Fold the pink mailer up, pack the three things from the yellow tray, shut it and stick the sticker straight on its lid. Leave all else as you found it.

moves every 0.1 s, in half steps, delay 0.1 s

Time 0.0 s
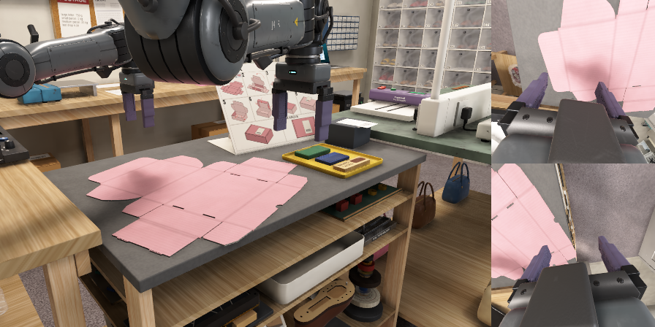C519 R525546429500600500566500425094e486499347 L428557501500600500566500425094e392513419

hold
B500499502
B502496506
B504491511
B505486517
B506482523
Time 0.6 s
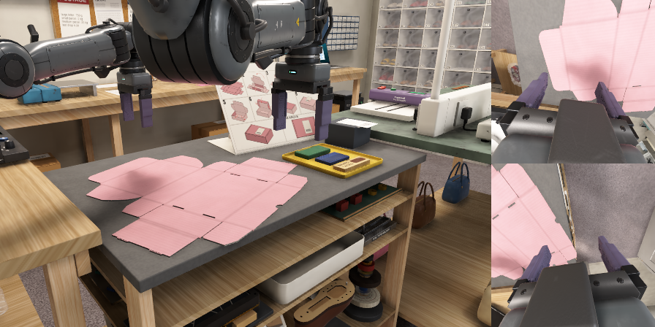C519 R525546431500600500567500426094e488499348 L426557500500600500567500426094e393513417

B508478529
B511475534
B513471539
B514467545
B515463550
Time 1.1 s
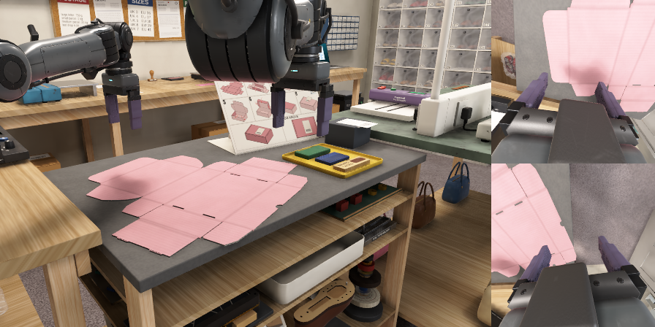C519 R526546439500600500578500437094e502499351 L418557493500600500578500437094e397513405

B516460554
B518457558
B520454561
B522451565
B523449569
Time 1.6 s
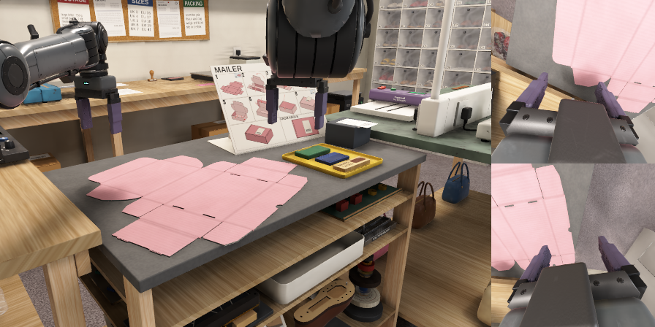C519 R525546451500600500590500457094e522499361 L407557479500600500590500457094e407513389

B523447572
B524445575
B526443577
B527442579
B527441581
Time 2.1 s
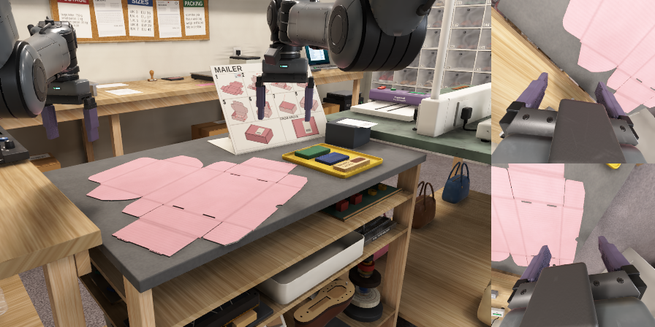C519 R520546465500600500598500482094e538499375 L399557461500600500598500482094e421513376

B527440582
B527439583
B528439583
B528439583
B528439582
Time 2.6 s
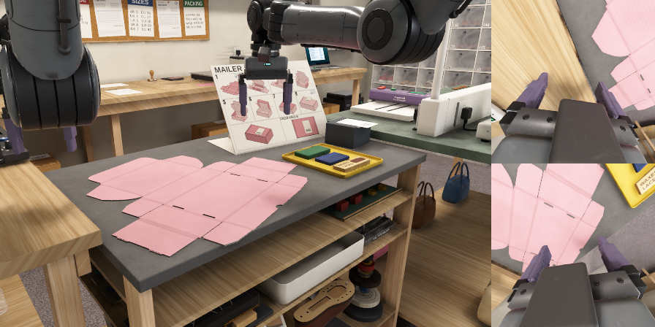C519 R509546479500600500599500514094e555499399 L396557436500600500599500514094e443513363

B527440581
B526441580
B526442579
B526444577
B525446575
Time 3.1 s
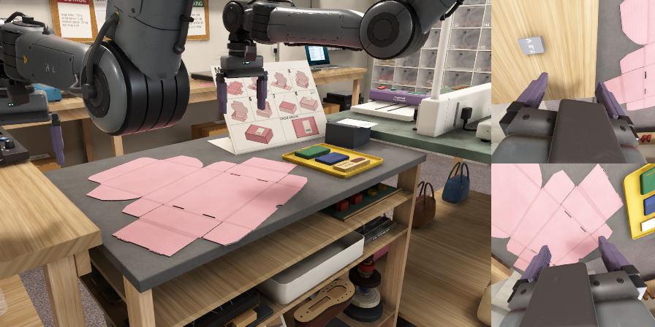C519 R495546488500600500590500544094e564499428 L401557413500600500590500544094e469513358

B523447572
B522449568
B521452564
B519455561
B518458558
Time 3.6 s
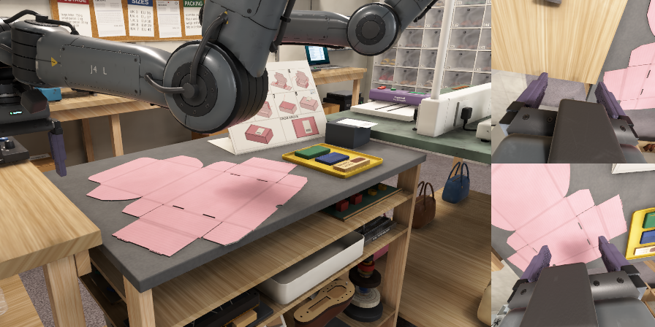C519 R481546493500600500575500566094e564499453 L410557396500600500575500566094e491513360

B517461553
B515464548
B513467543
B511471538
B510475533
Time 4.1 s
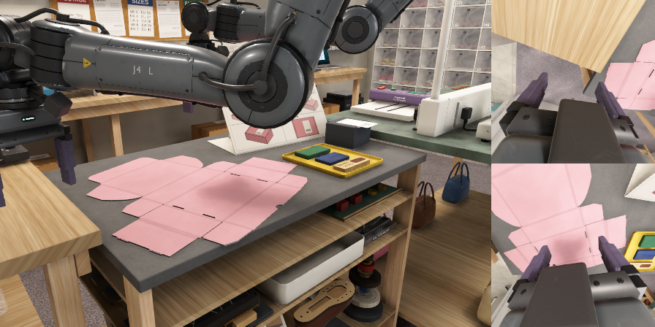C519 R471546494500600500561500579094e559499472 L420557385500600500561500579094e507513366

B508480528
B506484523
B505487516
B503491510
B501496505
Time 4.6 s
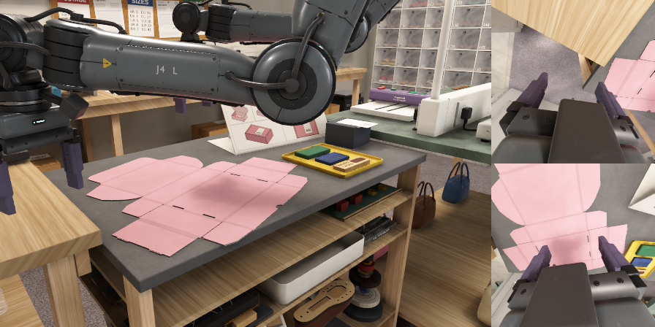C519 R466546494500600500553500585094e555499480 L425557380500600500553500585094e514513370

hold
hold
hold
hold
R513522512498500500493 L509514537502500500493
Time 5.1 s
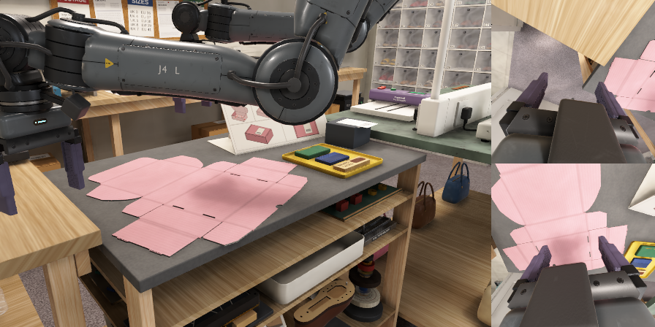C519 R466546494500600500553500585094e555499481 L425557380500600500553500585094e514513370

R523544526498498502485 L521530573504498497485
R531552535498498502500 L528536588
R528550529496498503478 L523532585502498500478
R528550527 L521532586504498499500
R528550529496500501483 L523534585504498497480
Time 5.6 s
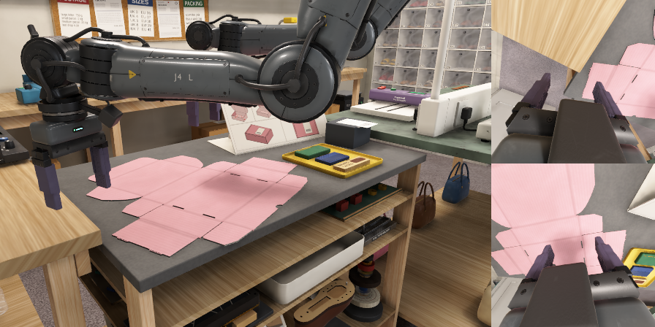C519 R473559501498600497552503586072e562504482 L431566402502600503551497586072e517514377

R527550531496498503500 L523534585504500497500
R527548531496498503493 L523532585504500499493
R528548529 L523532585504498499500
R528550529498498502492 L523534583504498499493
R528550529496498503500 L523532583504498499500
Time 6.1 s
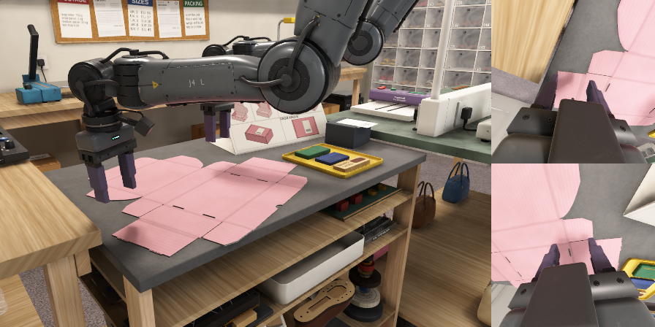C519 R481573510497600494550507586049e567507484 L437575426503600506550493586050e518512387

R526546528 L522530579504498497500
R516526517498500502500 L512518549
hold
hold
R498500498
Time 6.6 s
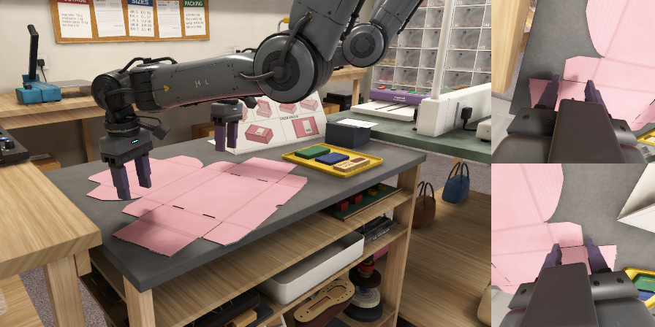C519 R484580514495600492550509586049e569508485 L440580437504600507549492587050e517510393

hold
R500500500
L498500500
L495500503e495500495
L493500504500500502500e492500489
L494500501e491500487
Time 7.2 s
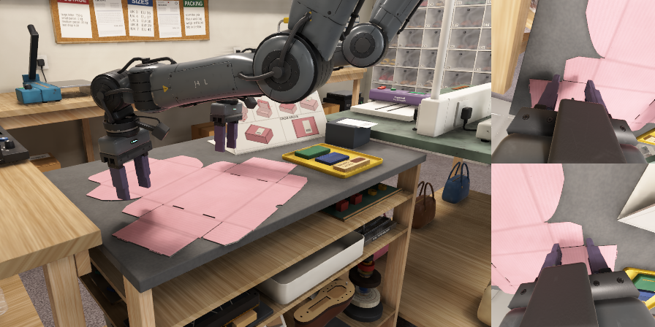C519 R484580514495600492550509586049e569508485 L440580438504600507549491587050e516510392

L498502502e489500488
Le487500488
L502500498e487500488
L505500497e490500490
L505500497502500498500e493498493
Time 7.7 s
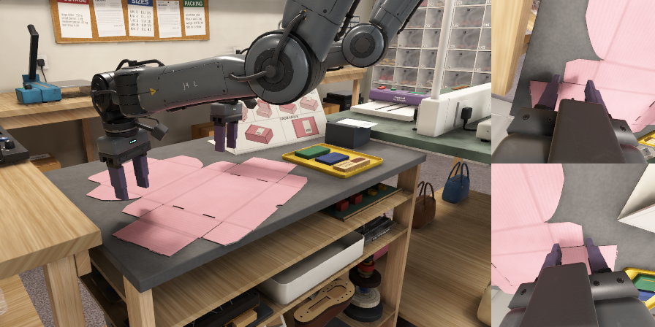C519 R484580514495600492550509586049e569508485 L439580438503600507550492587050e513510388

L504500497e495498497
Le498500498
L502500500
hold
hold
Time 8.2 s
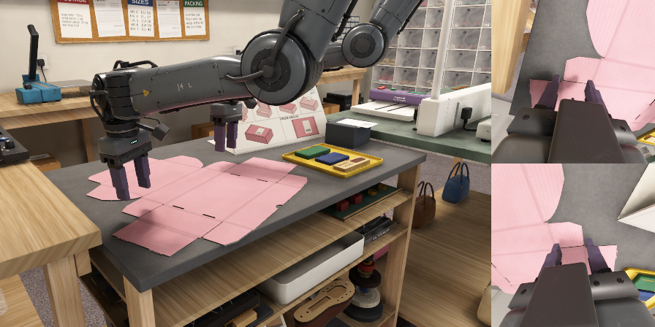C519 R484580514495600492550509586049e569508485 L440580437504600508549491586050e512510387

hold
Le489496496
Le478492490
Le471490489
Le469488490
Le465486489
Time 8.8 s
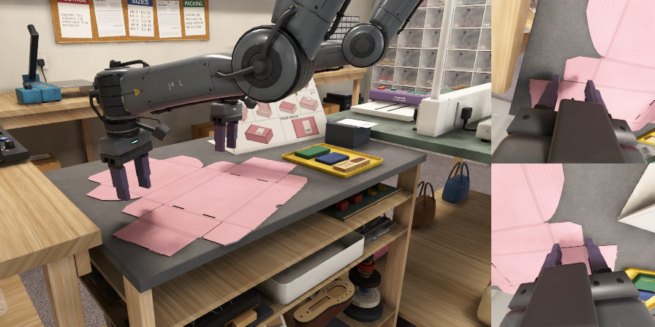C519 R484580514495600492550509586049e569508485 L440580437504600508550491586050e507508385

Le463482487
Le461480487
Le458478486
Le458476486
Le458474486
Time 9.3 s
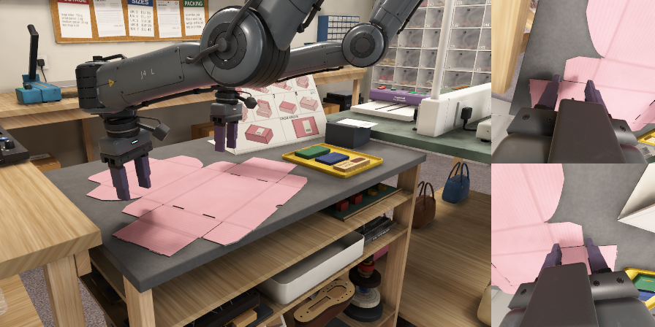C519 R484580514495600492550509586049e569508485 L440580437504600508550491586050e498504382

Le459472488
Le461472487
Le463470489
Le466470491
Le466470492
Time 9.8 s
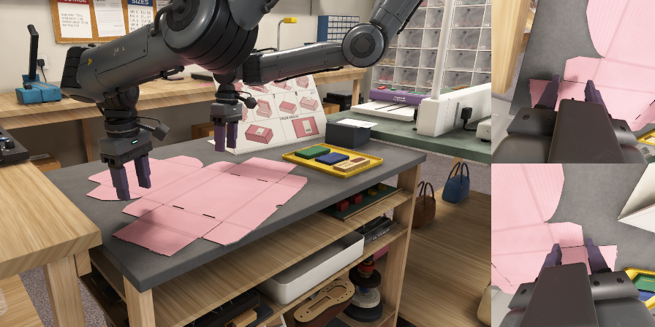C519 R484580514495600492550509586049e569508485 L440580437504600508549491586050e488497378

Le468470494
Le468468494
Le471468496
Le471468500
Le474466501
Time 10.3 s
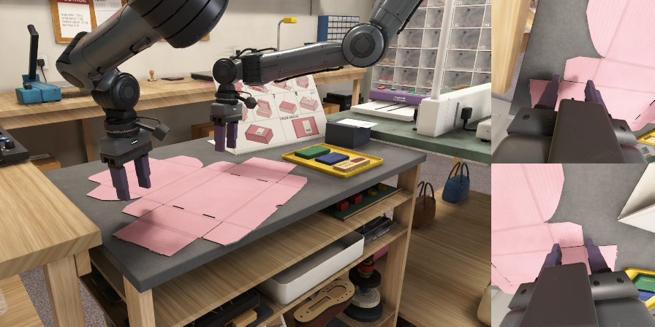C519 R484580514495600492550509586049e569508485 L440580437504600508549491587050e477486375

Le474466501
Le474466503
Le478468504
hold
hold
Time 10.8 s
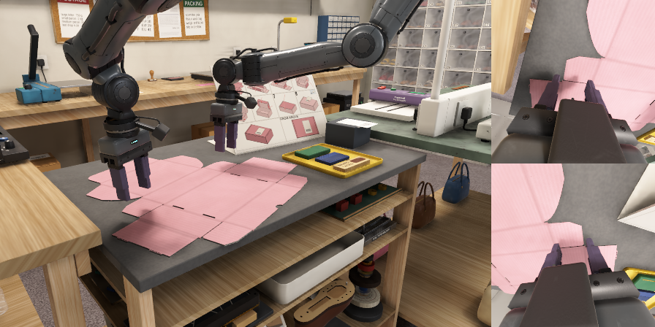C519 R484580514495600492550509586049e569508485 L440580437504600508549491587050e472479376

hold
hold
hold
Re500498510
R500508500 L500508502500502500500
R502536500500502498500 L499536506500504500500
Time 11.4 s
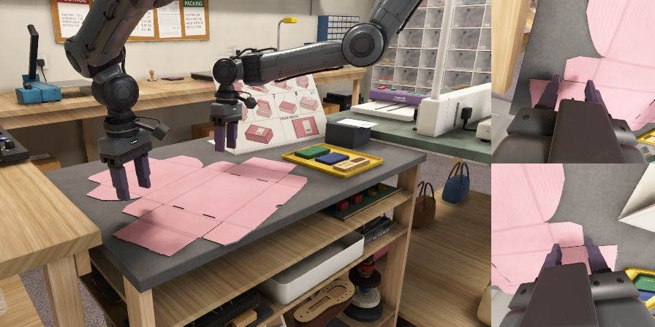C519 R484580514495600493550509586049e569507486 L440580437504600508550491586050e472478376

R503560495500502498500 L500558508500504500500
R502552498 L501550506
R498532498 L501532504
R494514491 L503514505
R493502487 L508502511
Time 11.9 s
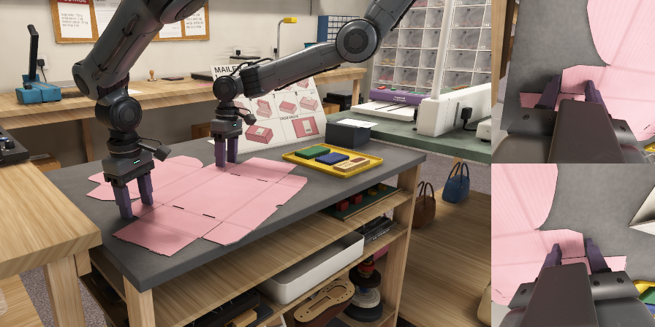C519 R484591513496600493551508586050e566505489 L440591439505600507551491585050e476482385

R493496487 L508496511
R496490493 L503490505
R495482493 L504480507
R494474491 L506472509
R491466485 L509466515
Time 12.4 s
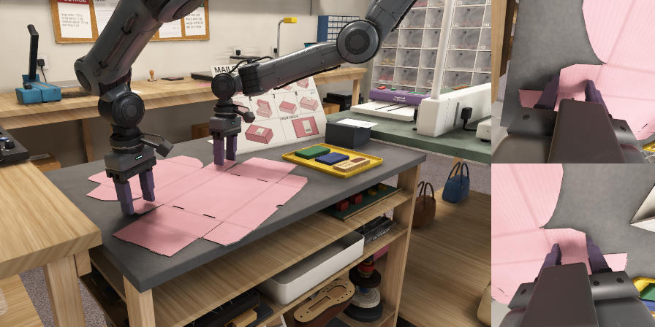C519 R483587512496600493551508586051e567506487 L441587440504600507551492586051e475481383

R490460480 L512460520
R484456471 L518456531e485482497
R478456462 L524456540e489482504
R472464451 L531460551
R466474443 L536470558
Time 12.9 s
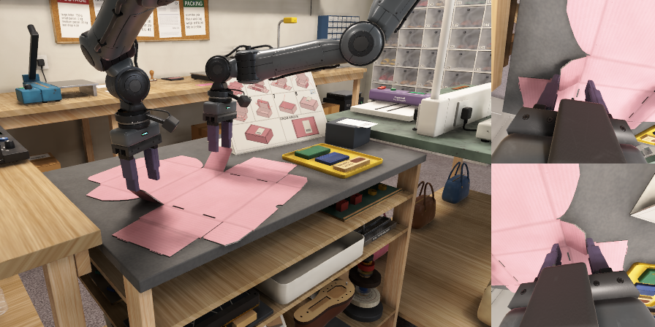C519 R480576506497600494551507586051e567506484 L444576445504600506551493586052e472477382

R464488440495500503500 L539486564505502497500
R463502438493500505500 L539502564507502496500
R466520441489498508500 L536518560513502493500
R473536448484498509500 L534534550516502491500
R483554467484500509500e484492501 L520552531515500491500
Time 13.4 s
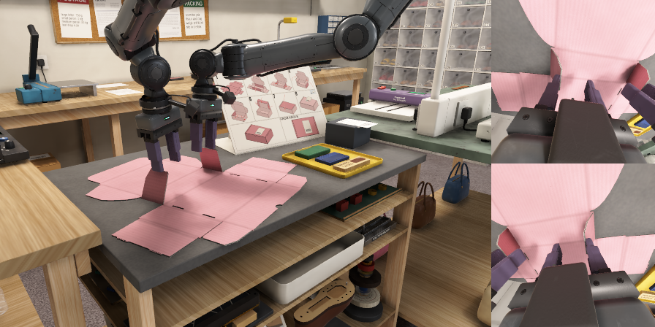C519 R470573490493599489551513585048e561503479 L454574462507599512551486585050e474477390

R492560479485500509500e486490513 L516558519515500491500
R497552495489500508500e489488514 L504552507513500493500
R500542500491500508500 L497544495509500496500
R503526504 L497526495
R503502504500500500500 L500502498500500500500
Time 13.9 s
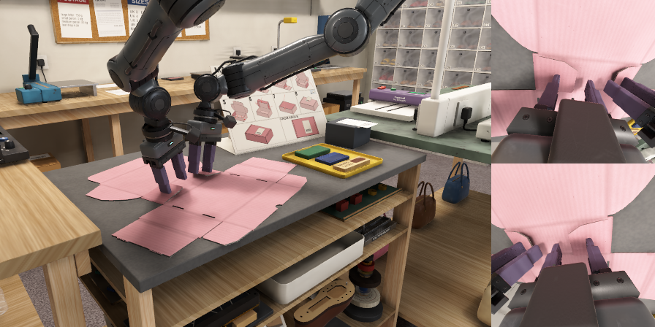C519 R469588487487597478550525583049e557500481 L455587465513597522550475583050e480483395

R504472507507500495500 L497472495493500504500
R509444513513500491500 L495444487487500507500
R523424524516500491500 L488424468485500509500
R545422532516500491500 L489422445484500509500
R574446526511500492500 L507444423487500509500e470482422
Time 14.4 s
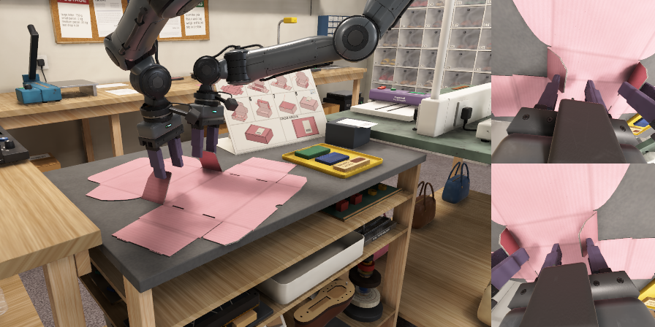C519 R473574492493599488551514585049e562504479 L454574459507599513551485585050e476480389

R599474515507500495500 L530472406491500506500e481494404
R610498501505500495500 L549498399e494506399
R609512495 L555514408
R604522488 L559524415
R602528480 L565530418
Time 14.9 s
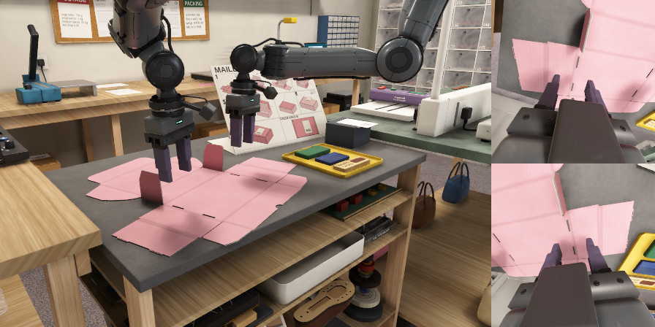C519 R499571494496600494552507585049e585515473 L464570435503600507552492585050e472479363

R601532476 L568532419
R601536476498500500500 L566534424
R599536476 L566536424
R589532478 L560532431502500498500e520494437
R550518486 L535518460
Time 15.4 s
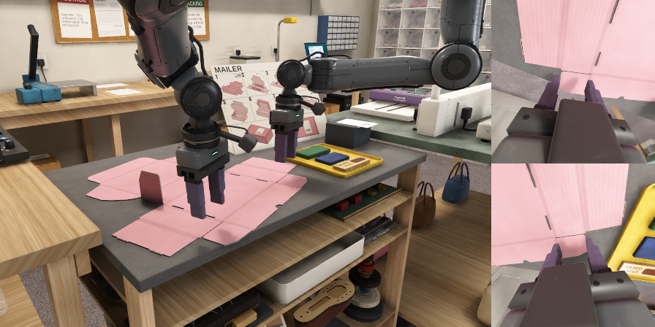C519 R527580487496600493551508585049e612518464 L483580413504600507552492585050e479482341

R514504497 L508504490
R496498503
L498500500
hold
hold
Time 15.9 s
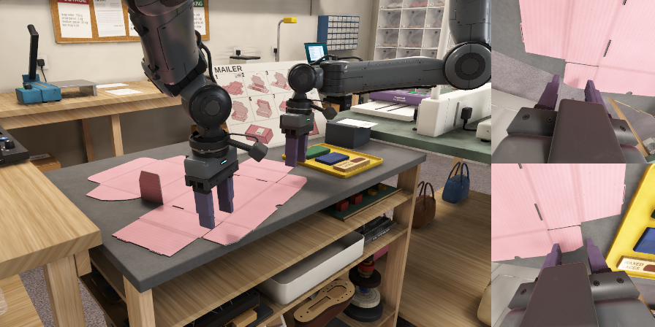C519 R531581486496600493552508585049e618517463 L486581410505600508552491585050e480481337

R498518498 L502518502
R497544495498498500500 L505544505500498500500
R499550496 L507550505
R500538500 L502538502
R495520497500500502500 L503520504
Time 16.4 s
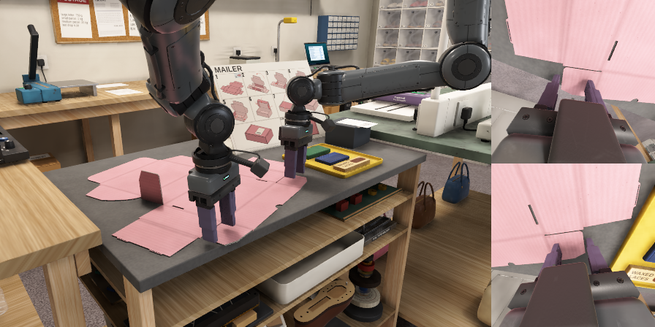C519 R531590486496600492551509586049e618518465 L487589411505600507551491586050e482484339

R492508489 L506506509
R491500485 L507498513
R494494489 L506492509
R496484493 L505484507502500500500
R496478493 L504476509
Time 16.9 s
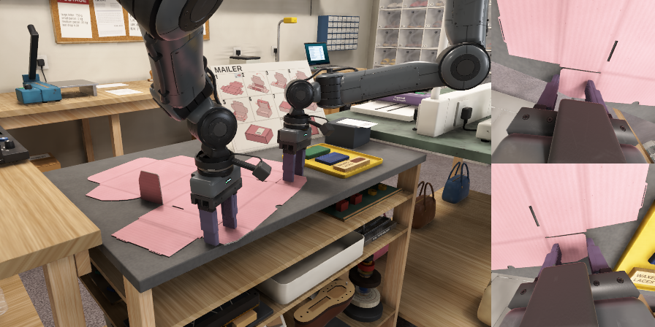C519 R530590485496600493551508586051e618518467 L487590412504600507551492586051e483486340

R494472489 L505470513
R491464484 L510462518
R485456476 L515456526
R481454465 L521454535
R475460456 L527458546
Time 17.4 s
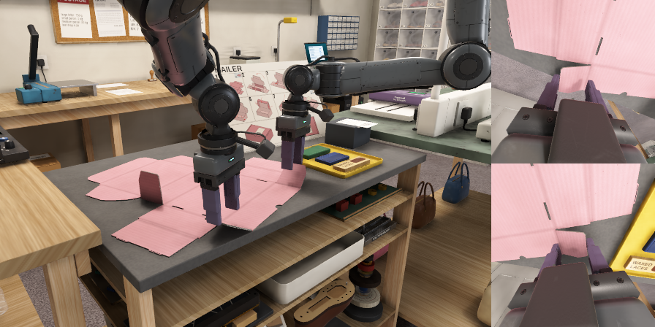C519 R528580482496600493551508586051e617518464 L489580415503600506551493586052e481484341

R469468447 L533466555e490506543
R466480440 L536480560
R463496438495498503500 L537494564507500496500
R466512441489498506500 L537510562511500494500
R468526443484498509500 L534526557515500491500
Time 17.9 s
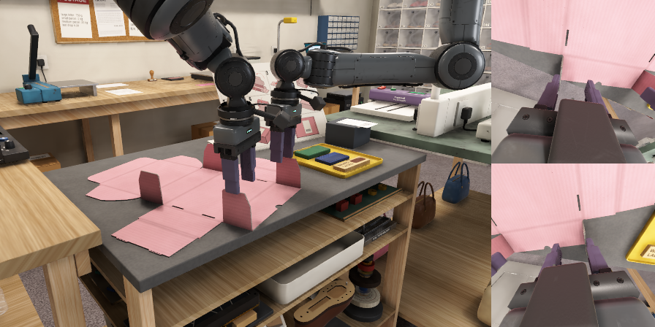C519 R519572466495599491551510586049e611518463 L499572431505599509550490586050e480487354

R475546456484500509500 L525544542516500491500
R487562474485500509500 L514560522515500491500
R493554485487500509500 L511554512513502493500
R500550498489500506500 L500550500511500496500
R505536503493500505500 L495536495507500496500
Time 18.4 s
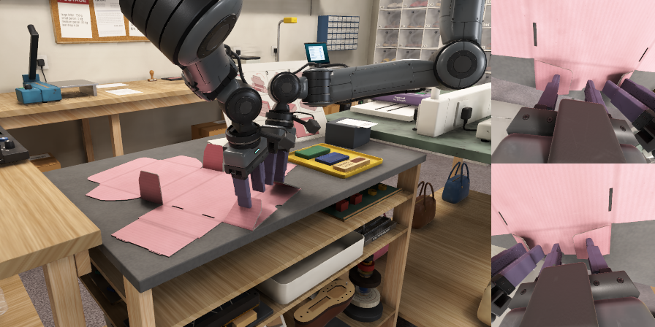C519 R515586459488597479549524583049e609517457 L502586438512597521549476584050e485493353

R504514501
R503486505504500497500 L497486496498500502500
R506460509511500492500 L496458491491500506500
R505446513513500493500 L491434484485504509500e474476515
R507454515509500494500 L483424477484508511503e467468519
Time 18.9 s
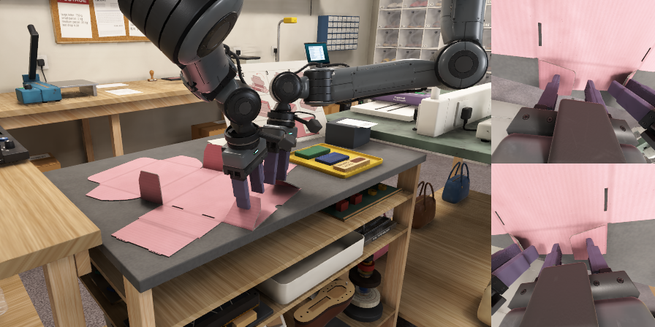C519 R516582460490598483550520584049e610517458 L502581435510598517550480584050e484492352

R509462515507500496500 L483436477486518511500
R511466516510500498500 L493462487489528508504
R514472518511502502500 L502482500493534505500e476478535
R511478516511502506497 L503492505495536505506e473472540
R511484512510500508500 L501496506495536505500e477474539
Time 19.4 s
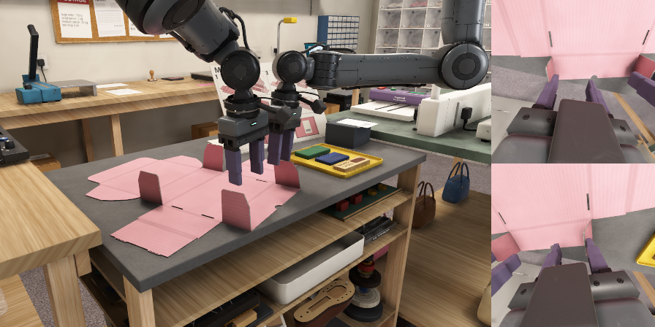C519 R519571465489599493551511586049e615518466 L499569432504600506572493569056e475483360

R510490510510500508496 L505498507495534503500e479474539
R510494508510500510500 L506500509496534503500e481474538
R508496509510502510500 L504500509497536505504e483474538
R510496508508502511500 L506500509498536502500e488480533
R507496507508500511497 L506500511498536502500e493488526
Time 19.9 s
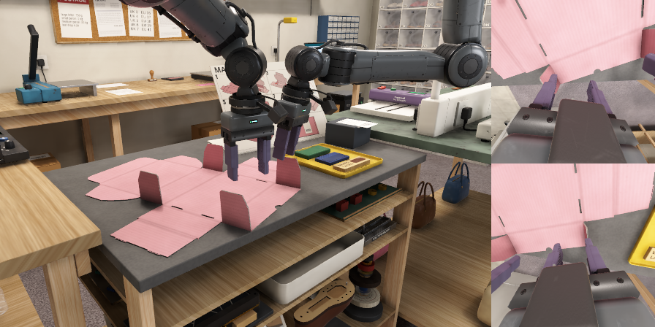C519 R521570468481598502551508586045e621517477 L501569434501600502590498543060e471477369

R507498505508500511500 L506502509498534502500
R507498507508500511500 L507504513498534502503
R507498507508500511500 L504504511498536500500
R507498507508500511500 L505502513500536500500
R507498505509502513500 L507504513500534500500
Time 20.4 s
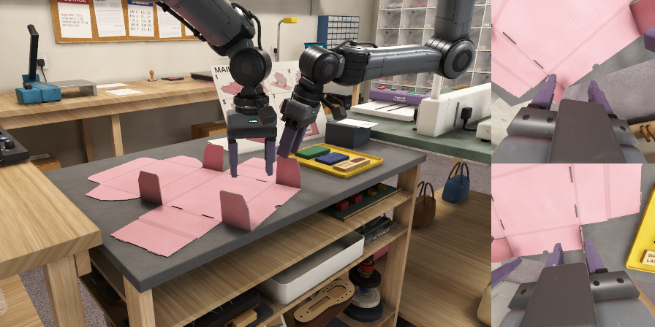C519 R524569470471595510550506586042e624514496 L502570438500600500599500510063e470476375

R509498504508502511496 L509506513500534500503
R507498507508500511500 L507504513500536500500
R507498503508500511495 L504504511500536502500
R509498504508500511500 L505504513500536502500
R511500504508500511500 L507504513500536500504
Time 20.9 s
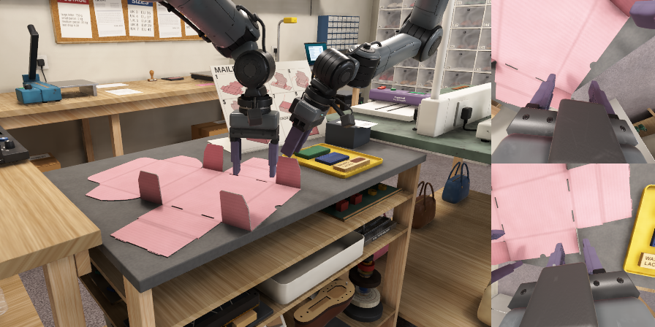C519 R526568471459589519550504586037e611502523 L504571442499600500596501472066e471475382

R511500502508502511500 L507504513500534500500e500492522
R509500504508502511500 L507506515500534500500e501492524
R510502508507500507500 L506504511500526500500
R507502507
hold
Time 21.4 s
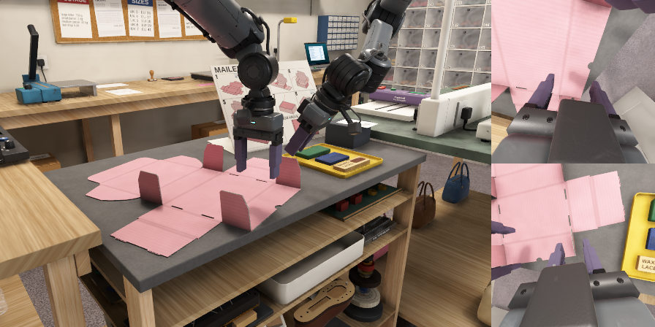C519 R528568473453584525551503586037e594492532 L506572445500600500586501449070e471474386

hold
R500504498500500500500 L500500500500500500500
R499530494504502507500e448498486 L500500498500502498500
R500558492509504516500e407504463 L497500496
R493564495512504518489e420518445 L495500495500502500500
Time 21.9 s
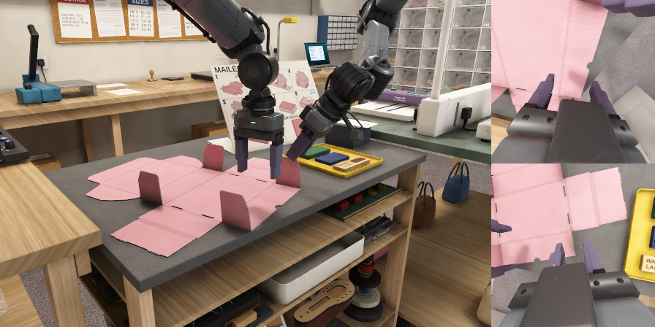C519 R528575472448581529552503585037e584493528 L505572444500600500586500449070e471474386

R482556503508502511500e484528460 L499500496
R472548512503500504483
R474536513
R484524509
R493510505
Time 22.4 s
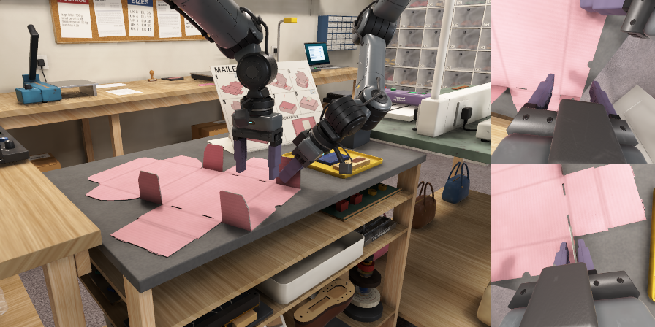C519 R522586474444577532553503585020e585499522 L505572444500600500585500448070e470474385

R498502502
hold
R500500498500500500479
hold
hold
hold
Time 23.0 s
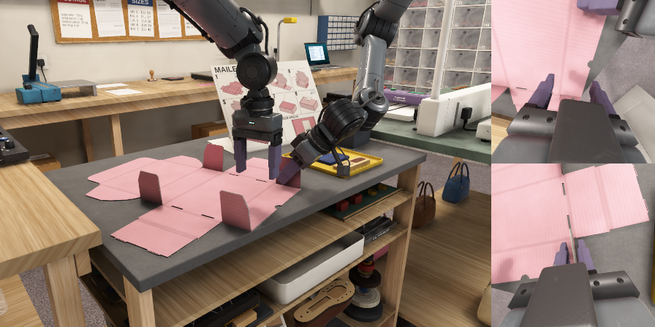C519 R522587474444577532552503585017e586499522 L505572444500600500585500448070e470474385

hold
hold
R500500500500500498500
R498498500491500487500
R496496501483500475500e576510513
R495494503482500471500
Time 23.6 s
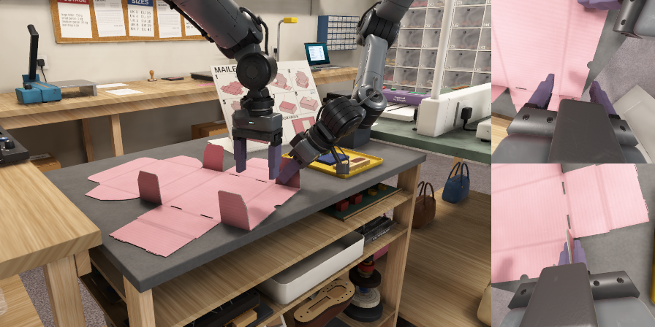C519 R521586474448580530552503585006e590500523 L505572444500600500585500448070e470474385

R495494503482500473500
R495496503483500475500
R495498505485500474500
R493498505484500473500
R493498507484500469500
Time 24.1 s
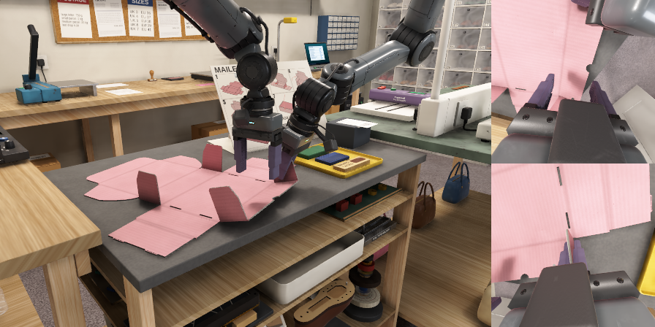C519 R520585475469594516553503585006e610508513 L505572444500600500585500448070e470474385

R494500509481502467500 L500502500
R495500507481502467500 L500508500
R495502505483502467500 L500518500500500500497
R495502503483502467500 L498534500
R494500501484500471500e413490432 L498548502
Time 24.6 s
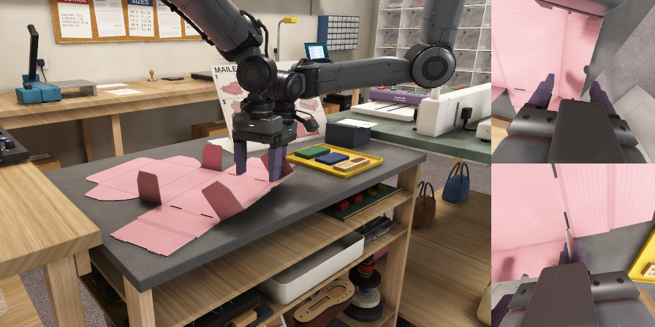C519 R518584477497600499553503585006e604518479 L505574444500600500585500448070e471475385

R496502499490500482500 L498556502
R498502498 L500558500500500500493
L502546500
L502532500500500500496
L498520498
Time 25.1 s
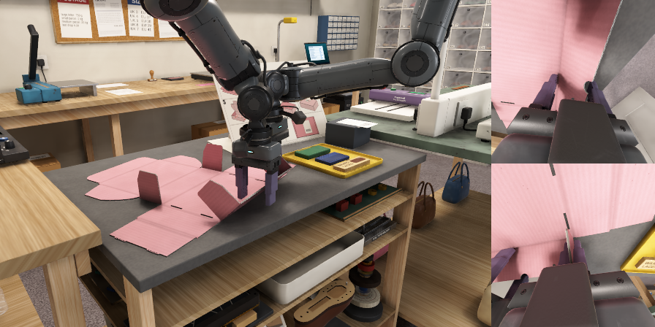C519 R518584477510599491554502584006e593517469 L505588444501600500585499448060e476481387

R500502498500500498528 L500514498
hold
L502506498
hold
L500506498500500498500
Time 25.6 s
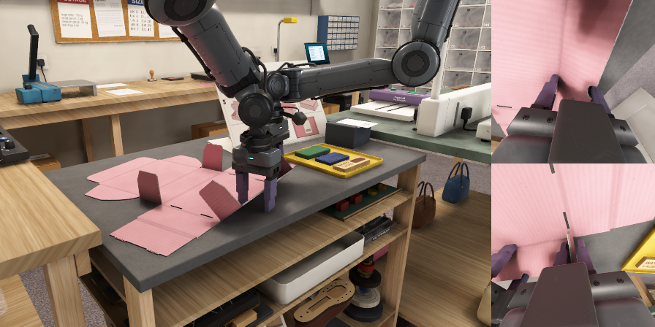C519 R518585477511599491553502584026e593517469 L505591444500600500585500448057e476482387

hold
hold
Re509500496
hold
Re519502494
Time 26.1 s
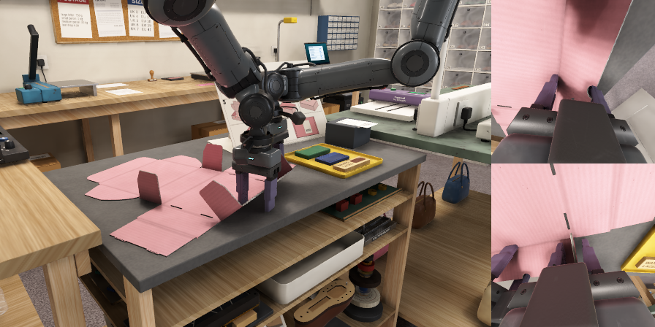C519 R517585477511599491554502584034e594517469 L505591444499600501585501448057e476482386

hold
Re518504497
hold
Re516502499
R498494500500500500503
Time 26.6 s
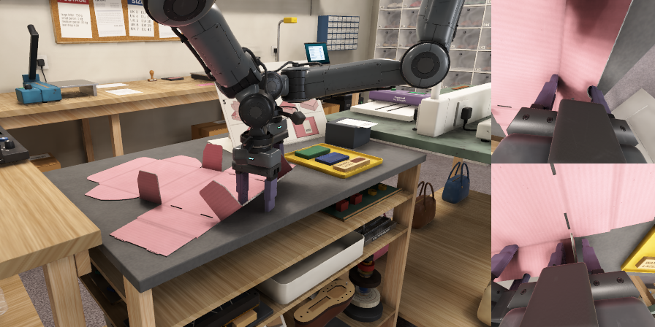C519 R518585477511599491554502584034e597517468 L505591444499600501585501448057e476482386

R500464500
R495428503502500502505e509500482
R478422514506500509500
R459434531509500515500 L500504498498500498487
R440456545509498516500
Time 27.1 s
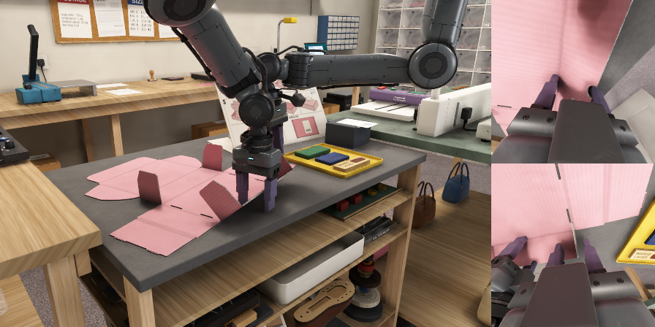C519 R515572478508599492554502584039e599518466 L505591444499600501585501448057e476482386

R427482551509498515500 L500504498499500496475
R421498554506498509500 L496506501
R422504550501500504497 L496508501497500496479
R424506548 L494508501
R424506550500500500500 L494508501497502496490
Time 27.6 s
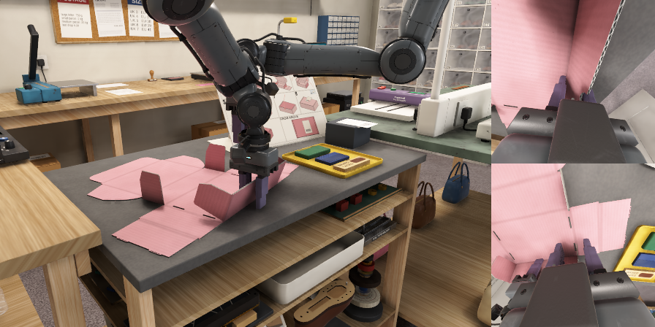C519 R495567492498600498552503585039e584515475 L503591445499600501586502448022e476482387

R422506550 L491506504497502496490
R425508545500500500500 L493506504497500496494e500494510
R455504529 L489506506500500498494
R484500511500500500500 L491506504
L493506504
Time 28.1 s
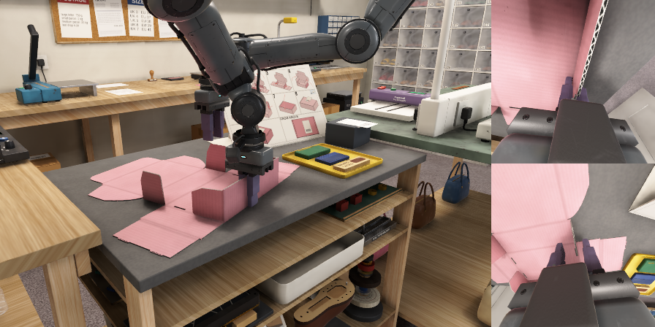C519 R476568504499600498552503585036e564504485 L500591447500600500585500448007e476481388

L491504504
L493504504
hold
hold
R504534499
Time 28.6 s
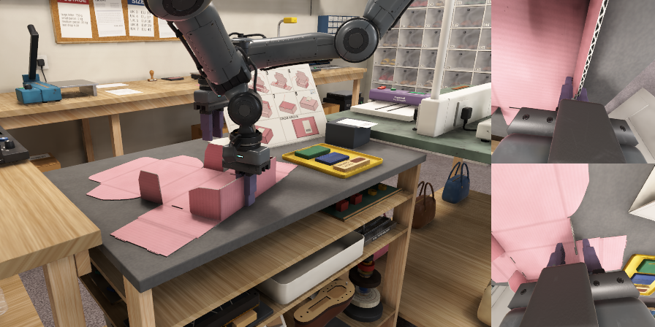C519 R476569504499600498552503585036e564504485 L499591447500600500585500448007e476481389

R508568498500502500492
R506572499
R500558498500500502484
R497540496
R499524496
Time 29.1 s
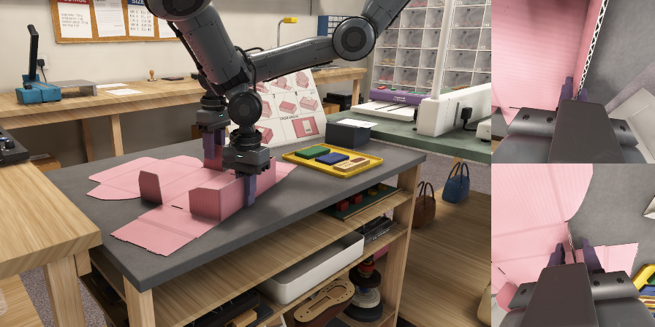C519 R477583503499600498553503585031e562503487 L499591447500600500585500448007e476481389

R498510498
hold
hold
R500500500500500500480
hold
hold
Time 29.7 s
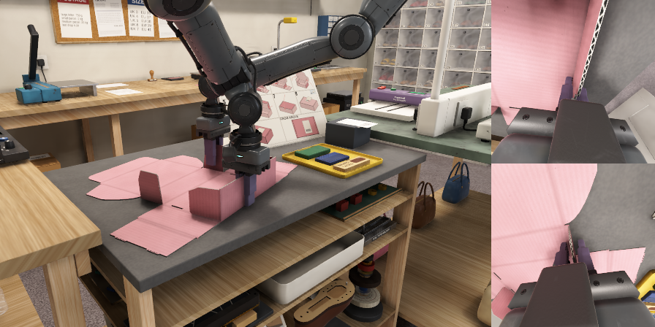C519 R477586503499600498553503585020e561502487 L499591447500600500585500448007e476481389

hold
hold
hold
R502498502502500502500
R504496501509500513500
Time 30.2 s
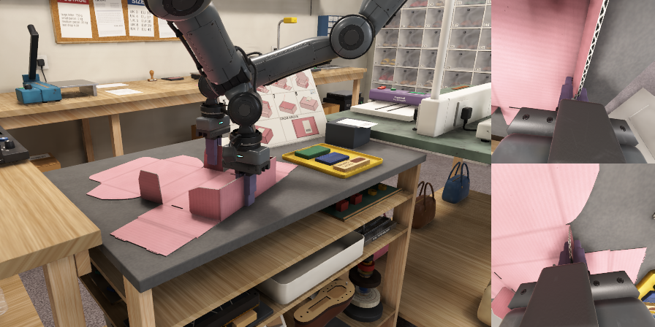C519 R477586503498600498553503585006e562503487 L499591447500600500585500447007e476481389

R506492499517500523500
R507490496520500529500
R507490496518500531500
R507492495518500531500
R509492494520500531500
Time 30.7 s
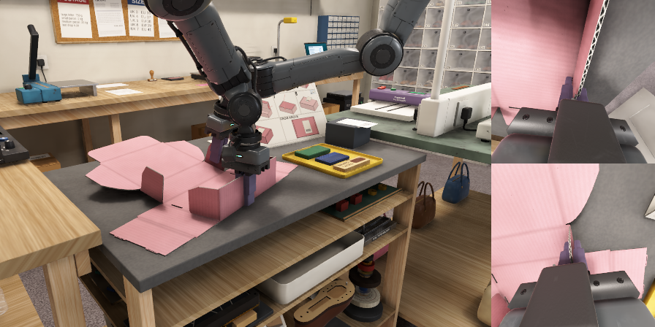C519 R478584502475596513553502585006e578511488 L499591447500600500585500447007e476480389

R509492492521498533500
R511494492518498531500e555504540
R510496490518498531500
R510496490518498529528
R509498492509498516500
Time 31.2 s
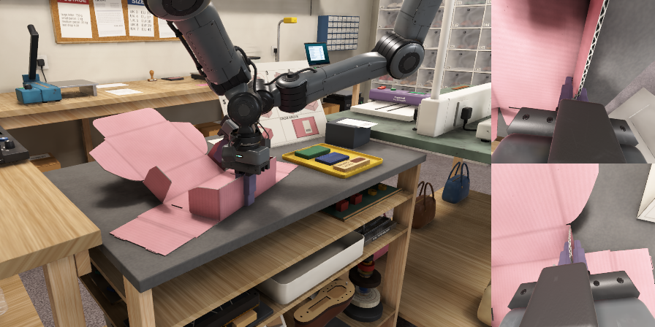C519 R480582501448580530552502585006e594514497 L499591447500600500585500447007e476481389

R503500495503498505500
hold
hold
hold
R502496502498500498504
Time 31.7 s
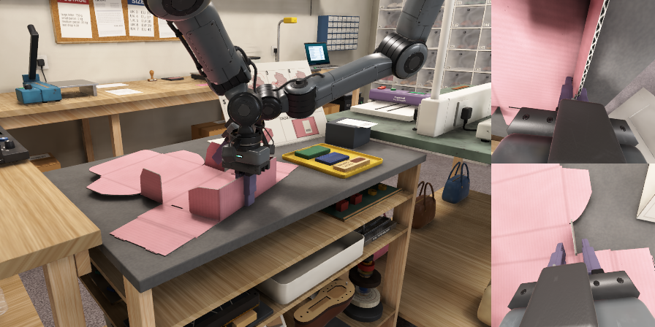C519 R481582500444576532551502586034e596513498 L499591447500600500585500447007e476481389

R513466493491500487500
R522438487485496474504
R515440491486490470500
R506458499488484470505
R500472502488480472500
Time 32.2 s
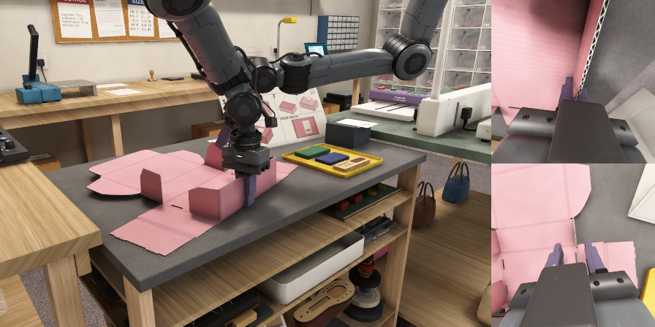C519 R484570498457588522547501588047e598514497 L499591447500600500585500447007e476480389

R497482505489478474504
R493488505491476473500
R491490506491474475505
R491492506491474477500
R491494508491474477504
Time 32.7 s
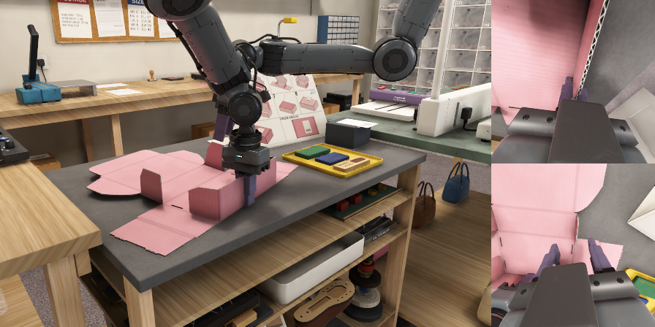C519 R483566499477597505526501597056e586514484 L499591447500600500585500447007e476481389

R489494508493474477500
R491494508493472477505
R491496508494470481500
R493496507495470483505
R495496507497470484500
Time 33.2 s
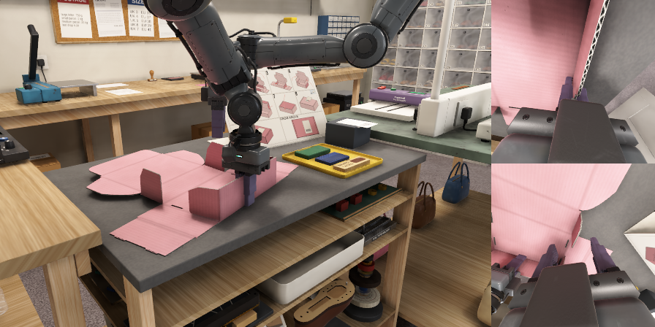C519 R480565501498600495499505600070e569508482 L499591447500600500585500447007e476481389

R495498505498468488504
R495502505498466492500
R497502505499464494504
R499504504499464496500
R498504502500466500504
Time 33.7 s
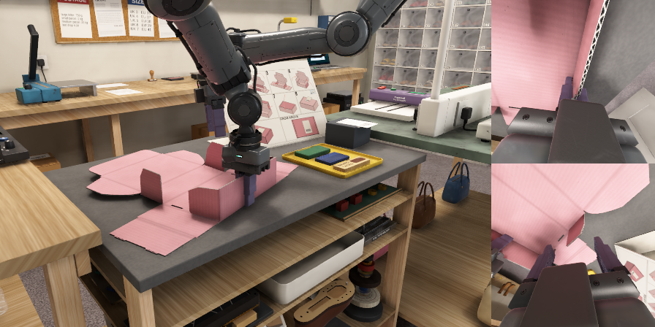C519 R479565503509599495467508594078e560501486 L499591447500600500585500447007e476481389

R500506500500466502500
R502508500501464504504
R502508500501464506500
R502508500501466506504
R502508500499466506500
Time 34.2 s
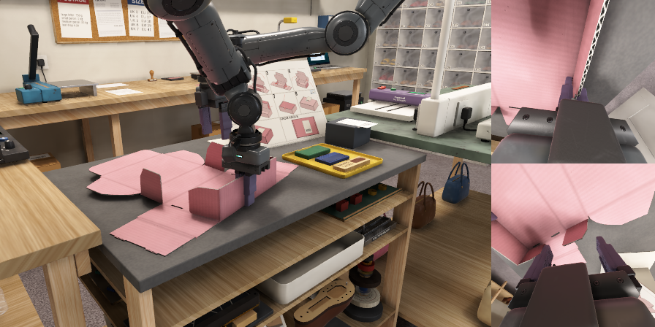C519 R479567503507600499437505577090e559501489 L499591447500600500585500447007e476481389

R502508500500466508504
R502508498502466508500
R502508498501468506500
R500504498499480504500
hold
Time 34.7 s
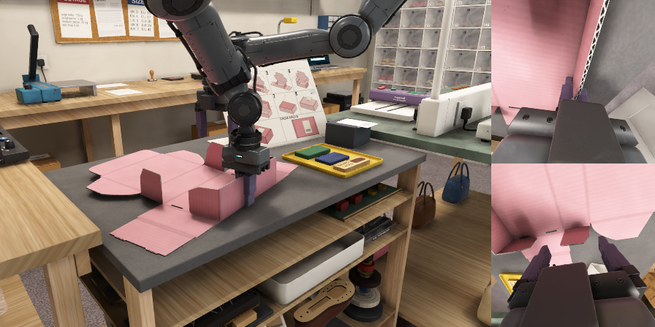C519 R479569502500600500415500553094e562502492 L499591447500600500585500447007e476481389

R500500502500500500500
hold
R500506502
R496536503
R495562507
R501556506
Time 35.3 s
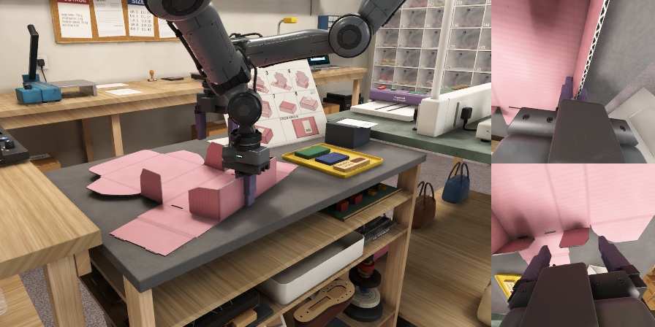C519 R479572502500600500415500553094e562501493 L499591447500600500585500447007e476481389

R506534499
R513512491
R522496486
R531484480
R534476477
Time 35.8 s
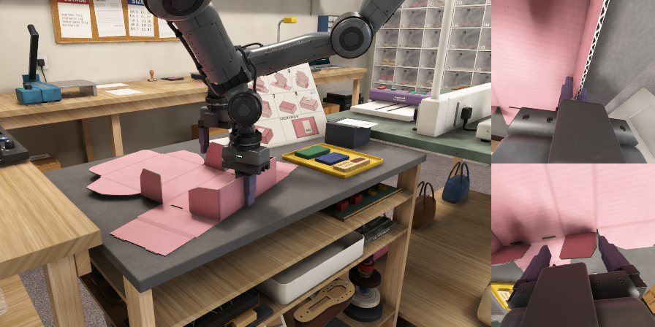C519 R482580501500600500415500553094e564502495 L499591447500600500585500447007e476481389

R535482479
R531492482
R533498481499500496500
R535500479499500496492
R535502479
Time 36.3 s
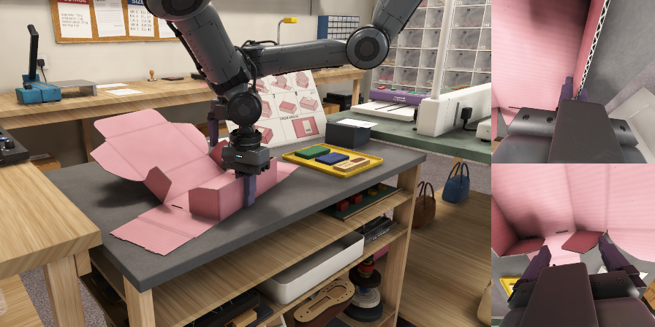C519 R489574497498600501415498553094e573509488 L499591447500600500585500447007e476481389

R533506479497500495480
R529508482
R529512482499500494478
R527514484
R524514485497500495489
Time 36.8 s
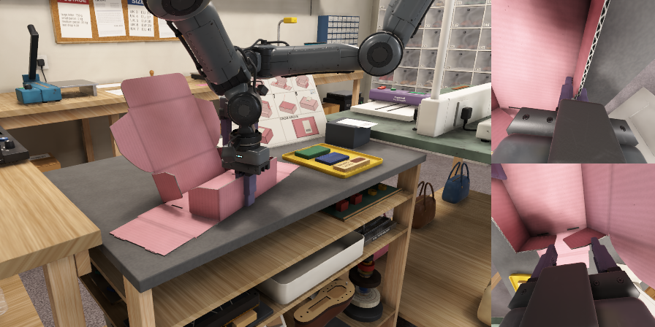C519 R495572493498600502416497554061e579512483 L499591447501600500585500447007e476481389

R526512485
R529510482
R524514485
R515516493 L500504500500496500525
R509512496
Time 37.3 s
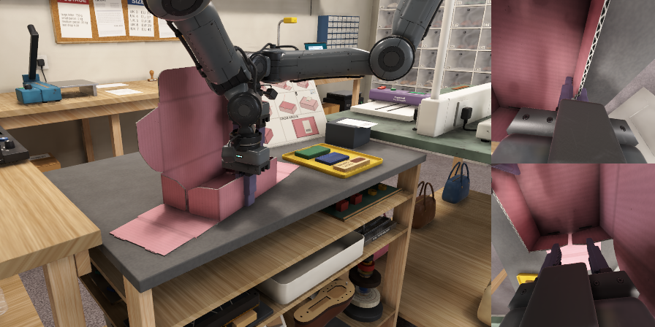C519 R501574489499600501416499554050e584514479 L499591447500600500585500447007e476481389

R509512496500500498497
hold
hold
hold
L502496500
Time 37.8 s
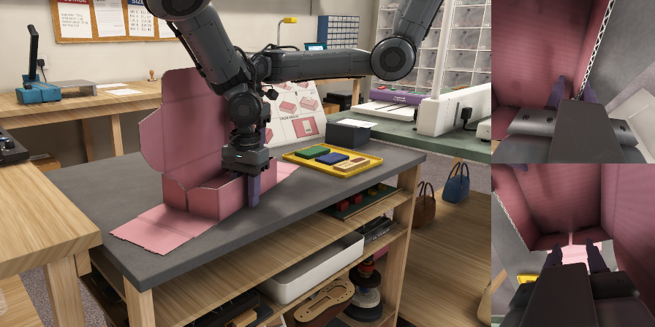C519 R501575489499600501416499554047e584514479 L499591447500600500585500448032e476481389

L502460500
L502420498500500500503
L495406495500492500500
L490414490500482500504e472458481
L483438487500474500500
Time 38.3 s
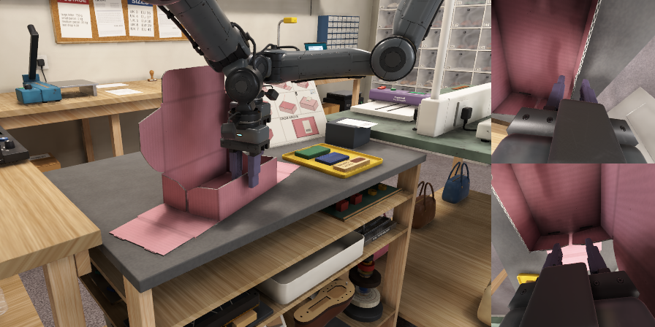C519 R501575489499600501416499554047e584514479 L498574447500600501588500452032e470472385

L481462487500468500500
L483482485500466500500
L481490485502466502500
L481496485502466502500
L481498485502466502503
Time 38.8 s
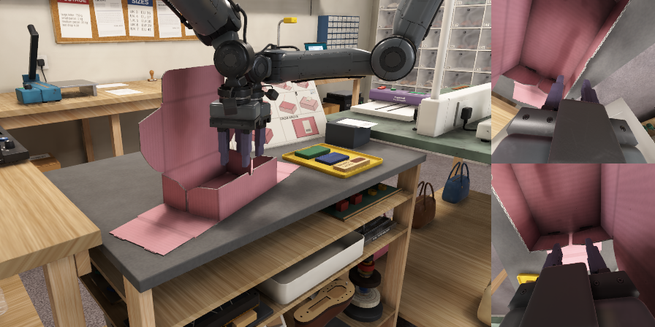C519 R501575489499600501416499554047e584514479 L493566444499600502597502478036e468470379

L481500485500466500500
L479500488500466500500
L477502488502464500500
L479504488502464500500
L480502490500466500500
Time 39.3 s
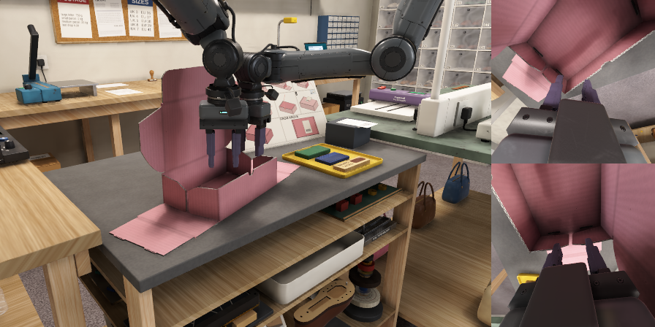C519 R501575489499600501416499554047e584514479 L486566440497600503599502512039e467471373

L478502490500466500500
L476504491500466500500e498496490
L476506491500466498500
L476506493500466498500
L478506492500466498500
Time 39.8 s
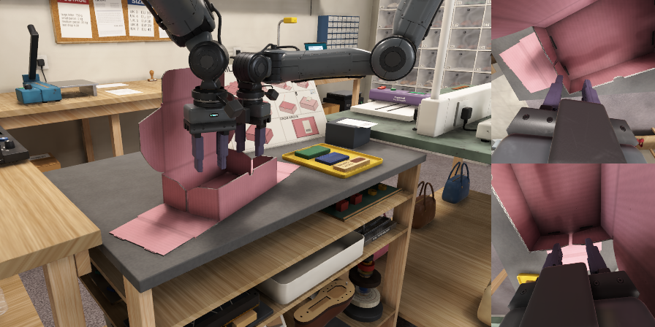C519 R502575489499600501416499554047e584514480 L480567438497600502590502544039e467471369

L478506494500466498500
L476508493500466498500
L476508493500466498500
L475506495500466498500
L476506494500466498500
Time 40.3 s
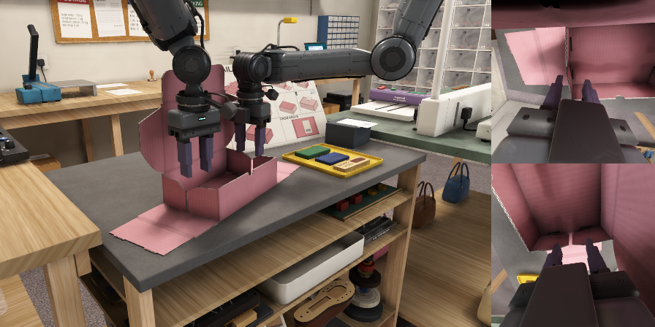C519 R502575489499600501416499554047e584514479 L473568436499600501570500571039e468472367

L478506494500468498500
L487506496500480498500
hold
hold
hold
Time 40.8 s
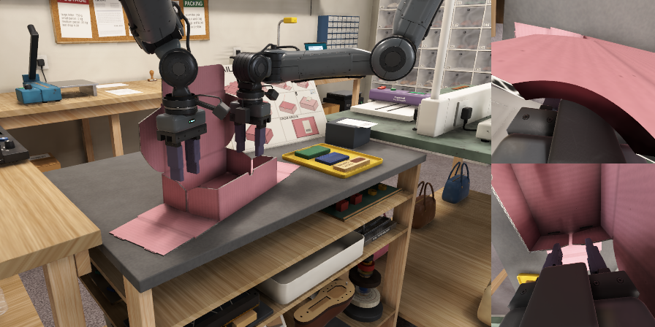C519 R502575489499600501416499554047e584514479 L468570435500600500553500585039e469473367

hold
L502500498
L504500497
hold
L502502498
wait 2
L504540501500502500500
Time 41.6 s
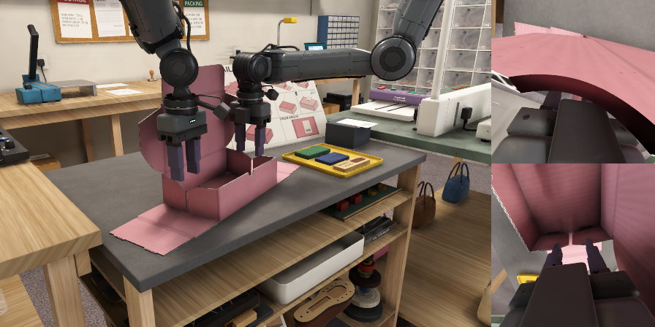C519 R502575489499600501416499554047e584514479 L468570435500600500553500585039e469473366

L505574503500504500483e514526520
L507566503e513522522
L503538504500502500479
L505518503
L507506503
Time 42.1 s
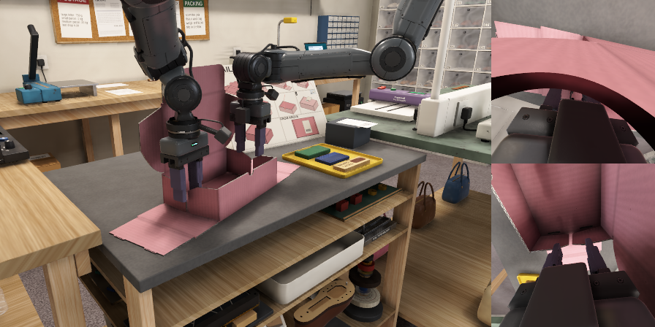C519 R502575489499600501416499554047e584514479 L469583436500600500555500584037e472478371

hold
hold
L502500498500500500482
hold
hold
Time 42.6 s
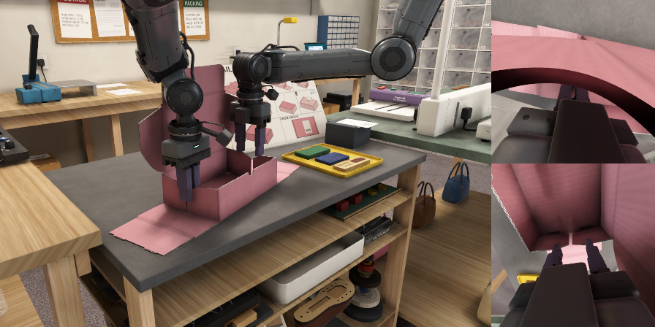C519 R502575489499600501416499554047e584514479 L469583436500600500555500584004e472478371

hold
L502502498
L504506497
R505506497500500498497 L505508497
R509484502498510500500
R514464507498520502493 L505510495
R515468513499528504500
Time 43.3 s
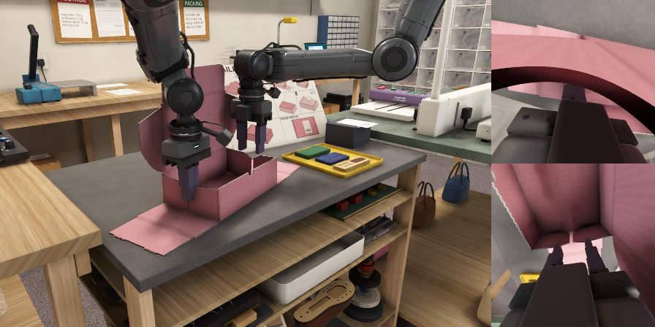C519 R503571490498600500420499560040e585515474 L469583437500600500555500584002e472478371

R513484516499534506495
R514494518499536506500 L503510493
R516498517499536506496
R514500518499534506500 L502510491502500500500
R516500517499534506495 L500510490
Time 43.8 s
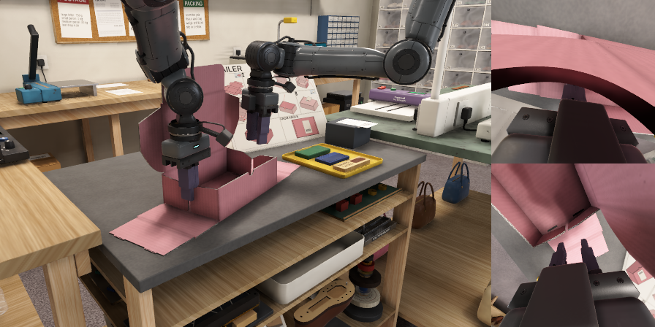C519 R506568495493600500442496581031e590516473 L469583437500600501555499584002e472478371

R516502517497536507500 L500510490502500500500
R516504519497536507496 L500510490
R516504521497534507500 L500510490500500500500
R518508521497534507496 L500510488500500500500
R519508523495536507500
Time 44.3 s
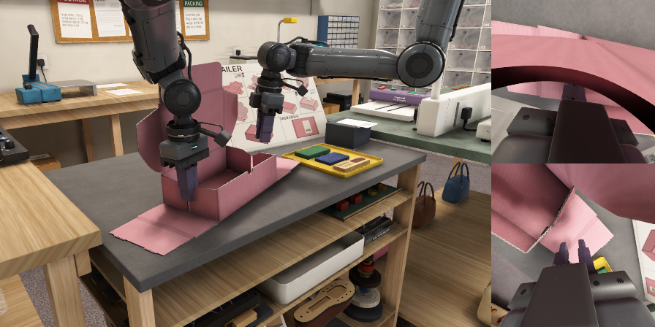C519 R511569501486599502476495597018e600518474 L469583436502600503555496584002e471478368

R519510525495534507496 L498510488500502500500
R519512525495534507500 L498510490500502498500
R520514527493534507497 L498510490500500498500
R520514531493534507500 L498508490
R522514530493534507500 L498508488500500500500
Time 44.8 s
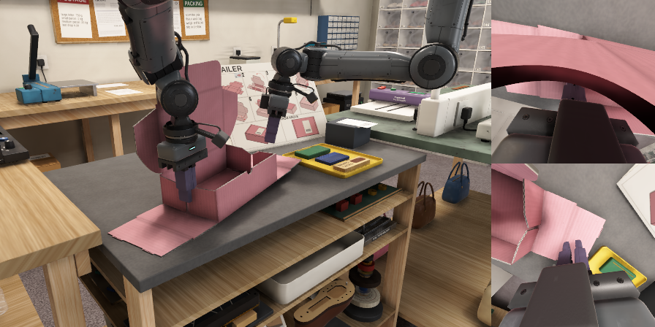C519 R516572508481598501507500600011e606518473 L468583435503600505555495583002e471478367

R522514528493534507500 L498508490
R522516528493534505496e516500497 L498508490502500498500
R520518531493534507500e512500498 L498508490
R521518533493534507495e511500492 L498508490
R523518532491534508500e507500486 L500508490500500500500
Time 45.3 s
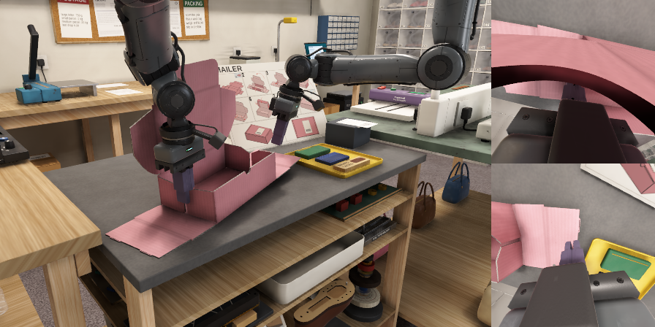C519 R521576517475597502539508592000e610518471 L467583434504600506555493583002e471478365

R522516530493532507500e506500487 L498508490
R513510516496520503500e504500491
Re502500500 L501508494500500500500
R500500500
R502500500500500500500
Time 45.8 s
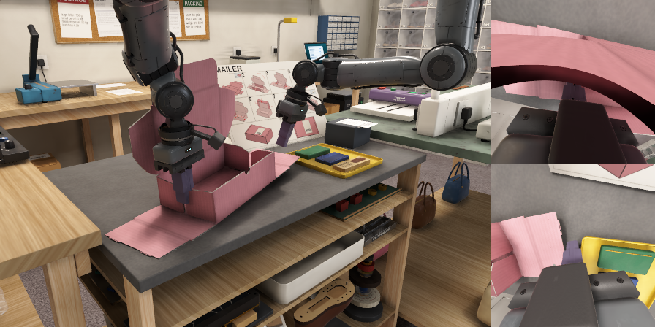C519 R525579522472596503555514582000e611518468 L467583433504600507555492583002e471478364

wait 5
R502502498
hold
hold
hold
R498500500
R490494502503500504500
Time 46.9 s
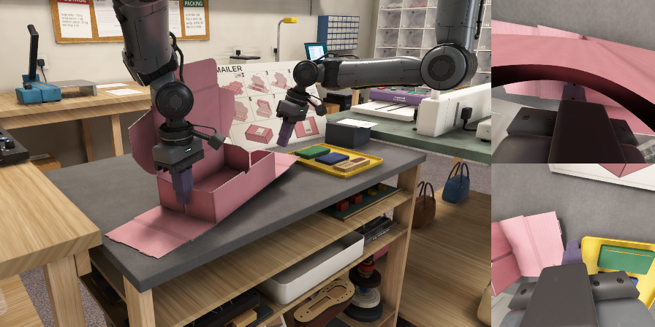C519 R525579522472596503555514582000e611518468 L467583433504600507555492583002e471478364

R477486507505500505500e505500526
R465480509505498507500e507500547
R453474509508498511500e508498562
R452472503506496511500e510494571
R455474497504496511500e510490582
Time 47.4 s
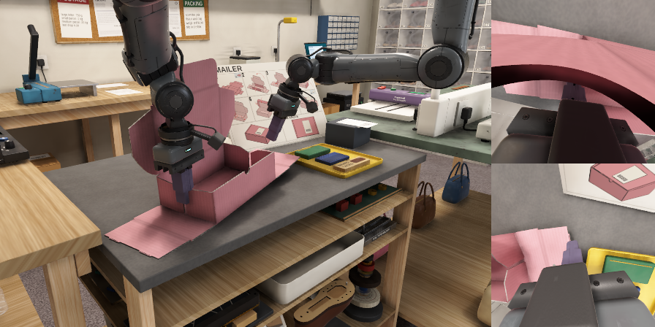C519 R514573524464593508552513584000e613518482 L467583433504600507555492583002e471478364

R466482491504496509500e516484589
R481494485499496506500e516478593
R499506486496496503500e516470593
R520516488493498497500e517464588
R539524490492500491500e516462580
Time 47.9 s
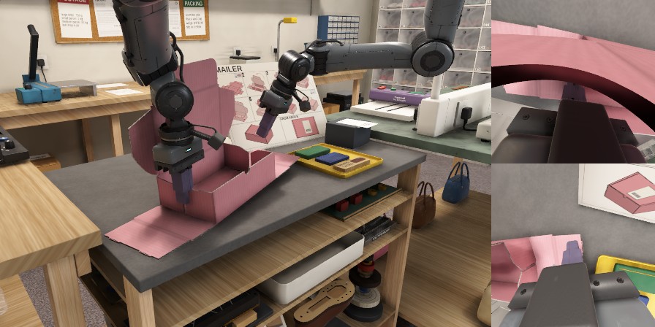C519 R510572521460591508550515586000e617513503 L467583433504600507555492583002e471478364

R549526499492502489500e516462570
R553526502493504487500e514464558
R550522504494504489500e511470545
R538518505496504491500e508478531
R523510504e503488516
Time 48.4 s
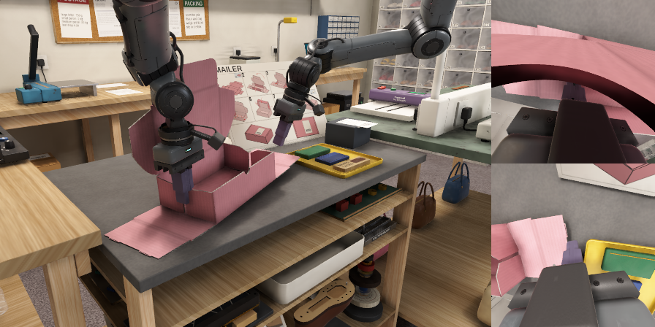C519 R523578521469595504554514583000e621503520 L467583433504600507555492583002e471478364

R508502500498500498500e501496506
hold
hold
hold
hold
Re493480526
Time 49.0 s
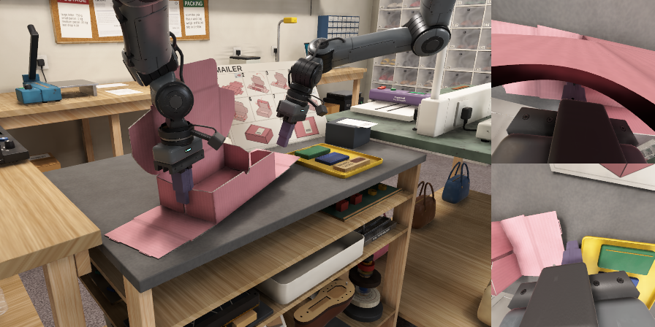C519 R525579522471596503554514583000e622501523 L467583433504600507555492583002e471478364

R500500498e487464547
Re483460550
Re483460546
Re480460543
Re479460539
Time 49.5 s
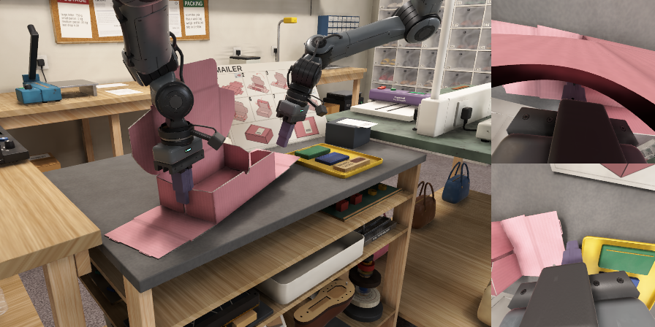C519 R525579522471596503554514583000e617491535 L467583433504600507555492583002e471478364

Re476460535
Re476462533
Re475464529
R502502500e472462526
Re470462524
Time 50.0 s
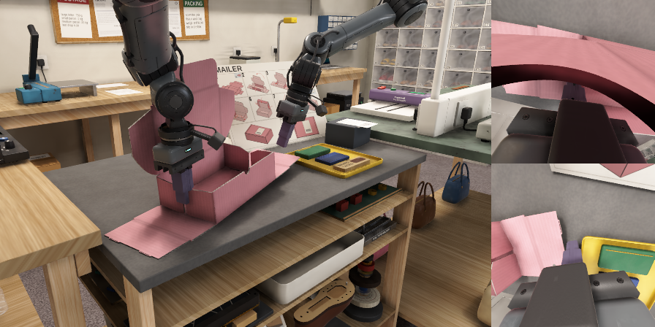C519 R525579522471596503554514583000e612482543 L467583433504600507555492583002e471478364

Re470464522
Re469464520
Re469464518
Re467464517
Re464464513
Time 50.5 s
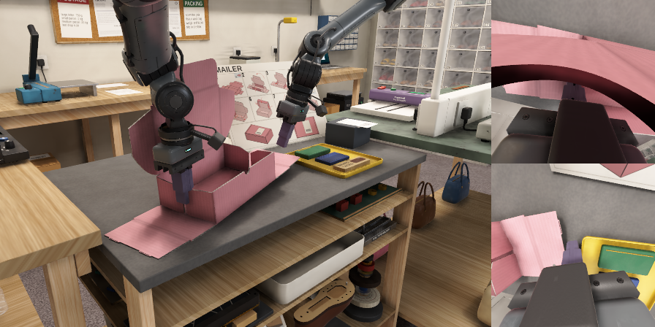C519 R525579522471596503554514583000e601470549 L467583433504600507555492583002e471478364

Re462462512
Re461464510
Re458464506
Re456462505
Re451460501
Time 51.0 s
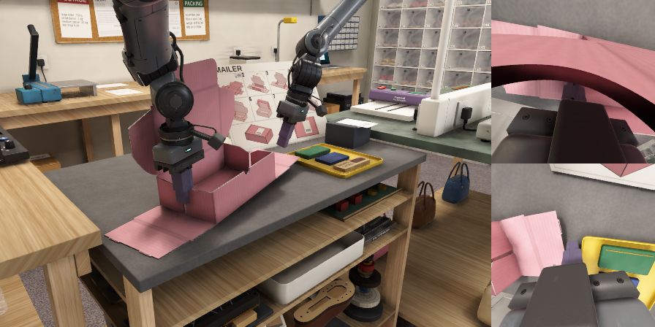C519 R525579522471596503554514583000e592462551 L467583433504600507555492583002e471478364

Re451462498
Re448462494
Re445462490
R502500500e460472492
hold
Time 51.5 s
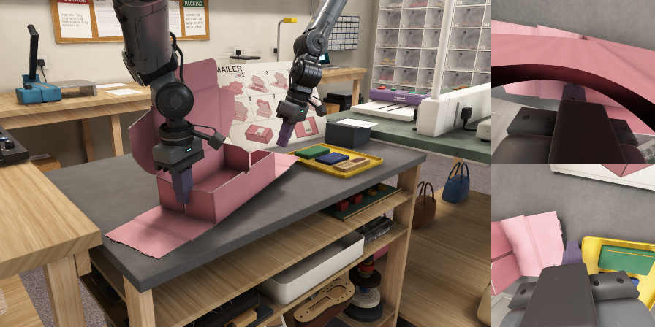C519 R525579522471596503554514583000e576449550 L467583433504600507555492583002e471478364

hold
hold
R499510496489500506500e530516508
R499520494476502515500e560536513
R503524495473502518500e567540511
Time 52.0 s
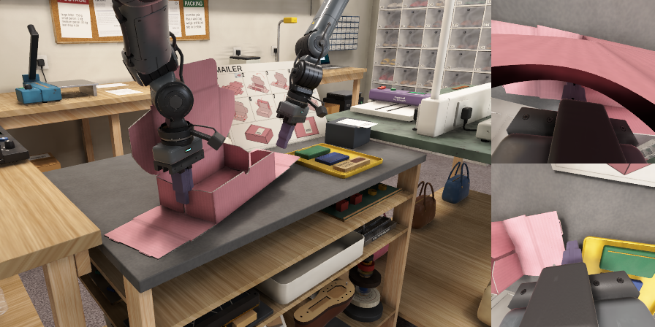C519 R525581521466594495554524581000e582453551 L467583433504600507555492583002e471478364

R499522494473500520500e562540506
R499520494473500520500e557542501
R499520496473500518500e548542495
R496522491484500511500e529540490
R490520482e510534488
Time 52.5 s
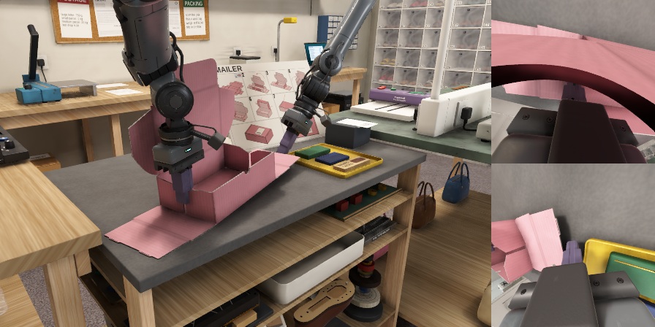C519 R524587520453585475549548573000e594462552 L467583433504600507555492583002e471478364

R485510474e500524490
R486498478e501512496
R490478482e511498504
R488458482e514482509
R484448479e508476511
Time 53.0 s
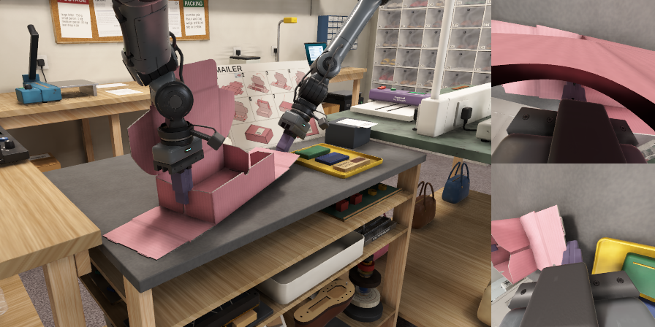C519 R521584514452584475549549572000e597466551 L467583433504600507555492583002e471477364

R480448469e500478508
R470458453e484488503 L502510498502500498500
R462476442e468502494
R474510460e469518488
R491542485e478528484 L504510499503500495500
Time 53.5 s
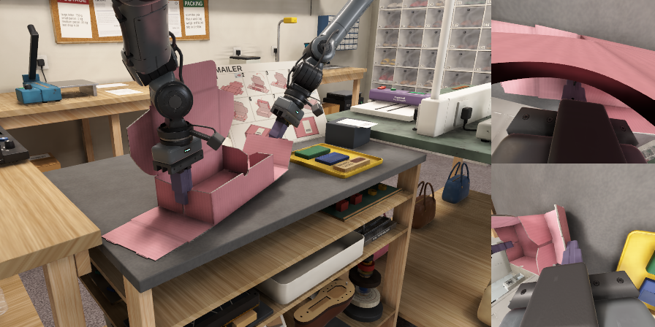C519 R514576505452584475549549572000e593464551 L466583432503600506555493583002e471477364

R502560498e482536481
R501560496e484536479
R497544484e482530481
R488512480e484512489
R489484484e492498500 L509508502498500500500
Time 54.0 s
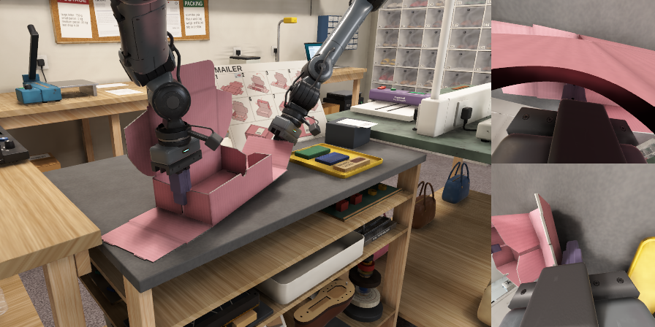C519 R513588502452584474548549572000e589472546 L466583432505600507555492583003e471477363

R493468487e500484508 L509508504495500503500
R491466487e498484509 L509508504493500504500
R486470478e493488504 L509508504491500504500
R480474469498500502500e487494498 L507510503493500504500
R474478462495500503520e483500495 L507510503495500503500
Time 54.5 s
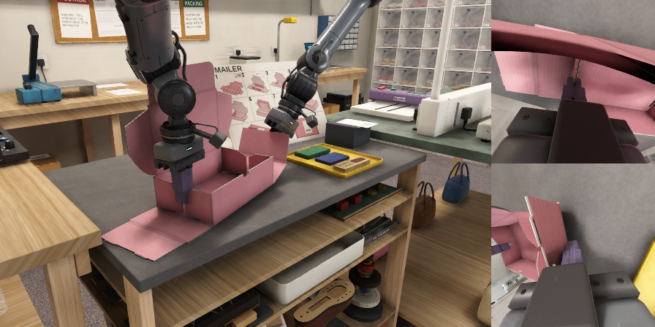C519 R510580498452584475549549572000e588469547 L467582433501600502555498583003e471478366

R477488464493500504500e484506493
R479492465491500506540
R482492469491500506540
R485492476493500505540
R488490480498500502540
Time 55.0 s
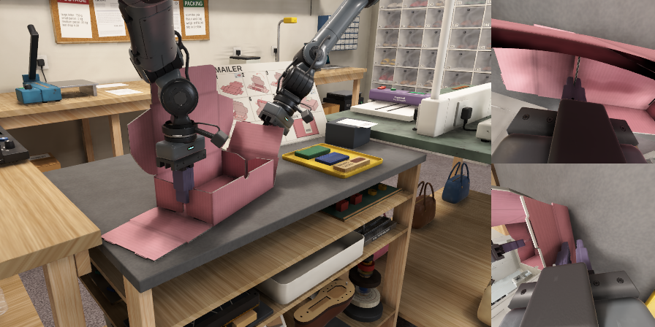C519 R505576491449581469546555569022e586469547 L467582433500600500555500583002e471478368

R487488478505500497528
R482488471513500491500
R477492464518500488493
R476496460523500483500e422496468
R481500467527500480487e417494461 L503506504499498504500
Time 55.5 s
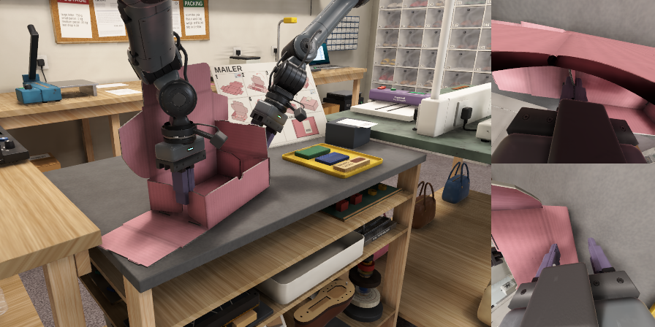C519 R501574485455587480551543575056e578469544 L467583432502600500556499583006e471478368

R487502478525498483500e429498459
R490506482522498486485e443504460 L501506506
R494516491520500490500e454508462
R493528495517500493500e464516464
R491534494516502497500e478532463
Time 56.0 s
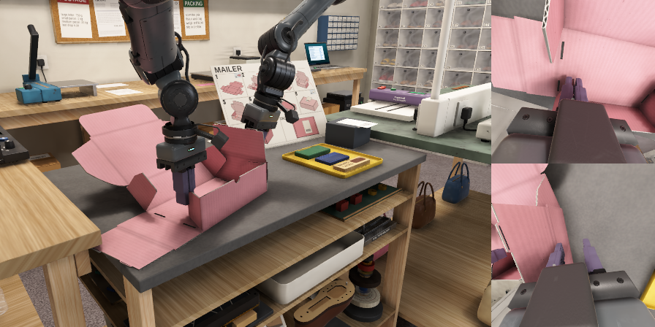C519 R499576483468595502555516582038e560469533 L467583432501600500556500583006e471478368

R489536494519502502500e489542464
R489538494521502504500e486540460
R491538496523502504500e485542456
R493532493527502503500e491546455
R495524495527502501500e495548452
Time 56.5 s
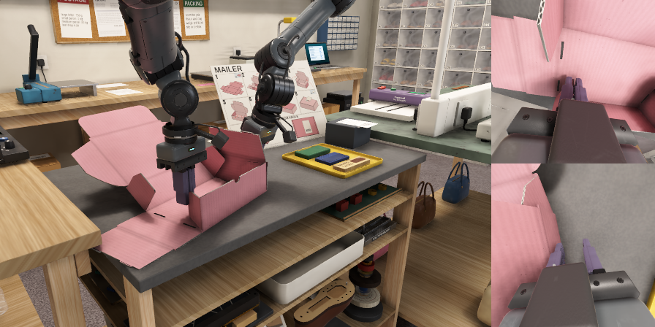C519 R498583485466591522555501583037e559478525 L468583432501600500556500583006e471478368

R496520493524500497500e495542454
R496520493522500496489e491534455
R498520492516500497500
R502518491510500498477
R505516495
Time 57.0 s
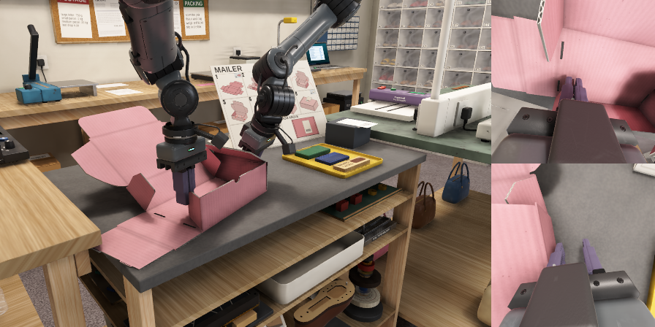C519 R498585486466588532555491583032e559483520 L467583432501600500556500583006e471478368

R509510502508502498476
R510506508
R510508508
R510508510
hold
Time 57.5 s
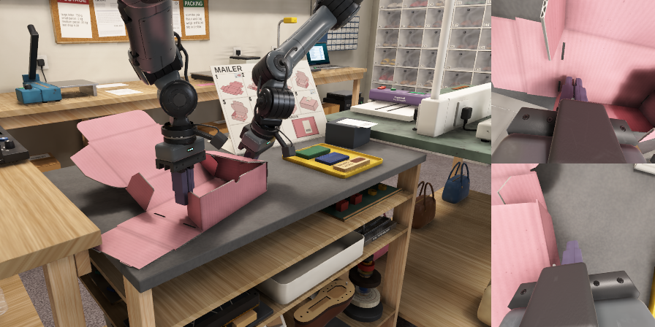C519 R498586486467588534556489582000e559484520 L467583432501600500556500583006e471478368

hold
hold
R520490520491498496510
R533470534478494492512
R535456542478486490500e539448576
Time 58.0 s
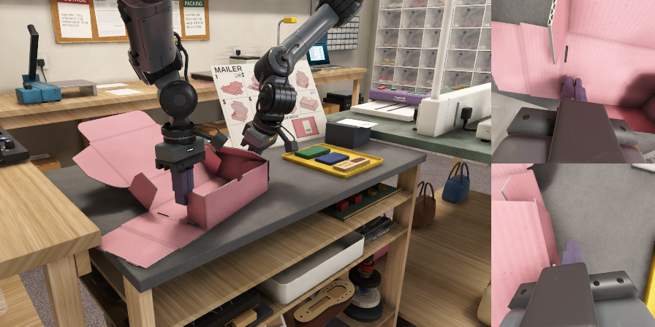C519 R501584489469591528555493583000e561483523 L467583432501600500556500583004e471478368

R532454537483476485523
R527458533491472484500
R522462530495470485513
R514464522497468484500
R505464515499468486508
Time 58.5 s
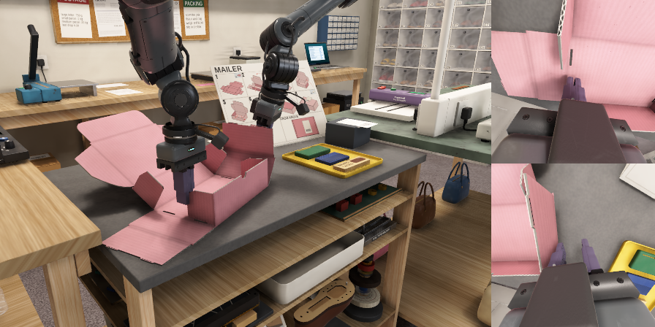C519 R508572498477597510532498595033e569469539 L467583433500600500555500583002e471478368

R498466509502468487500
R493466505502468487509e476466501
R488468500502468489500e471466498
R484468499502466489507
R483470495502466489500
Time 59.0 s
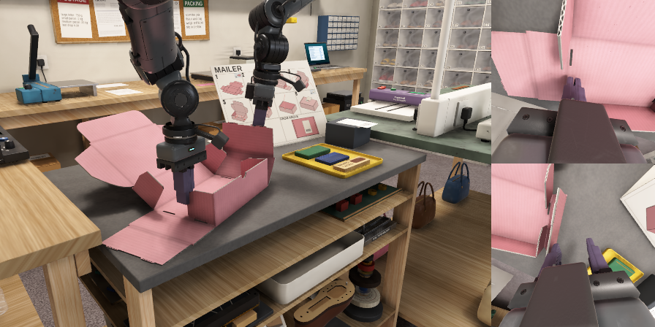C519 R506562499485599505500495600057e565460541 L467583433500600500555500583002e471478368

R478472494502468491508
R478476490502466491500
R478478490502466491507
R477482488501468494500
R475486487501468494506
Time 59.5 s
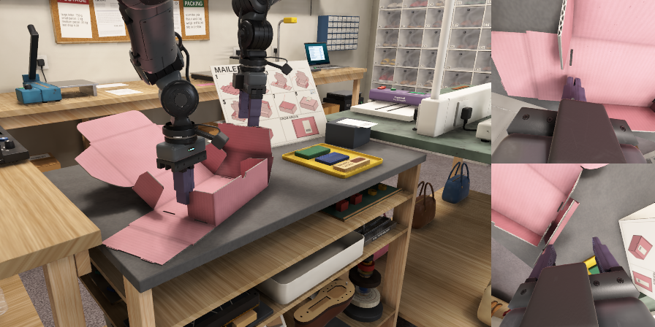C519 R500555497492600504468494594072e557454537 L467583433500600500555500583002e471478368

R475490485501466494500
R474494481499466494505e466484472
R472498481499466496500
R469502480499466496505
R471504477499466496500
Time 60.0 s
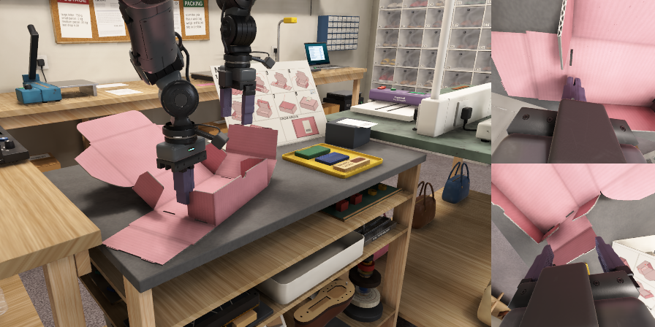C519 R492553492496600502438496579088e548450530 L467583433500600500555500583002e471478368

R471504477499466496506
R471504477499466496500
R473504479500468498500
R483502487500480498500
R495502497
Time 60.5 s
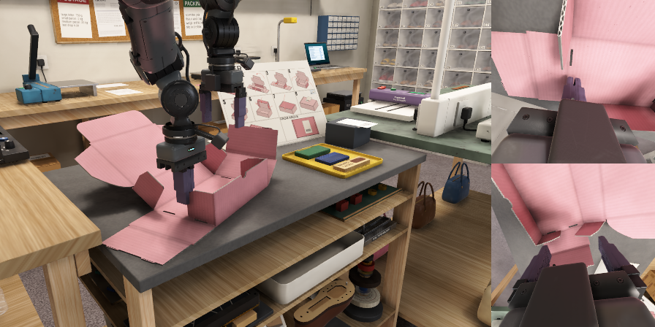C519 R484554485500600500416500555094e539450519 L467583433500600500555500583002e471478368

hold
hold
hold
hold
R495530515500494500500 L507506507500508500500
R488558531500488500500 L513506512500518500500
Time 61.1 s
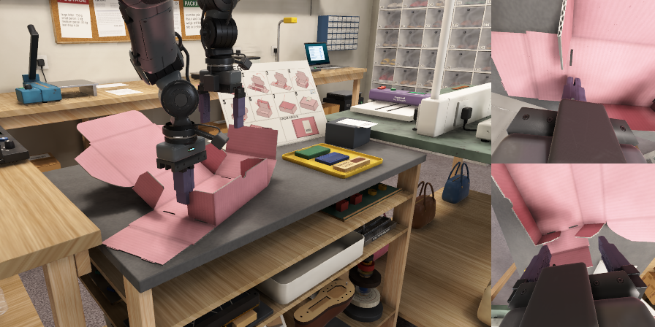C519 R483555485500600500416500554094e539450519 L467583433500600500556500583002e471478368

R488570531500490500500 L517506515500524500500
R486568523500492502500 L517508513500524502500
R492552512 L512508508498514502500
R499534504
R510520498
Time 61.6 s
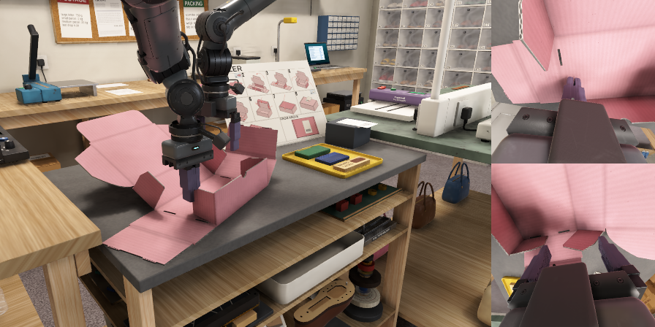C519 R480572492500600500412500548094e538460512 L470583436500600500570500571002e471478371

R520512490e502500508
R528508486
R535510481499500496492
R537510482
R535512483497500495480
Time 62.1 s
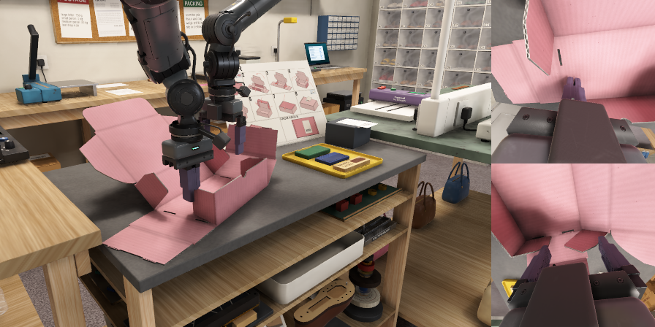C519 R484572489497600502413497548094e539459515 L470583436500600500570500571002e471478371

R533512483
R533514483496498493466
R532516486
R528518488496500493481
R528514488
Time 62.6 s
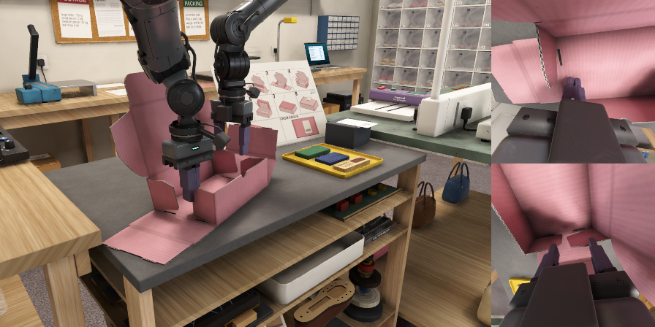C519 R491573486498600501412498548049e542460518 L470583436500600500570500571002e471478371

R532508486
R528510488
R521514492 L504508499500500502520
L504506501
R514512497499500496497 L504500499500498500526
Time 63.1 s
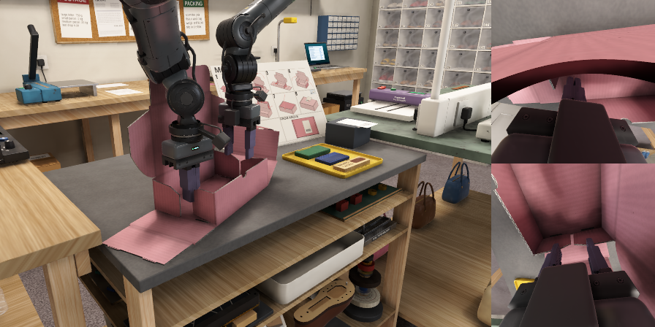C519 R494574484498600501412498548050e543461519 L470583436500600500570500571002e471478371

L503472495500492500500
L499440486498486502520e483472477
L492440479498480502500e484470473
L489460476500474500506e490480471
L487478476500472498500
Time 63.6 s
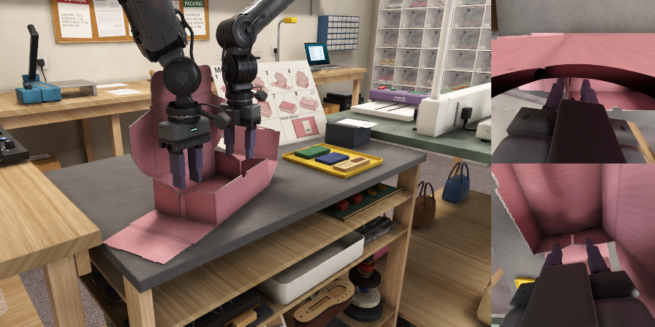C519 R495575484499600500412499548048e543461519 L468571432500600500558500581040e468473365

R510512498500500498500 L485486476500474500500
L493494485500484500500
hold
hold
hold
L504540499500500500497
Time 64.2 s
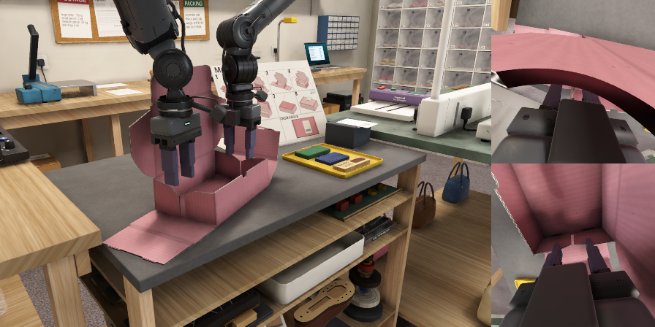C519 R495575484499600500412499548048e543461519 L466569429500600500548500588040e468472361

L504576499500500498482
L508568500
L505538503500500500477
L505518503
L505506503
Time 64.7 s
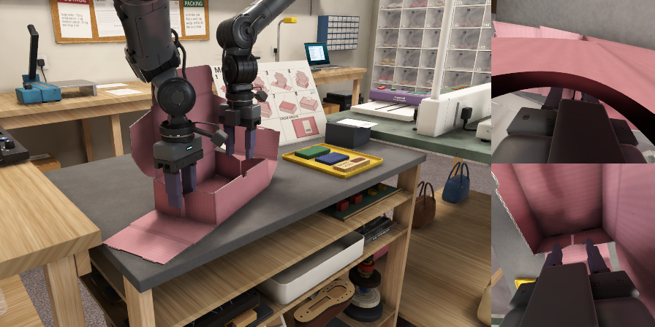C519 R495575484499600500412499548047e543461519 L467583430501600500548500588022e471478365

hold
hold
L502500500500500500483
hold
hold
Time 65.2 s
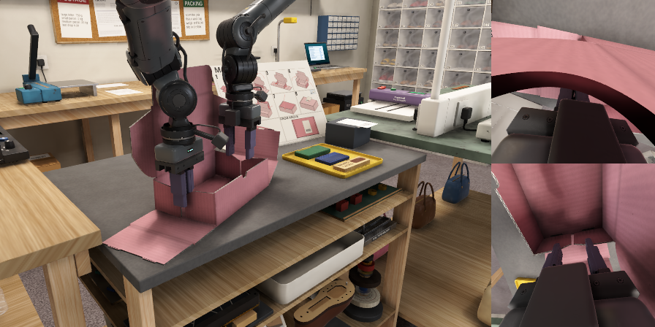C519 R495575484499600500412499548047e543461519 L467583430500600500548500588004e471478366

hold
L502502498
L503506495
R510504500500502498494 L505510495
R511468504500508502500
R510430510501518506490e514456542
R508422519502526508500
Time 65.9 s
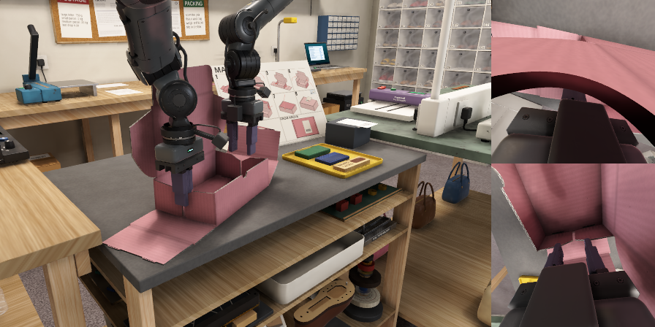C519 R496567485497600501416497554037e545457524 L467583430500600500548500588002e471478366

R512440520497530507497
R514458522495532507500
R513468524495534507496
R515478524493534507500
R517484525493534505497
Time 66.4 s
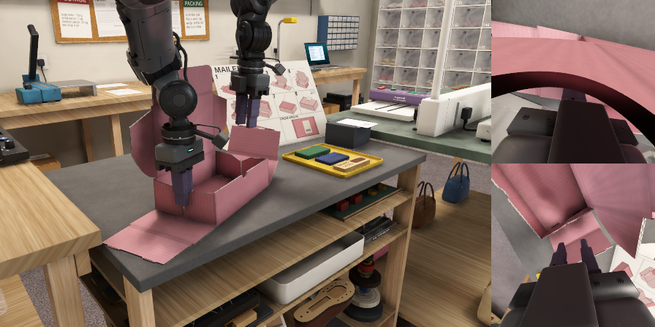C519 R499555490490600499434494575030e553452534 L467583430500600500548500588002e471478365

R517488525491532506500
R515492524489532506496
R515498526489532506500
R517502525489532506497e546500528
R517504525489530506500e548502525
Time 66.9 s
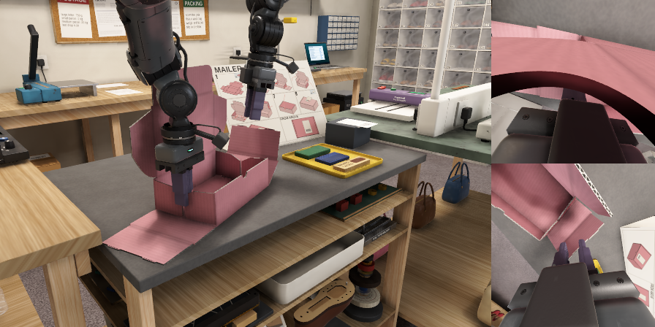C519 R503553498483598494462499592020e565453543 L467583430500600500548500588002e471478365

R515504526487530507496
R515508524485530505500
R514512522487532505497
R512512520487532507500
R511516516485530505497
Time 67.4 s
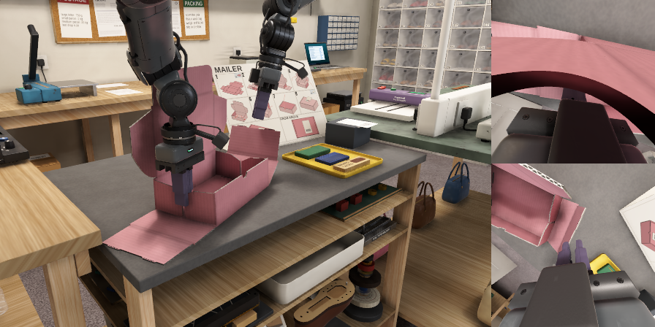C519 R507555504475596489491509599013e579455549 L467583430500600500548500588002e471478366

R511520514483530505500
R508522511483530505500
R508526509484528503500
R505528505482528503497e525514501
R503530504480528504500
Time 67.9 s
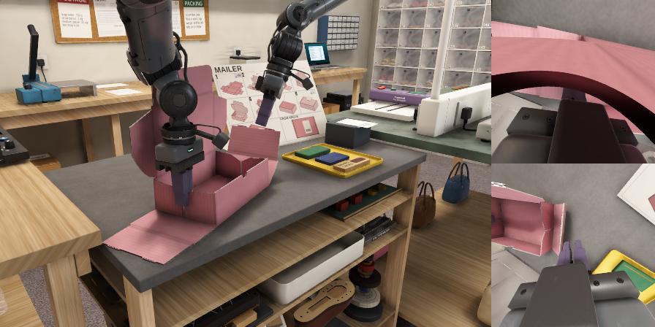C519 R509561508467593482518525595004e590460551 L467583430500600500548500588002e471478366

R502534500480528504495
R501542496480528504500
R496548491481526506500
R489562478481520506500
R485570466483512507500
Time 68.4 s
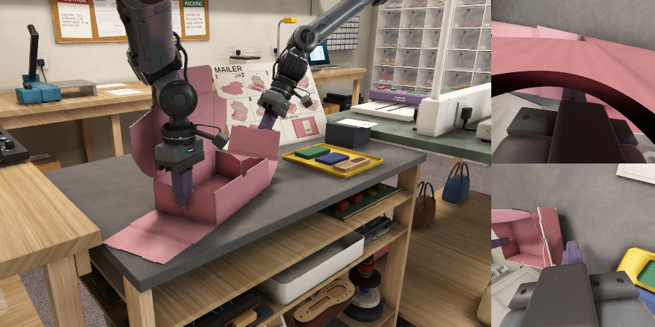C519 R508572507458587474540543581000e595468549 L467583430500600500548500588002e471478366

R489546474489504506500
hold
R500500502
hold
R499500496
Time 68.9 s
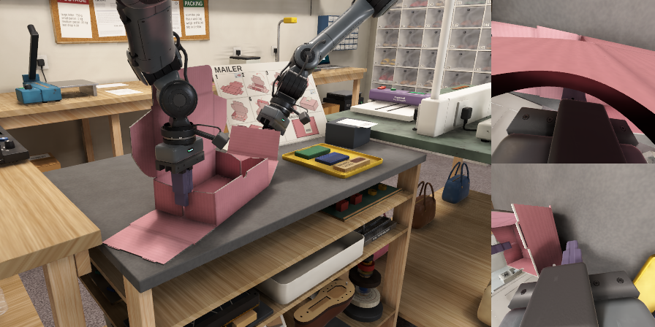C519 R506580503454584470541550576000e594476545 L467583430500600500548500588002e471478366

R492500481
R485500464500502500510e478506492
R481494457498502500509
R482486461496500501526
R482490459495498503500 L507510496
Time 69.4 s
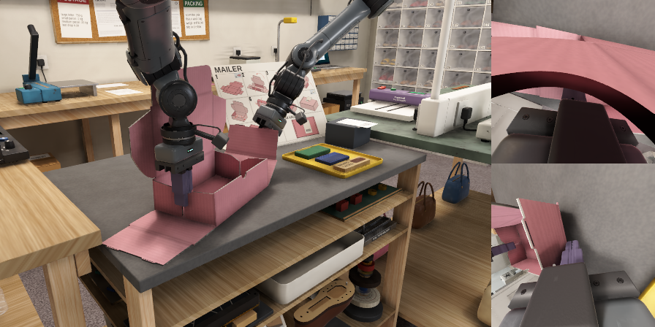C519 R502578496454583469542551575009e590476544 L467583430500600500548500588002e471478365

R482498459493500505537
R488500470493500505500
R494496481495500503533
R487484474500500502500
R480484463508500498506
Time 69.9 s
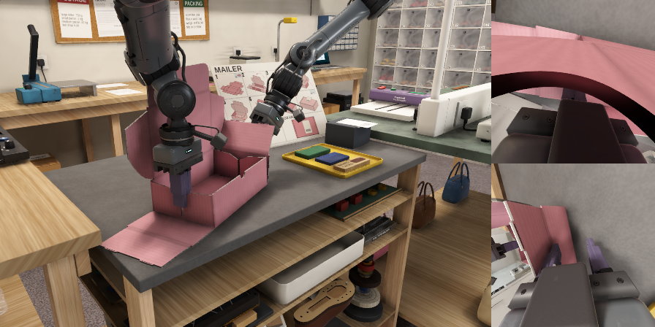C519 R500576492452580464541556572056e590477543 L466583429500600500548499588003e471478364

R474492450517500495500
R473498444522500489500e436504476
R482500461517500493500
hold
L503508505
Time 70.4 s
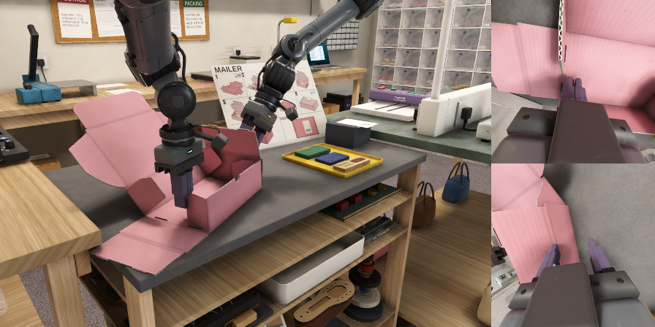C519 R496574484456586474543546578056e581477540 L467583429502600500549499587005e471478364

hold
R500498490500500500500
hold
hold
hold
R514476528507496495505
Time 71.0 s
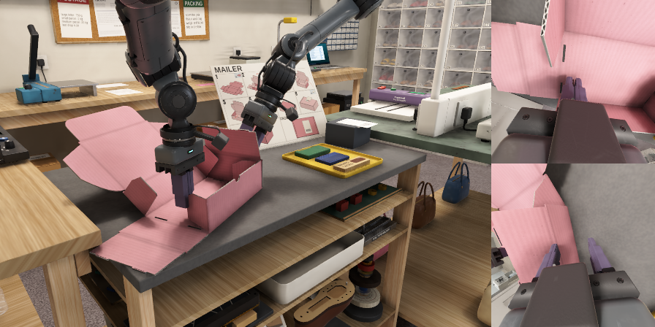C519 R496574484456586475544544578056e581477540 L467583429502600500549499587005e471478365

R529452562516492491512
R529436576520492488500e511440536
R530438561522490486514e497442527
R516450538522484487500e482454514
R505464517520476488506
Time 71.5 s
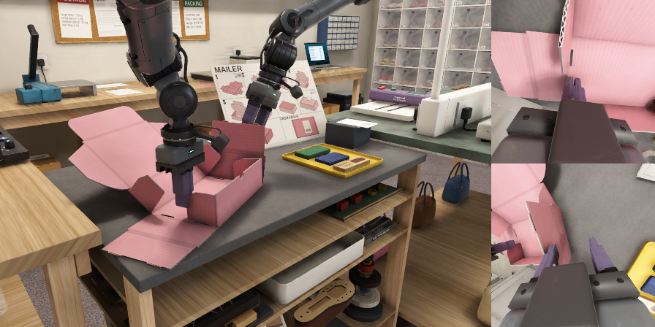C519 R502562498465593486542529586069e582466547 L467583430501600500548500588002e471478365

R497472505516470489500
R493478497514468489500
R493484493512468489500
R490486492512468489504
R488488490511468492500
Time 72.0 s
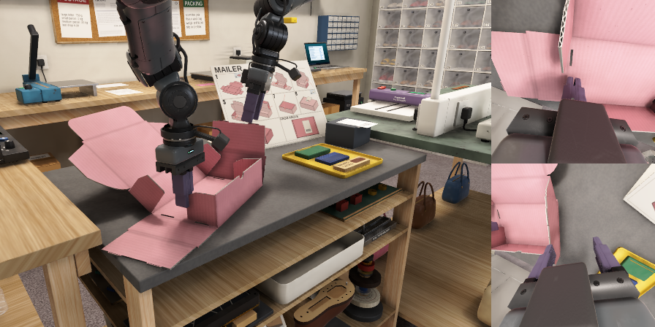C519 R501554499477597493518511598075e572459545 L467583430501600500548500588002e471478365

R486488491509468492500
R486492491509468492500e457482480
R484494491509466492504e457482478
R486496491507466493500e463486479
R484498491507468495500e467486480
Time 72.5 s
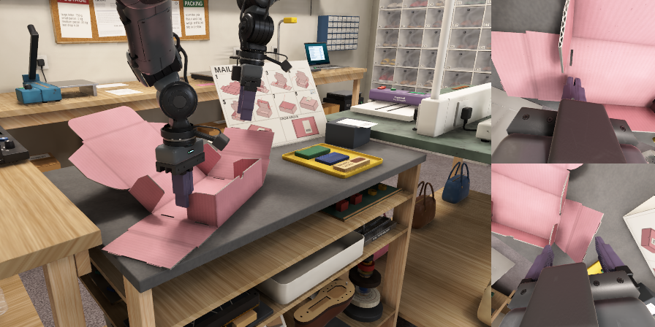C519 R497552496486599496486502599082e561455540 L467583430501600500548500588002e471478365

R484500491505466497500
R482500491505466495504
R482502491505466495500
R482502489503466495500
R482504491503466495500
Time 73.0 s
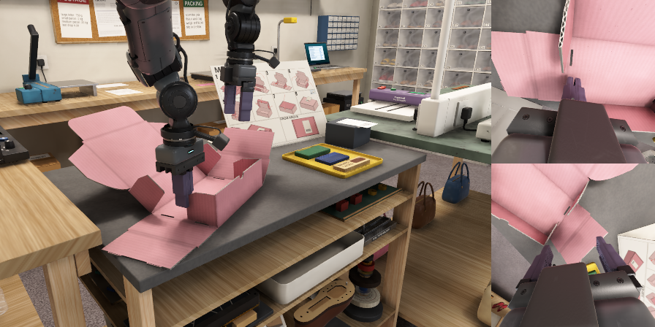C519 R492551493492600498455498589086e552452534 L467583430501600500548500588002e471478365

R480504492504466497503
R482504491504466497500
R482504491503466495500
R482504491503466495500
R480504492502466498504e474486472
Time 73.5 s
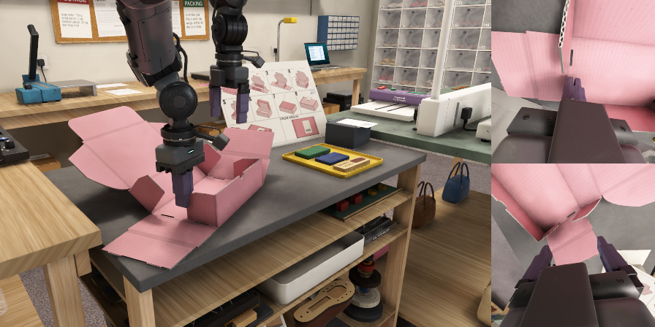C519 R486553490497600499426498567089e544450525 L467583430501600500548500588002e471478365

R480506494502466498500
R482504493503468495500
R489502494502480498500
hold
hold
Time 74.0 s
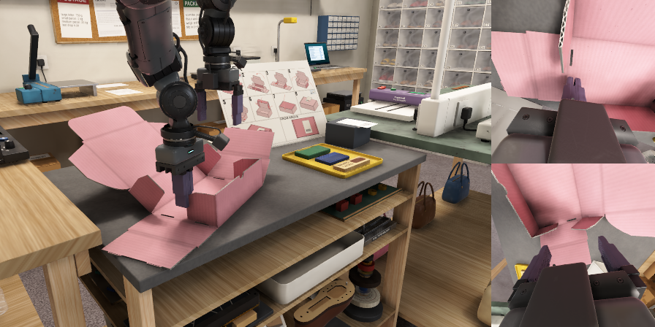C519 R482554489500600500411500545093e539448519 L467583430501600500548500588002e471478365

hold
R490530500502496500500 L507506505500508500500
R480562500502492498500 L513506512500518500500
R477572498500492498500 L515508515498524500500
R480568502500494500500 L517508513498524502500
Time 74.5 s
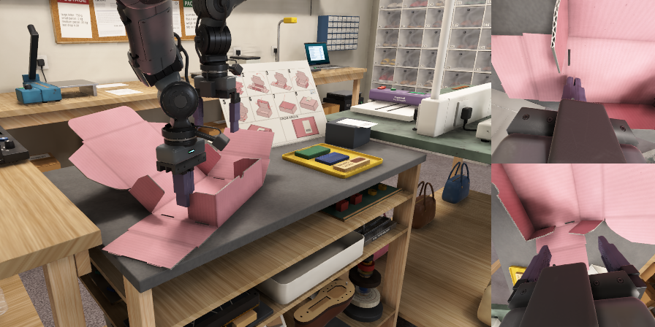C519 R479560489500600500410500543093e537452514 L468583431501600500554499584002e471478366

R488552502 L512510508500514502500
R496534501
R508522498
R519514492
R524508489
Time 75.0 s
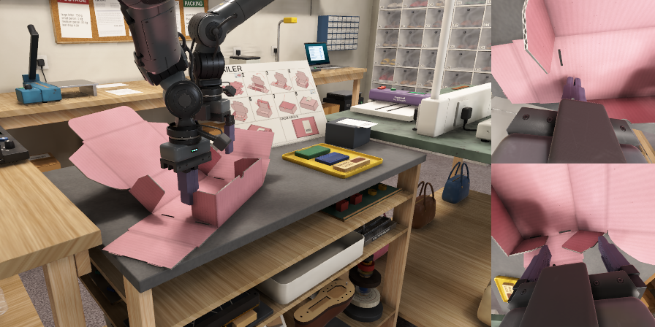C519 R477573489500600500409500540094e535461505 L469583433501600500563499577002e471478368

R530508488500500500492
R532510488
R532508488497500495480
R532510488
R530512488497500495478
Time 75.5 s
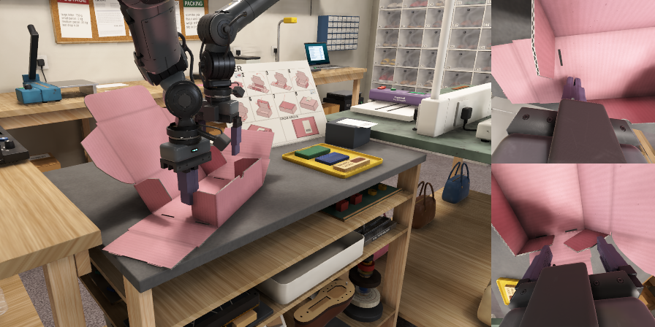C519 R481572487498600502409497541081e538460511 L469583433501600500563499577002e471478368

R528514488
R526512489497500495490e500500500
R528510488499500496500
R532506488
R529510490500500498497
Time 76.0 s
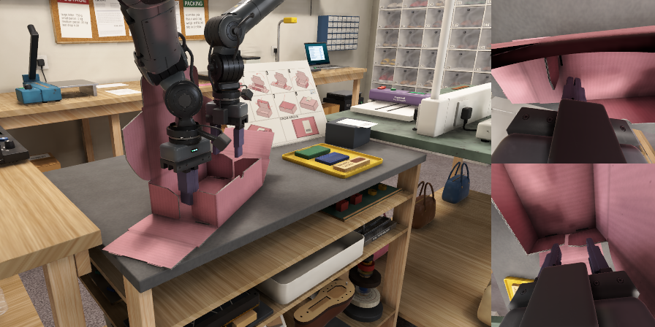C519 R488574484499600501409499541051e539460514 L469583433501600500563499577002e471478368

R520514496 L506508499498500500520
R516512497
R514512499 L504502499500498502526
L503472493500494502500e490484490
L502442487498488500532
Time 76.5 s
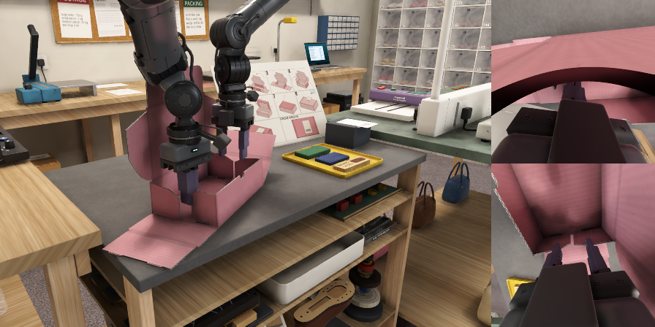C519 R490574482499600501409498541048e540461515 L469583433501600500563500577003e471478368

L494440481498480500500
L491458477500474500508
L489474474500472500500
L489486476500474500500
L495494485500484498500
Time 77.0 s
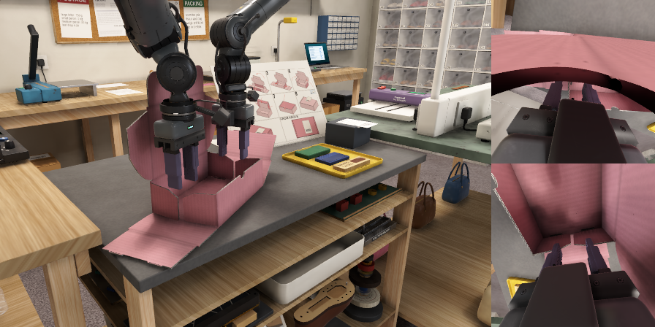C519 R491574482499600501409499541048e540461515 L467570428500600500547500588040e469472360

hold
hold
L502502500500500500500
L502508500500500500497
L504542499
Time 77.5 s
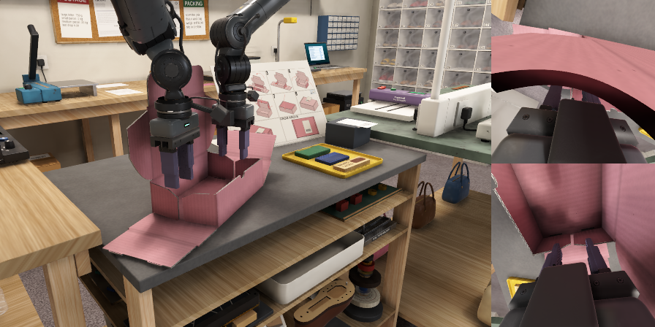C519 R491574482499600501409499541048e540461515 L466570426500600500540500592040e469472358

L506572501500500502500
L506564501
L504538501500500502480
L505518503500500500500
L505506505
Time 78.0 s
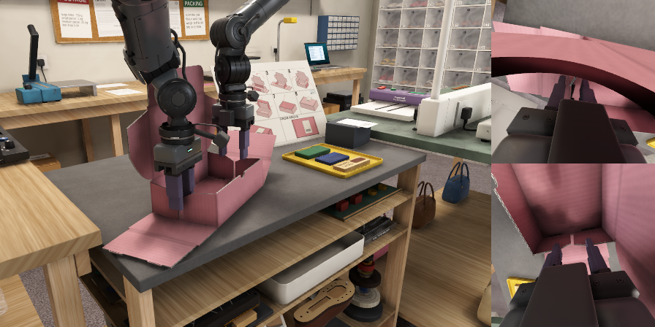C519 R491574482499600501409499541048e540461515 L467582426499600500540500592023e472478361

Le497494505
hold
hold
L504502497500500500482
hold
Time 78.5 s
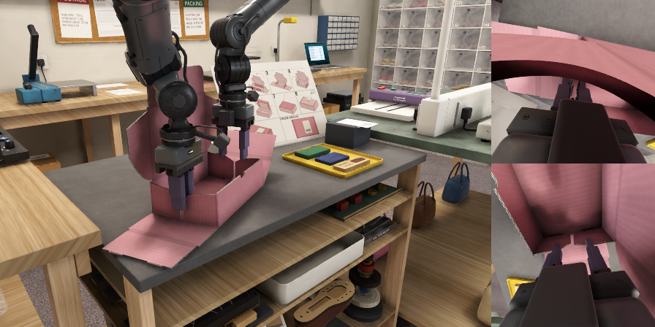C519 R491574482499600501409499541048e540461515 L467583427500600500540500592018e471477362

hold
hold
hold
L504502499
hold
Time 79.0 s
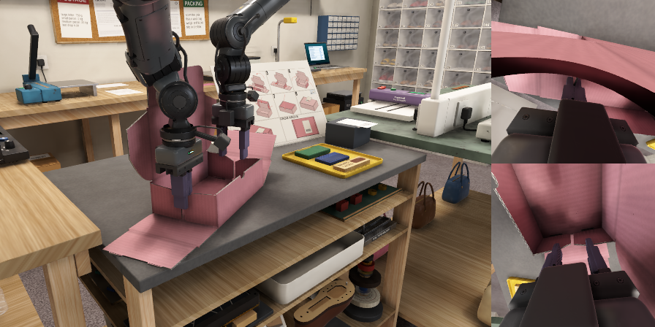C519 R491574482499600501409499540048e540461515 L467583427499600500540500592002e471477362

L505506497
R511506502500502498503 L507510495
R515474513500514500500
R519438525501526504505 L507512495
R514432532499532506500
R514454532497534507503
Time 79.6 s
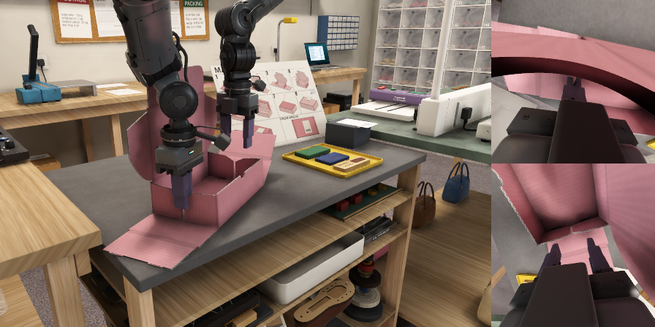C519 R493566486496600501415496552053e544457522 L467583427499600500540500592002e471478362

R516468529495534507500
R516476529495534505500
R516482529495534505500
R516486529493534505505e538492535
R516488531491534506500
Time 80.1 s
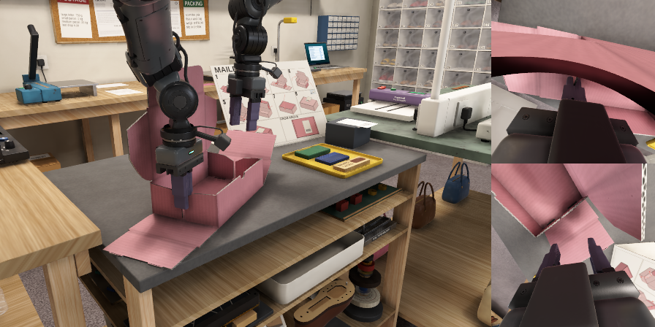C519 R497558496490599498440495580061e556453537 L467583427499600500540500592002e471478362

R516490529491532504500
R518496529491532504500
R516498529489532506504
R516500531489532506500
R516502529487532505500
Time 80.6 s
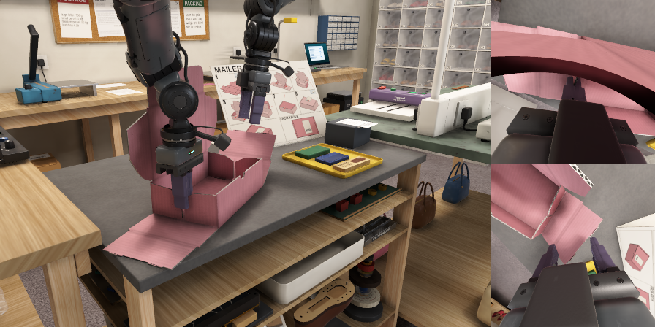C519 R501556505483598493468501595065e569454545 L467583427499600500540500592002e471478362

R516504527487532505500
R514504528487532505504
R516508527487532505500
R514510528487532505500e546506515
R515514526485532505500e541506512
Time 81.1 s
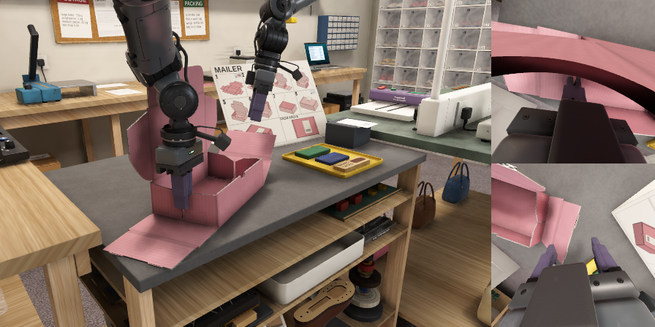C519 R505557512476596487495512599069e580457549 L467583427499600500540500592002e471478362

R513518526485532505504
R515522524482530503500
R512524520482530503500
R510530518483530505500
R509538513483528505500
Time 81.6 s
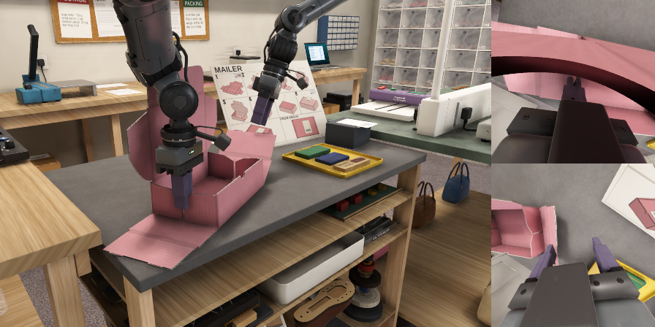C519 R508564519466592480526530592073e593461552 L467583427499600500540500592002e471478362

R502550498482524503500
R495560483485518505503
R495542483491510504500
hold
hold
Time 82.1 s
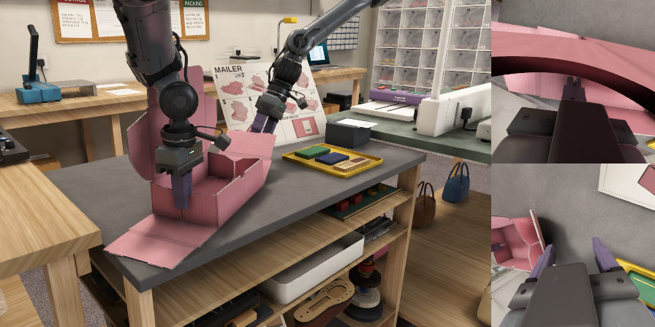C519 R507574517461588475538541583073e594469549 L467583427499600500540500592002e471478362

hold
hold
hold
R491500477
R481494455e476504493
R477482443e473498495
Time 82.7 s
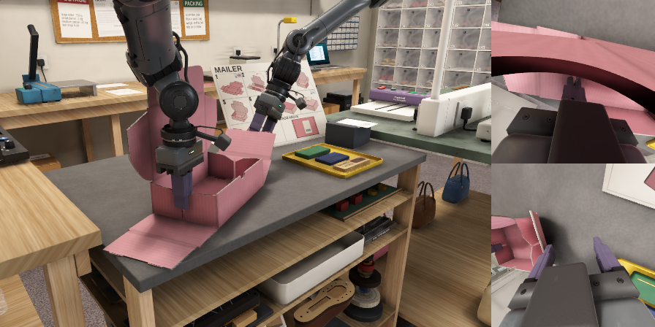C519 R505574514461588475538541583075e593469548 L467583427499600500540500592002e471478362

R476472442
R475474438500498500500
R475484434
R473490438498500500500
R474498442
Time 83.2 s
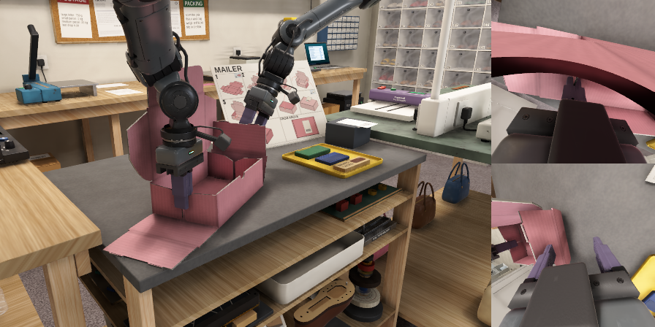C519 R498567498461588474537541583076e586470546 L467583427499600500540500592002e471478362

R477510443496500501500e467516478
R479520447496500503500e469518478
R486526458
R487528464500500500491
R490524469
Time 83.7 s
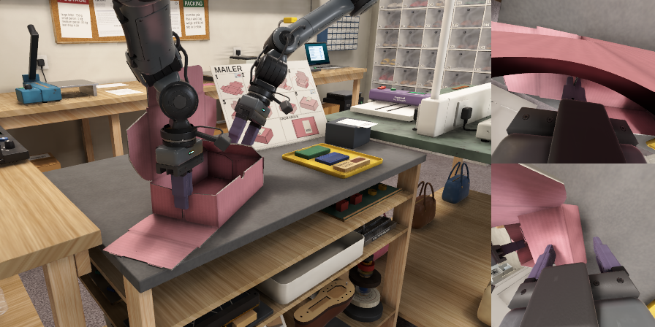C519 R492571485459587472537543582075e578475540 L467583427499600501540500592002e471478362

R493520475502500498500
R497512486
hold
hold
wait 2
R501502494509498496487
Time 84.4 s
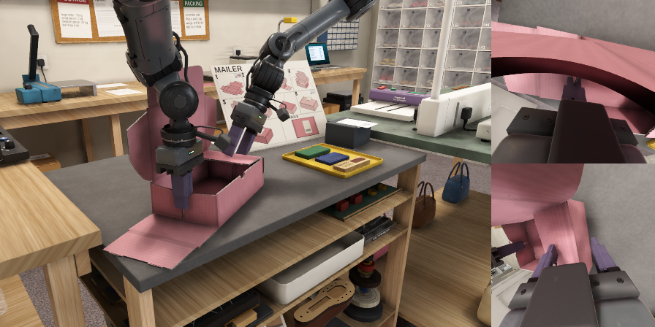C519 R491574481460587472537543582066e574478537 L467583427499600500540500592002e471478362

R498502488519498492482
R497510486524500489500
R498518492526500489478
R500522500525500491500
R500528510525502493490e463502469
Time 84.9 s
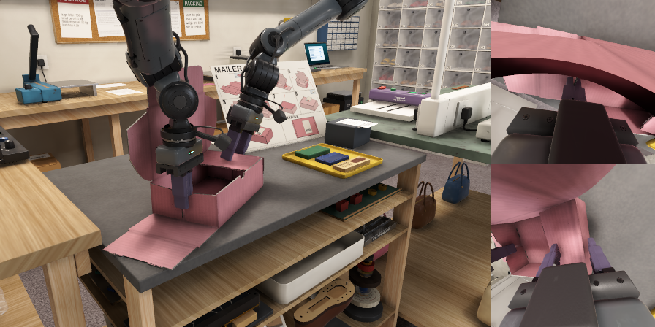C519 R489576478467594489539524589046e564478530 L467583427499600500540500592002e471478362

R497530507522502498500e470506471
R495532505519502504500e483512475
R501528506522502506500
R500524510524502507500
R500520512526500507500
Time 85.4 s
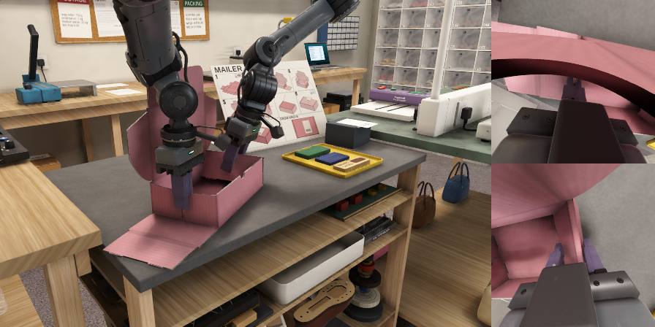C519 R488582479466594506540509591040e560480524 L467583427500600500540500592002e471478362

R500516512527500505500
R502514508525500501500
R503514505520500500486
R503510505512500500500
R506506509504500501474
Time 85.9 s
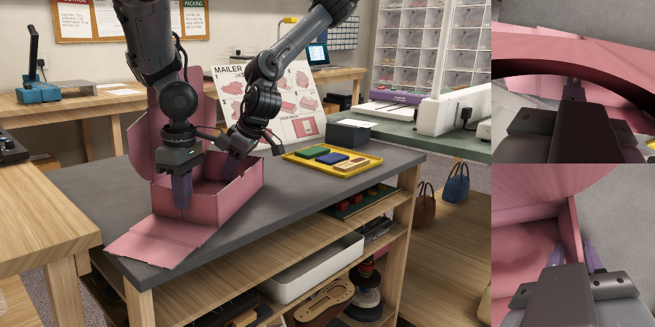C519 R488586482462588527540490591040e556483517 L467583427500600500540500592002e471478362

R506502509
R506502509500500500463
R502500502
R504502501
R505504503
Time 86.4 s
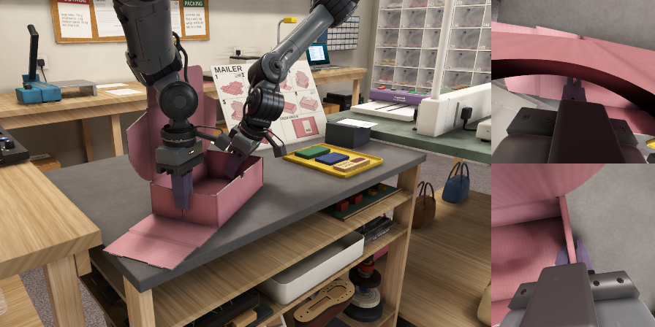C519 R489586484460588527540490591016e557483519 L467583427500600501540500592002e471478362

hold
R505504505
hold
hold
Re502514487
R505504503e527534491
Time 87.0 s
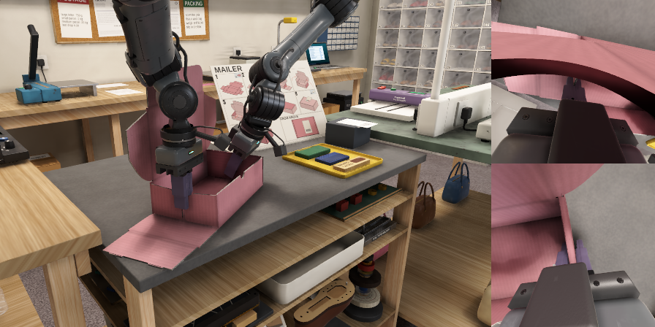C519 R489586484460588525540492591015e557482520 L467583427500600501540500592002e471478362

Re545550489
Re550552486
Re549552480
Re546548477
Re544546473
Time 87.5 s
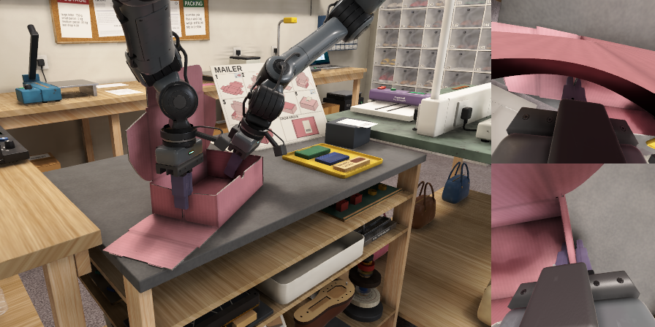C519 R489586484460588525540492591015e570493519 L467583427500600501540500592002e471478362

Re541542469
Re536538466
Re534536465
Re531534461
Re526530458
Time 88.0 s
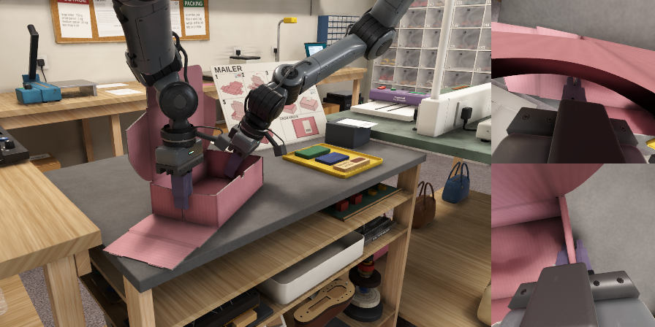C519 R489586484460588525540492591015e583504513 L467583427499600501540500592002e471478362

R505504505e517522464
Re502512479
hold
hold
L505510497498500500524
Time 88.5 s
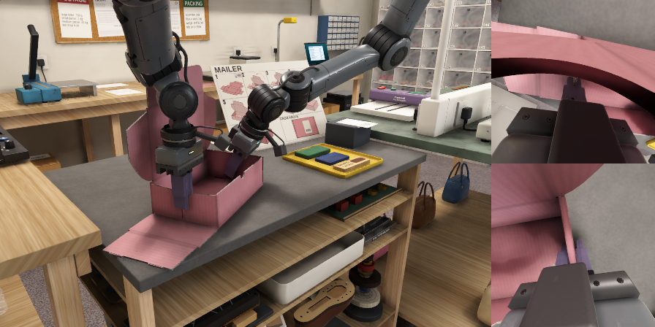C519 R489586484460588525540492591015e589509506 L467583427499600500540500592002e471478362

hold
hold
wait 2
L502504500500500500500
L498500500
R501504504504500497500 L498482500
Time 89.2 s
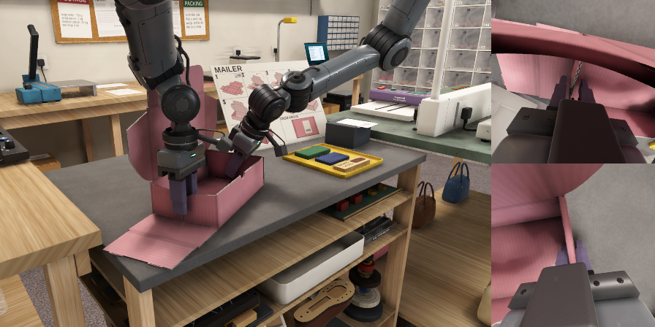C519 R489586484460588525540492591015e589509506 L468584426500600500540500592026e472478362

R498506500498500500500 L494452501
R496504499494500501500 L494432501
R495504497491502504500 L498426500500498500489
R509504513493504504500 L494444499508502500500
R530502537495506503500 L485474499523508504481
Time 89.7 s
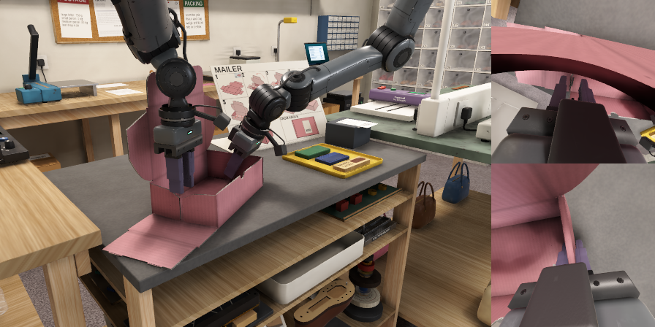C519 R489587484457588519541500591013e593510506 L467569427499600501540499592026e469472356

R545502550495508503500 L483496495533512504500e508480419
R548502556495510503500 L480502494535512503493
R543502555495510503500 L475512487537508503500
R545502554496510503500 L473528477537506501500
R548502556496510503500 L470546463538504495500
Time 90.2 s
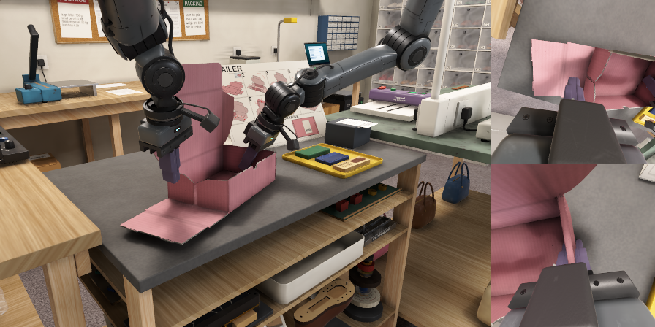C519 R500587497457588519548505588012e607509512 L461569424498595531548474584000e474468335

R546502556495510503500e547486523 L464562454537500491500
R533502542496508503500 L472552461527498493500
R516502521 L488524480
R503502504 L495506495504500501500
hold
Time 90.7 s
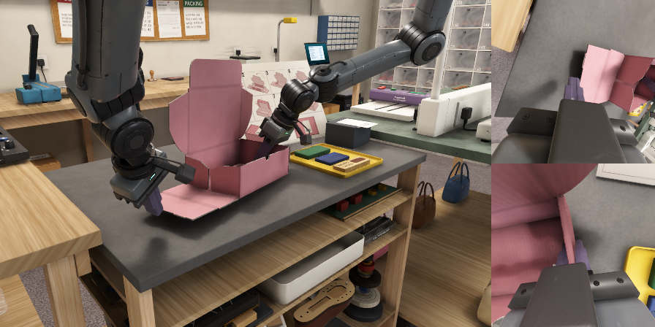C519 R508587507457588519553508584012e615506516 L455580416502585552547453575000e479471328

hold
L501516506502500498500
L505540513505502497500
L508544521505504497500
L513534522
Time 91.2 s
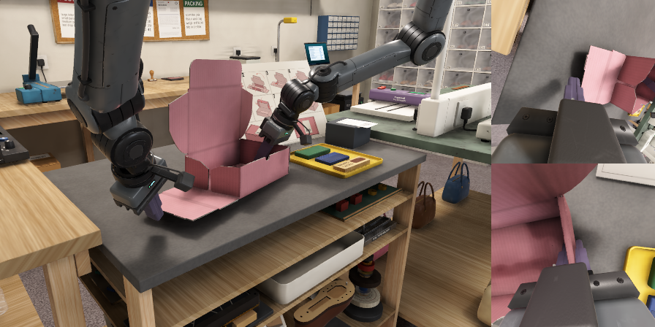C519 R508587507457588519553508584012e615506516 L456586418504584554547450573000e479476333

L514518522
L516504521
L512484520
L511464516
L514450520500500500500
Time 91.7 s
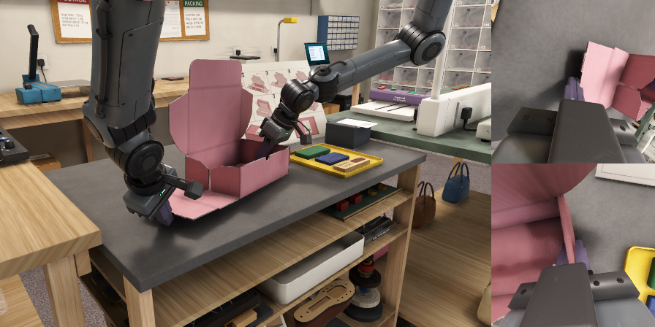C519 R509587508457588520553507584012e615506516 L459586423504584554547450573000e479476334

L520448527e488476492
R497502496496500503500 L529454541
R497502496495500503500 L540468555
L534498546
R497502496493498504500 L516532521
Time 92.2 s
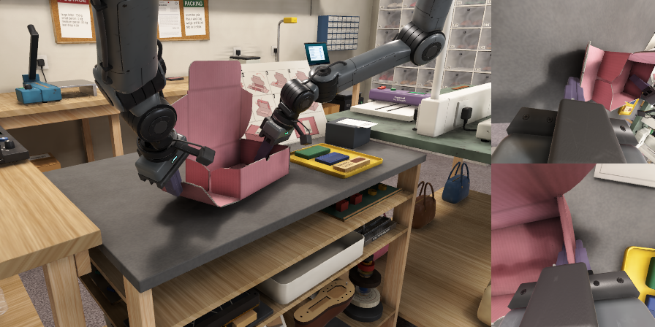C519 R509587508457588520554506584013e615506516 L464575432504584554547450573000e477474334

L507554505
L502564498
L503548504
L511520516
R497502496500500500500 L514494522
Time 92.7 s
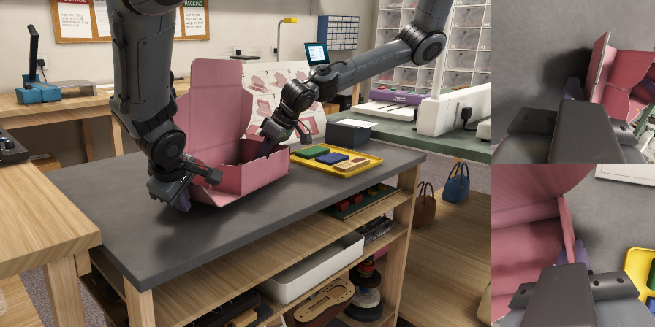C519 R509587508457588519553508584012e615506516 L466588435505584555547450573000e479482341

R497502496502500498500 L511474516
R496502493504500497500 L512464518e489484498
R496502491504500497500 L515466526502500500510
R496502491504500497500 L521470535
R496502491504500497500 L528476539504502497530
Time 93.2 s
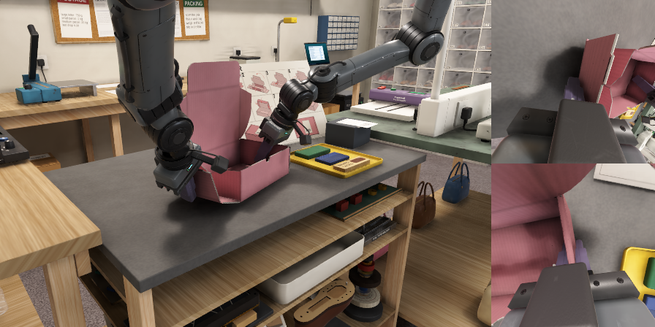C519 R509587508459588523553503585012e613506516 L469582438504584554547451573000e478479341

R496504493 L528482539505502497500
R496506493500500500500 L528488537509500494540
L524490528507500496540
L510486508502500500540
L500476498500500502529
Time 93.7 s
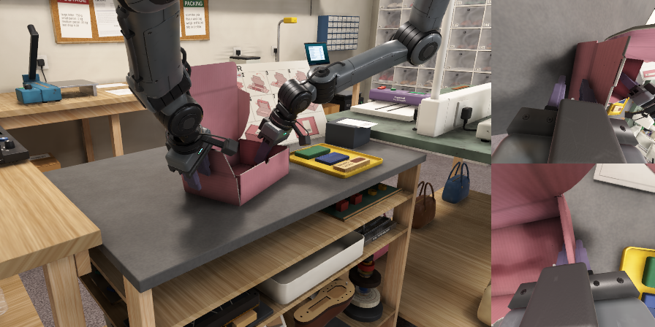C519 R508587508460588524553500585012e612507516 L475576447507581558545446571044e478480342

L498470498498500502516
L505474503496500503500
L506480509495500505500
L509490516493500505500
L515500524493500504500
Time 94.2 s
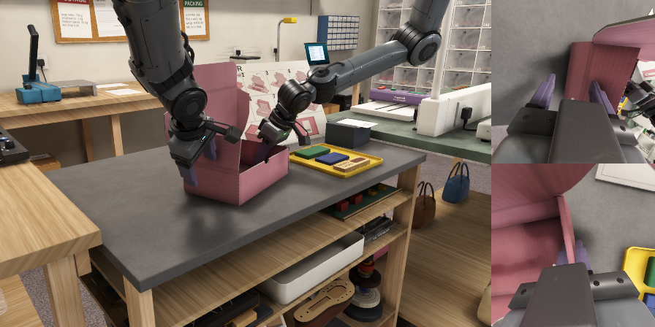C519 R508587507460588524553500585012e612507516 L475570447505583555547449572067e476478341

L517508525493500504500
L517516525493500505493e497510535
L519518525495500505500
L516518521493500504500
L511516512493500504500
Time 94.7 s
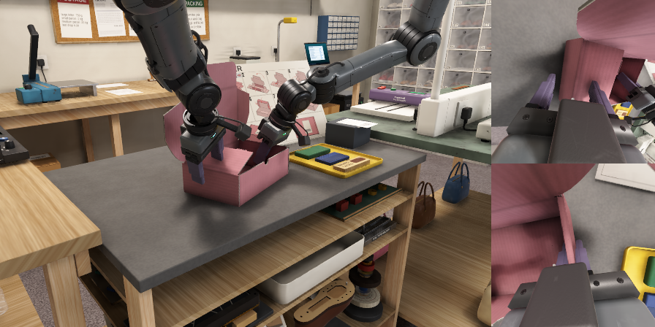C519 R508587507461588525553500585012e612506516 L479573454500587549549457576067e476481352

hold
hold
L501504496
hold
hold
L505504503493500504493
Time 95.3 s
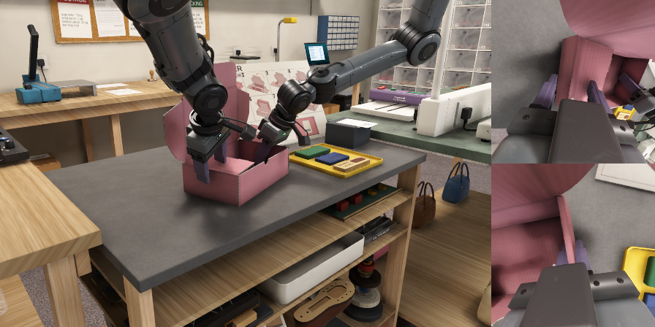C519 R508587507461588525553500585012e612507516 L480574455499588547550459577060e476482353

L510506510485500509488
L510510510480500512500
L505518505478500514484
L498522500479500516500
L494524499481500518495
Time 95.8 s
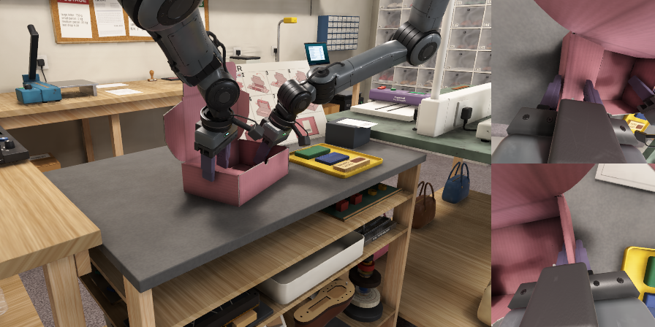C519 R508587507461588525553500585012e612507516 L481576458490594534553476581044e476484362

L492526500487498519500
L492526500493498518500
L491526496494498522500e504508522
L491524494495498525500
L491520496493500524500
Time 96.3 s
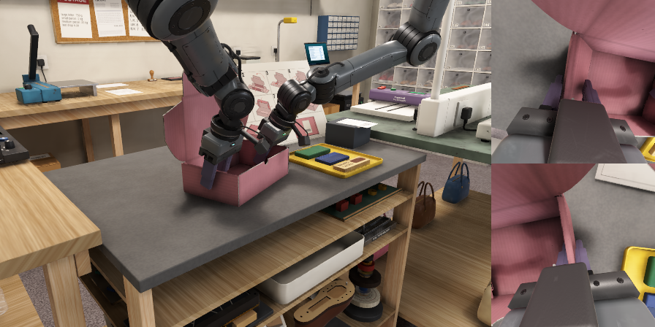C519 R508587507461588525553500585012e612507516 L479583458473593525554493584040e477487371

L491518494489500525500
L493514495488500523500
L495512495489500518485
L496510493494500509500
L496508493496500503473
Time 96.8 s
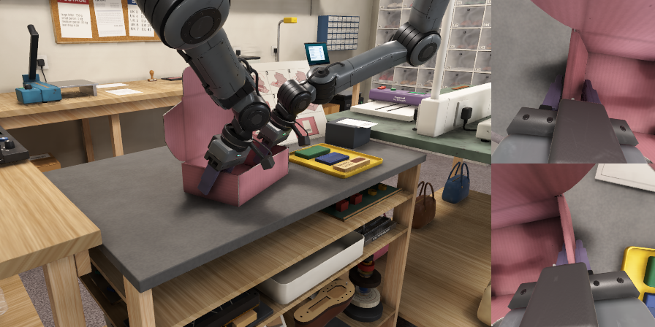C519 R508587507461588525553500585012e612507516 L477586457455588517554511583041e480489378

L494504489
L491504485498500500461
R504504499505500497500 L493506485496500503500
R507502496511502494500 L498506492
R510502498515502491500
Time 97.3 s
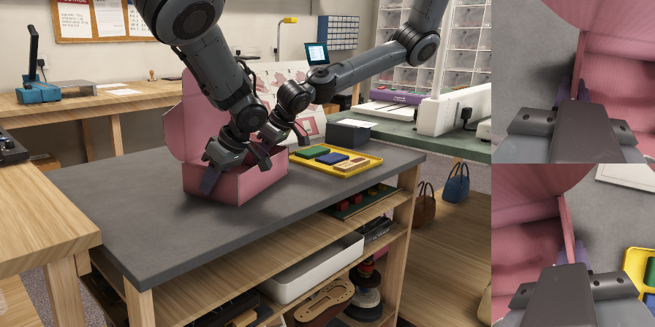C519 R508587507461588526553498585013e612507516 L476586456456588519555509583015e479488375

R508500500518502488500 L496506493
R506500501
R504500501509502492500
R502500502
hold
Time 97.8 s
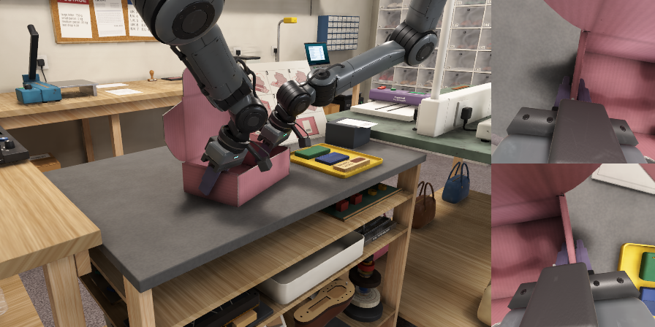C519 R509587507465588531555492583015e610507516 L476586455457588520555508583015e478488375

hold
Le521522494
Le536540475
L499506494e541544469
Le544544473
Le546542477
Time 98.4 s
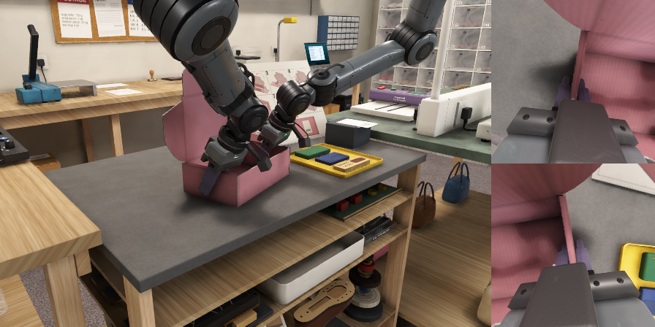C519 R509587507465588532554492584015e609506516 L476586455457588520555509583015e486496367

Le547538480
Le546536485
Le547534489
Le547532493
Le546528497
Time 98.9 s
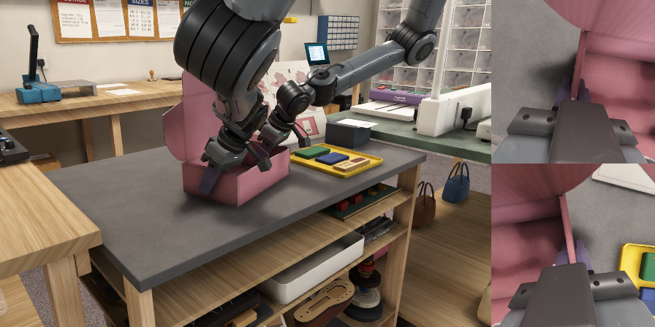C519 R509587507465588532554492584015e609507516 L476586455456588520555509583015e496503361

Le545526503
Le536520507
hold
hold
R502506502507500495507 L497512496493498505507
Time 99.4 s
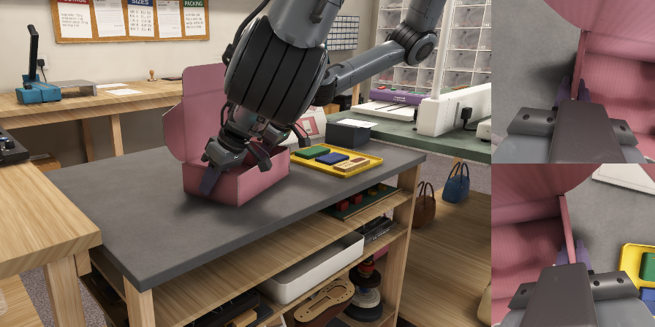C519 R509587507465588531554492584015e609507516 L476586455456588520555509583015e508510359

R502512502 L499518496
R502516502 L499524496
R502522500 L499528496
R504520499505502497507 L499528496493498505507
R504520499505502497513 L500518498496500503512
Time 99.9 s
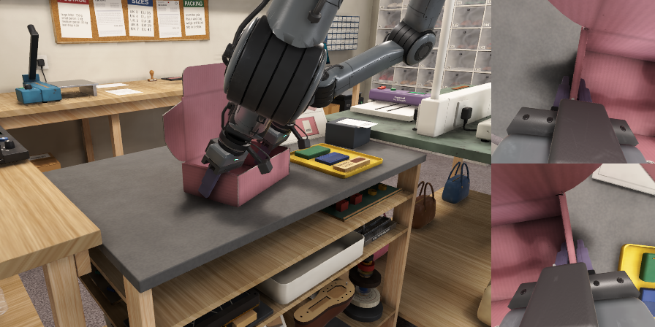C519 R509588507466588532554491584017e608507516 L476588455456588518554510583018e507510360

hold
R502514498 L500514500
hold
hold
R502510498 L500510500
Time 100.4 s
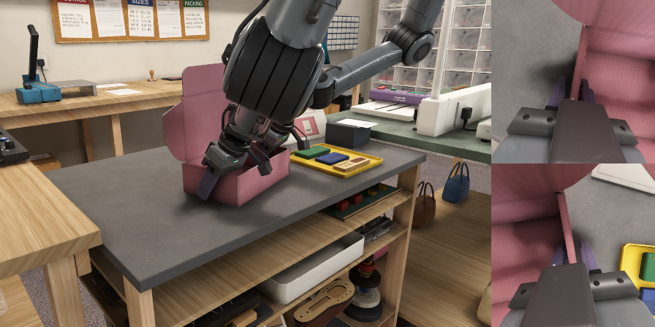C519 R509589507467588534555489583030e608507516 L476589455455588516554512583029e507510361

R502506498 L500506500
R502502498 L500502500
R502500498 L500500500
R502504498 L500504500
R502510498 L500508500
R502512498 L500512500
R502514498 L500514500
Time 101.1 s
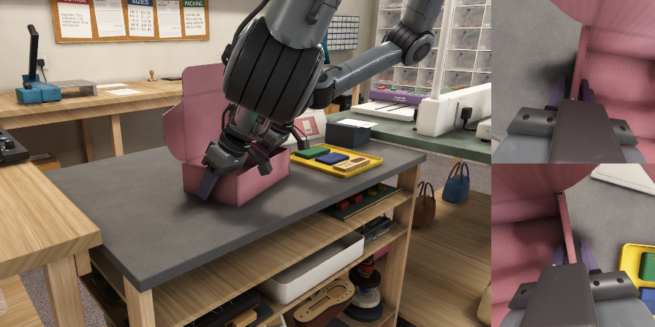C519 R509589507467588534555488583030e607507516 L476589455455588516554512583030e507510361

hold
R502512498
R501508496 L500508500
R501502496 L500502500
R501496496 L500496500
R499488496500500500500 L500488500502500500500
R497478496491500498500 L500478502502498491500
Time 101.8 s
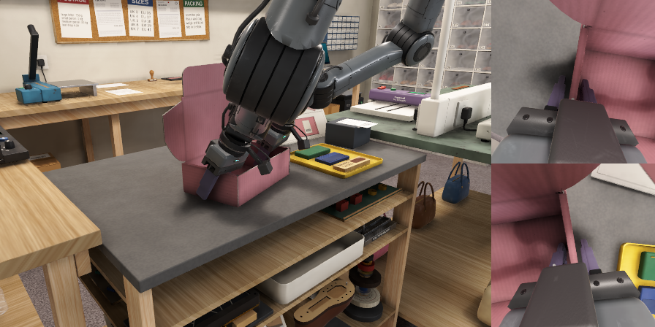C519 R510588507468588534554488583030e608507516 L476588455455588516554512583030e507510361

R495468497483502495500 L501468504501498484500
R504458491476502493500e523524451 L509456502502498477500
R509446486474500491503e514532426 L516446497501498473503
R510444490476500491500 L515444493501500473500
R507448495478500492510 L509448494501500475510
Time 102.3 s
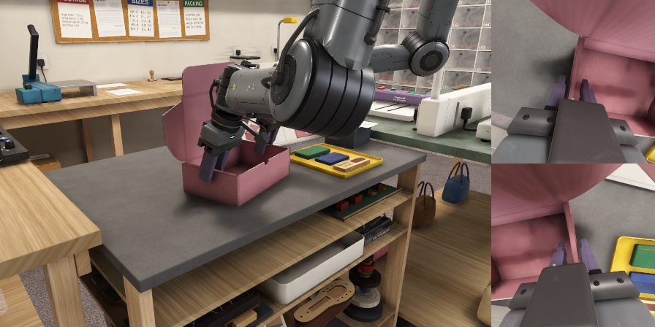C519 R511576505474595517555501584030e612512504 L479576455473595517554500584030e520515360

R505448493478500494500 L508448500504500477500
R500448490479500496500 L509448506504502481500
R500468488487500496500 L507466503504500487500
R500490492495500497500 L502488502
hold
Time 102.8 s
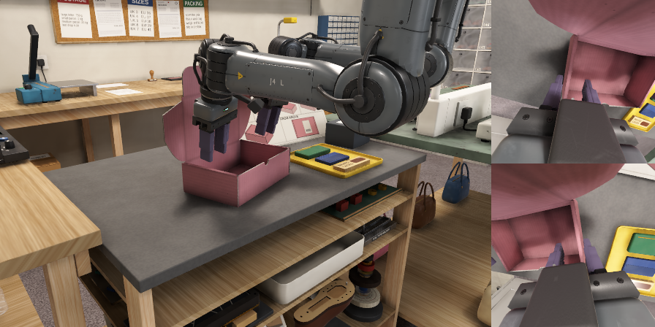C519 R512564502477597500554513583040e600518470 L481564454490597521554487583040e543518375

hold
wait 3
L498500500
hold
hold
hold
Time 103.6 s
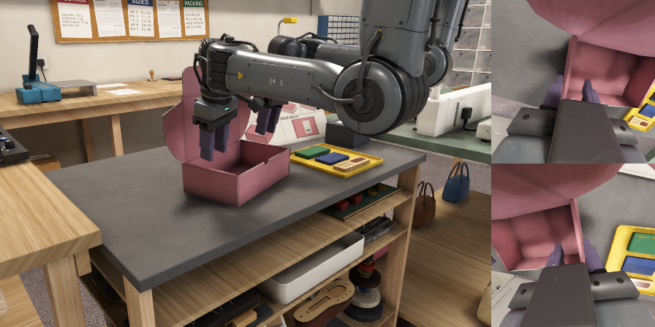C519 R512564502478598500555512583040e600518470 L481564455490597521554488583040e543518376

B493499498
B479496496
R506502499 B465492494
L506504499 B460491492
B464492493
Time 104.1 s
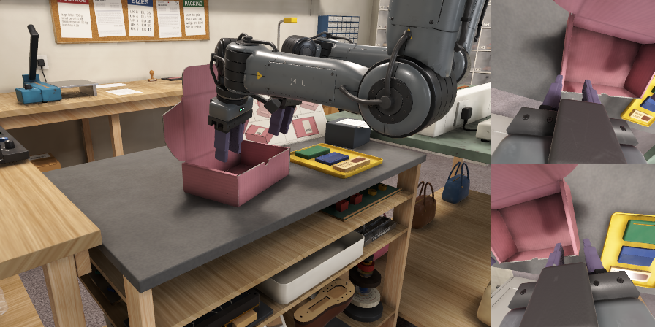C519 R526564499478598500556512582040e613518465 L495565452491597521555488582040e555518372

B477495496
hold
hold
hold
hold
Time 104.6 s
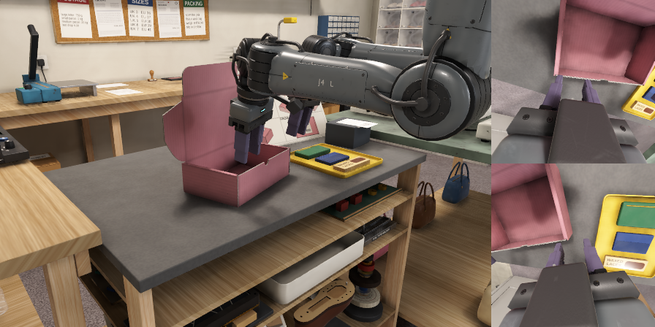C519 R532564498478598501557512581040e619518462 L499564451490597521556488582040e560518370

hold
hold
R508500509502486498503 L489500494496516503500
R518498519503474495506 L477500488495532505503
R519498523503470495500 L471500487495536505500
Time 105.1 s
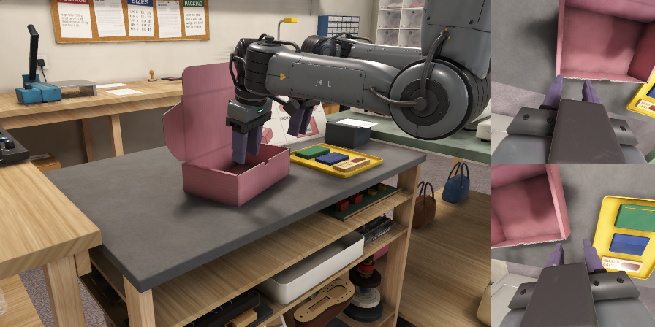C519 R534564500479598500548511587040e616517460 L497564450491598520566491575040e559518372

R518500519503470495500 L477502488495532505500
R513500512502482498500e497498486 L487500494496520503500
Re518502490
Re526504495
Re524504497
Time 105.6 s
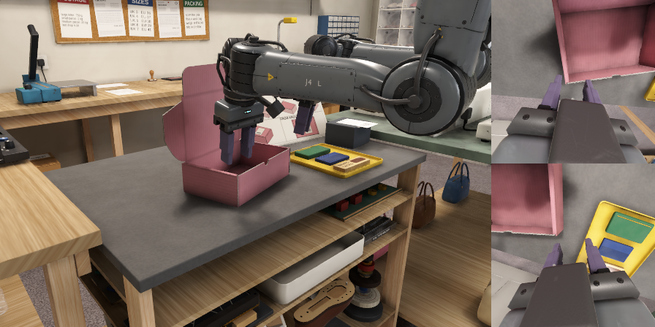C519 R536564502481598498536509593046e614517457 L494564448492598519577494564043e558518374

Re522504500
Re520502500
hold
Re519502502
hold
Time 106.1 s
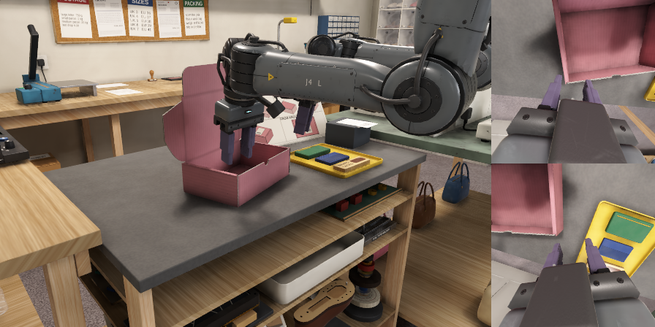C519 R536564503481598498536509593046e619517456 L494564448492598519577494564043e558517374

R504500501502494500503e513502502 L495502497498506502500
R511500512504482497500e504502499 L484502493497520505500
R518502519503474495506e494500499 L478500490495532505503
R521504522503470495500e489498498 L473498489493536505500
R521506522503468495503e490498500 L475500489493536505500
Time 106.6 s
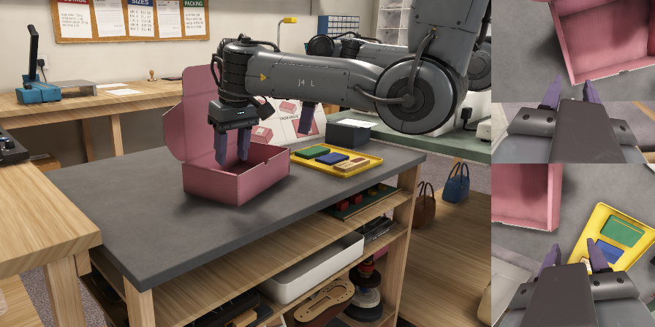C519 R539564505484599497522506597052e621518456 L490565446492598517587498550043e556517375

R520506520503470495500 L475502489493536505500
R521506522503470495503 L475502489493536505505
R521506522503468495500 L475500489495536505500
R520508520503470495504 L475500489495534505500
R521510522503470495500 L475500489493534505500
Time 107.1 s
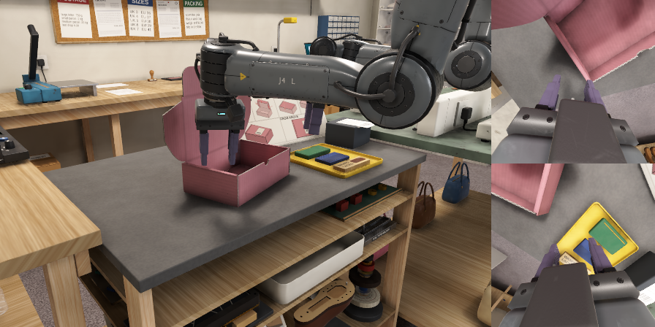C519 R545566512489599496492503600062e618517456 L483565443493599514598505517048e550516379

R521508522505470495500 L475500487493536505500
R521508522505470495500 L475500489493536505500
R521510522503470495506 L475502489493536505504
R519510523503468495500 L473502489495536507500
R518510521503470495503 L473500487495534507505
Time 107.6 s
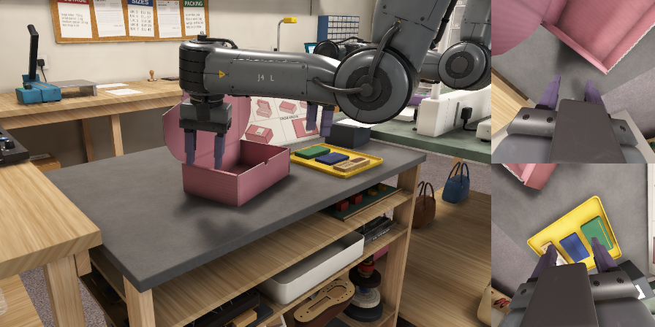C519 R551569518494600497463500593068e618517460 L476565440491599510598511481048e543515380

R521510522503470495500 L475500487493534505500
R521508522503470495503 L473500489493536505507
R521508522503470495500 L473500487493536505500e474494493
R518508517503474495500 L477500488495530505500e485496495
R511504512502486498500 L489502494498516502500e493498495
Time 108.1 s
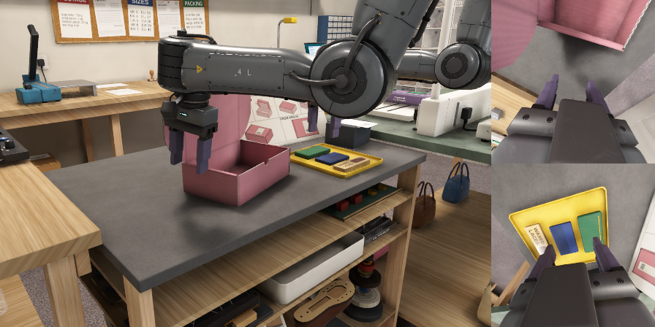C519 R556571524499600500437500578074e618518464 L469565436489599508585514449055e534513378

L496500499500504500500
hold
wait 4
R498500500
hold
hold
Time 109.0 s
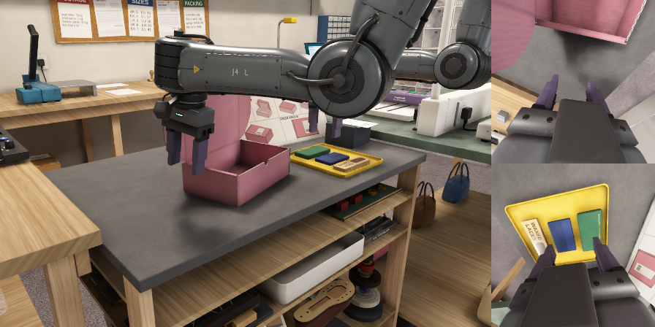C519 R557572525500600500435500576074e618518465 L468565436489599508583514445055e533513377

hold
R513514493500500500493
R526528485
R531534482500498500500
R526534485
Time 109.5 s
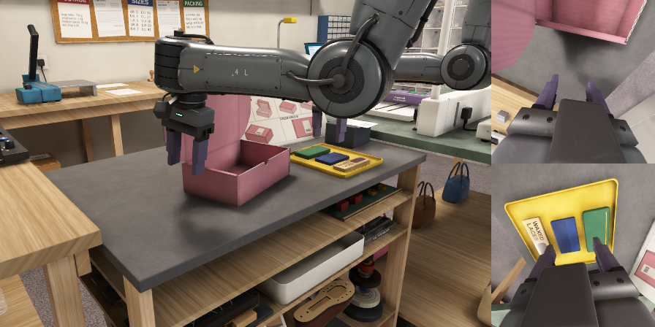C519 R560576523500600500435500576074e622518465 L468565436489599508583514446055e533513377

R515540491 L500500502
R505548497
R500542500
R500534500
R500526500
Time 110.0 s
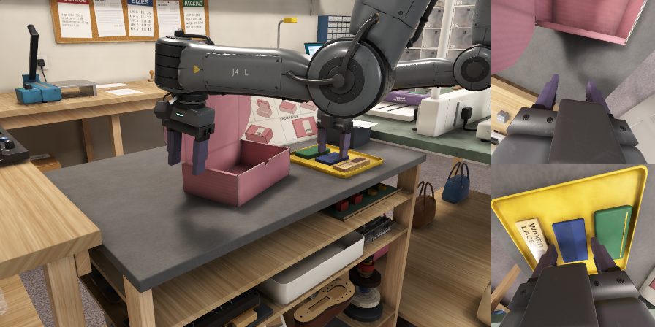C519 R563588521500600500434500575067e632518471 L468565436489599508583514446055e533513377

R500518500
R500508500
hold
hold
R500500500500500500478
hold
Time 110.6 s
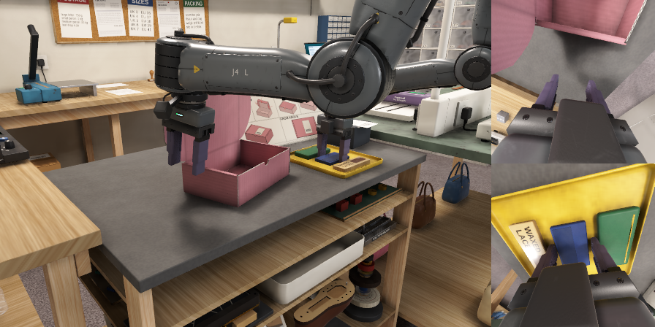C519 R563590521500600500434500575067e633518473 L468565436489599508583514446055e533513377

hold
hold
hold
hold
R500492500
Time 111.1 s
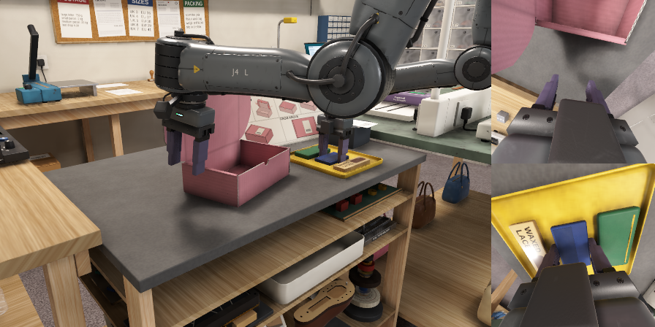C519 R563590521500600500434500575057e633518473 L468565436489599508583514446055e533513377

R500482500
R493460495
R484432489500498500500
R465422478500496500500
R442434467500494498500
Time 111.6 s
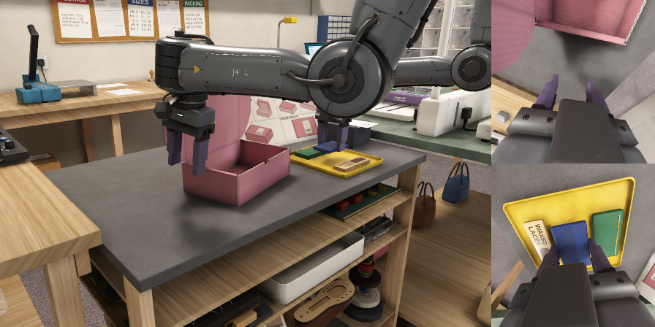C519 R561579519499600500433499575057e628518466 L468565436489599508583514446055e533513377

R428446457500492498500
R423456452500492500500
R421466450500490500500
R417476451500490500500
R415486450500490500500
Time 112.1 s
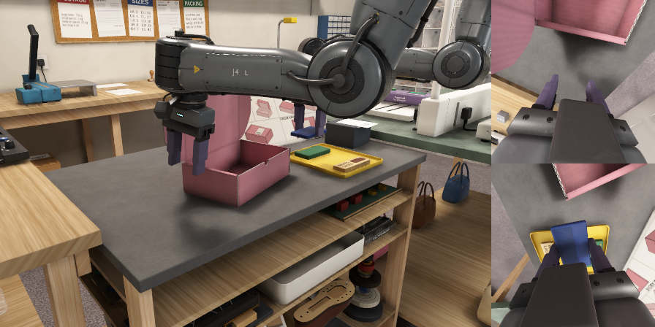C519 R540566507500600500427500569057e615517462 L468565436489599508583514446055e533513377

R414496448500490500500
R414504448498490500500
R414506448498492502500
R414506446500490502500
R416508447500490500500
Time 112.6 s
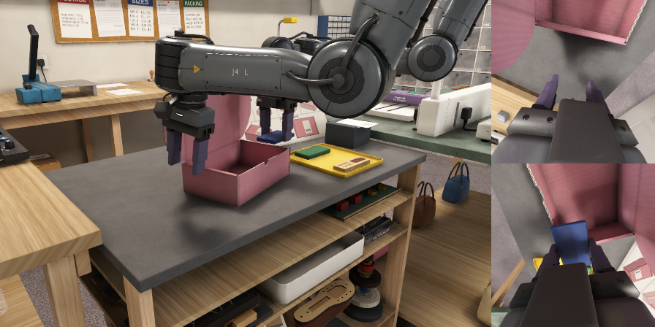C519 R516566492500600500421500562057e601514469 L468565436489599508583514446055e533513377

R414508448498490502500
R414506448498490502500
R435504460
R470500482
R495500497500498502500
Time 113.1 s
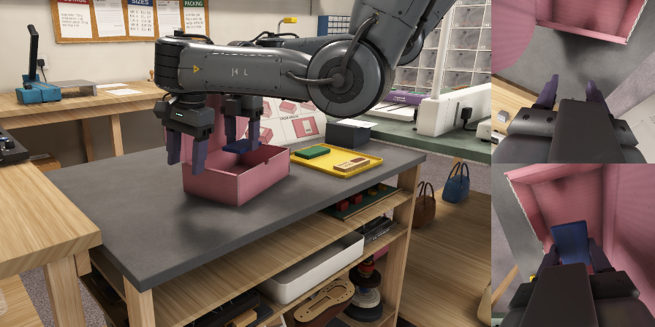C519 R496568479500600500417500556057e584505474 L468565436488599508583514446055e533513377

R502502500
hold
R498518500
R496550501498498500500
R496568503
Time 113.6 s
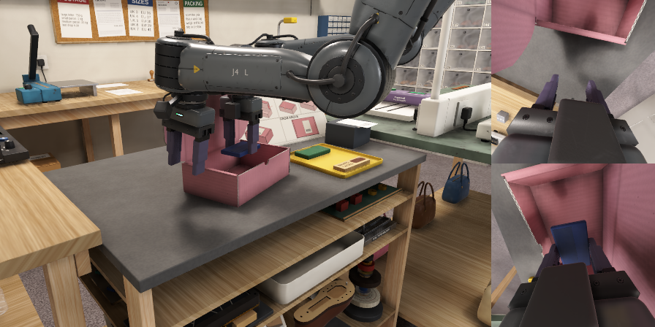C519 R496571479500600500416500555057e583505475 L468565436489599508583514446055e533513377

R498566502500500500500
R500556500
R500546500
R500536500
R500524500
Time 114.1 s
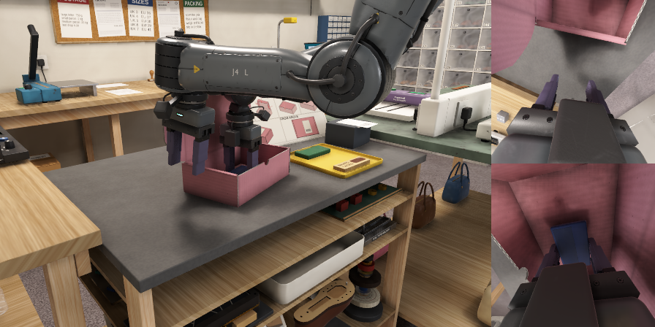C519 R496587479500600500416500555057e579501479 L468565436489599508583514446055e533513377

R500514500
R500508500
R498504500500500500510
hold
hold
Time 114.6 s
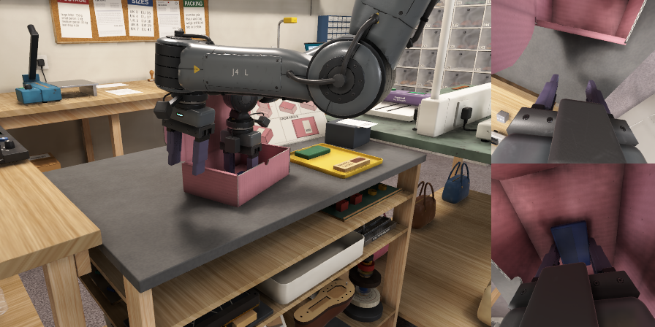C519 R495591480500600500416500555057e577500479 L468565436489599508583514446055e533513377

hold
hold
hold
R502492500
R502480500
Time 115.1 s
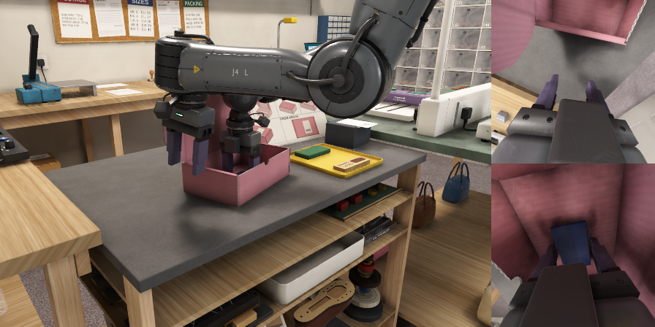C519 R496590479500600500416500555067e577500479 L468565436489599508583514446055e533513377

R500458498
R498428498
R507414503
R522416510
R542436528500504500500
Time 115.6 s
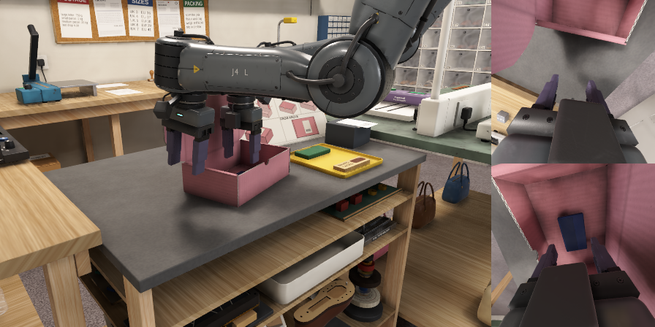C519 R497573480499600500416499555067e583504477 L468565436489599508583514446055e533513377

R559464551500508498500
R568484566500510498500
R567490568500510500500
R567494570500510498500
R567496570502510498500
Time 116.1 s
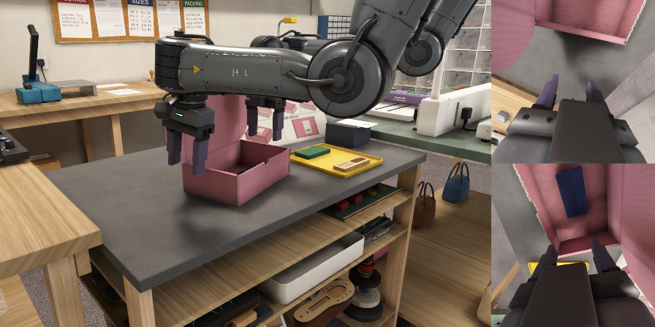C519 R515565497500600500421500562067e597512472 L468565436489599508583514445055e533513377

R567498570502510500503
R567500568500510500500
R567504568500510498500
R565510569500510498500
R565516569500510500500
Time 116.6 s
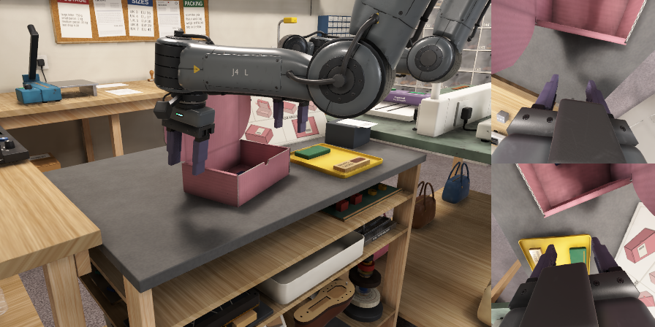C519 R532565515500600500427500568070e604515471 L468565436489599508583514446055e533513377

R565520569502510500500
R565522569502510500500
R564524567500510500500
R549518551500508500500
R521508522
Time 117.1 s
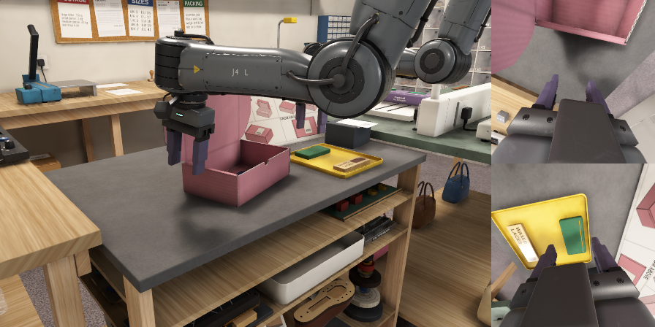C519 R550571535500600500434500575070e612516476 L468565436489599508583514446055e533513377

R505502503
R500500498
hold
R500508500500500500495
R502522498
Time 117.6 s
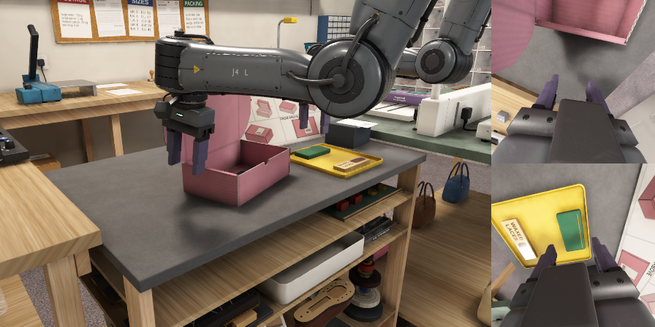C519 R551572535500600500434500576070e612516476 L468565436489599508583514446055e533513377

R503530495
R504532497
R502538498
R500544498
R500544500
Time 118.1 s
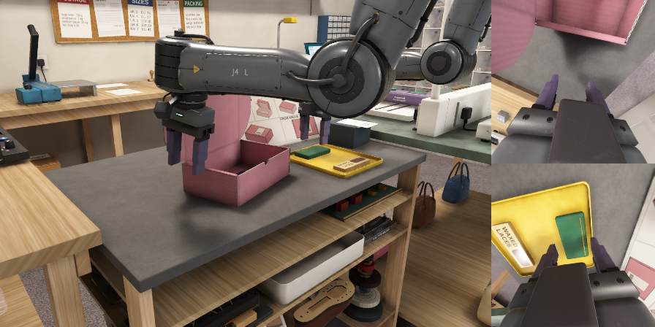C519 R551581535500600500434500576065e617516480 L468565436489599508583514446055e533513377

R500538500
R502530500
R503522495
R505516495
hold
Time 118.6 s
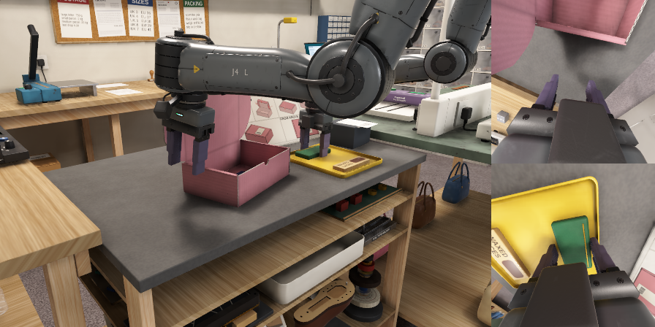C519 R552590534500600500435500576065e621516485 L468565436489599508583514446055e533513377

hold
R500498500500498500479
R500500498
hold
R500500500
hold
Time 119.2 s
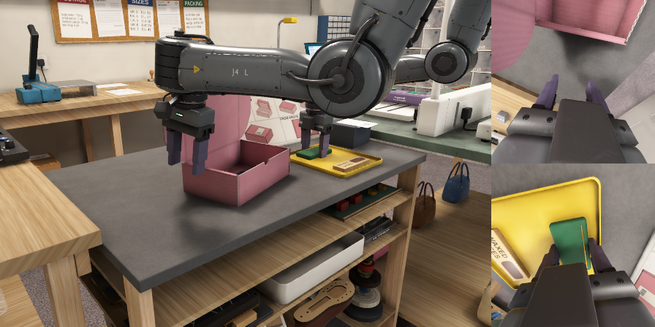C519 R552590534500600500434500575057e621516485 L468565436489599508583514446055e533513377

hold
R500498500
R500488500
R498472498
R488446490
R480426482500498498500
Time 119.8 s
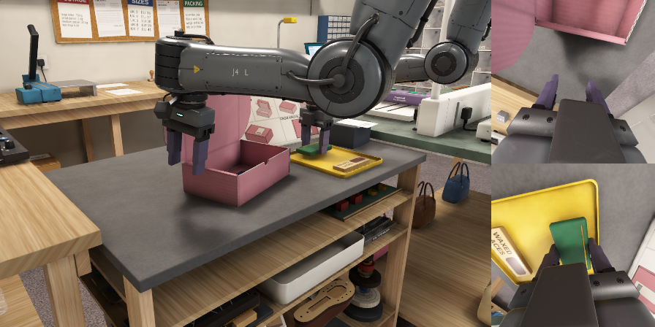C519 R551586533500600500434500575057e620516484 L468565436489599508583514446055e533513377

R462428465500494498500
R445442448500492500500
R435454439500492500500
R435460438500490500500
R432468436500490500500
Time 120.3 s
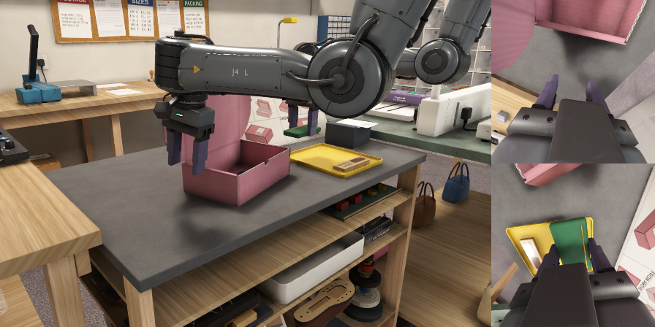C519 R536568519500600500428500570057e608516472 L468565436489599508583514446055e533513377

R430478434500490500500
R428490433500490500500
R428498433500490500500
R430504432498490500500
R430508432498490500500
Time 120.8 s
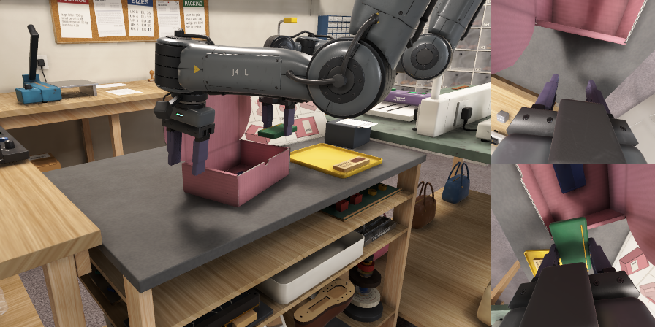C519 R517565500500600500422500563057e598513473 L468565436489599508583514446055e533513377

R428508433500490500500
R427506431500490502500
R427506431498490502500
R435508438498490500500
R460504463
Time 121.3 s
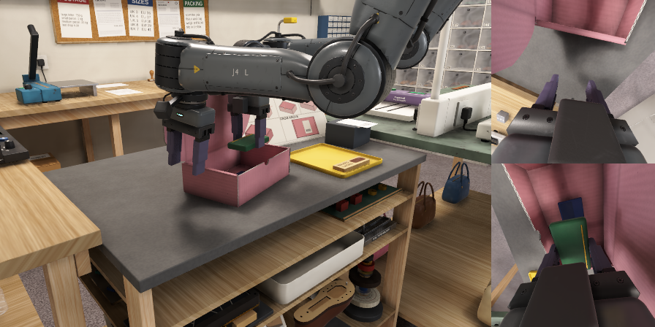C519 R497568481501600500416500555057e584505475 L468565436489599508583514446055e533513377

hold
hold
hold
R498532498
R498564498
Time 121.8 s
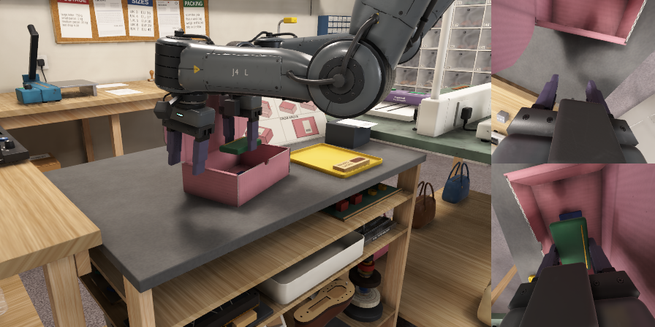C519 R495569479500600500416500554057e583505475 L468565436489599508583514446055e533513377

R502560502
R500540502500502502500
R500536500
R500538500
R500530502
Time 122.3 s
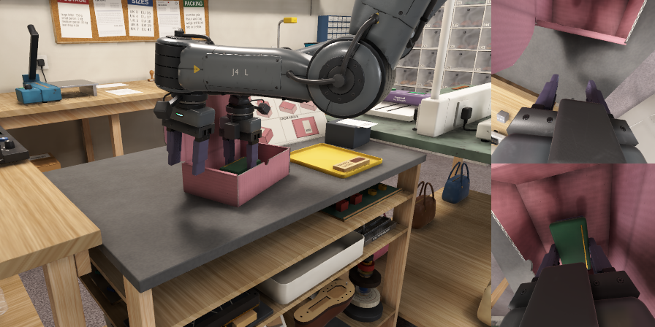C519 R496584479500600500417500555057e580502479 L468565436489599508583514446055e533513377

R500518500
R500510500
R500506500500500500510
hold
hold
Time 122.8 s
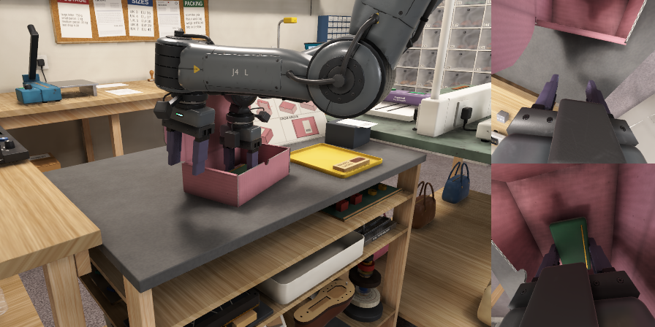C519 R496587480500600500417500555057e579501479 L468565436489599508583514446055e533513377

hold
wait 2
R500498500
R500486500
R500472500
R500456500
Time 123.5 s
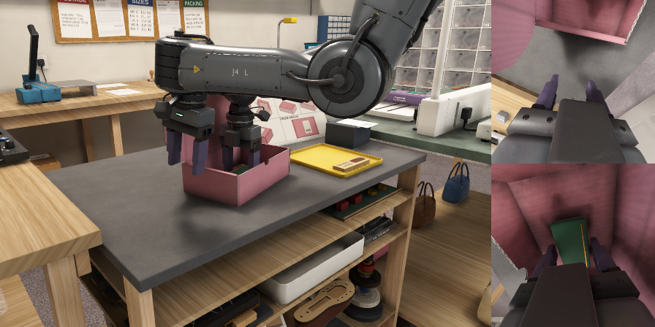C519 R496586479500600500417500555067e579502479 L468565436489599508583514446055e533513377

R504442499
R518430500
R542428504500502500497
R569450517500506498500
R587478530500508498500
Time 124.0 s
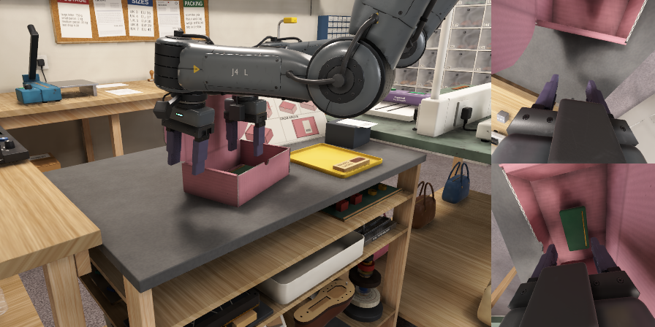C519 R500569480499600500417499556067e587507474 L468565436489599508583514446055e533513377

R594490534500510498496
R599494535500510498497
R596496534500510498500
R596498534500510498500
R594498534500510500500
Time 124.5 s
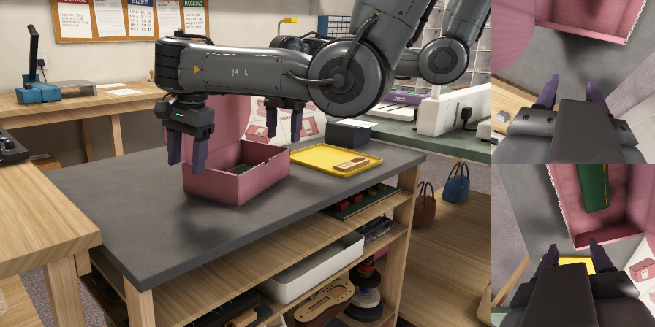C519 R526565489500600500422500563061e607516463 L468565436489599508583514446055e533513377

R597498536502508500496
R597502536502508498500
R595508536500510498500
R593516535500510500500
R593522535500510500497
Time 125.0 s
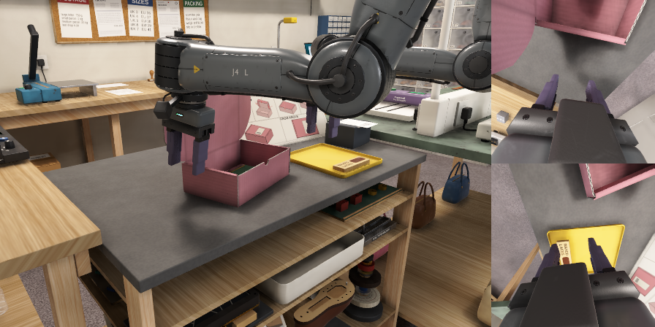C519 R552565500500600500428500570057e622517452 L468565436489599508583514446055e533513377

R593528535500508498500
R583528530500508500500
R551518519
R516506507502502500500
hold
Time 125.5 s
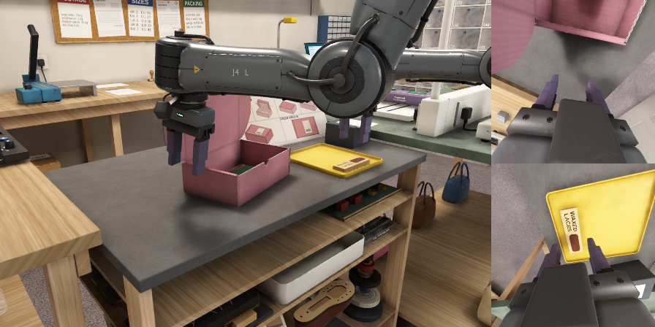C519 R575572508499600500434500575054e633516446 L468565436489599508583514446055e533513377

hold
R498528500
R496556503
R501560504
R500552502
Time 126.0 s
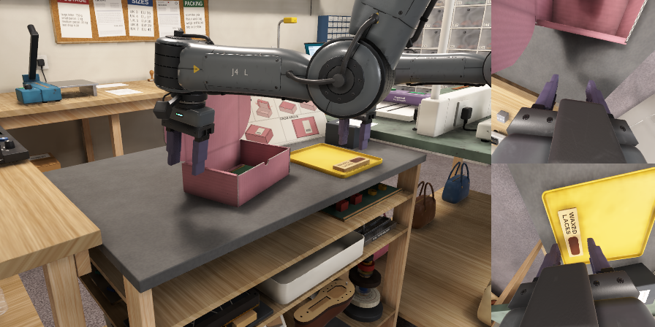C519 R574578509500600500434500575054e638517452 L468565436489599508583514446055e533513377

R502544498
R502536500
R500526500
R498516500
R500508500
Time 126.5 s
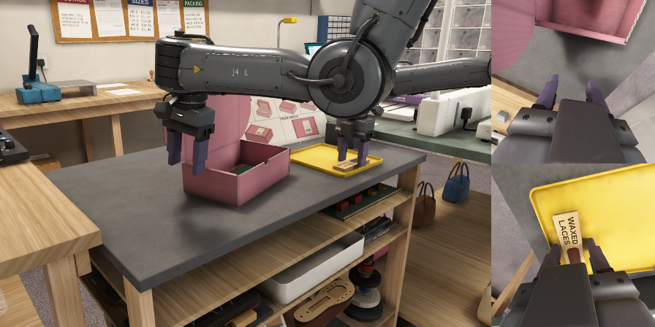C519 R574590509500600500434500575054e645517463 L468565436489599508583514446055e533513377

hold
hold
R500500500500502500473
hold
hold
hold
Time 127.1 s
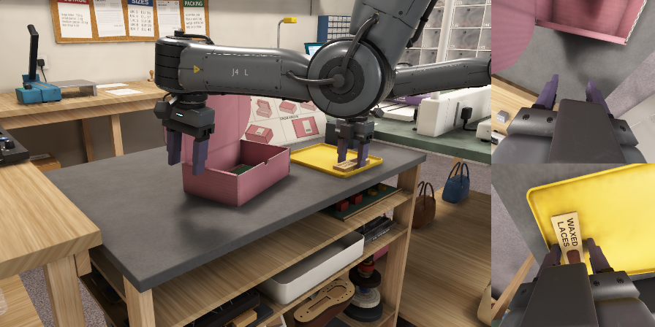C519 R574590509500600500435499576054e646517464 L468565436489599508583514446055e533513377

hold
hold
R500498500
R500488500
R498472498
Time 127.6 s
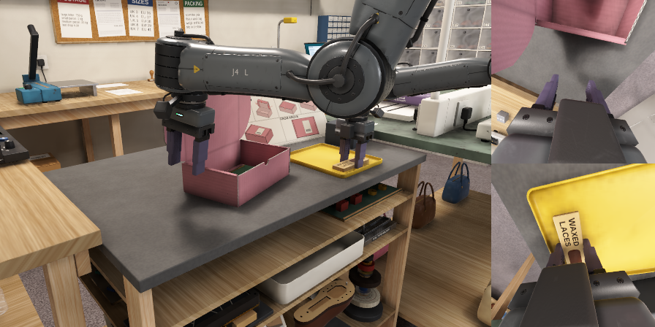C519 R574590509500600500435499576038e646517463 L468565436489599508583514446055e533513377

R484444493500498500500
R469420490500496500500
R446422482500494498500
R426436474500492498500
R412448468500492498500
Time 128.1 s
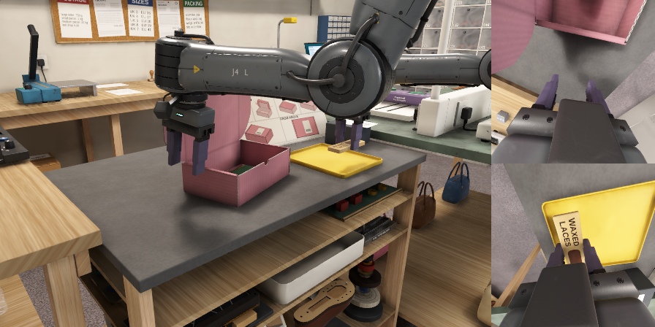C519 R568575506499600500432500574038e633517452 L468565436489599508583514446055e533513377

R408458467500492500500
R404474466500490500500
R401488465500490500500
R399498465498490502500
R401504465498490502500
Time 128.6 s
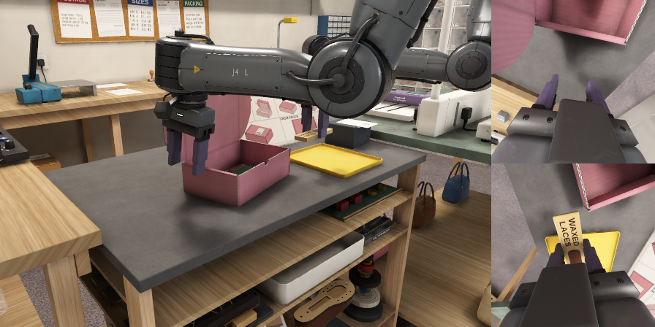C519 R542565497501600501426500568038e617517457 L468565436489599508583514446055e533513377

R401506463500490500500
R401506465500490500500
R399506465498490502500
R399506465498490502500
R399506463500490502500
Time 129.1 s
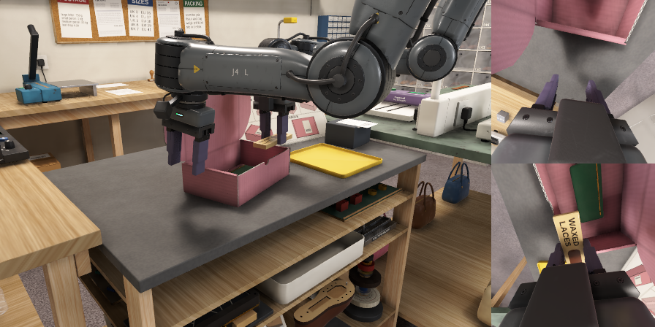C519 R514567486501600500420501560038e598513469 L468565436489599508583514446055e533513377

R407506465500492502500
R443504479498494502500
R482500493498498502500
hold
R500500500
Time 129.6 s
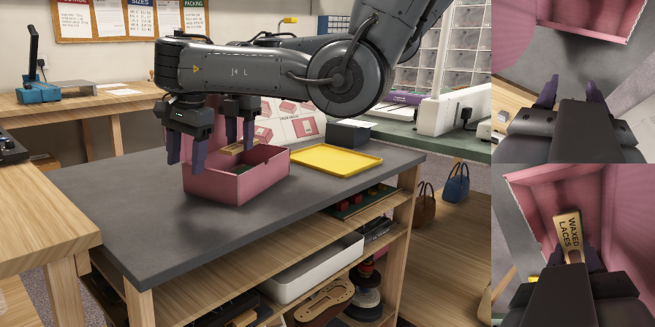C519 R496568480500600500416500555038e583505475 L468565436489599508583514445055e533513377

R498504500
R500532498
R502562498
R502562500
R500548500
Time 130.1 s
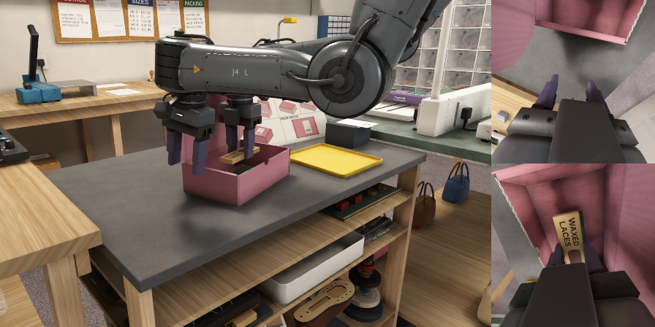C519 R496575479500600500416500555038e582504477 L468565436489599508583514446055e533513377

R498532500
R500520502
R500512502
R500506500500500500510
hold
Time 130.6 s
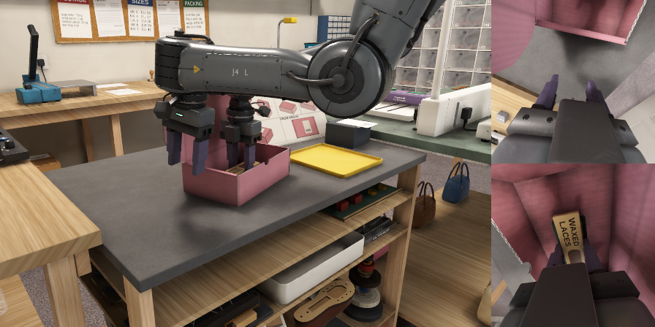C519 R496584480500600500416500555038e580502479 L468565436489599508583514446055e533513377

hold
hold
hold
hold
R500498500
R500486500
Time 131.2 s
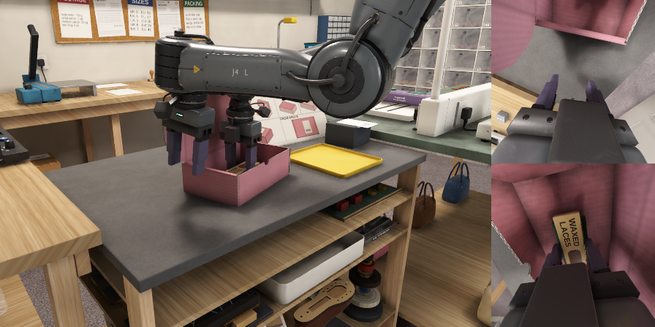C519 R496584479500600500416500555048e580502479 L468565436489599508583514446055e533513377

R500472500
R500458500
R502446500 L503494504500500502500
R508428500503500504500 L515462524504500507500
R515412505505500507503 L529430545508500511500e554508536
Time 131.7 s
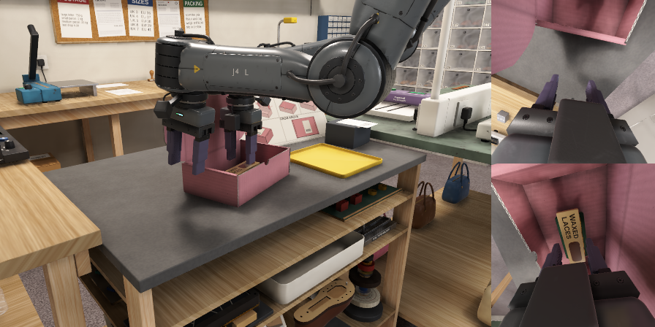C519 R496575479500600500416500555048e582504477 L468565436488599508583514446055e534513377

R522408520511500512500 L537418554509498513500
R520410531514500520505 L537414552509498515500
R519410535514500522500 L533412555509500515500
R517416533514500520500 L531420551509500513500
R508448521509500513500 L516450531505500507500e508502500
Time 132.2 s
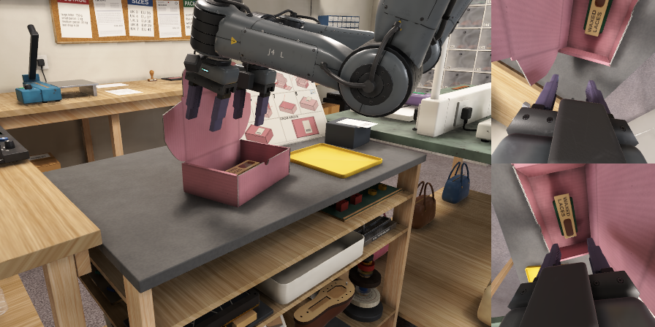C519 R501550485485598510418482554053e594511472 L477543450476596516580529448055e547514388

R503484505 L504486511e497508474
Le492508469
L500500500e494506471
Le494506471
hold
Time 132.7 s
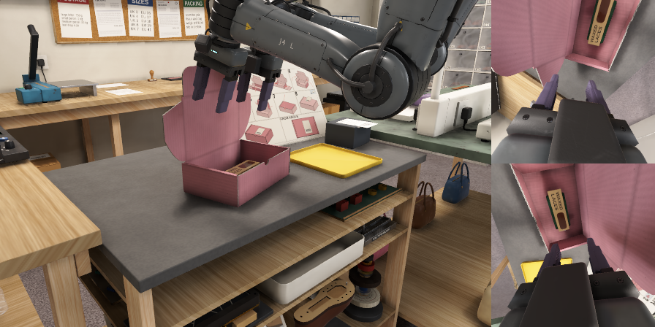C519 R502543488479597513419475553053e596512472 L480536454473595518579533448055e547515382

R500498500 L500498502502500502500e493504477
R503466514505500507500 L504470522505500505500e488500490
R505428526511500516504 L511434543507500507504e486492523
R496410533512500518500 L500414561511502506500
R483408530509500515507e471488489 L484416564511504502509
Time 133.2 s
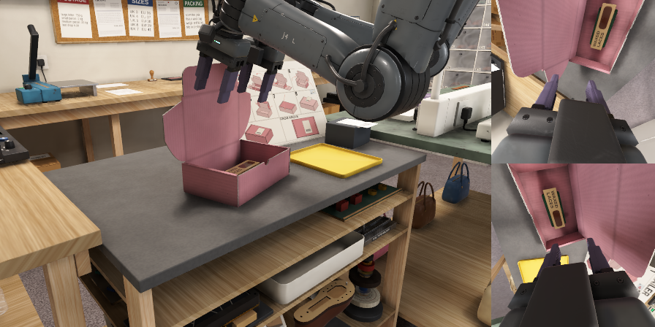C519 R503535491473595517421468552053e597512471 L481529459470593522578537450055e544515382

R470408524508500511500e451480491 L458438563505502495500
R464412523505500507500e451476508 L439464561498502488500
R473442516503500504500e468484512 L453482542496502491500
R489478504e489494506
L502504498
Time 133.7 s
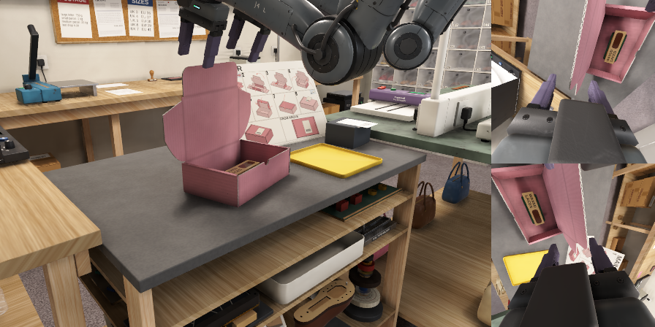C519 R495512498464591523424458550060e587508471 L470514475475594525579535449064e535505402

hold
hold
hold
hold
hold
L491528504495500495500
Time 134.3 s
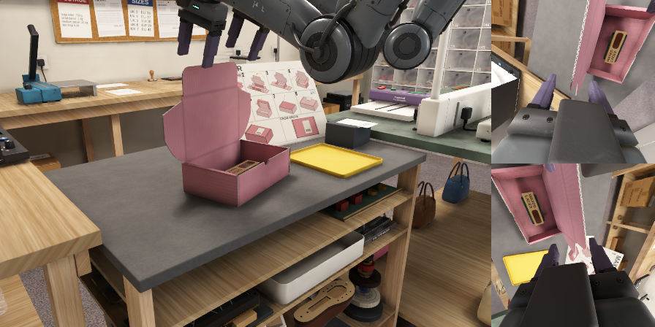C519 R496512497465591523424458550060e587508472 L470514475475594525579534449064e535505402

L483556507492498489488
L491560504494498489500
L505554497494500489472
L515542491494502489500
L515524491495500493468
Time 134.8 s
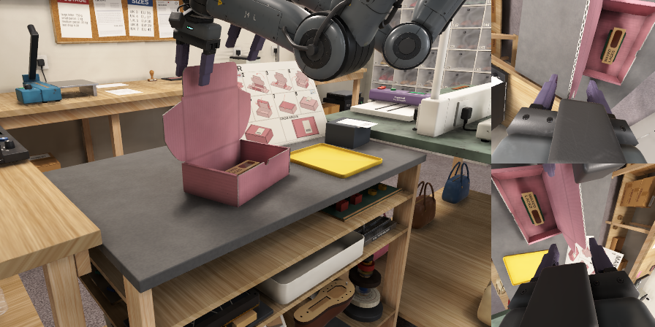C519 R496512497465591523424458550060e587508472 L468527475483597519582525448052e533504402

L518512488
L520508486
L513506491
L504500497
hold
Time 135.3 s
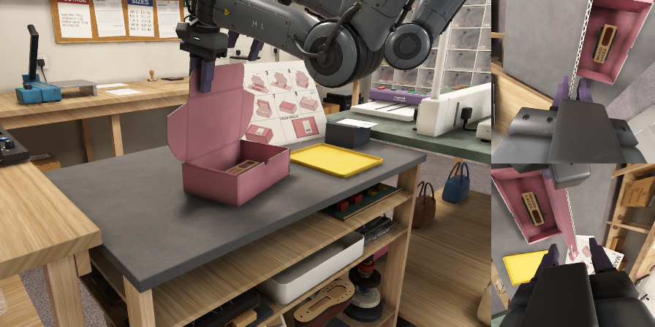C519 R496512497465591523424458550060e587508472 L473531473486598517582521447020e536506400

L500500500500500498480
hold
hold
hold
hold
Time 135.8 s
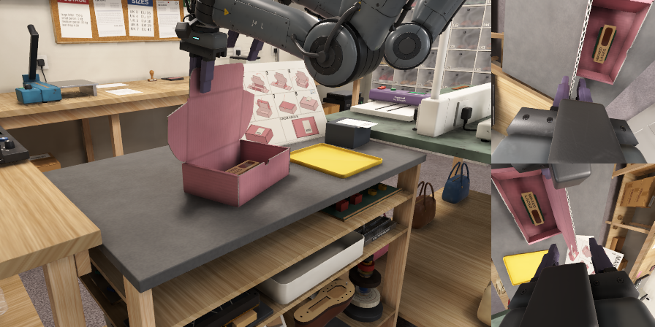C519 R496512497465591523424458550060e587508472 L473531473487598517582520447012e536506401

hold
R498502502 L500504500506500509500
R493502505500500498500 L502508498514500522500
R491502506497500496500 L504510497518500529500
R491500504 L498510500520500531500
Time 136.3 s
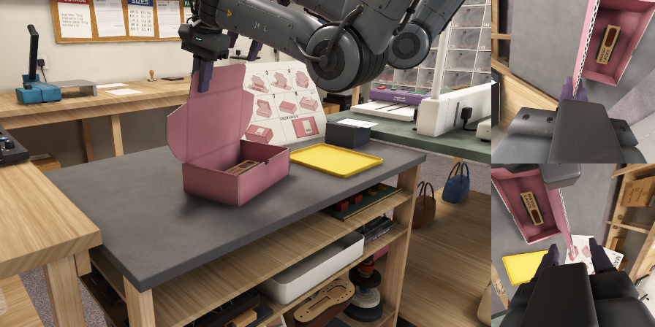C519 R495512498465591523424458550060e587507472 L473531473479595522580529448006e537508396

R491500506500500498500 L494510501520500531500
R491502508499500496500 L495510503520500531500
R491504506497500495500 L495510503521500533500
R493506504495500493500 L496510503521500533500
R493512504495500493500 L496510501518502531500e397438423
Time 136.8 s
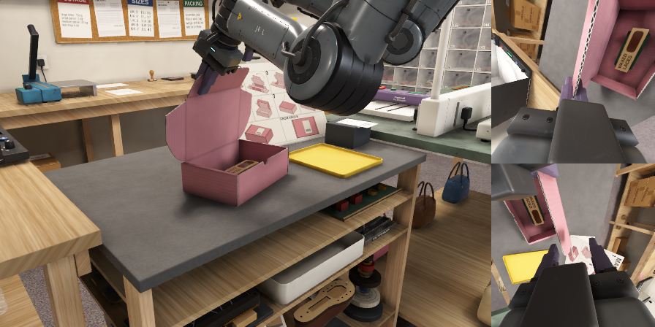C519 R492513499468593521422462551060e583505473 L472531474453579539567561457006e523510368

R496518503497500495500 L498510500518500529500e417438451
R500524502497500495500 L502510498520500529500e424436478
R500530502496500493500 L501510496520500531500e440446504
R500534502495500493500 L500510498520500531500
R500536500495500495500 L500512498520500531500
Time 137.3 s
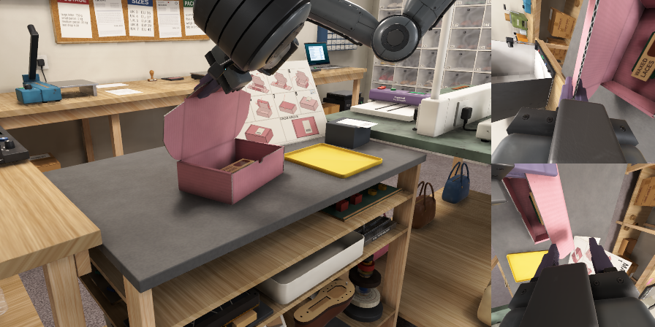C519 R491520500475596517420470552060e581504473 L473533473432550553543586473006e498492359

R500534498497500495500 L500512498520500529500
R500532500497500495500 L500512498520500529500
R500530502495500495500 L500512498520498529500
R500530500495500493500 L500512498520498529500
R500522500497500495500 L499510496515500524500
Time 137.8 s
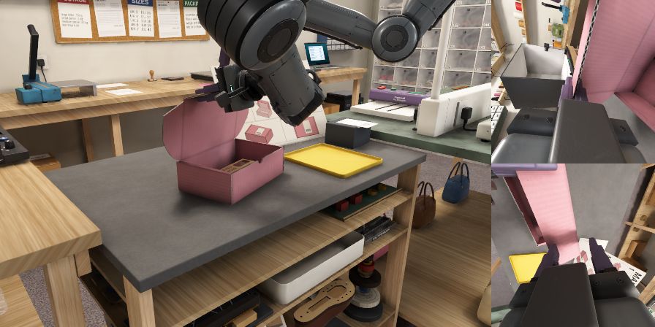C519 R491528500480597513419476553060e582504474 L473534473422520560517598490006e502495366

R500510500 L500508498506500511500
L500506498
hold
hold
R500506500 L500508498500498498534e511508494
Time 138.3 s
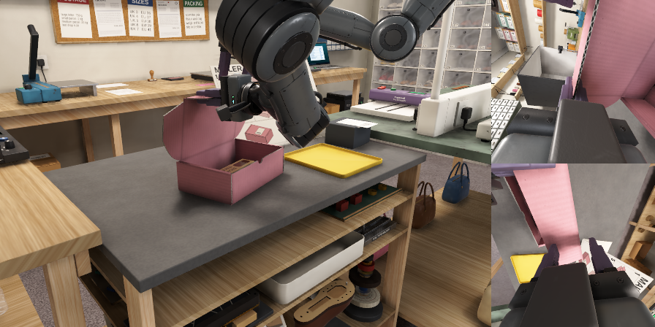C519 R491531500482598511418479553060e581504475 L473535473421507561506600497006e506498369

R500512500 L500508498500498498537e515512491
R500510500 Le509506494
R500510500 L501504496
R498508500 L515496491e509510486
R500510500 L531500480e523520473
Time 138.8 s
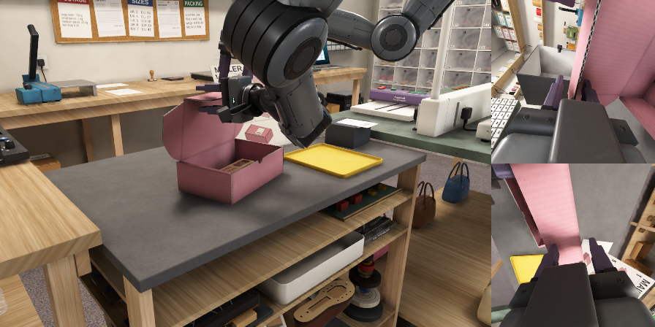C519 R491533500483598511418479553060e582504476 L474535472420507560506600497043e509501366

R502514500 L547506468e538528464
R500520500 L552504465e545530460
R500522500 L551500468e545526460
R500524500500500500480 L539496472498500500500e538518466
R500524500500500498500 L513496481490498492500e520508469
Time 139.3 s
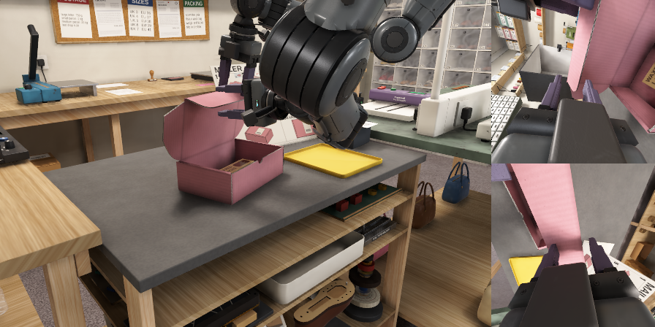C519 R491537500483598511418480553060e583504477 L487535463420508560507600495043e520508356

R500522500500500498460 L486496491483496485500e507502476
R500514500498500498460 L475494495480496482500
R500508500497500496460 L476496494480494480500
R498506502497500495460 L476496493480494480500
R495504503497500495462 L478496494480496480500
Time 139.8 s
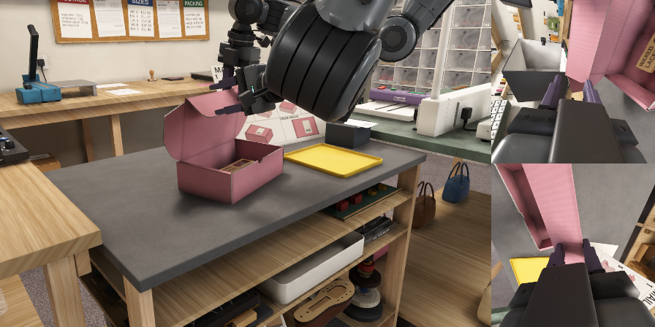C519 R491540500486599509417483554031e582504477 L482534461421530553523595480043e519507353

R495504503496500493500 L476496493479496478500
R496504503495500493500 L476496493479496478500
L474494493479496478500
L474496493479496478500
R502504500500500498500 L475496495481496477500
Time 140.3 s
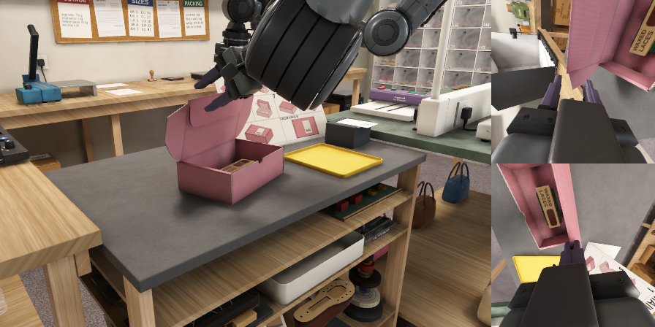C519 R490540501490599506417489554004e578501478 L475533460428556542543583464043e514504353

R502504500500500498540 L475496495483496477500
R504506497500500498540 L474496493485498474500
R507504495500500498540 L472498491485498474500
R515504491500500498540 L469500490485498474500
R516498491500500500540 L464496491489498474500
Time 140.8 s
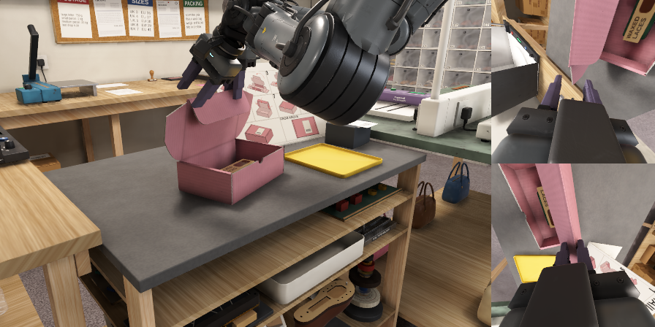C519 R491540500491599506417489554033e579502477 L466532457445579528563561453043e526511360

R518492488500500500540 L463500489492498471500
R516486487500500502540 L463502487494498471500
R507472495506500509540 L458502486498500472500
R499456504511500516540 L456504482502500471500
R495448527507500517530 L460508481507500472500
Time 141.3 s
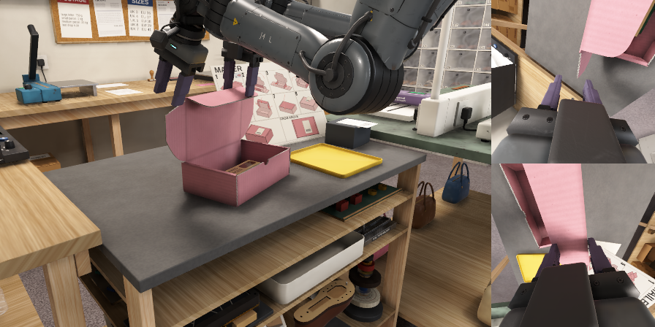C519 R494533499484598510418481554071e583505473 L455533453470592526578539451043e536512383

R494450554501500514503 L460508483509502474500
R495470576494500509500 L465512487507504472500
R497496590489500504474 L471516489503504473500
R510512594487500507500 L485522495499508474500
R526522589488500511476 L498526500497510476500
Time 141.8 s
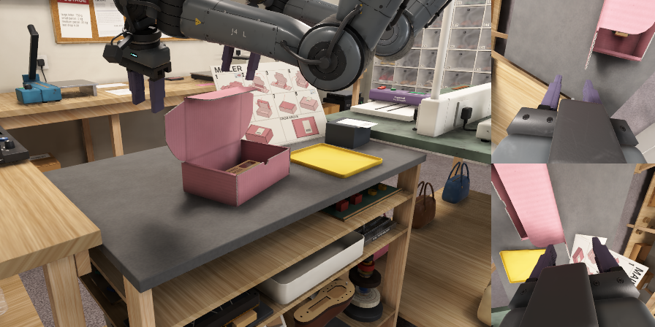C519 R493527517476597505419477555064e580502476 L448536450494595531584522450043e533506397

R542534579488500513500 L502518502497506484500
R546540568488500511500
R533544542482494500500 L500500498500500500500
R515542515478490492500
R502524502486492493500
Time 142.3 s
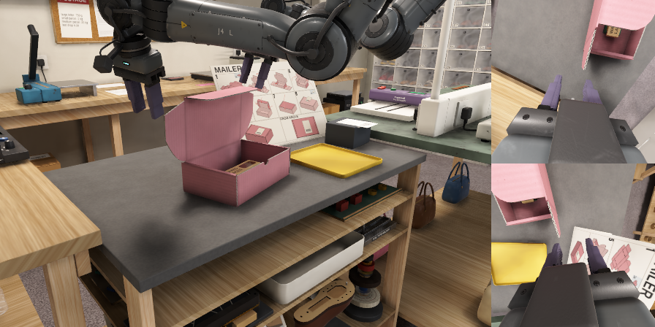C519 R502539534472595486418484555047e577500481 L448539450504595530583514446043e528503400

R502508500497498496497
hold
R500500500500500500500
hold
hold
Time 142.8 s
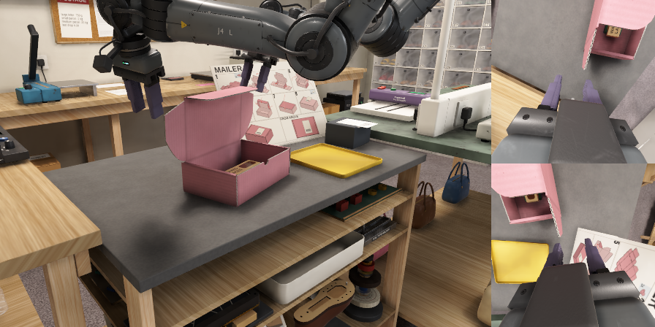C519 R503540535473595484417486554044e577499482 L448539450504595530583514446043e528503400

hold
R516508487500500498500 L518510497500502498500
R525518473497502495495 L532520498497502496497
R509534466495502493500 L535536511495502495500
R484542469496500493484 L524542528497502495500
R477544476494500491500 L514544532494500491500
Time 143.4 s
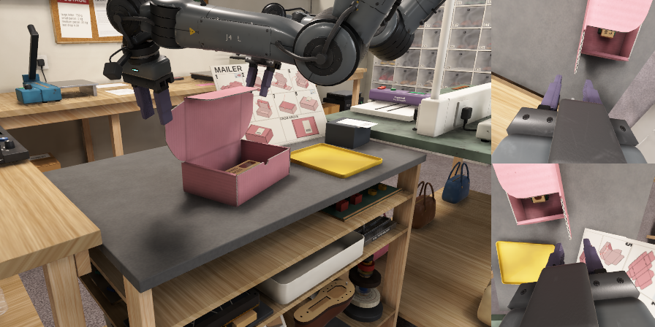C519 R505544529476596482417490555039e579501479 L453544451507596528583510445043e531504400

R484542483492500491500 L508540521494500491500
R491524494497500495500 L504522509497500495484
hold
L500502500
R500500500500500500494 L500502500500500500494
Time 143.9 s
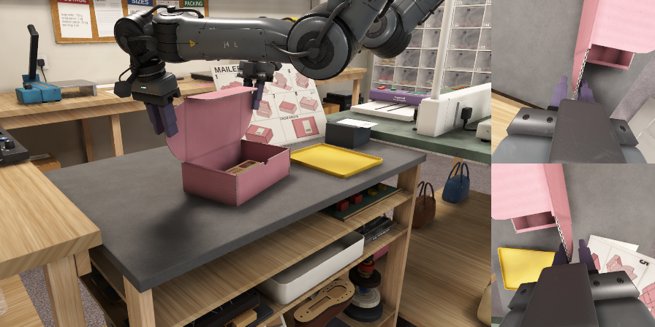C519 R502552526483596479417497555023e579500483 L455552456513596525583503444024e529502402

L500500500
L498498500
hold
hold
hold
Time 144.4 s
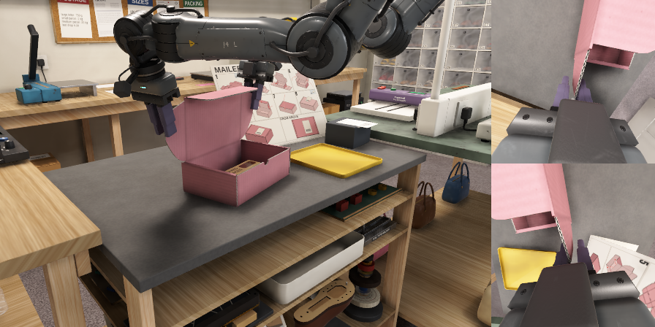C519 R502552526483596479417497555018e579500483 L455552456513596525583503444018e529502402

R500500500500500500482 L500502500500500500482
hold
L500500500
hold
hold
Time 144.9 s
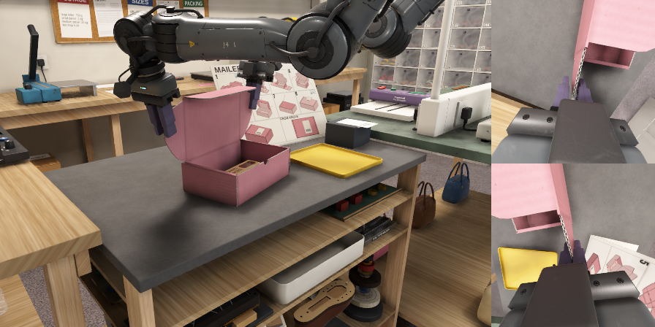C519 R502552526483596479417497555006e579500483 L455552456513596525583503444018e529502402

hold
hold
hold
hold
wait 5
Le492496500
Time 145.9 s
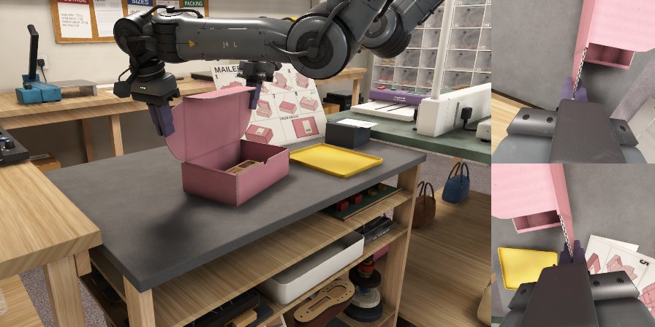C519 R502552526483596479417497555006e579500483 L455552456513596525583503444006e529502402

Le485494499
Le483494497
Le479490496
Le470488494
Le460482494
Le452478493
Re499496504 Le449478492
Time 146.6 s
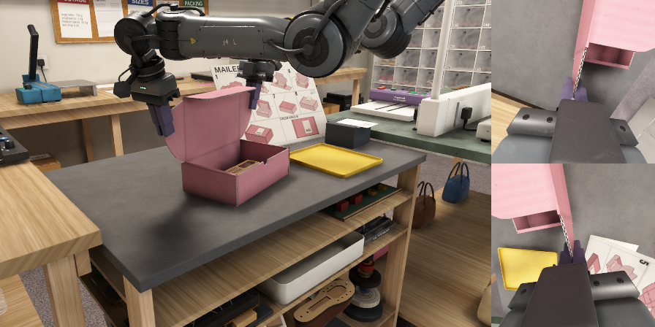C519 R502552526483596479417497555006e579501483 L455552456513596525583503444006e528502402

Le449478492
R500500500500502500500e498494509 L500500500500498500500e451478491
R505500495500514502500e505504495 L505500497500486500500e521512492
R511500492498528502500 L513500493502470502500e536522485
R515502485498536502500 L520504488502464502500e544524485
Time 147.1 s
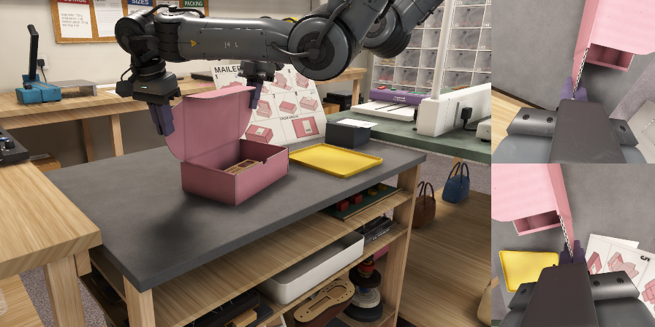C519 R503552525480596481423496564006e580502482 L456552455509596527589504454006e532504401

R514502487498538502500 L519502492502462500500e540522486
R511502484498538502500 L519502494502462500500e538520484
R511502484500536502500 L520502498502464500500e538518484
R500500500500500500500 L500500500500500500500
hold
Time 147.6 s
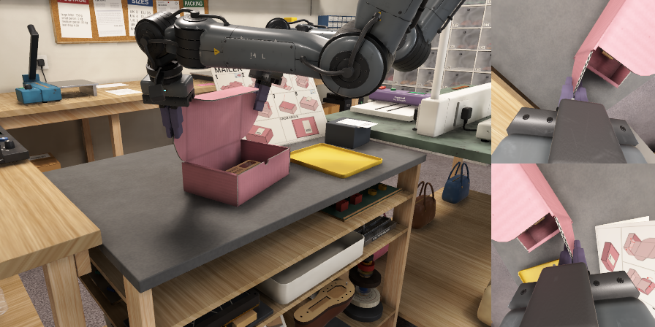C519 R506553522473595486442495581006e586507475 L460552453502596530597505477006e540508398

hold
hold
hold
hold
hold
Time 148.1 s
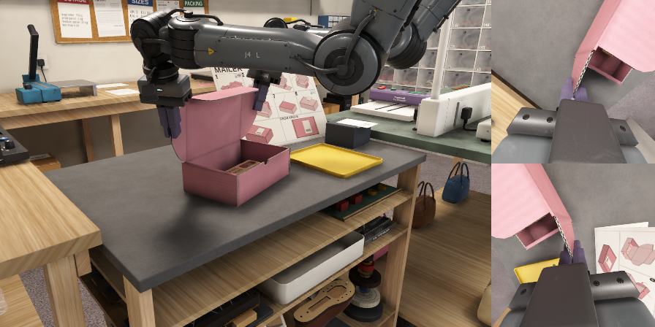C519 R505553523474596486439496579006e585506476 L459552454503596529596504474006e539508398

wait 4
Le493496504
hold
Le486494503
hold
R502500498500506500500 L502500500502496500500e494498501
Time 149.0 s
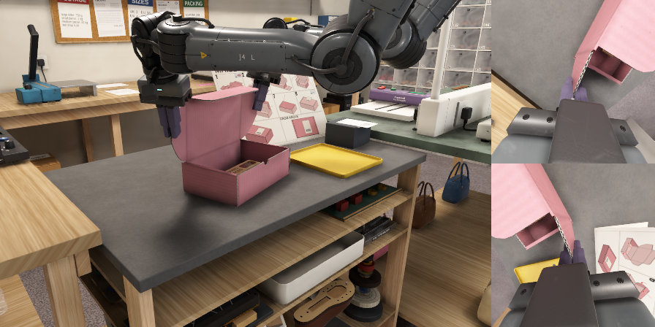C519 R505553523474596486439496579006e585506476 L459552454503596529597505474006e537507399

R503500493500516502500 L508500500502484500500e509506494
R506502487500526502500 L514500499504472501500e524514487
R509502482498534502500 L521502502504466501500e529518480
R506502480498538502500 L521502502502464500500e528518476
R504502479500536502500 L521502504502464500500e529518470
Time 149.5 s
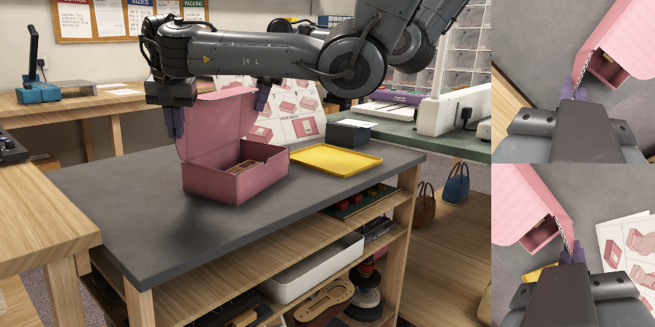C519 R507553521471595490455495589006e590509472 L462552453497595531600505493006e540509396

R504502479500536502500 L521502504502462502500e528518466
R504502479498538502500 L521502504504462501500
R502502479499538504500 L519502504504464501500
R502502479499538504500 L520500506502464500500
R500502480498536502500 L518502509504462499500
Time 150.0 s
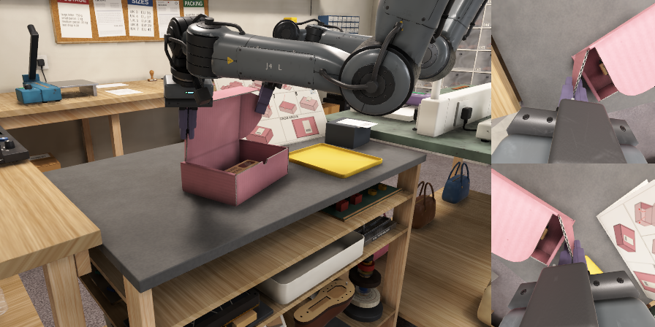C519 R508553516467594501490495599006e601514469 L467553454486594531596505528006e547514387

R498502480498536502500 L518502509504462499500
R498502480499538504500 L518500509504462501500
R498502480499538504500 L516502511504464501500
R496502480496536503500 L514502511504464499500
R495500483496536503500 L514500511504462499500
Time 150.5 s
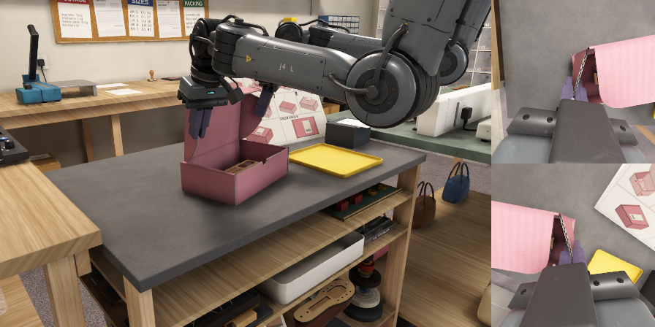C519 R508554510466593512527497596006e611516474 L472553456476593527579503561006e546516376

R493500483499536504500 L513500512502462500500
R493502483499536504500 L513500514504464499500
R495504485502532508500 L512504510507470503500
R505512485509518516500 L515512501511484516500
R513520481519504525500 L521518494515496526500
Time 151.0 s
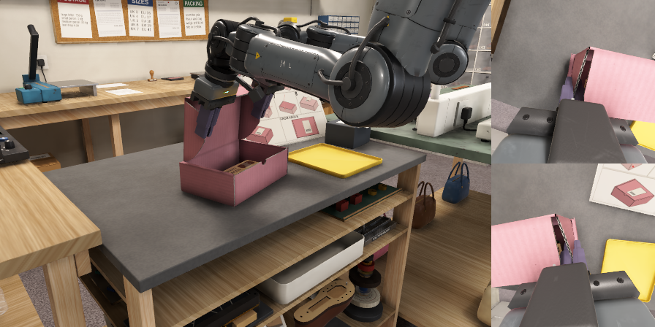C519 R506554507467592521557501582006e613516482 L475554459468592522554499584006e540516370

R517524480522500526500 L525524491518500529500
R515526483521500524500 L523524493516500529500
R513530485521500524500 L519526494516502529500
R514532487521500522500 L517530495516502527500e462480471
R512534489519500523500 L515532493515500526500e482492489
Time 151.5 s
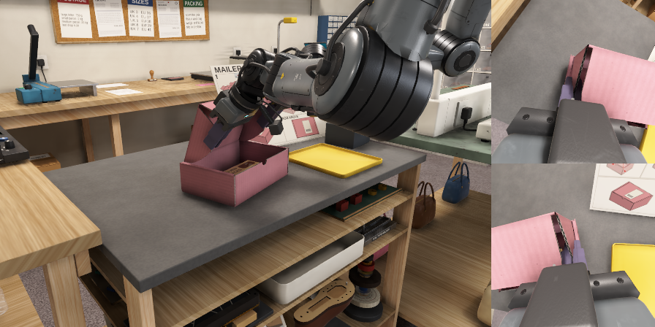C519 R511560503442572539558503581006e629510502 L480560456442572538553497585006e528510348

R510534490519500523500 L513532493515500526500e502502502
R511536492519502523500 L513532495515500526500
R507530493514502520500 L511526496512500520500
R505518495507500507500 L508514498506500509500
hold
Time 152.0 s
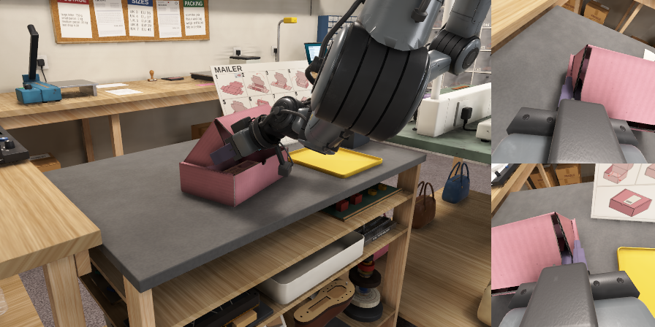C519 R513567501428550548557504582006e629511499 L482567455428550548554497584006e530511348

R502506498499502496500
hold
hold
L502502502498500498512
hold
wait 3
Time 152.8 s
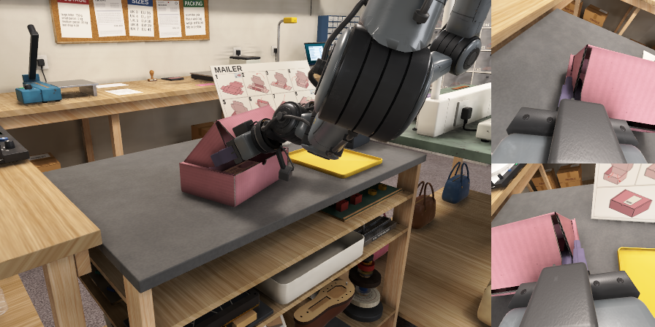C519 R513567501428549549557503582006e629512499 L482567455427549548554497584014e531512348

hold
L507498496
L525498481
L542500465
L557502456
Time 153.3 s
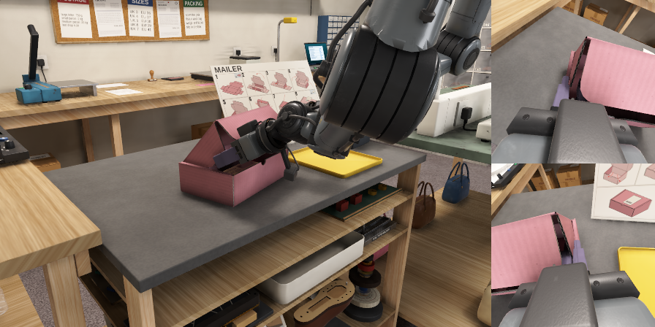C519 R513567501428549549558503582006e629512499 L486567452428550548554497584018e532512347

L550490453494502501503e509494464
L521468451484510503500
L495452454474516503505
L488448462470518504500
L487448476471520506509
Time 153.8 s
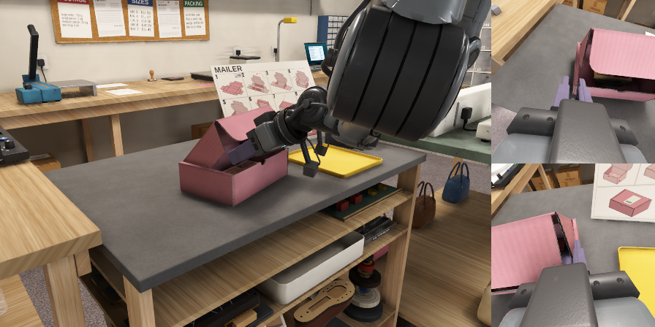C519 R513567501428549549558503582006e629512499 L493558438432557546562512577023e529506332

L485452487471522506500
L483456497472520503505
L483456507472520503500
L486460513472522503505
L489464516472522503500
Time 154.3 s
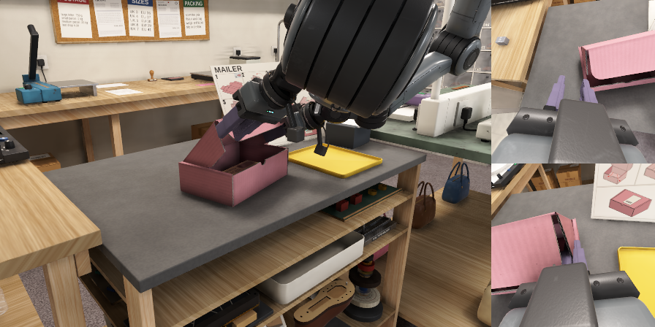C519 R513567501428549549558503582006e629512499 L489546438438566543575534556037e519500330

L490466520474524503506e471486510
L494468524476524503500e489496508
L497472525474524501507e515516515
L504480530473524499500e542538526
L504482530476524501508e557550540
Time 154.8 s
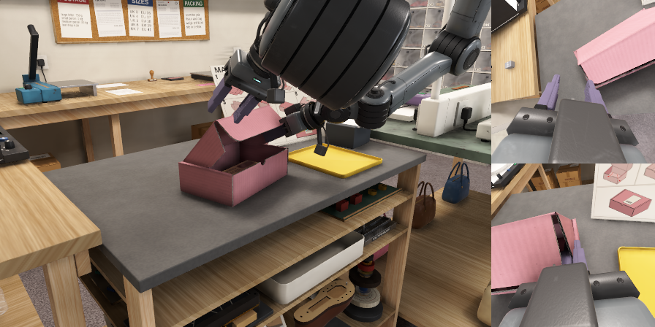C519 R513567501428549549558503582006e629512499 L487538444445575538584546530050e517500333

L508488531475526499500e560550553
L511492535475526497506
L511494535477526496500
L517500535477526496506
L517504535477526496500
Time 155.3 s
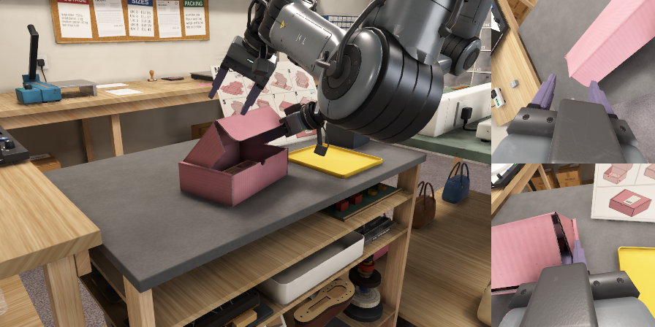C519 R513567501428549549558503582006e629512499 L490535454456584532588547498070e533513349

L515508536476526494504
L517514535478526492500
L519518535480526490503e521504565
L521522533480526490500e516500560
L520524531480526490503e516496560
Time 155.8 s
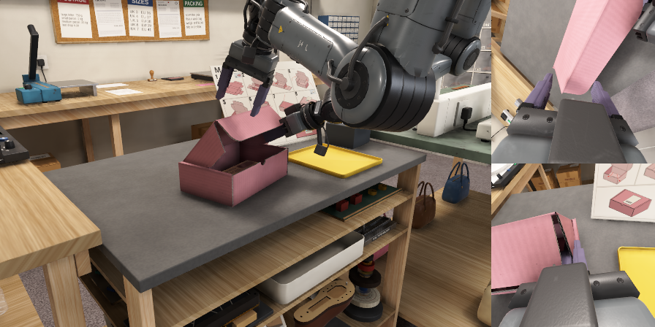C519 R513567501428549549558503582006e629512499 L495540464471593522586535463077e541516372

L521526533480526490500e514492560
L518522527482522491500
L509512515491512496500
L502504502
hold
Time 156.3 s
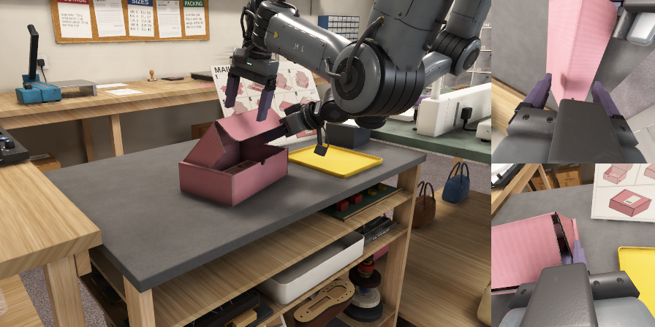C519 R513567501428549549558503582006e629512499 L498544470480597514581524446080e543514382

hold
hold
L496524499495502493500
L491546498489506486500
L496542499489504486500
R502506500500500498512 L500530500492502491500
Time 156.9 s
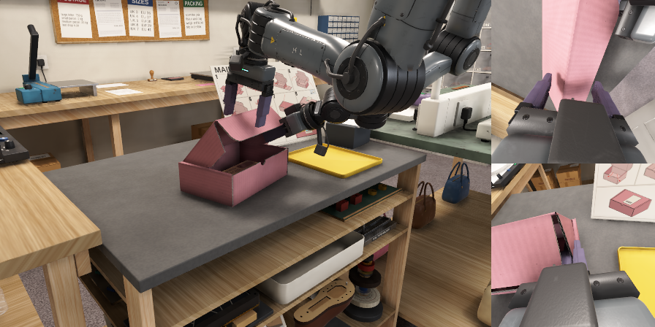C519 R513567501428549549558503582006e629512499 L497550470487599509581516443080e545514386

L500518500
L500506498500500498500
hold
hold
L502502500
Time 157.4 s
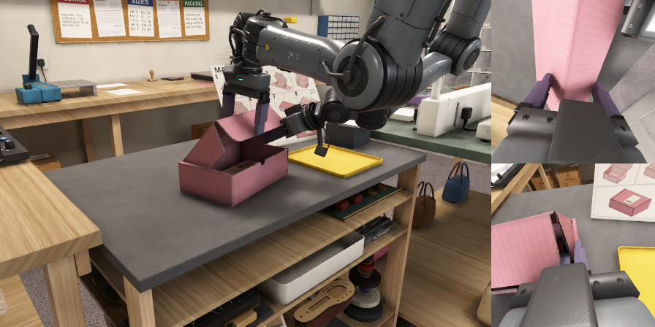C519 R513568501428549549558503582017e629512498 L497553470490599507581512443080e545513387

R500498500
R518498488
R540498476
R556500464 L500508500495500495500
R564500463e538500495 L498514502491500487495
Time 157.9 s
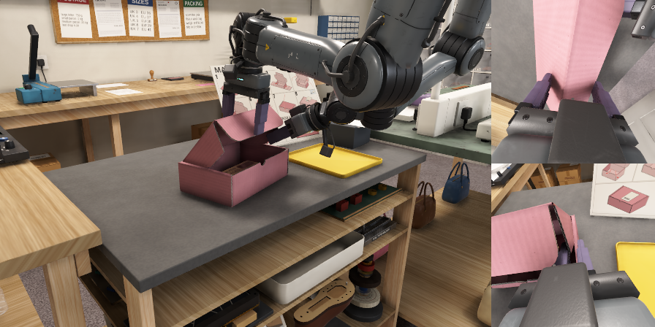C519 R518567498428550549558503582018e632512498 L497553470490599507581512443080e545513387

R570496464e540496498 L495518505489500484500
R575490475498502500504 L496522503489500486488
R572484504493506507500 L500518500497500495500
R566480534489512516506 L504516497503500504491
R562480547488516521500 L502516500506500509500
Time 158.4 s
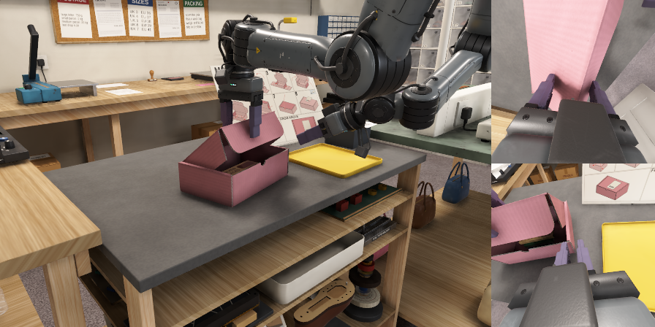C519 R539564493428549549560508580024e649508500 L496557470499600501581501442063e544511393

R560484547486516521500e549468533 L500514500508500509492
R558488546483514520500 L500514500508500509494
R556492544483514518500 L498514500506500509500
R552496539483514518500 L498514500506500509500
R550498537483514518503 L498512500506498509500
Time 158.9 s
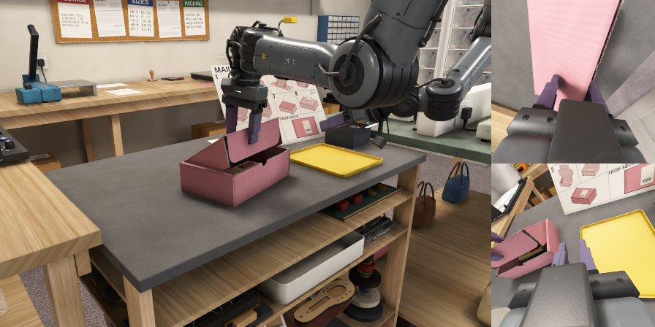C519 R554561505427544553567529568024e660501507 L496560470491599506581511442054e543513388

R550500537483516518500 L498514500508500509500
R548500537483516518500 L498514500508500511497
R546502536483514518500e523470522 L500520498511500516500
R546500538483514518500 L504524497514500518538
R546500538483514518500 L505526495509500513500
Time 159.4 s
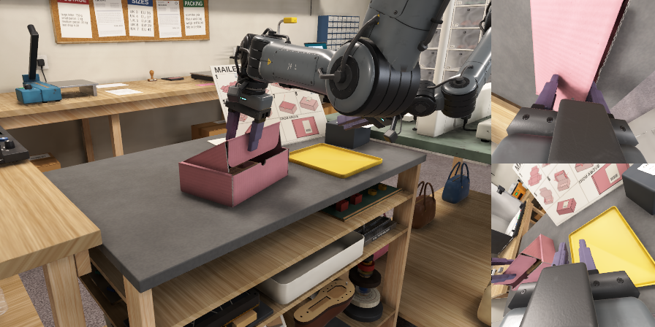C519 R569561517427540556568553550024e669491513 L496564470478596516578527444056e539515376

R548502535483514516500 L507524495503500505500
R548502535483514516500 L507518495497500496500
R548502535481514518500 L509516492492500489500
R548500535483514518500 L515514491491500485500
R548500535483514516500 L518518488491500487500
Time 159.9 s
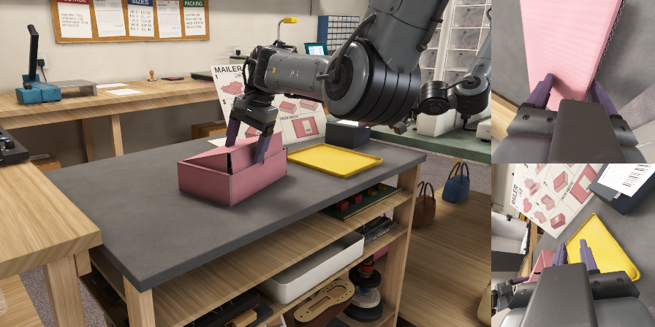C519 R581561526429539558564570532027e674484516 L498569469477596516578528444082e539515375

R548502535481514516500 L518520486492500489500
R548502535483516518503 L518520486492500491500
R548502535483516518500 L515520491
R548502535481514518500e507474515 L509518494497500496500
R550500537483514516500 L505516495
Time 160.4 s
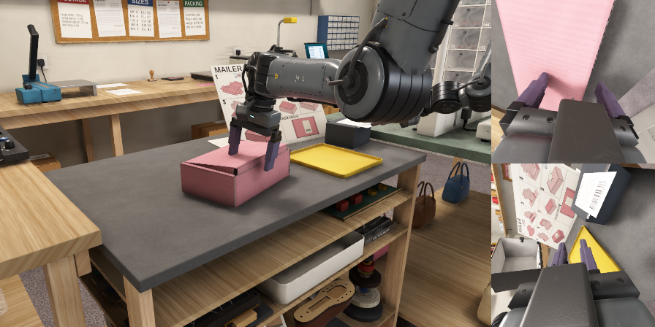C519 R594561536431537562554584510027e678477519 L502573467485598511580518443094e543516377

R550502537483514516500 L505512495
R552502537481514518500 L503498495
R550502535483514516500 L502478500
R529500521492508510500 L495448507
R508500509 L488426511500500500486
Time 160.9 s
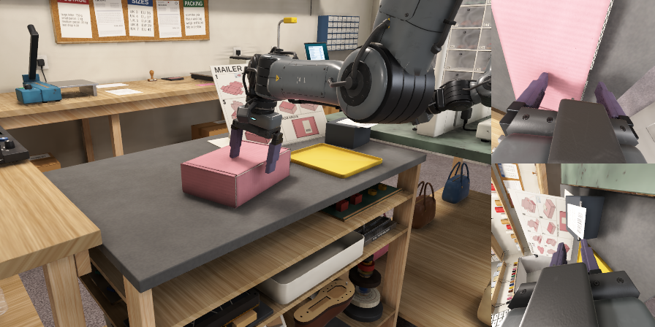C519 R608562546433538564540591488030e680471522 L502573466486599510580517443094e544516377

R498502500500502500500 L476424515
R498500500 L470434522
L479462516
hold
hold
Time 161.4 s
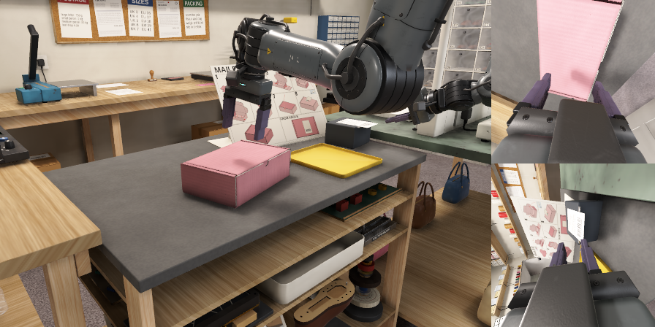C519 R608562547434537565538591487030e681471522 L497555470486599510580517443079e544514384

L500500500
R500500500
hold
hold
R494518513498500513497
R489536527499502527494
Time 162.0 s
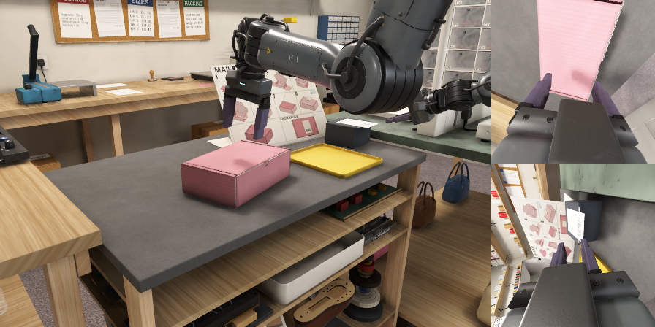C519 R609562547434537565538591487030e681471522 L497555470486599510580517443080e544514384

R485542527500504531500
R485540527500504529500e483574444
R480530531502504520500e484560450
R475518529504502509496e483542467
R478508525503500504500e487522488
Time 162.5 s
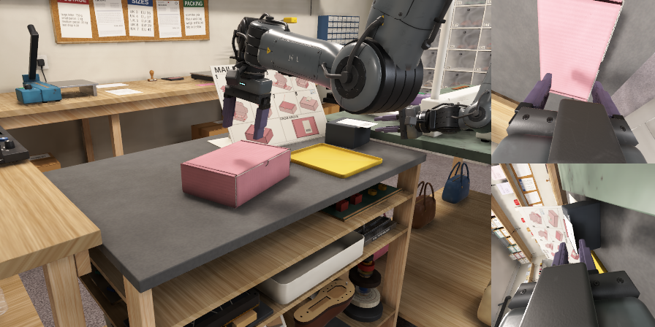C519 R603572556428519567514598487020e676490508 L497555470486599510580517443080e544514384

R487502517
R493500507
hold
hold
R502500498500500500480
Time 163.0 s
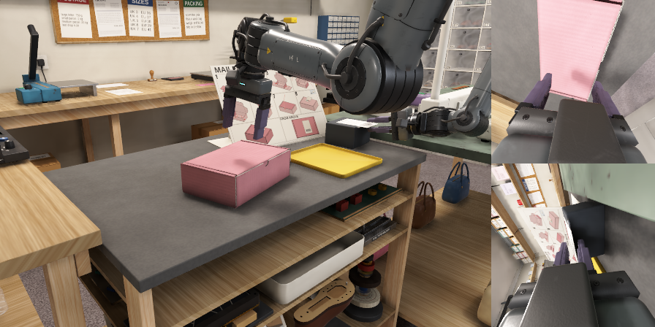C519 R600573559428518567513598487020e675491508 L497555470486599510580517443080e544514384

hold
R500500500
hold
hold
hold
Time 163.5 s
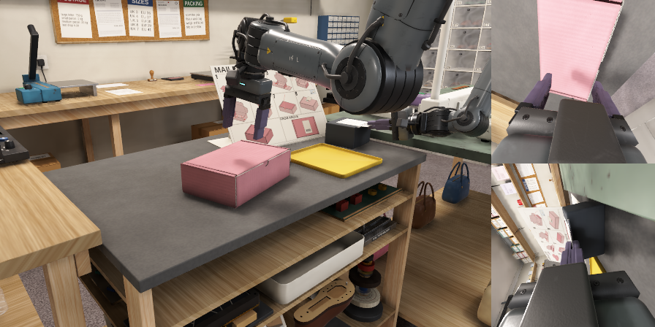C519 R601572559428517567512599488001e675491508 L497555470486599510580517443080e544514384

hold
hold
R502500498 L492500510502500502487
R503490495 L483500520503500504474
R510470490 L480498524503500504500
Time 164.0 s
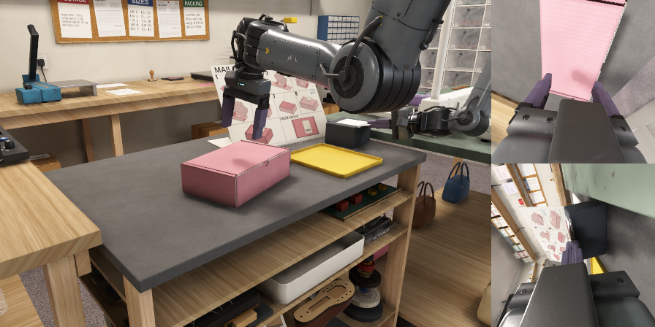C519 R600571559428517567512599488000e675491508 L496556471485598511580518443080e543514385

R515456481 L482498524503500504460
R498444472 L484500524503500504500
R476440460500498500500e524464509 L480500524503500504465
R446460452500496500500 L480498522503498504500
R422484448500496502500 L482498524503498504481
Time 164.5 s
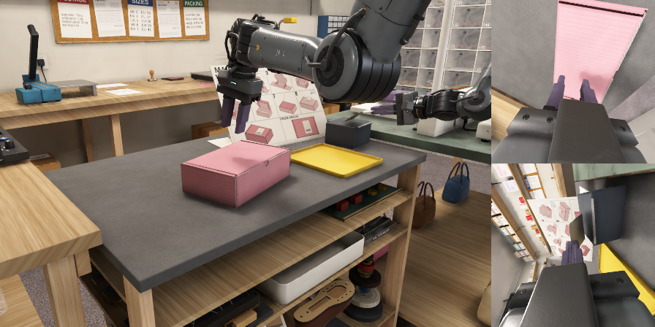C519 R597558549427519566514598487000e682481512 L490555479482597513580523444026e537510390

R410494446502496502500 L480500522503500505500
R410496446502494500500 L480500524505500505486
R412498448500494500500 L482500524
R412498448500494500500e464544483 L484498522503500504500
R410498446e460544481 L488498513
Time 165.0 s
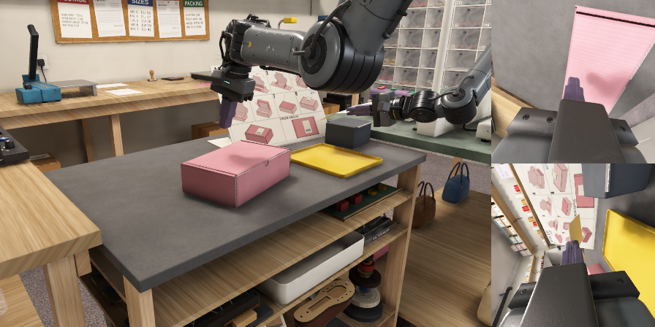C519 R572556534424517563514598489000e674492506 L485555485478596516579527445000e532507394

R410498446498496500500
R412498446498494500500
R412500448500494500500
R412500448500496500500
R410498446500494500500e442540473
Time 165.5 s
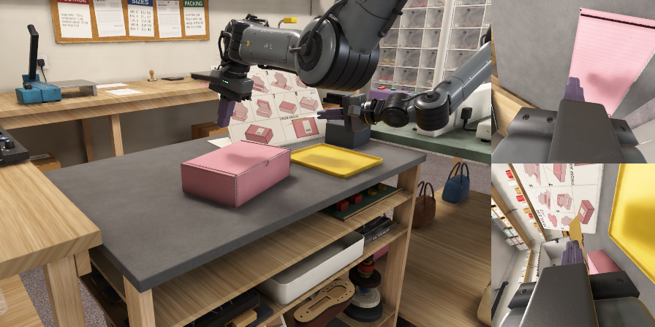C519 R549556521422518560514598489000e664503500 L484555486477596516579528445000e532507394

R412498446e438536474
R414498446500496500500e434534466
R417500439500496500500e435530460
R420502436500496500500e434528456
R427504429e437524449
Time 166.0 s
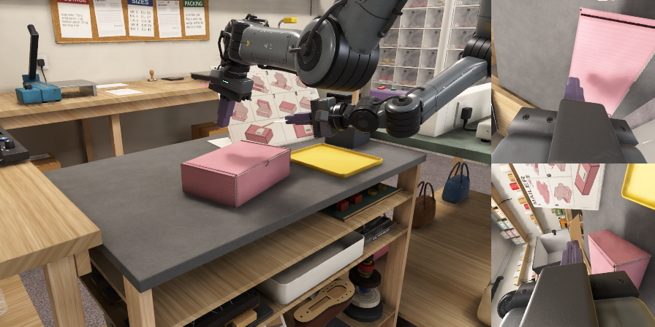C519 R525556504420517557514599490000e646513490 L484555486477596516579528445000e532507394

R434506423e437520441
R437508421e437514437
R439508420e434510436
R439508418
R444508423
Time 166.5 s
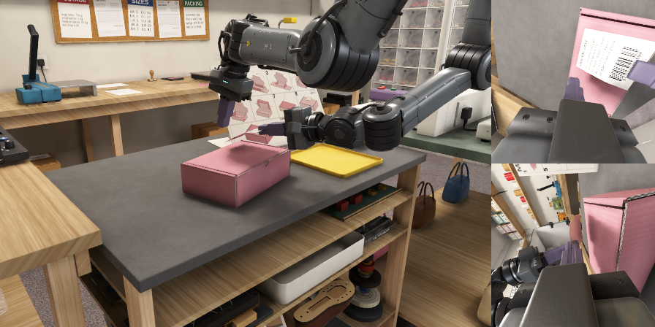C519 R505558480419517557514599490000e624518468 L484555486477596516579528445000e532507394

R466504454
R489500486
hold
hold
R504518499498498500500 L504514497500500498500
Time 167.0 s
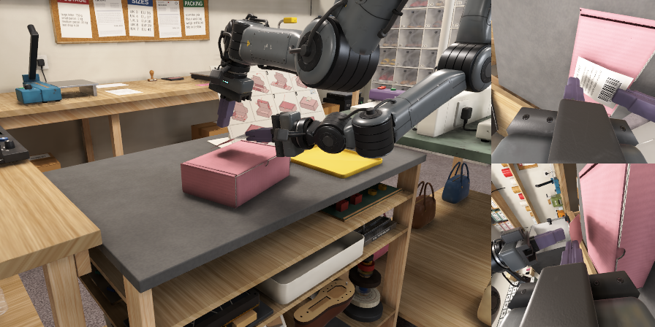C519 R501558474419517557514599490000e619518463 L484555486477596516579528445000e532507394

R506534499 L505528495497498496500
R507536496500498498500 L505534495497498495500
R507532495 L502534498497500496500
R507528495 L500536500
R507524495 L500536500
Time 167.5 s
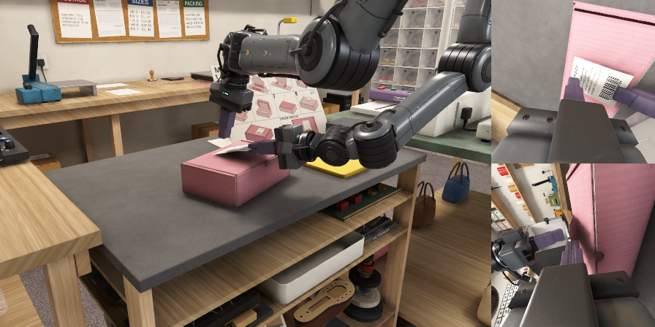C519 R503567473419518555515598490000e618518460 L485564485480597514580524445000e532507395

R504516497 L498532500
R502512500 L500530500
L500522500
L500516500
L502512498
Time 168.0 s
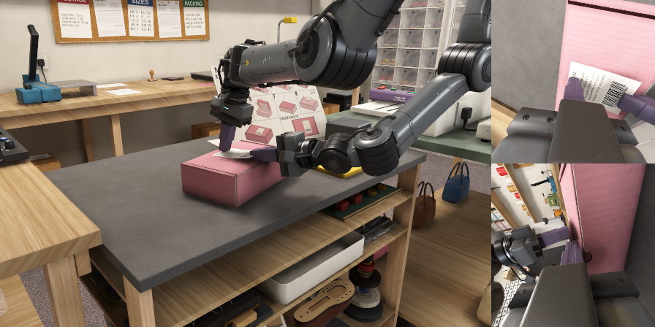C519 R503570473419518555515598490000e617518459 L485571485480597514580524445000e531507395

R500500500500500500514 L504512497
R500498500 L502510498
R500496500e498500509
R502496500
R507498496
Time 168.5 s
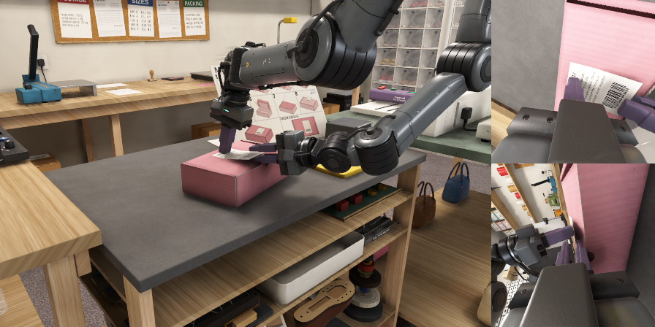C519 R503569473419518555515598490014e617517460 L485572485480597514580524445000e531507395

R520498486
R534496477500500500506
R548492466
R560490462 L502506498
R558490482 L504498497
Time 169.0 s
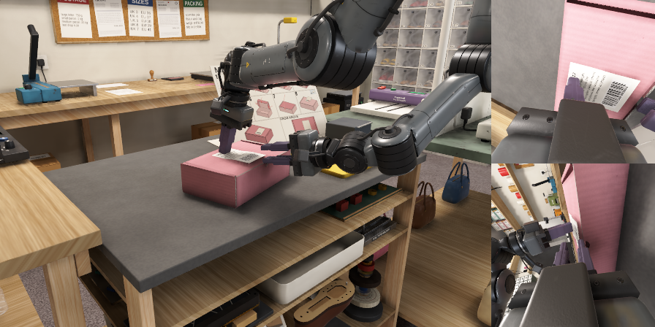C519 R514567466419518555515598490020e626518458 L485572485480597514580525445000e531507395

R549490509500500500505e543502524 L509490494
R545490520e541500533 L527490482
R543490522500500502503 L543496469
R543490522 L538508474
R542488524500500500504 L516512489
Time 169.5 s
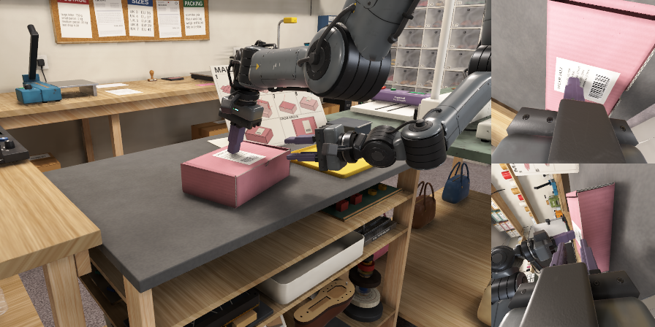C519 R526565470419518555515598489028e636518464 L492571480480597514580524445000e534510389

R538486527 L502510498
R540486529500500498504 L502508498
R538486529 L504498497
R535486532498500498505e532488538 L509490494
R533484532497500496500e530488539 L527490482
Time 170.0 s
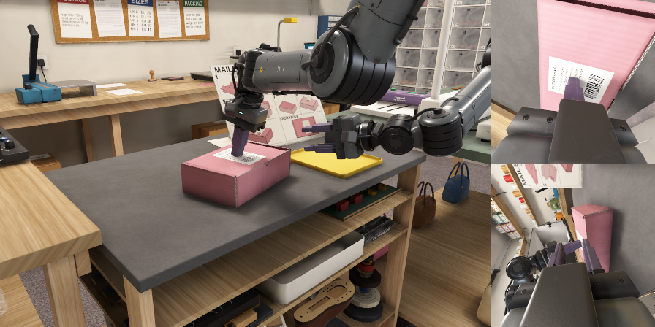C519 R536561478419520555516598489041e648516473 L494572479480597514580524445000e536511387

R531482535497502496504e532486537 L543496471
R533484532 L538508474
R531482533500500498505 L516512489
R527482535499500496500 L502512498
R527484531497500496500 L502510498
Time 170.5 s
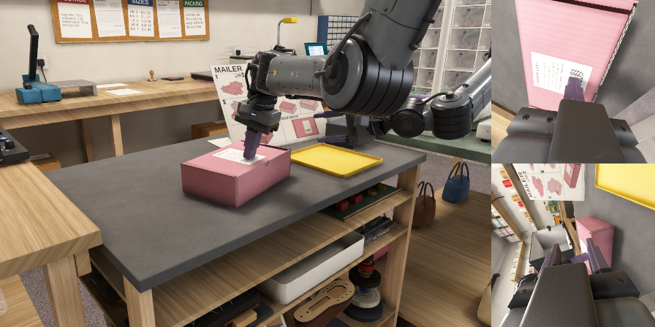C519 R545556487420523555519597487050e657511483 L501573474480597514580524445000e539514381

R516490519 L502496498
L500480498500500500519
L495448497503500504500
R500500500 L495422493505500507535
L493416475506500509500
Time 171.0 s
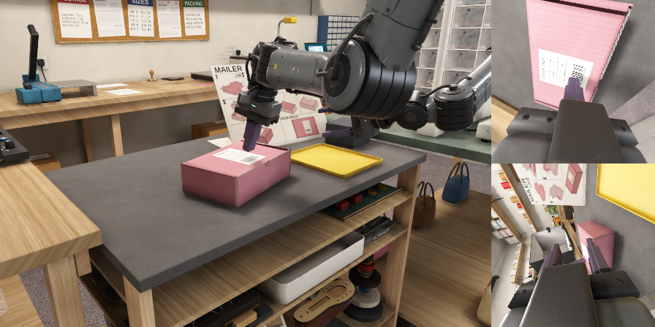C519 R548554491420525555520597486050e661509488 L500565474478596516579527446000e539514379

L489422457506500509540
R500500498 L487426445506500509540
L488434447506500509540
L491460467504500507540
L498488488500500502537
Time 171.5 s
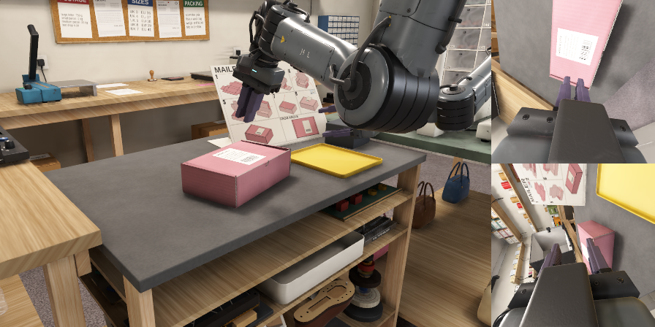C519 R548554490420525555520597486050e661509488 L498544462470593521577537447020e541516368

L500500500500500500500
hold
hold
hold
hold
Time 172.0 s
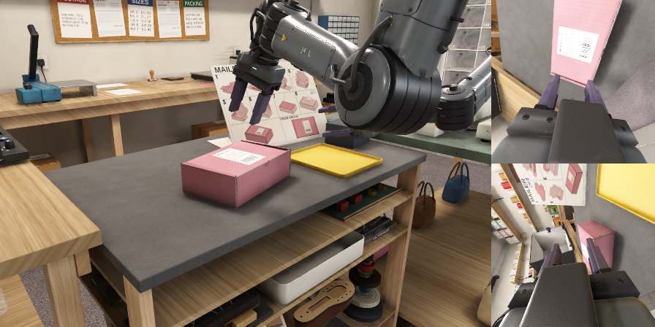C519 R548554491420525555520597486050e661509488 L498544461469593521576537447050e541516366

hold
hold
hold
hold
hold
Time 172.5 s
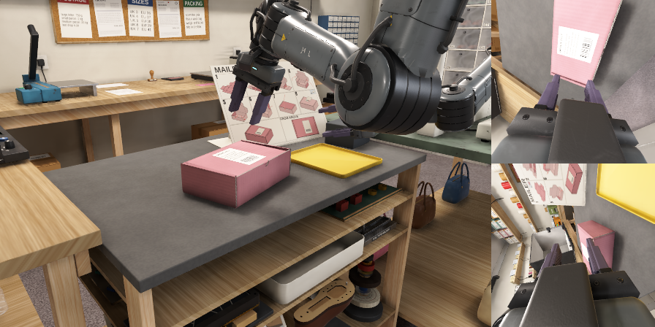C519 R548554491420525555520597486050e661509488 L498544461469593521576537447050e541516366

done
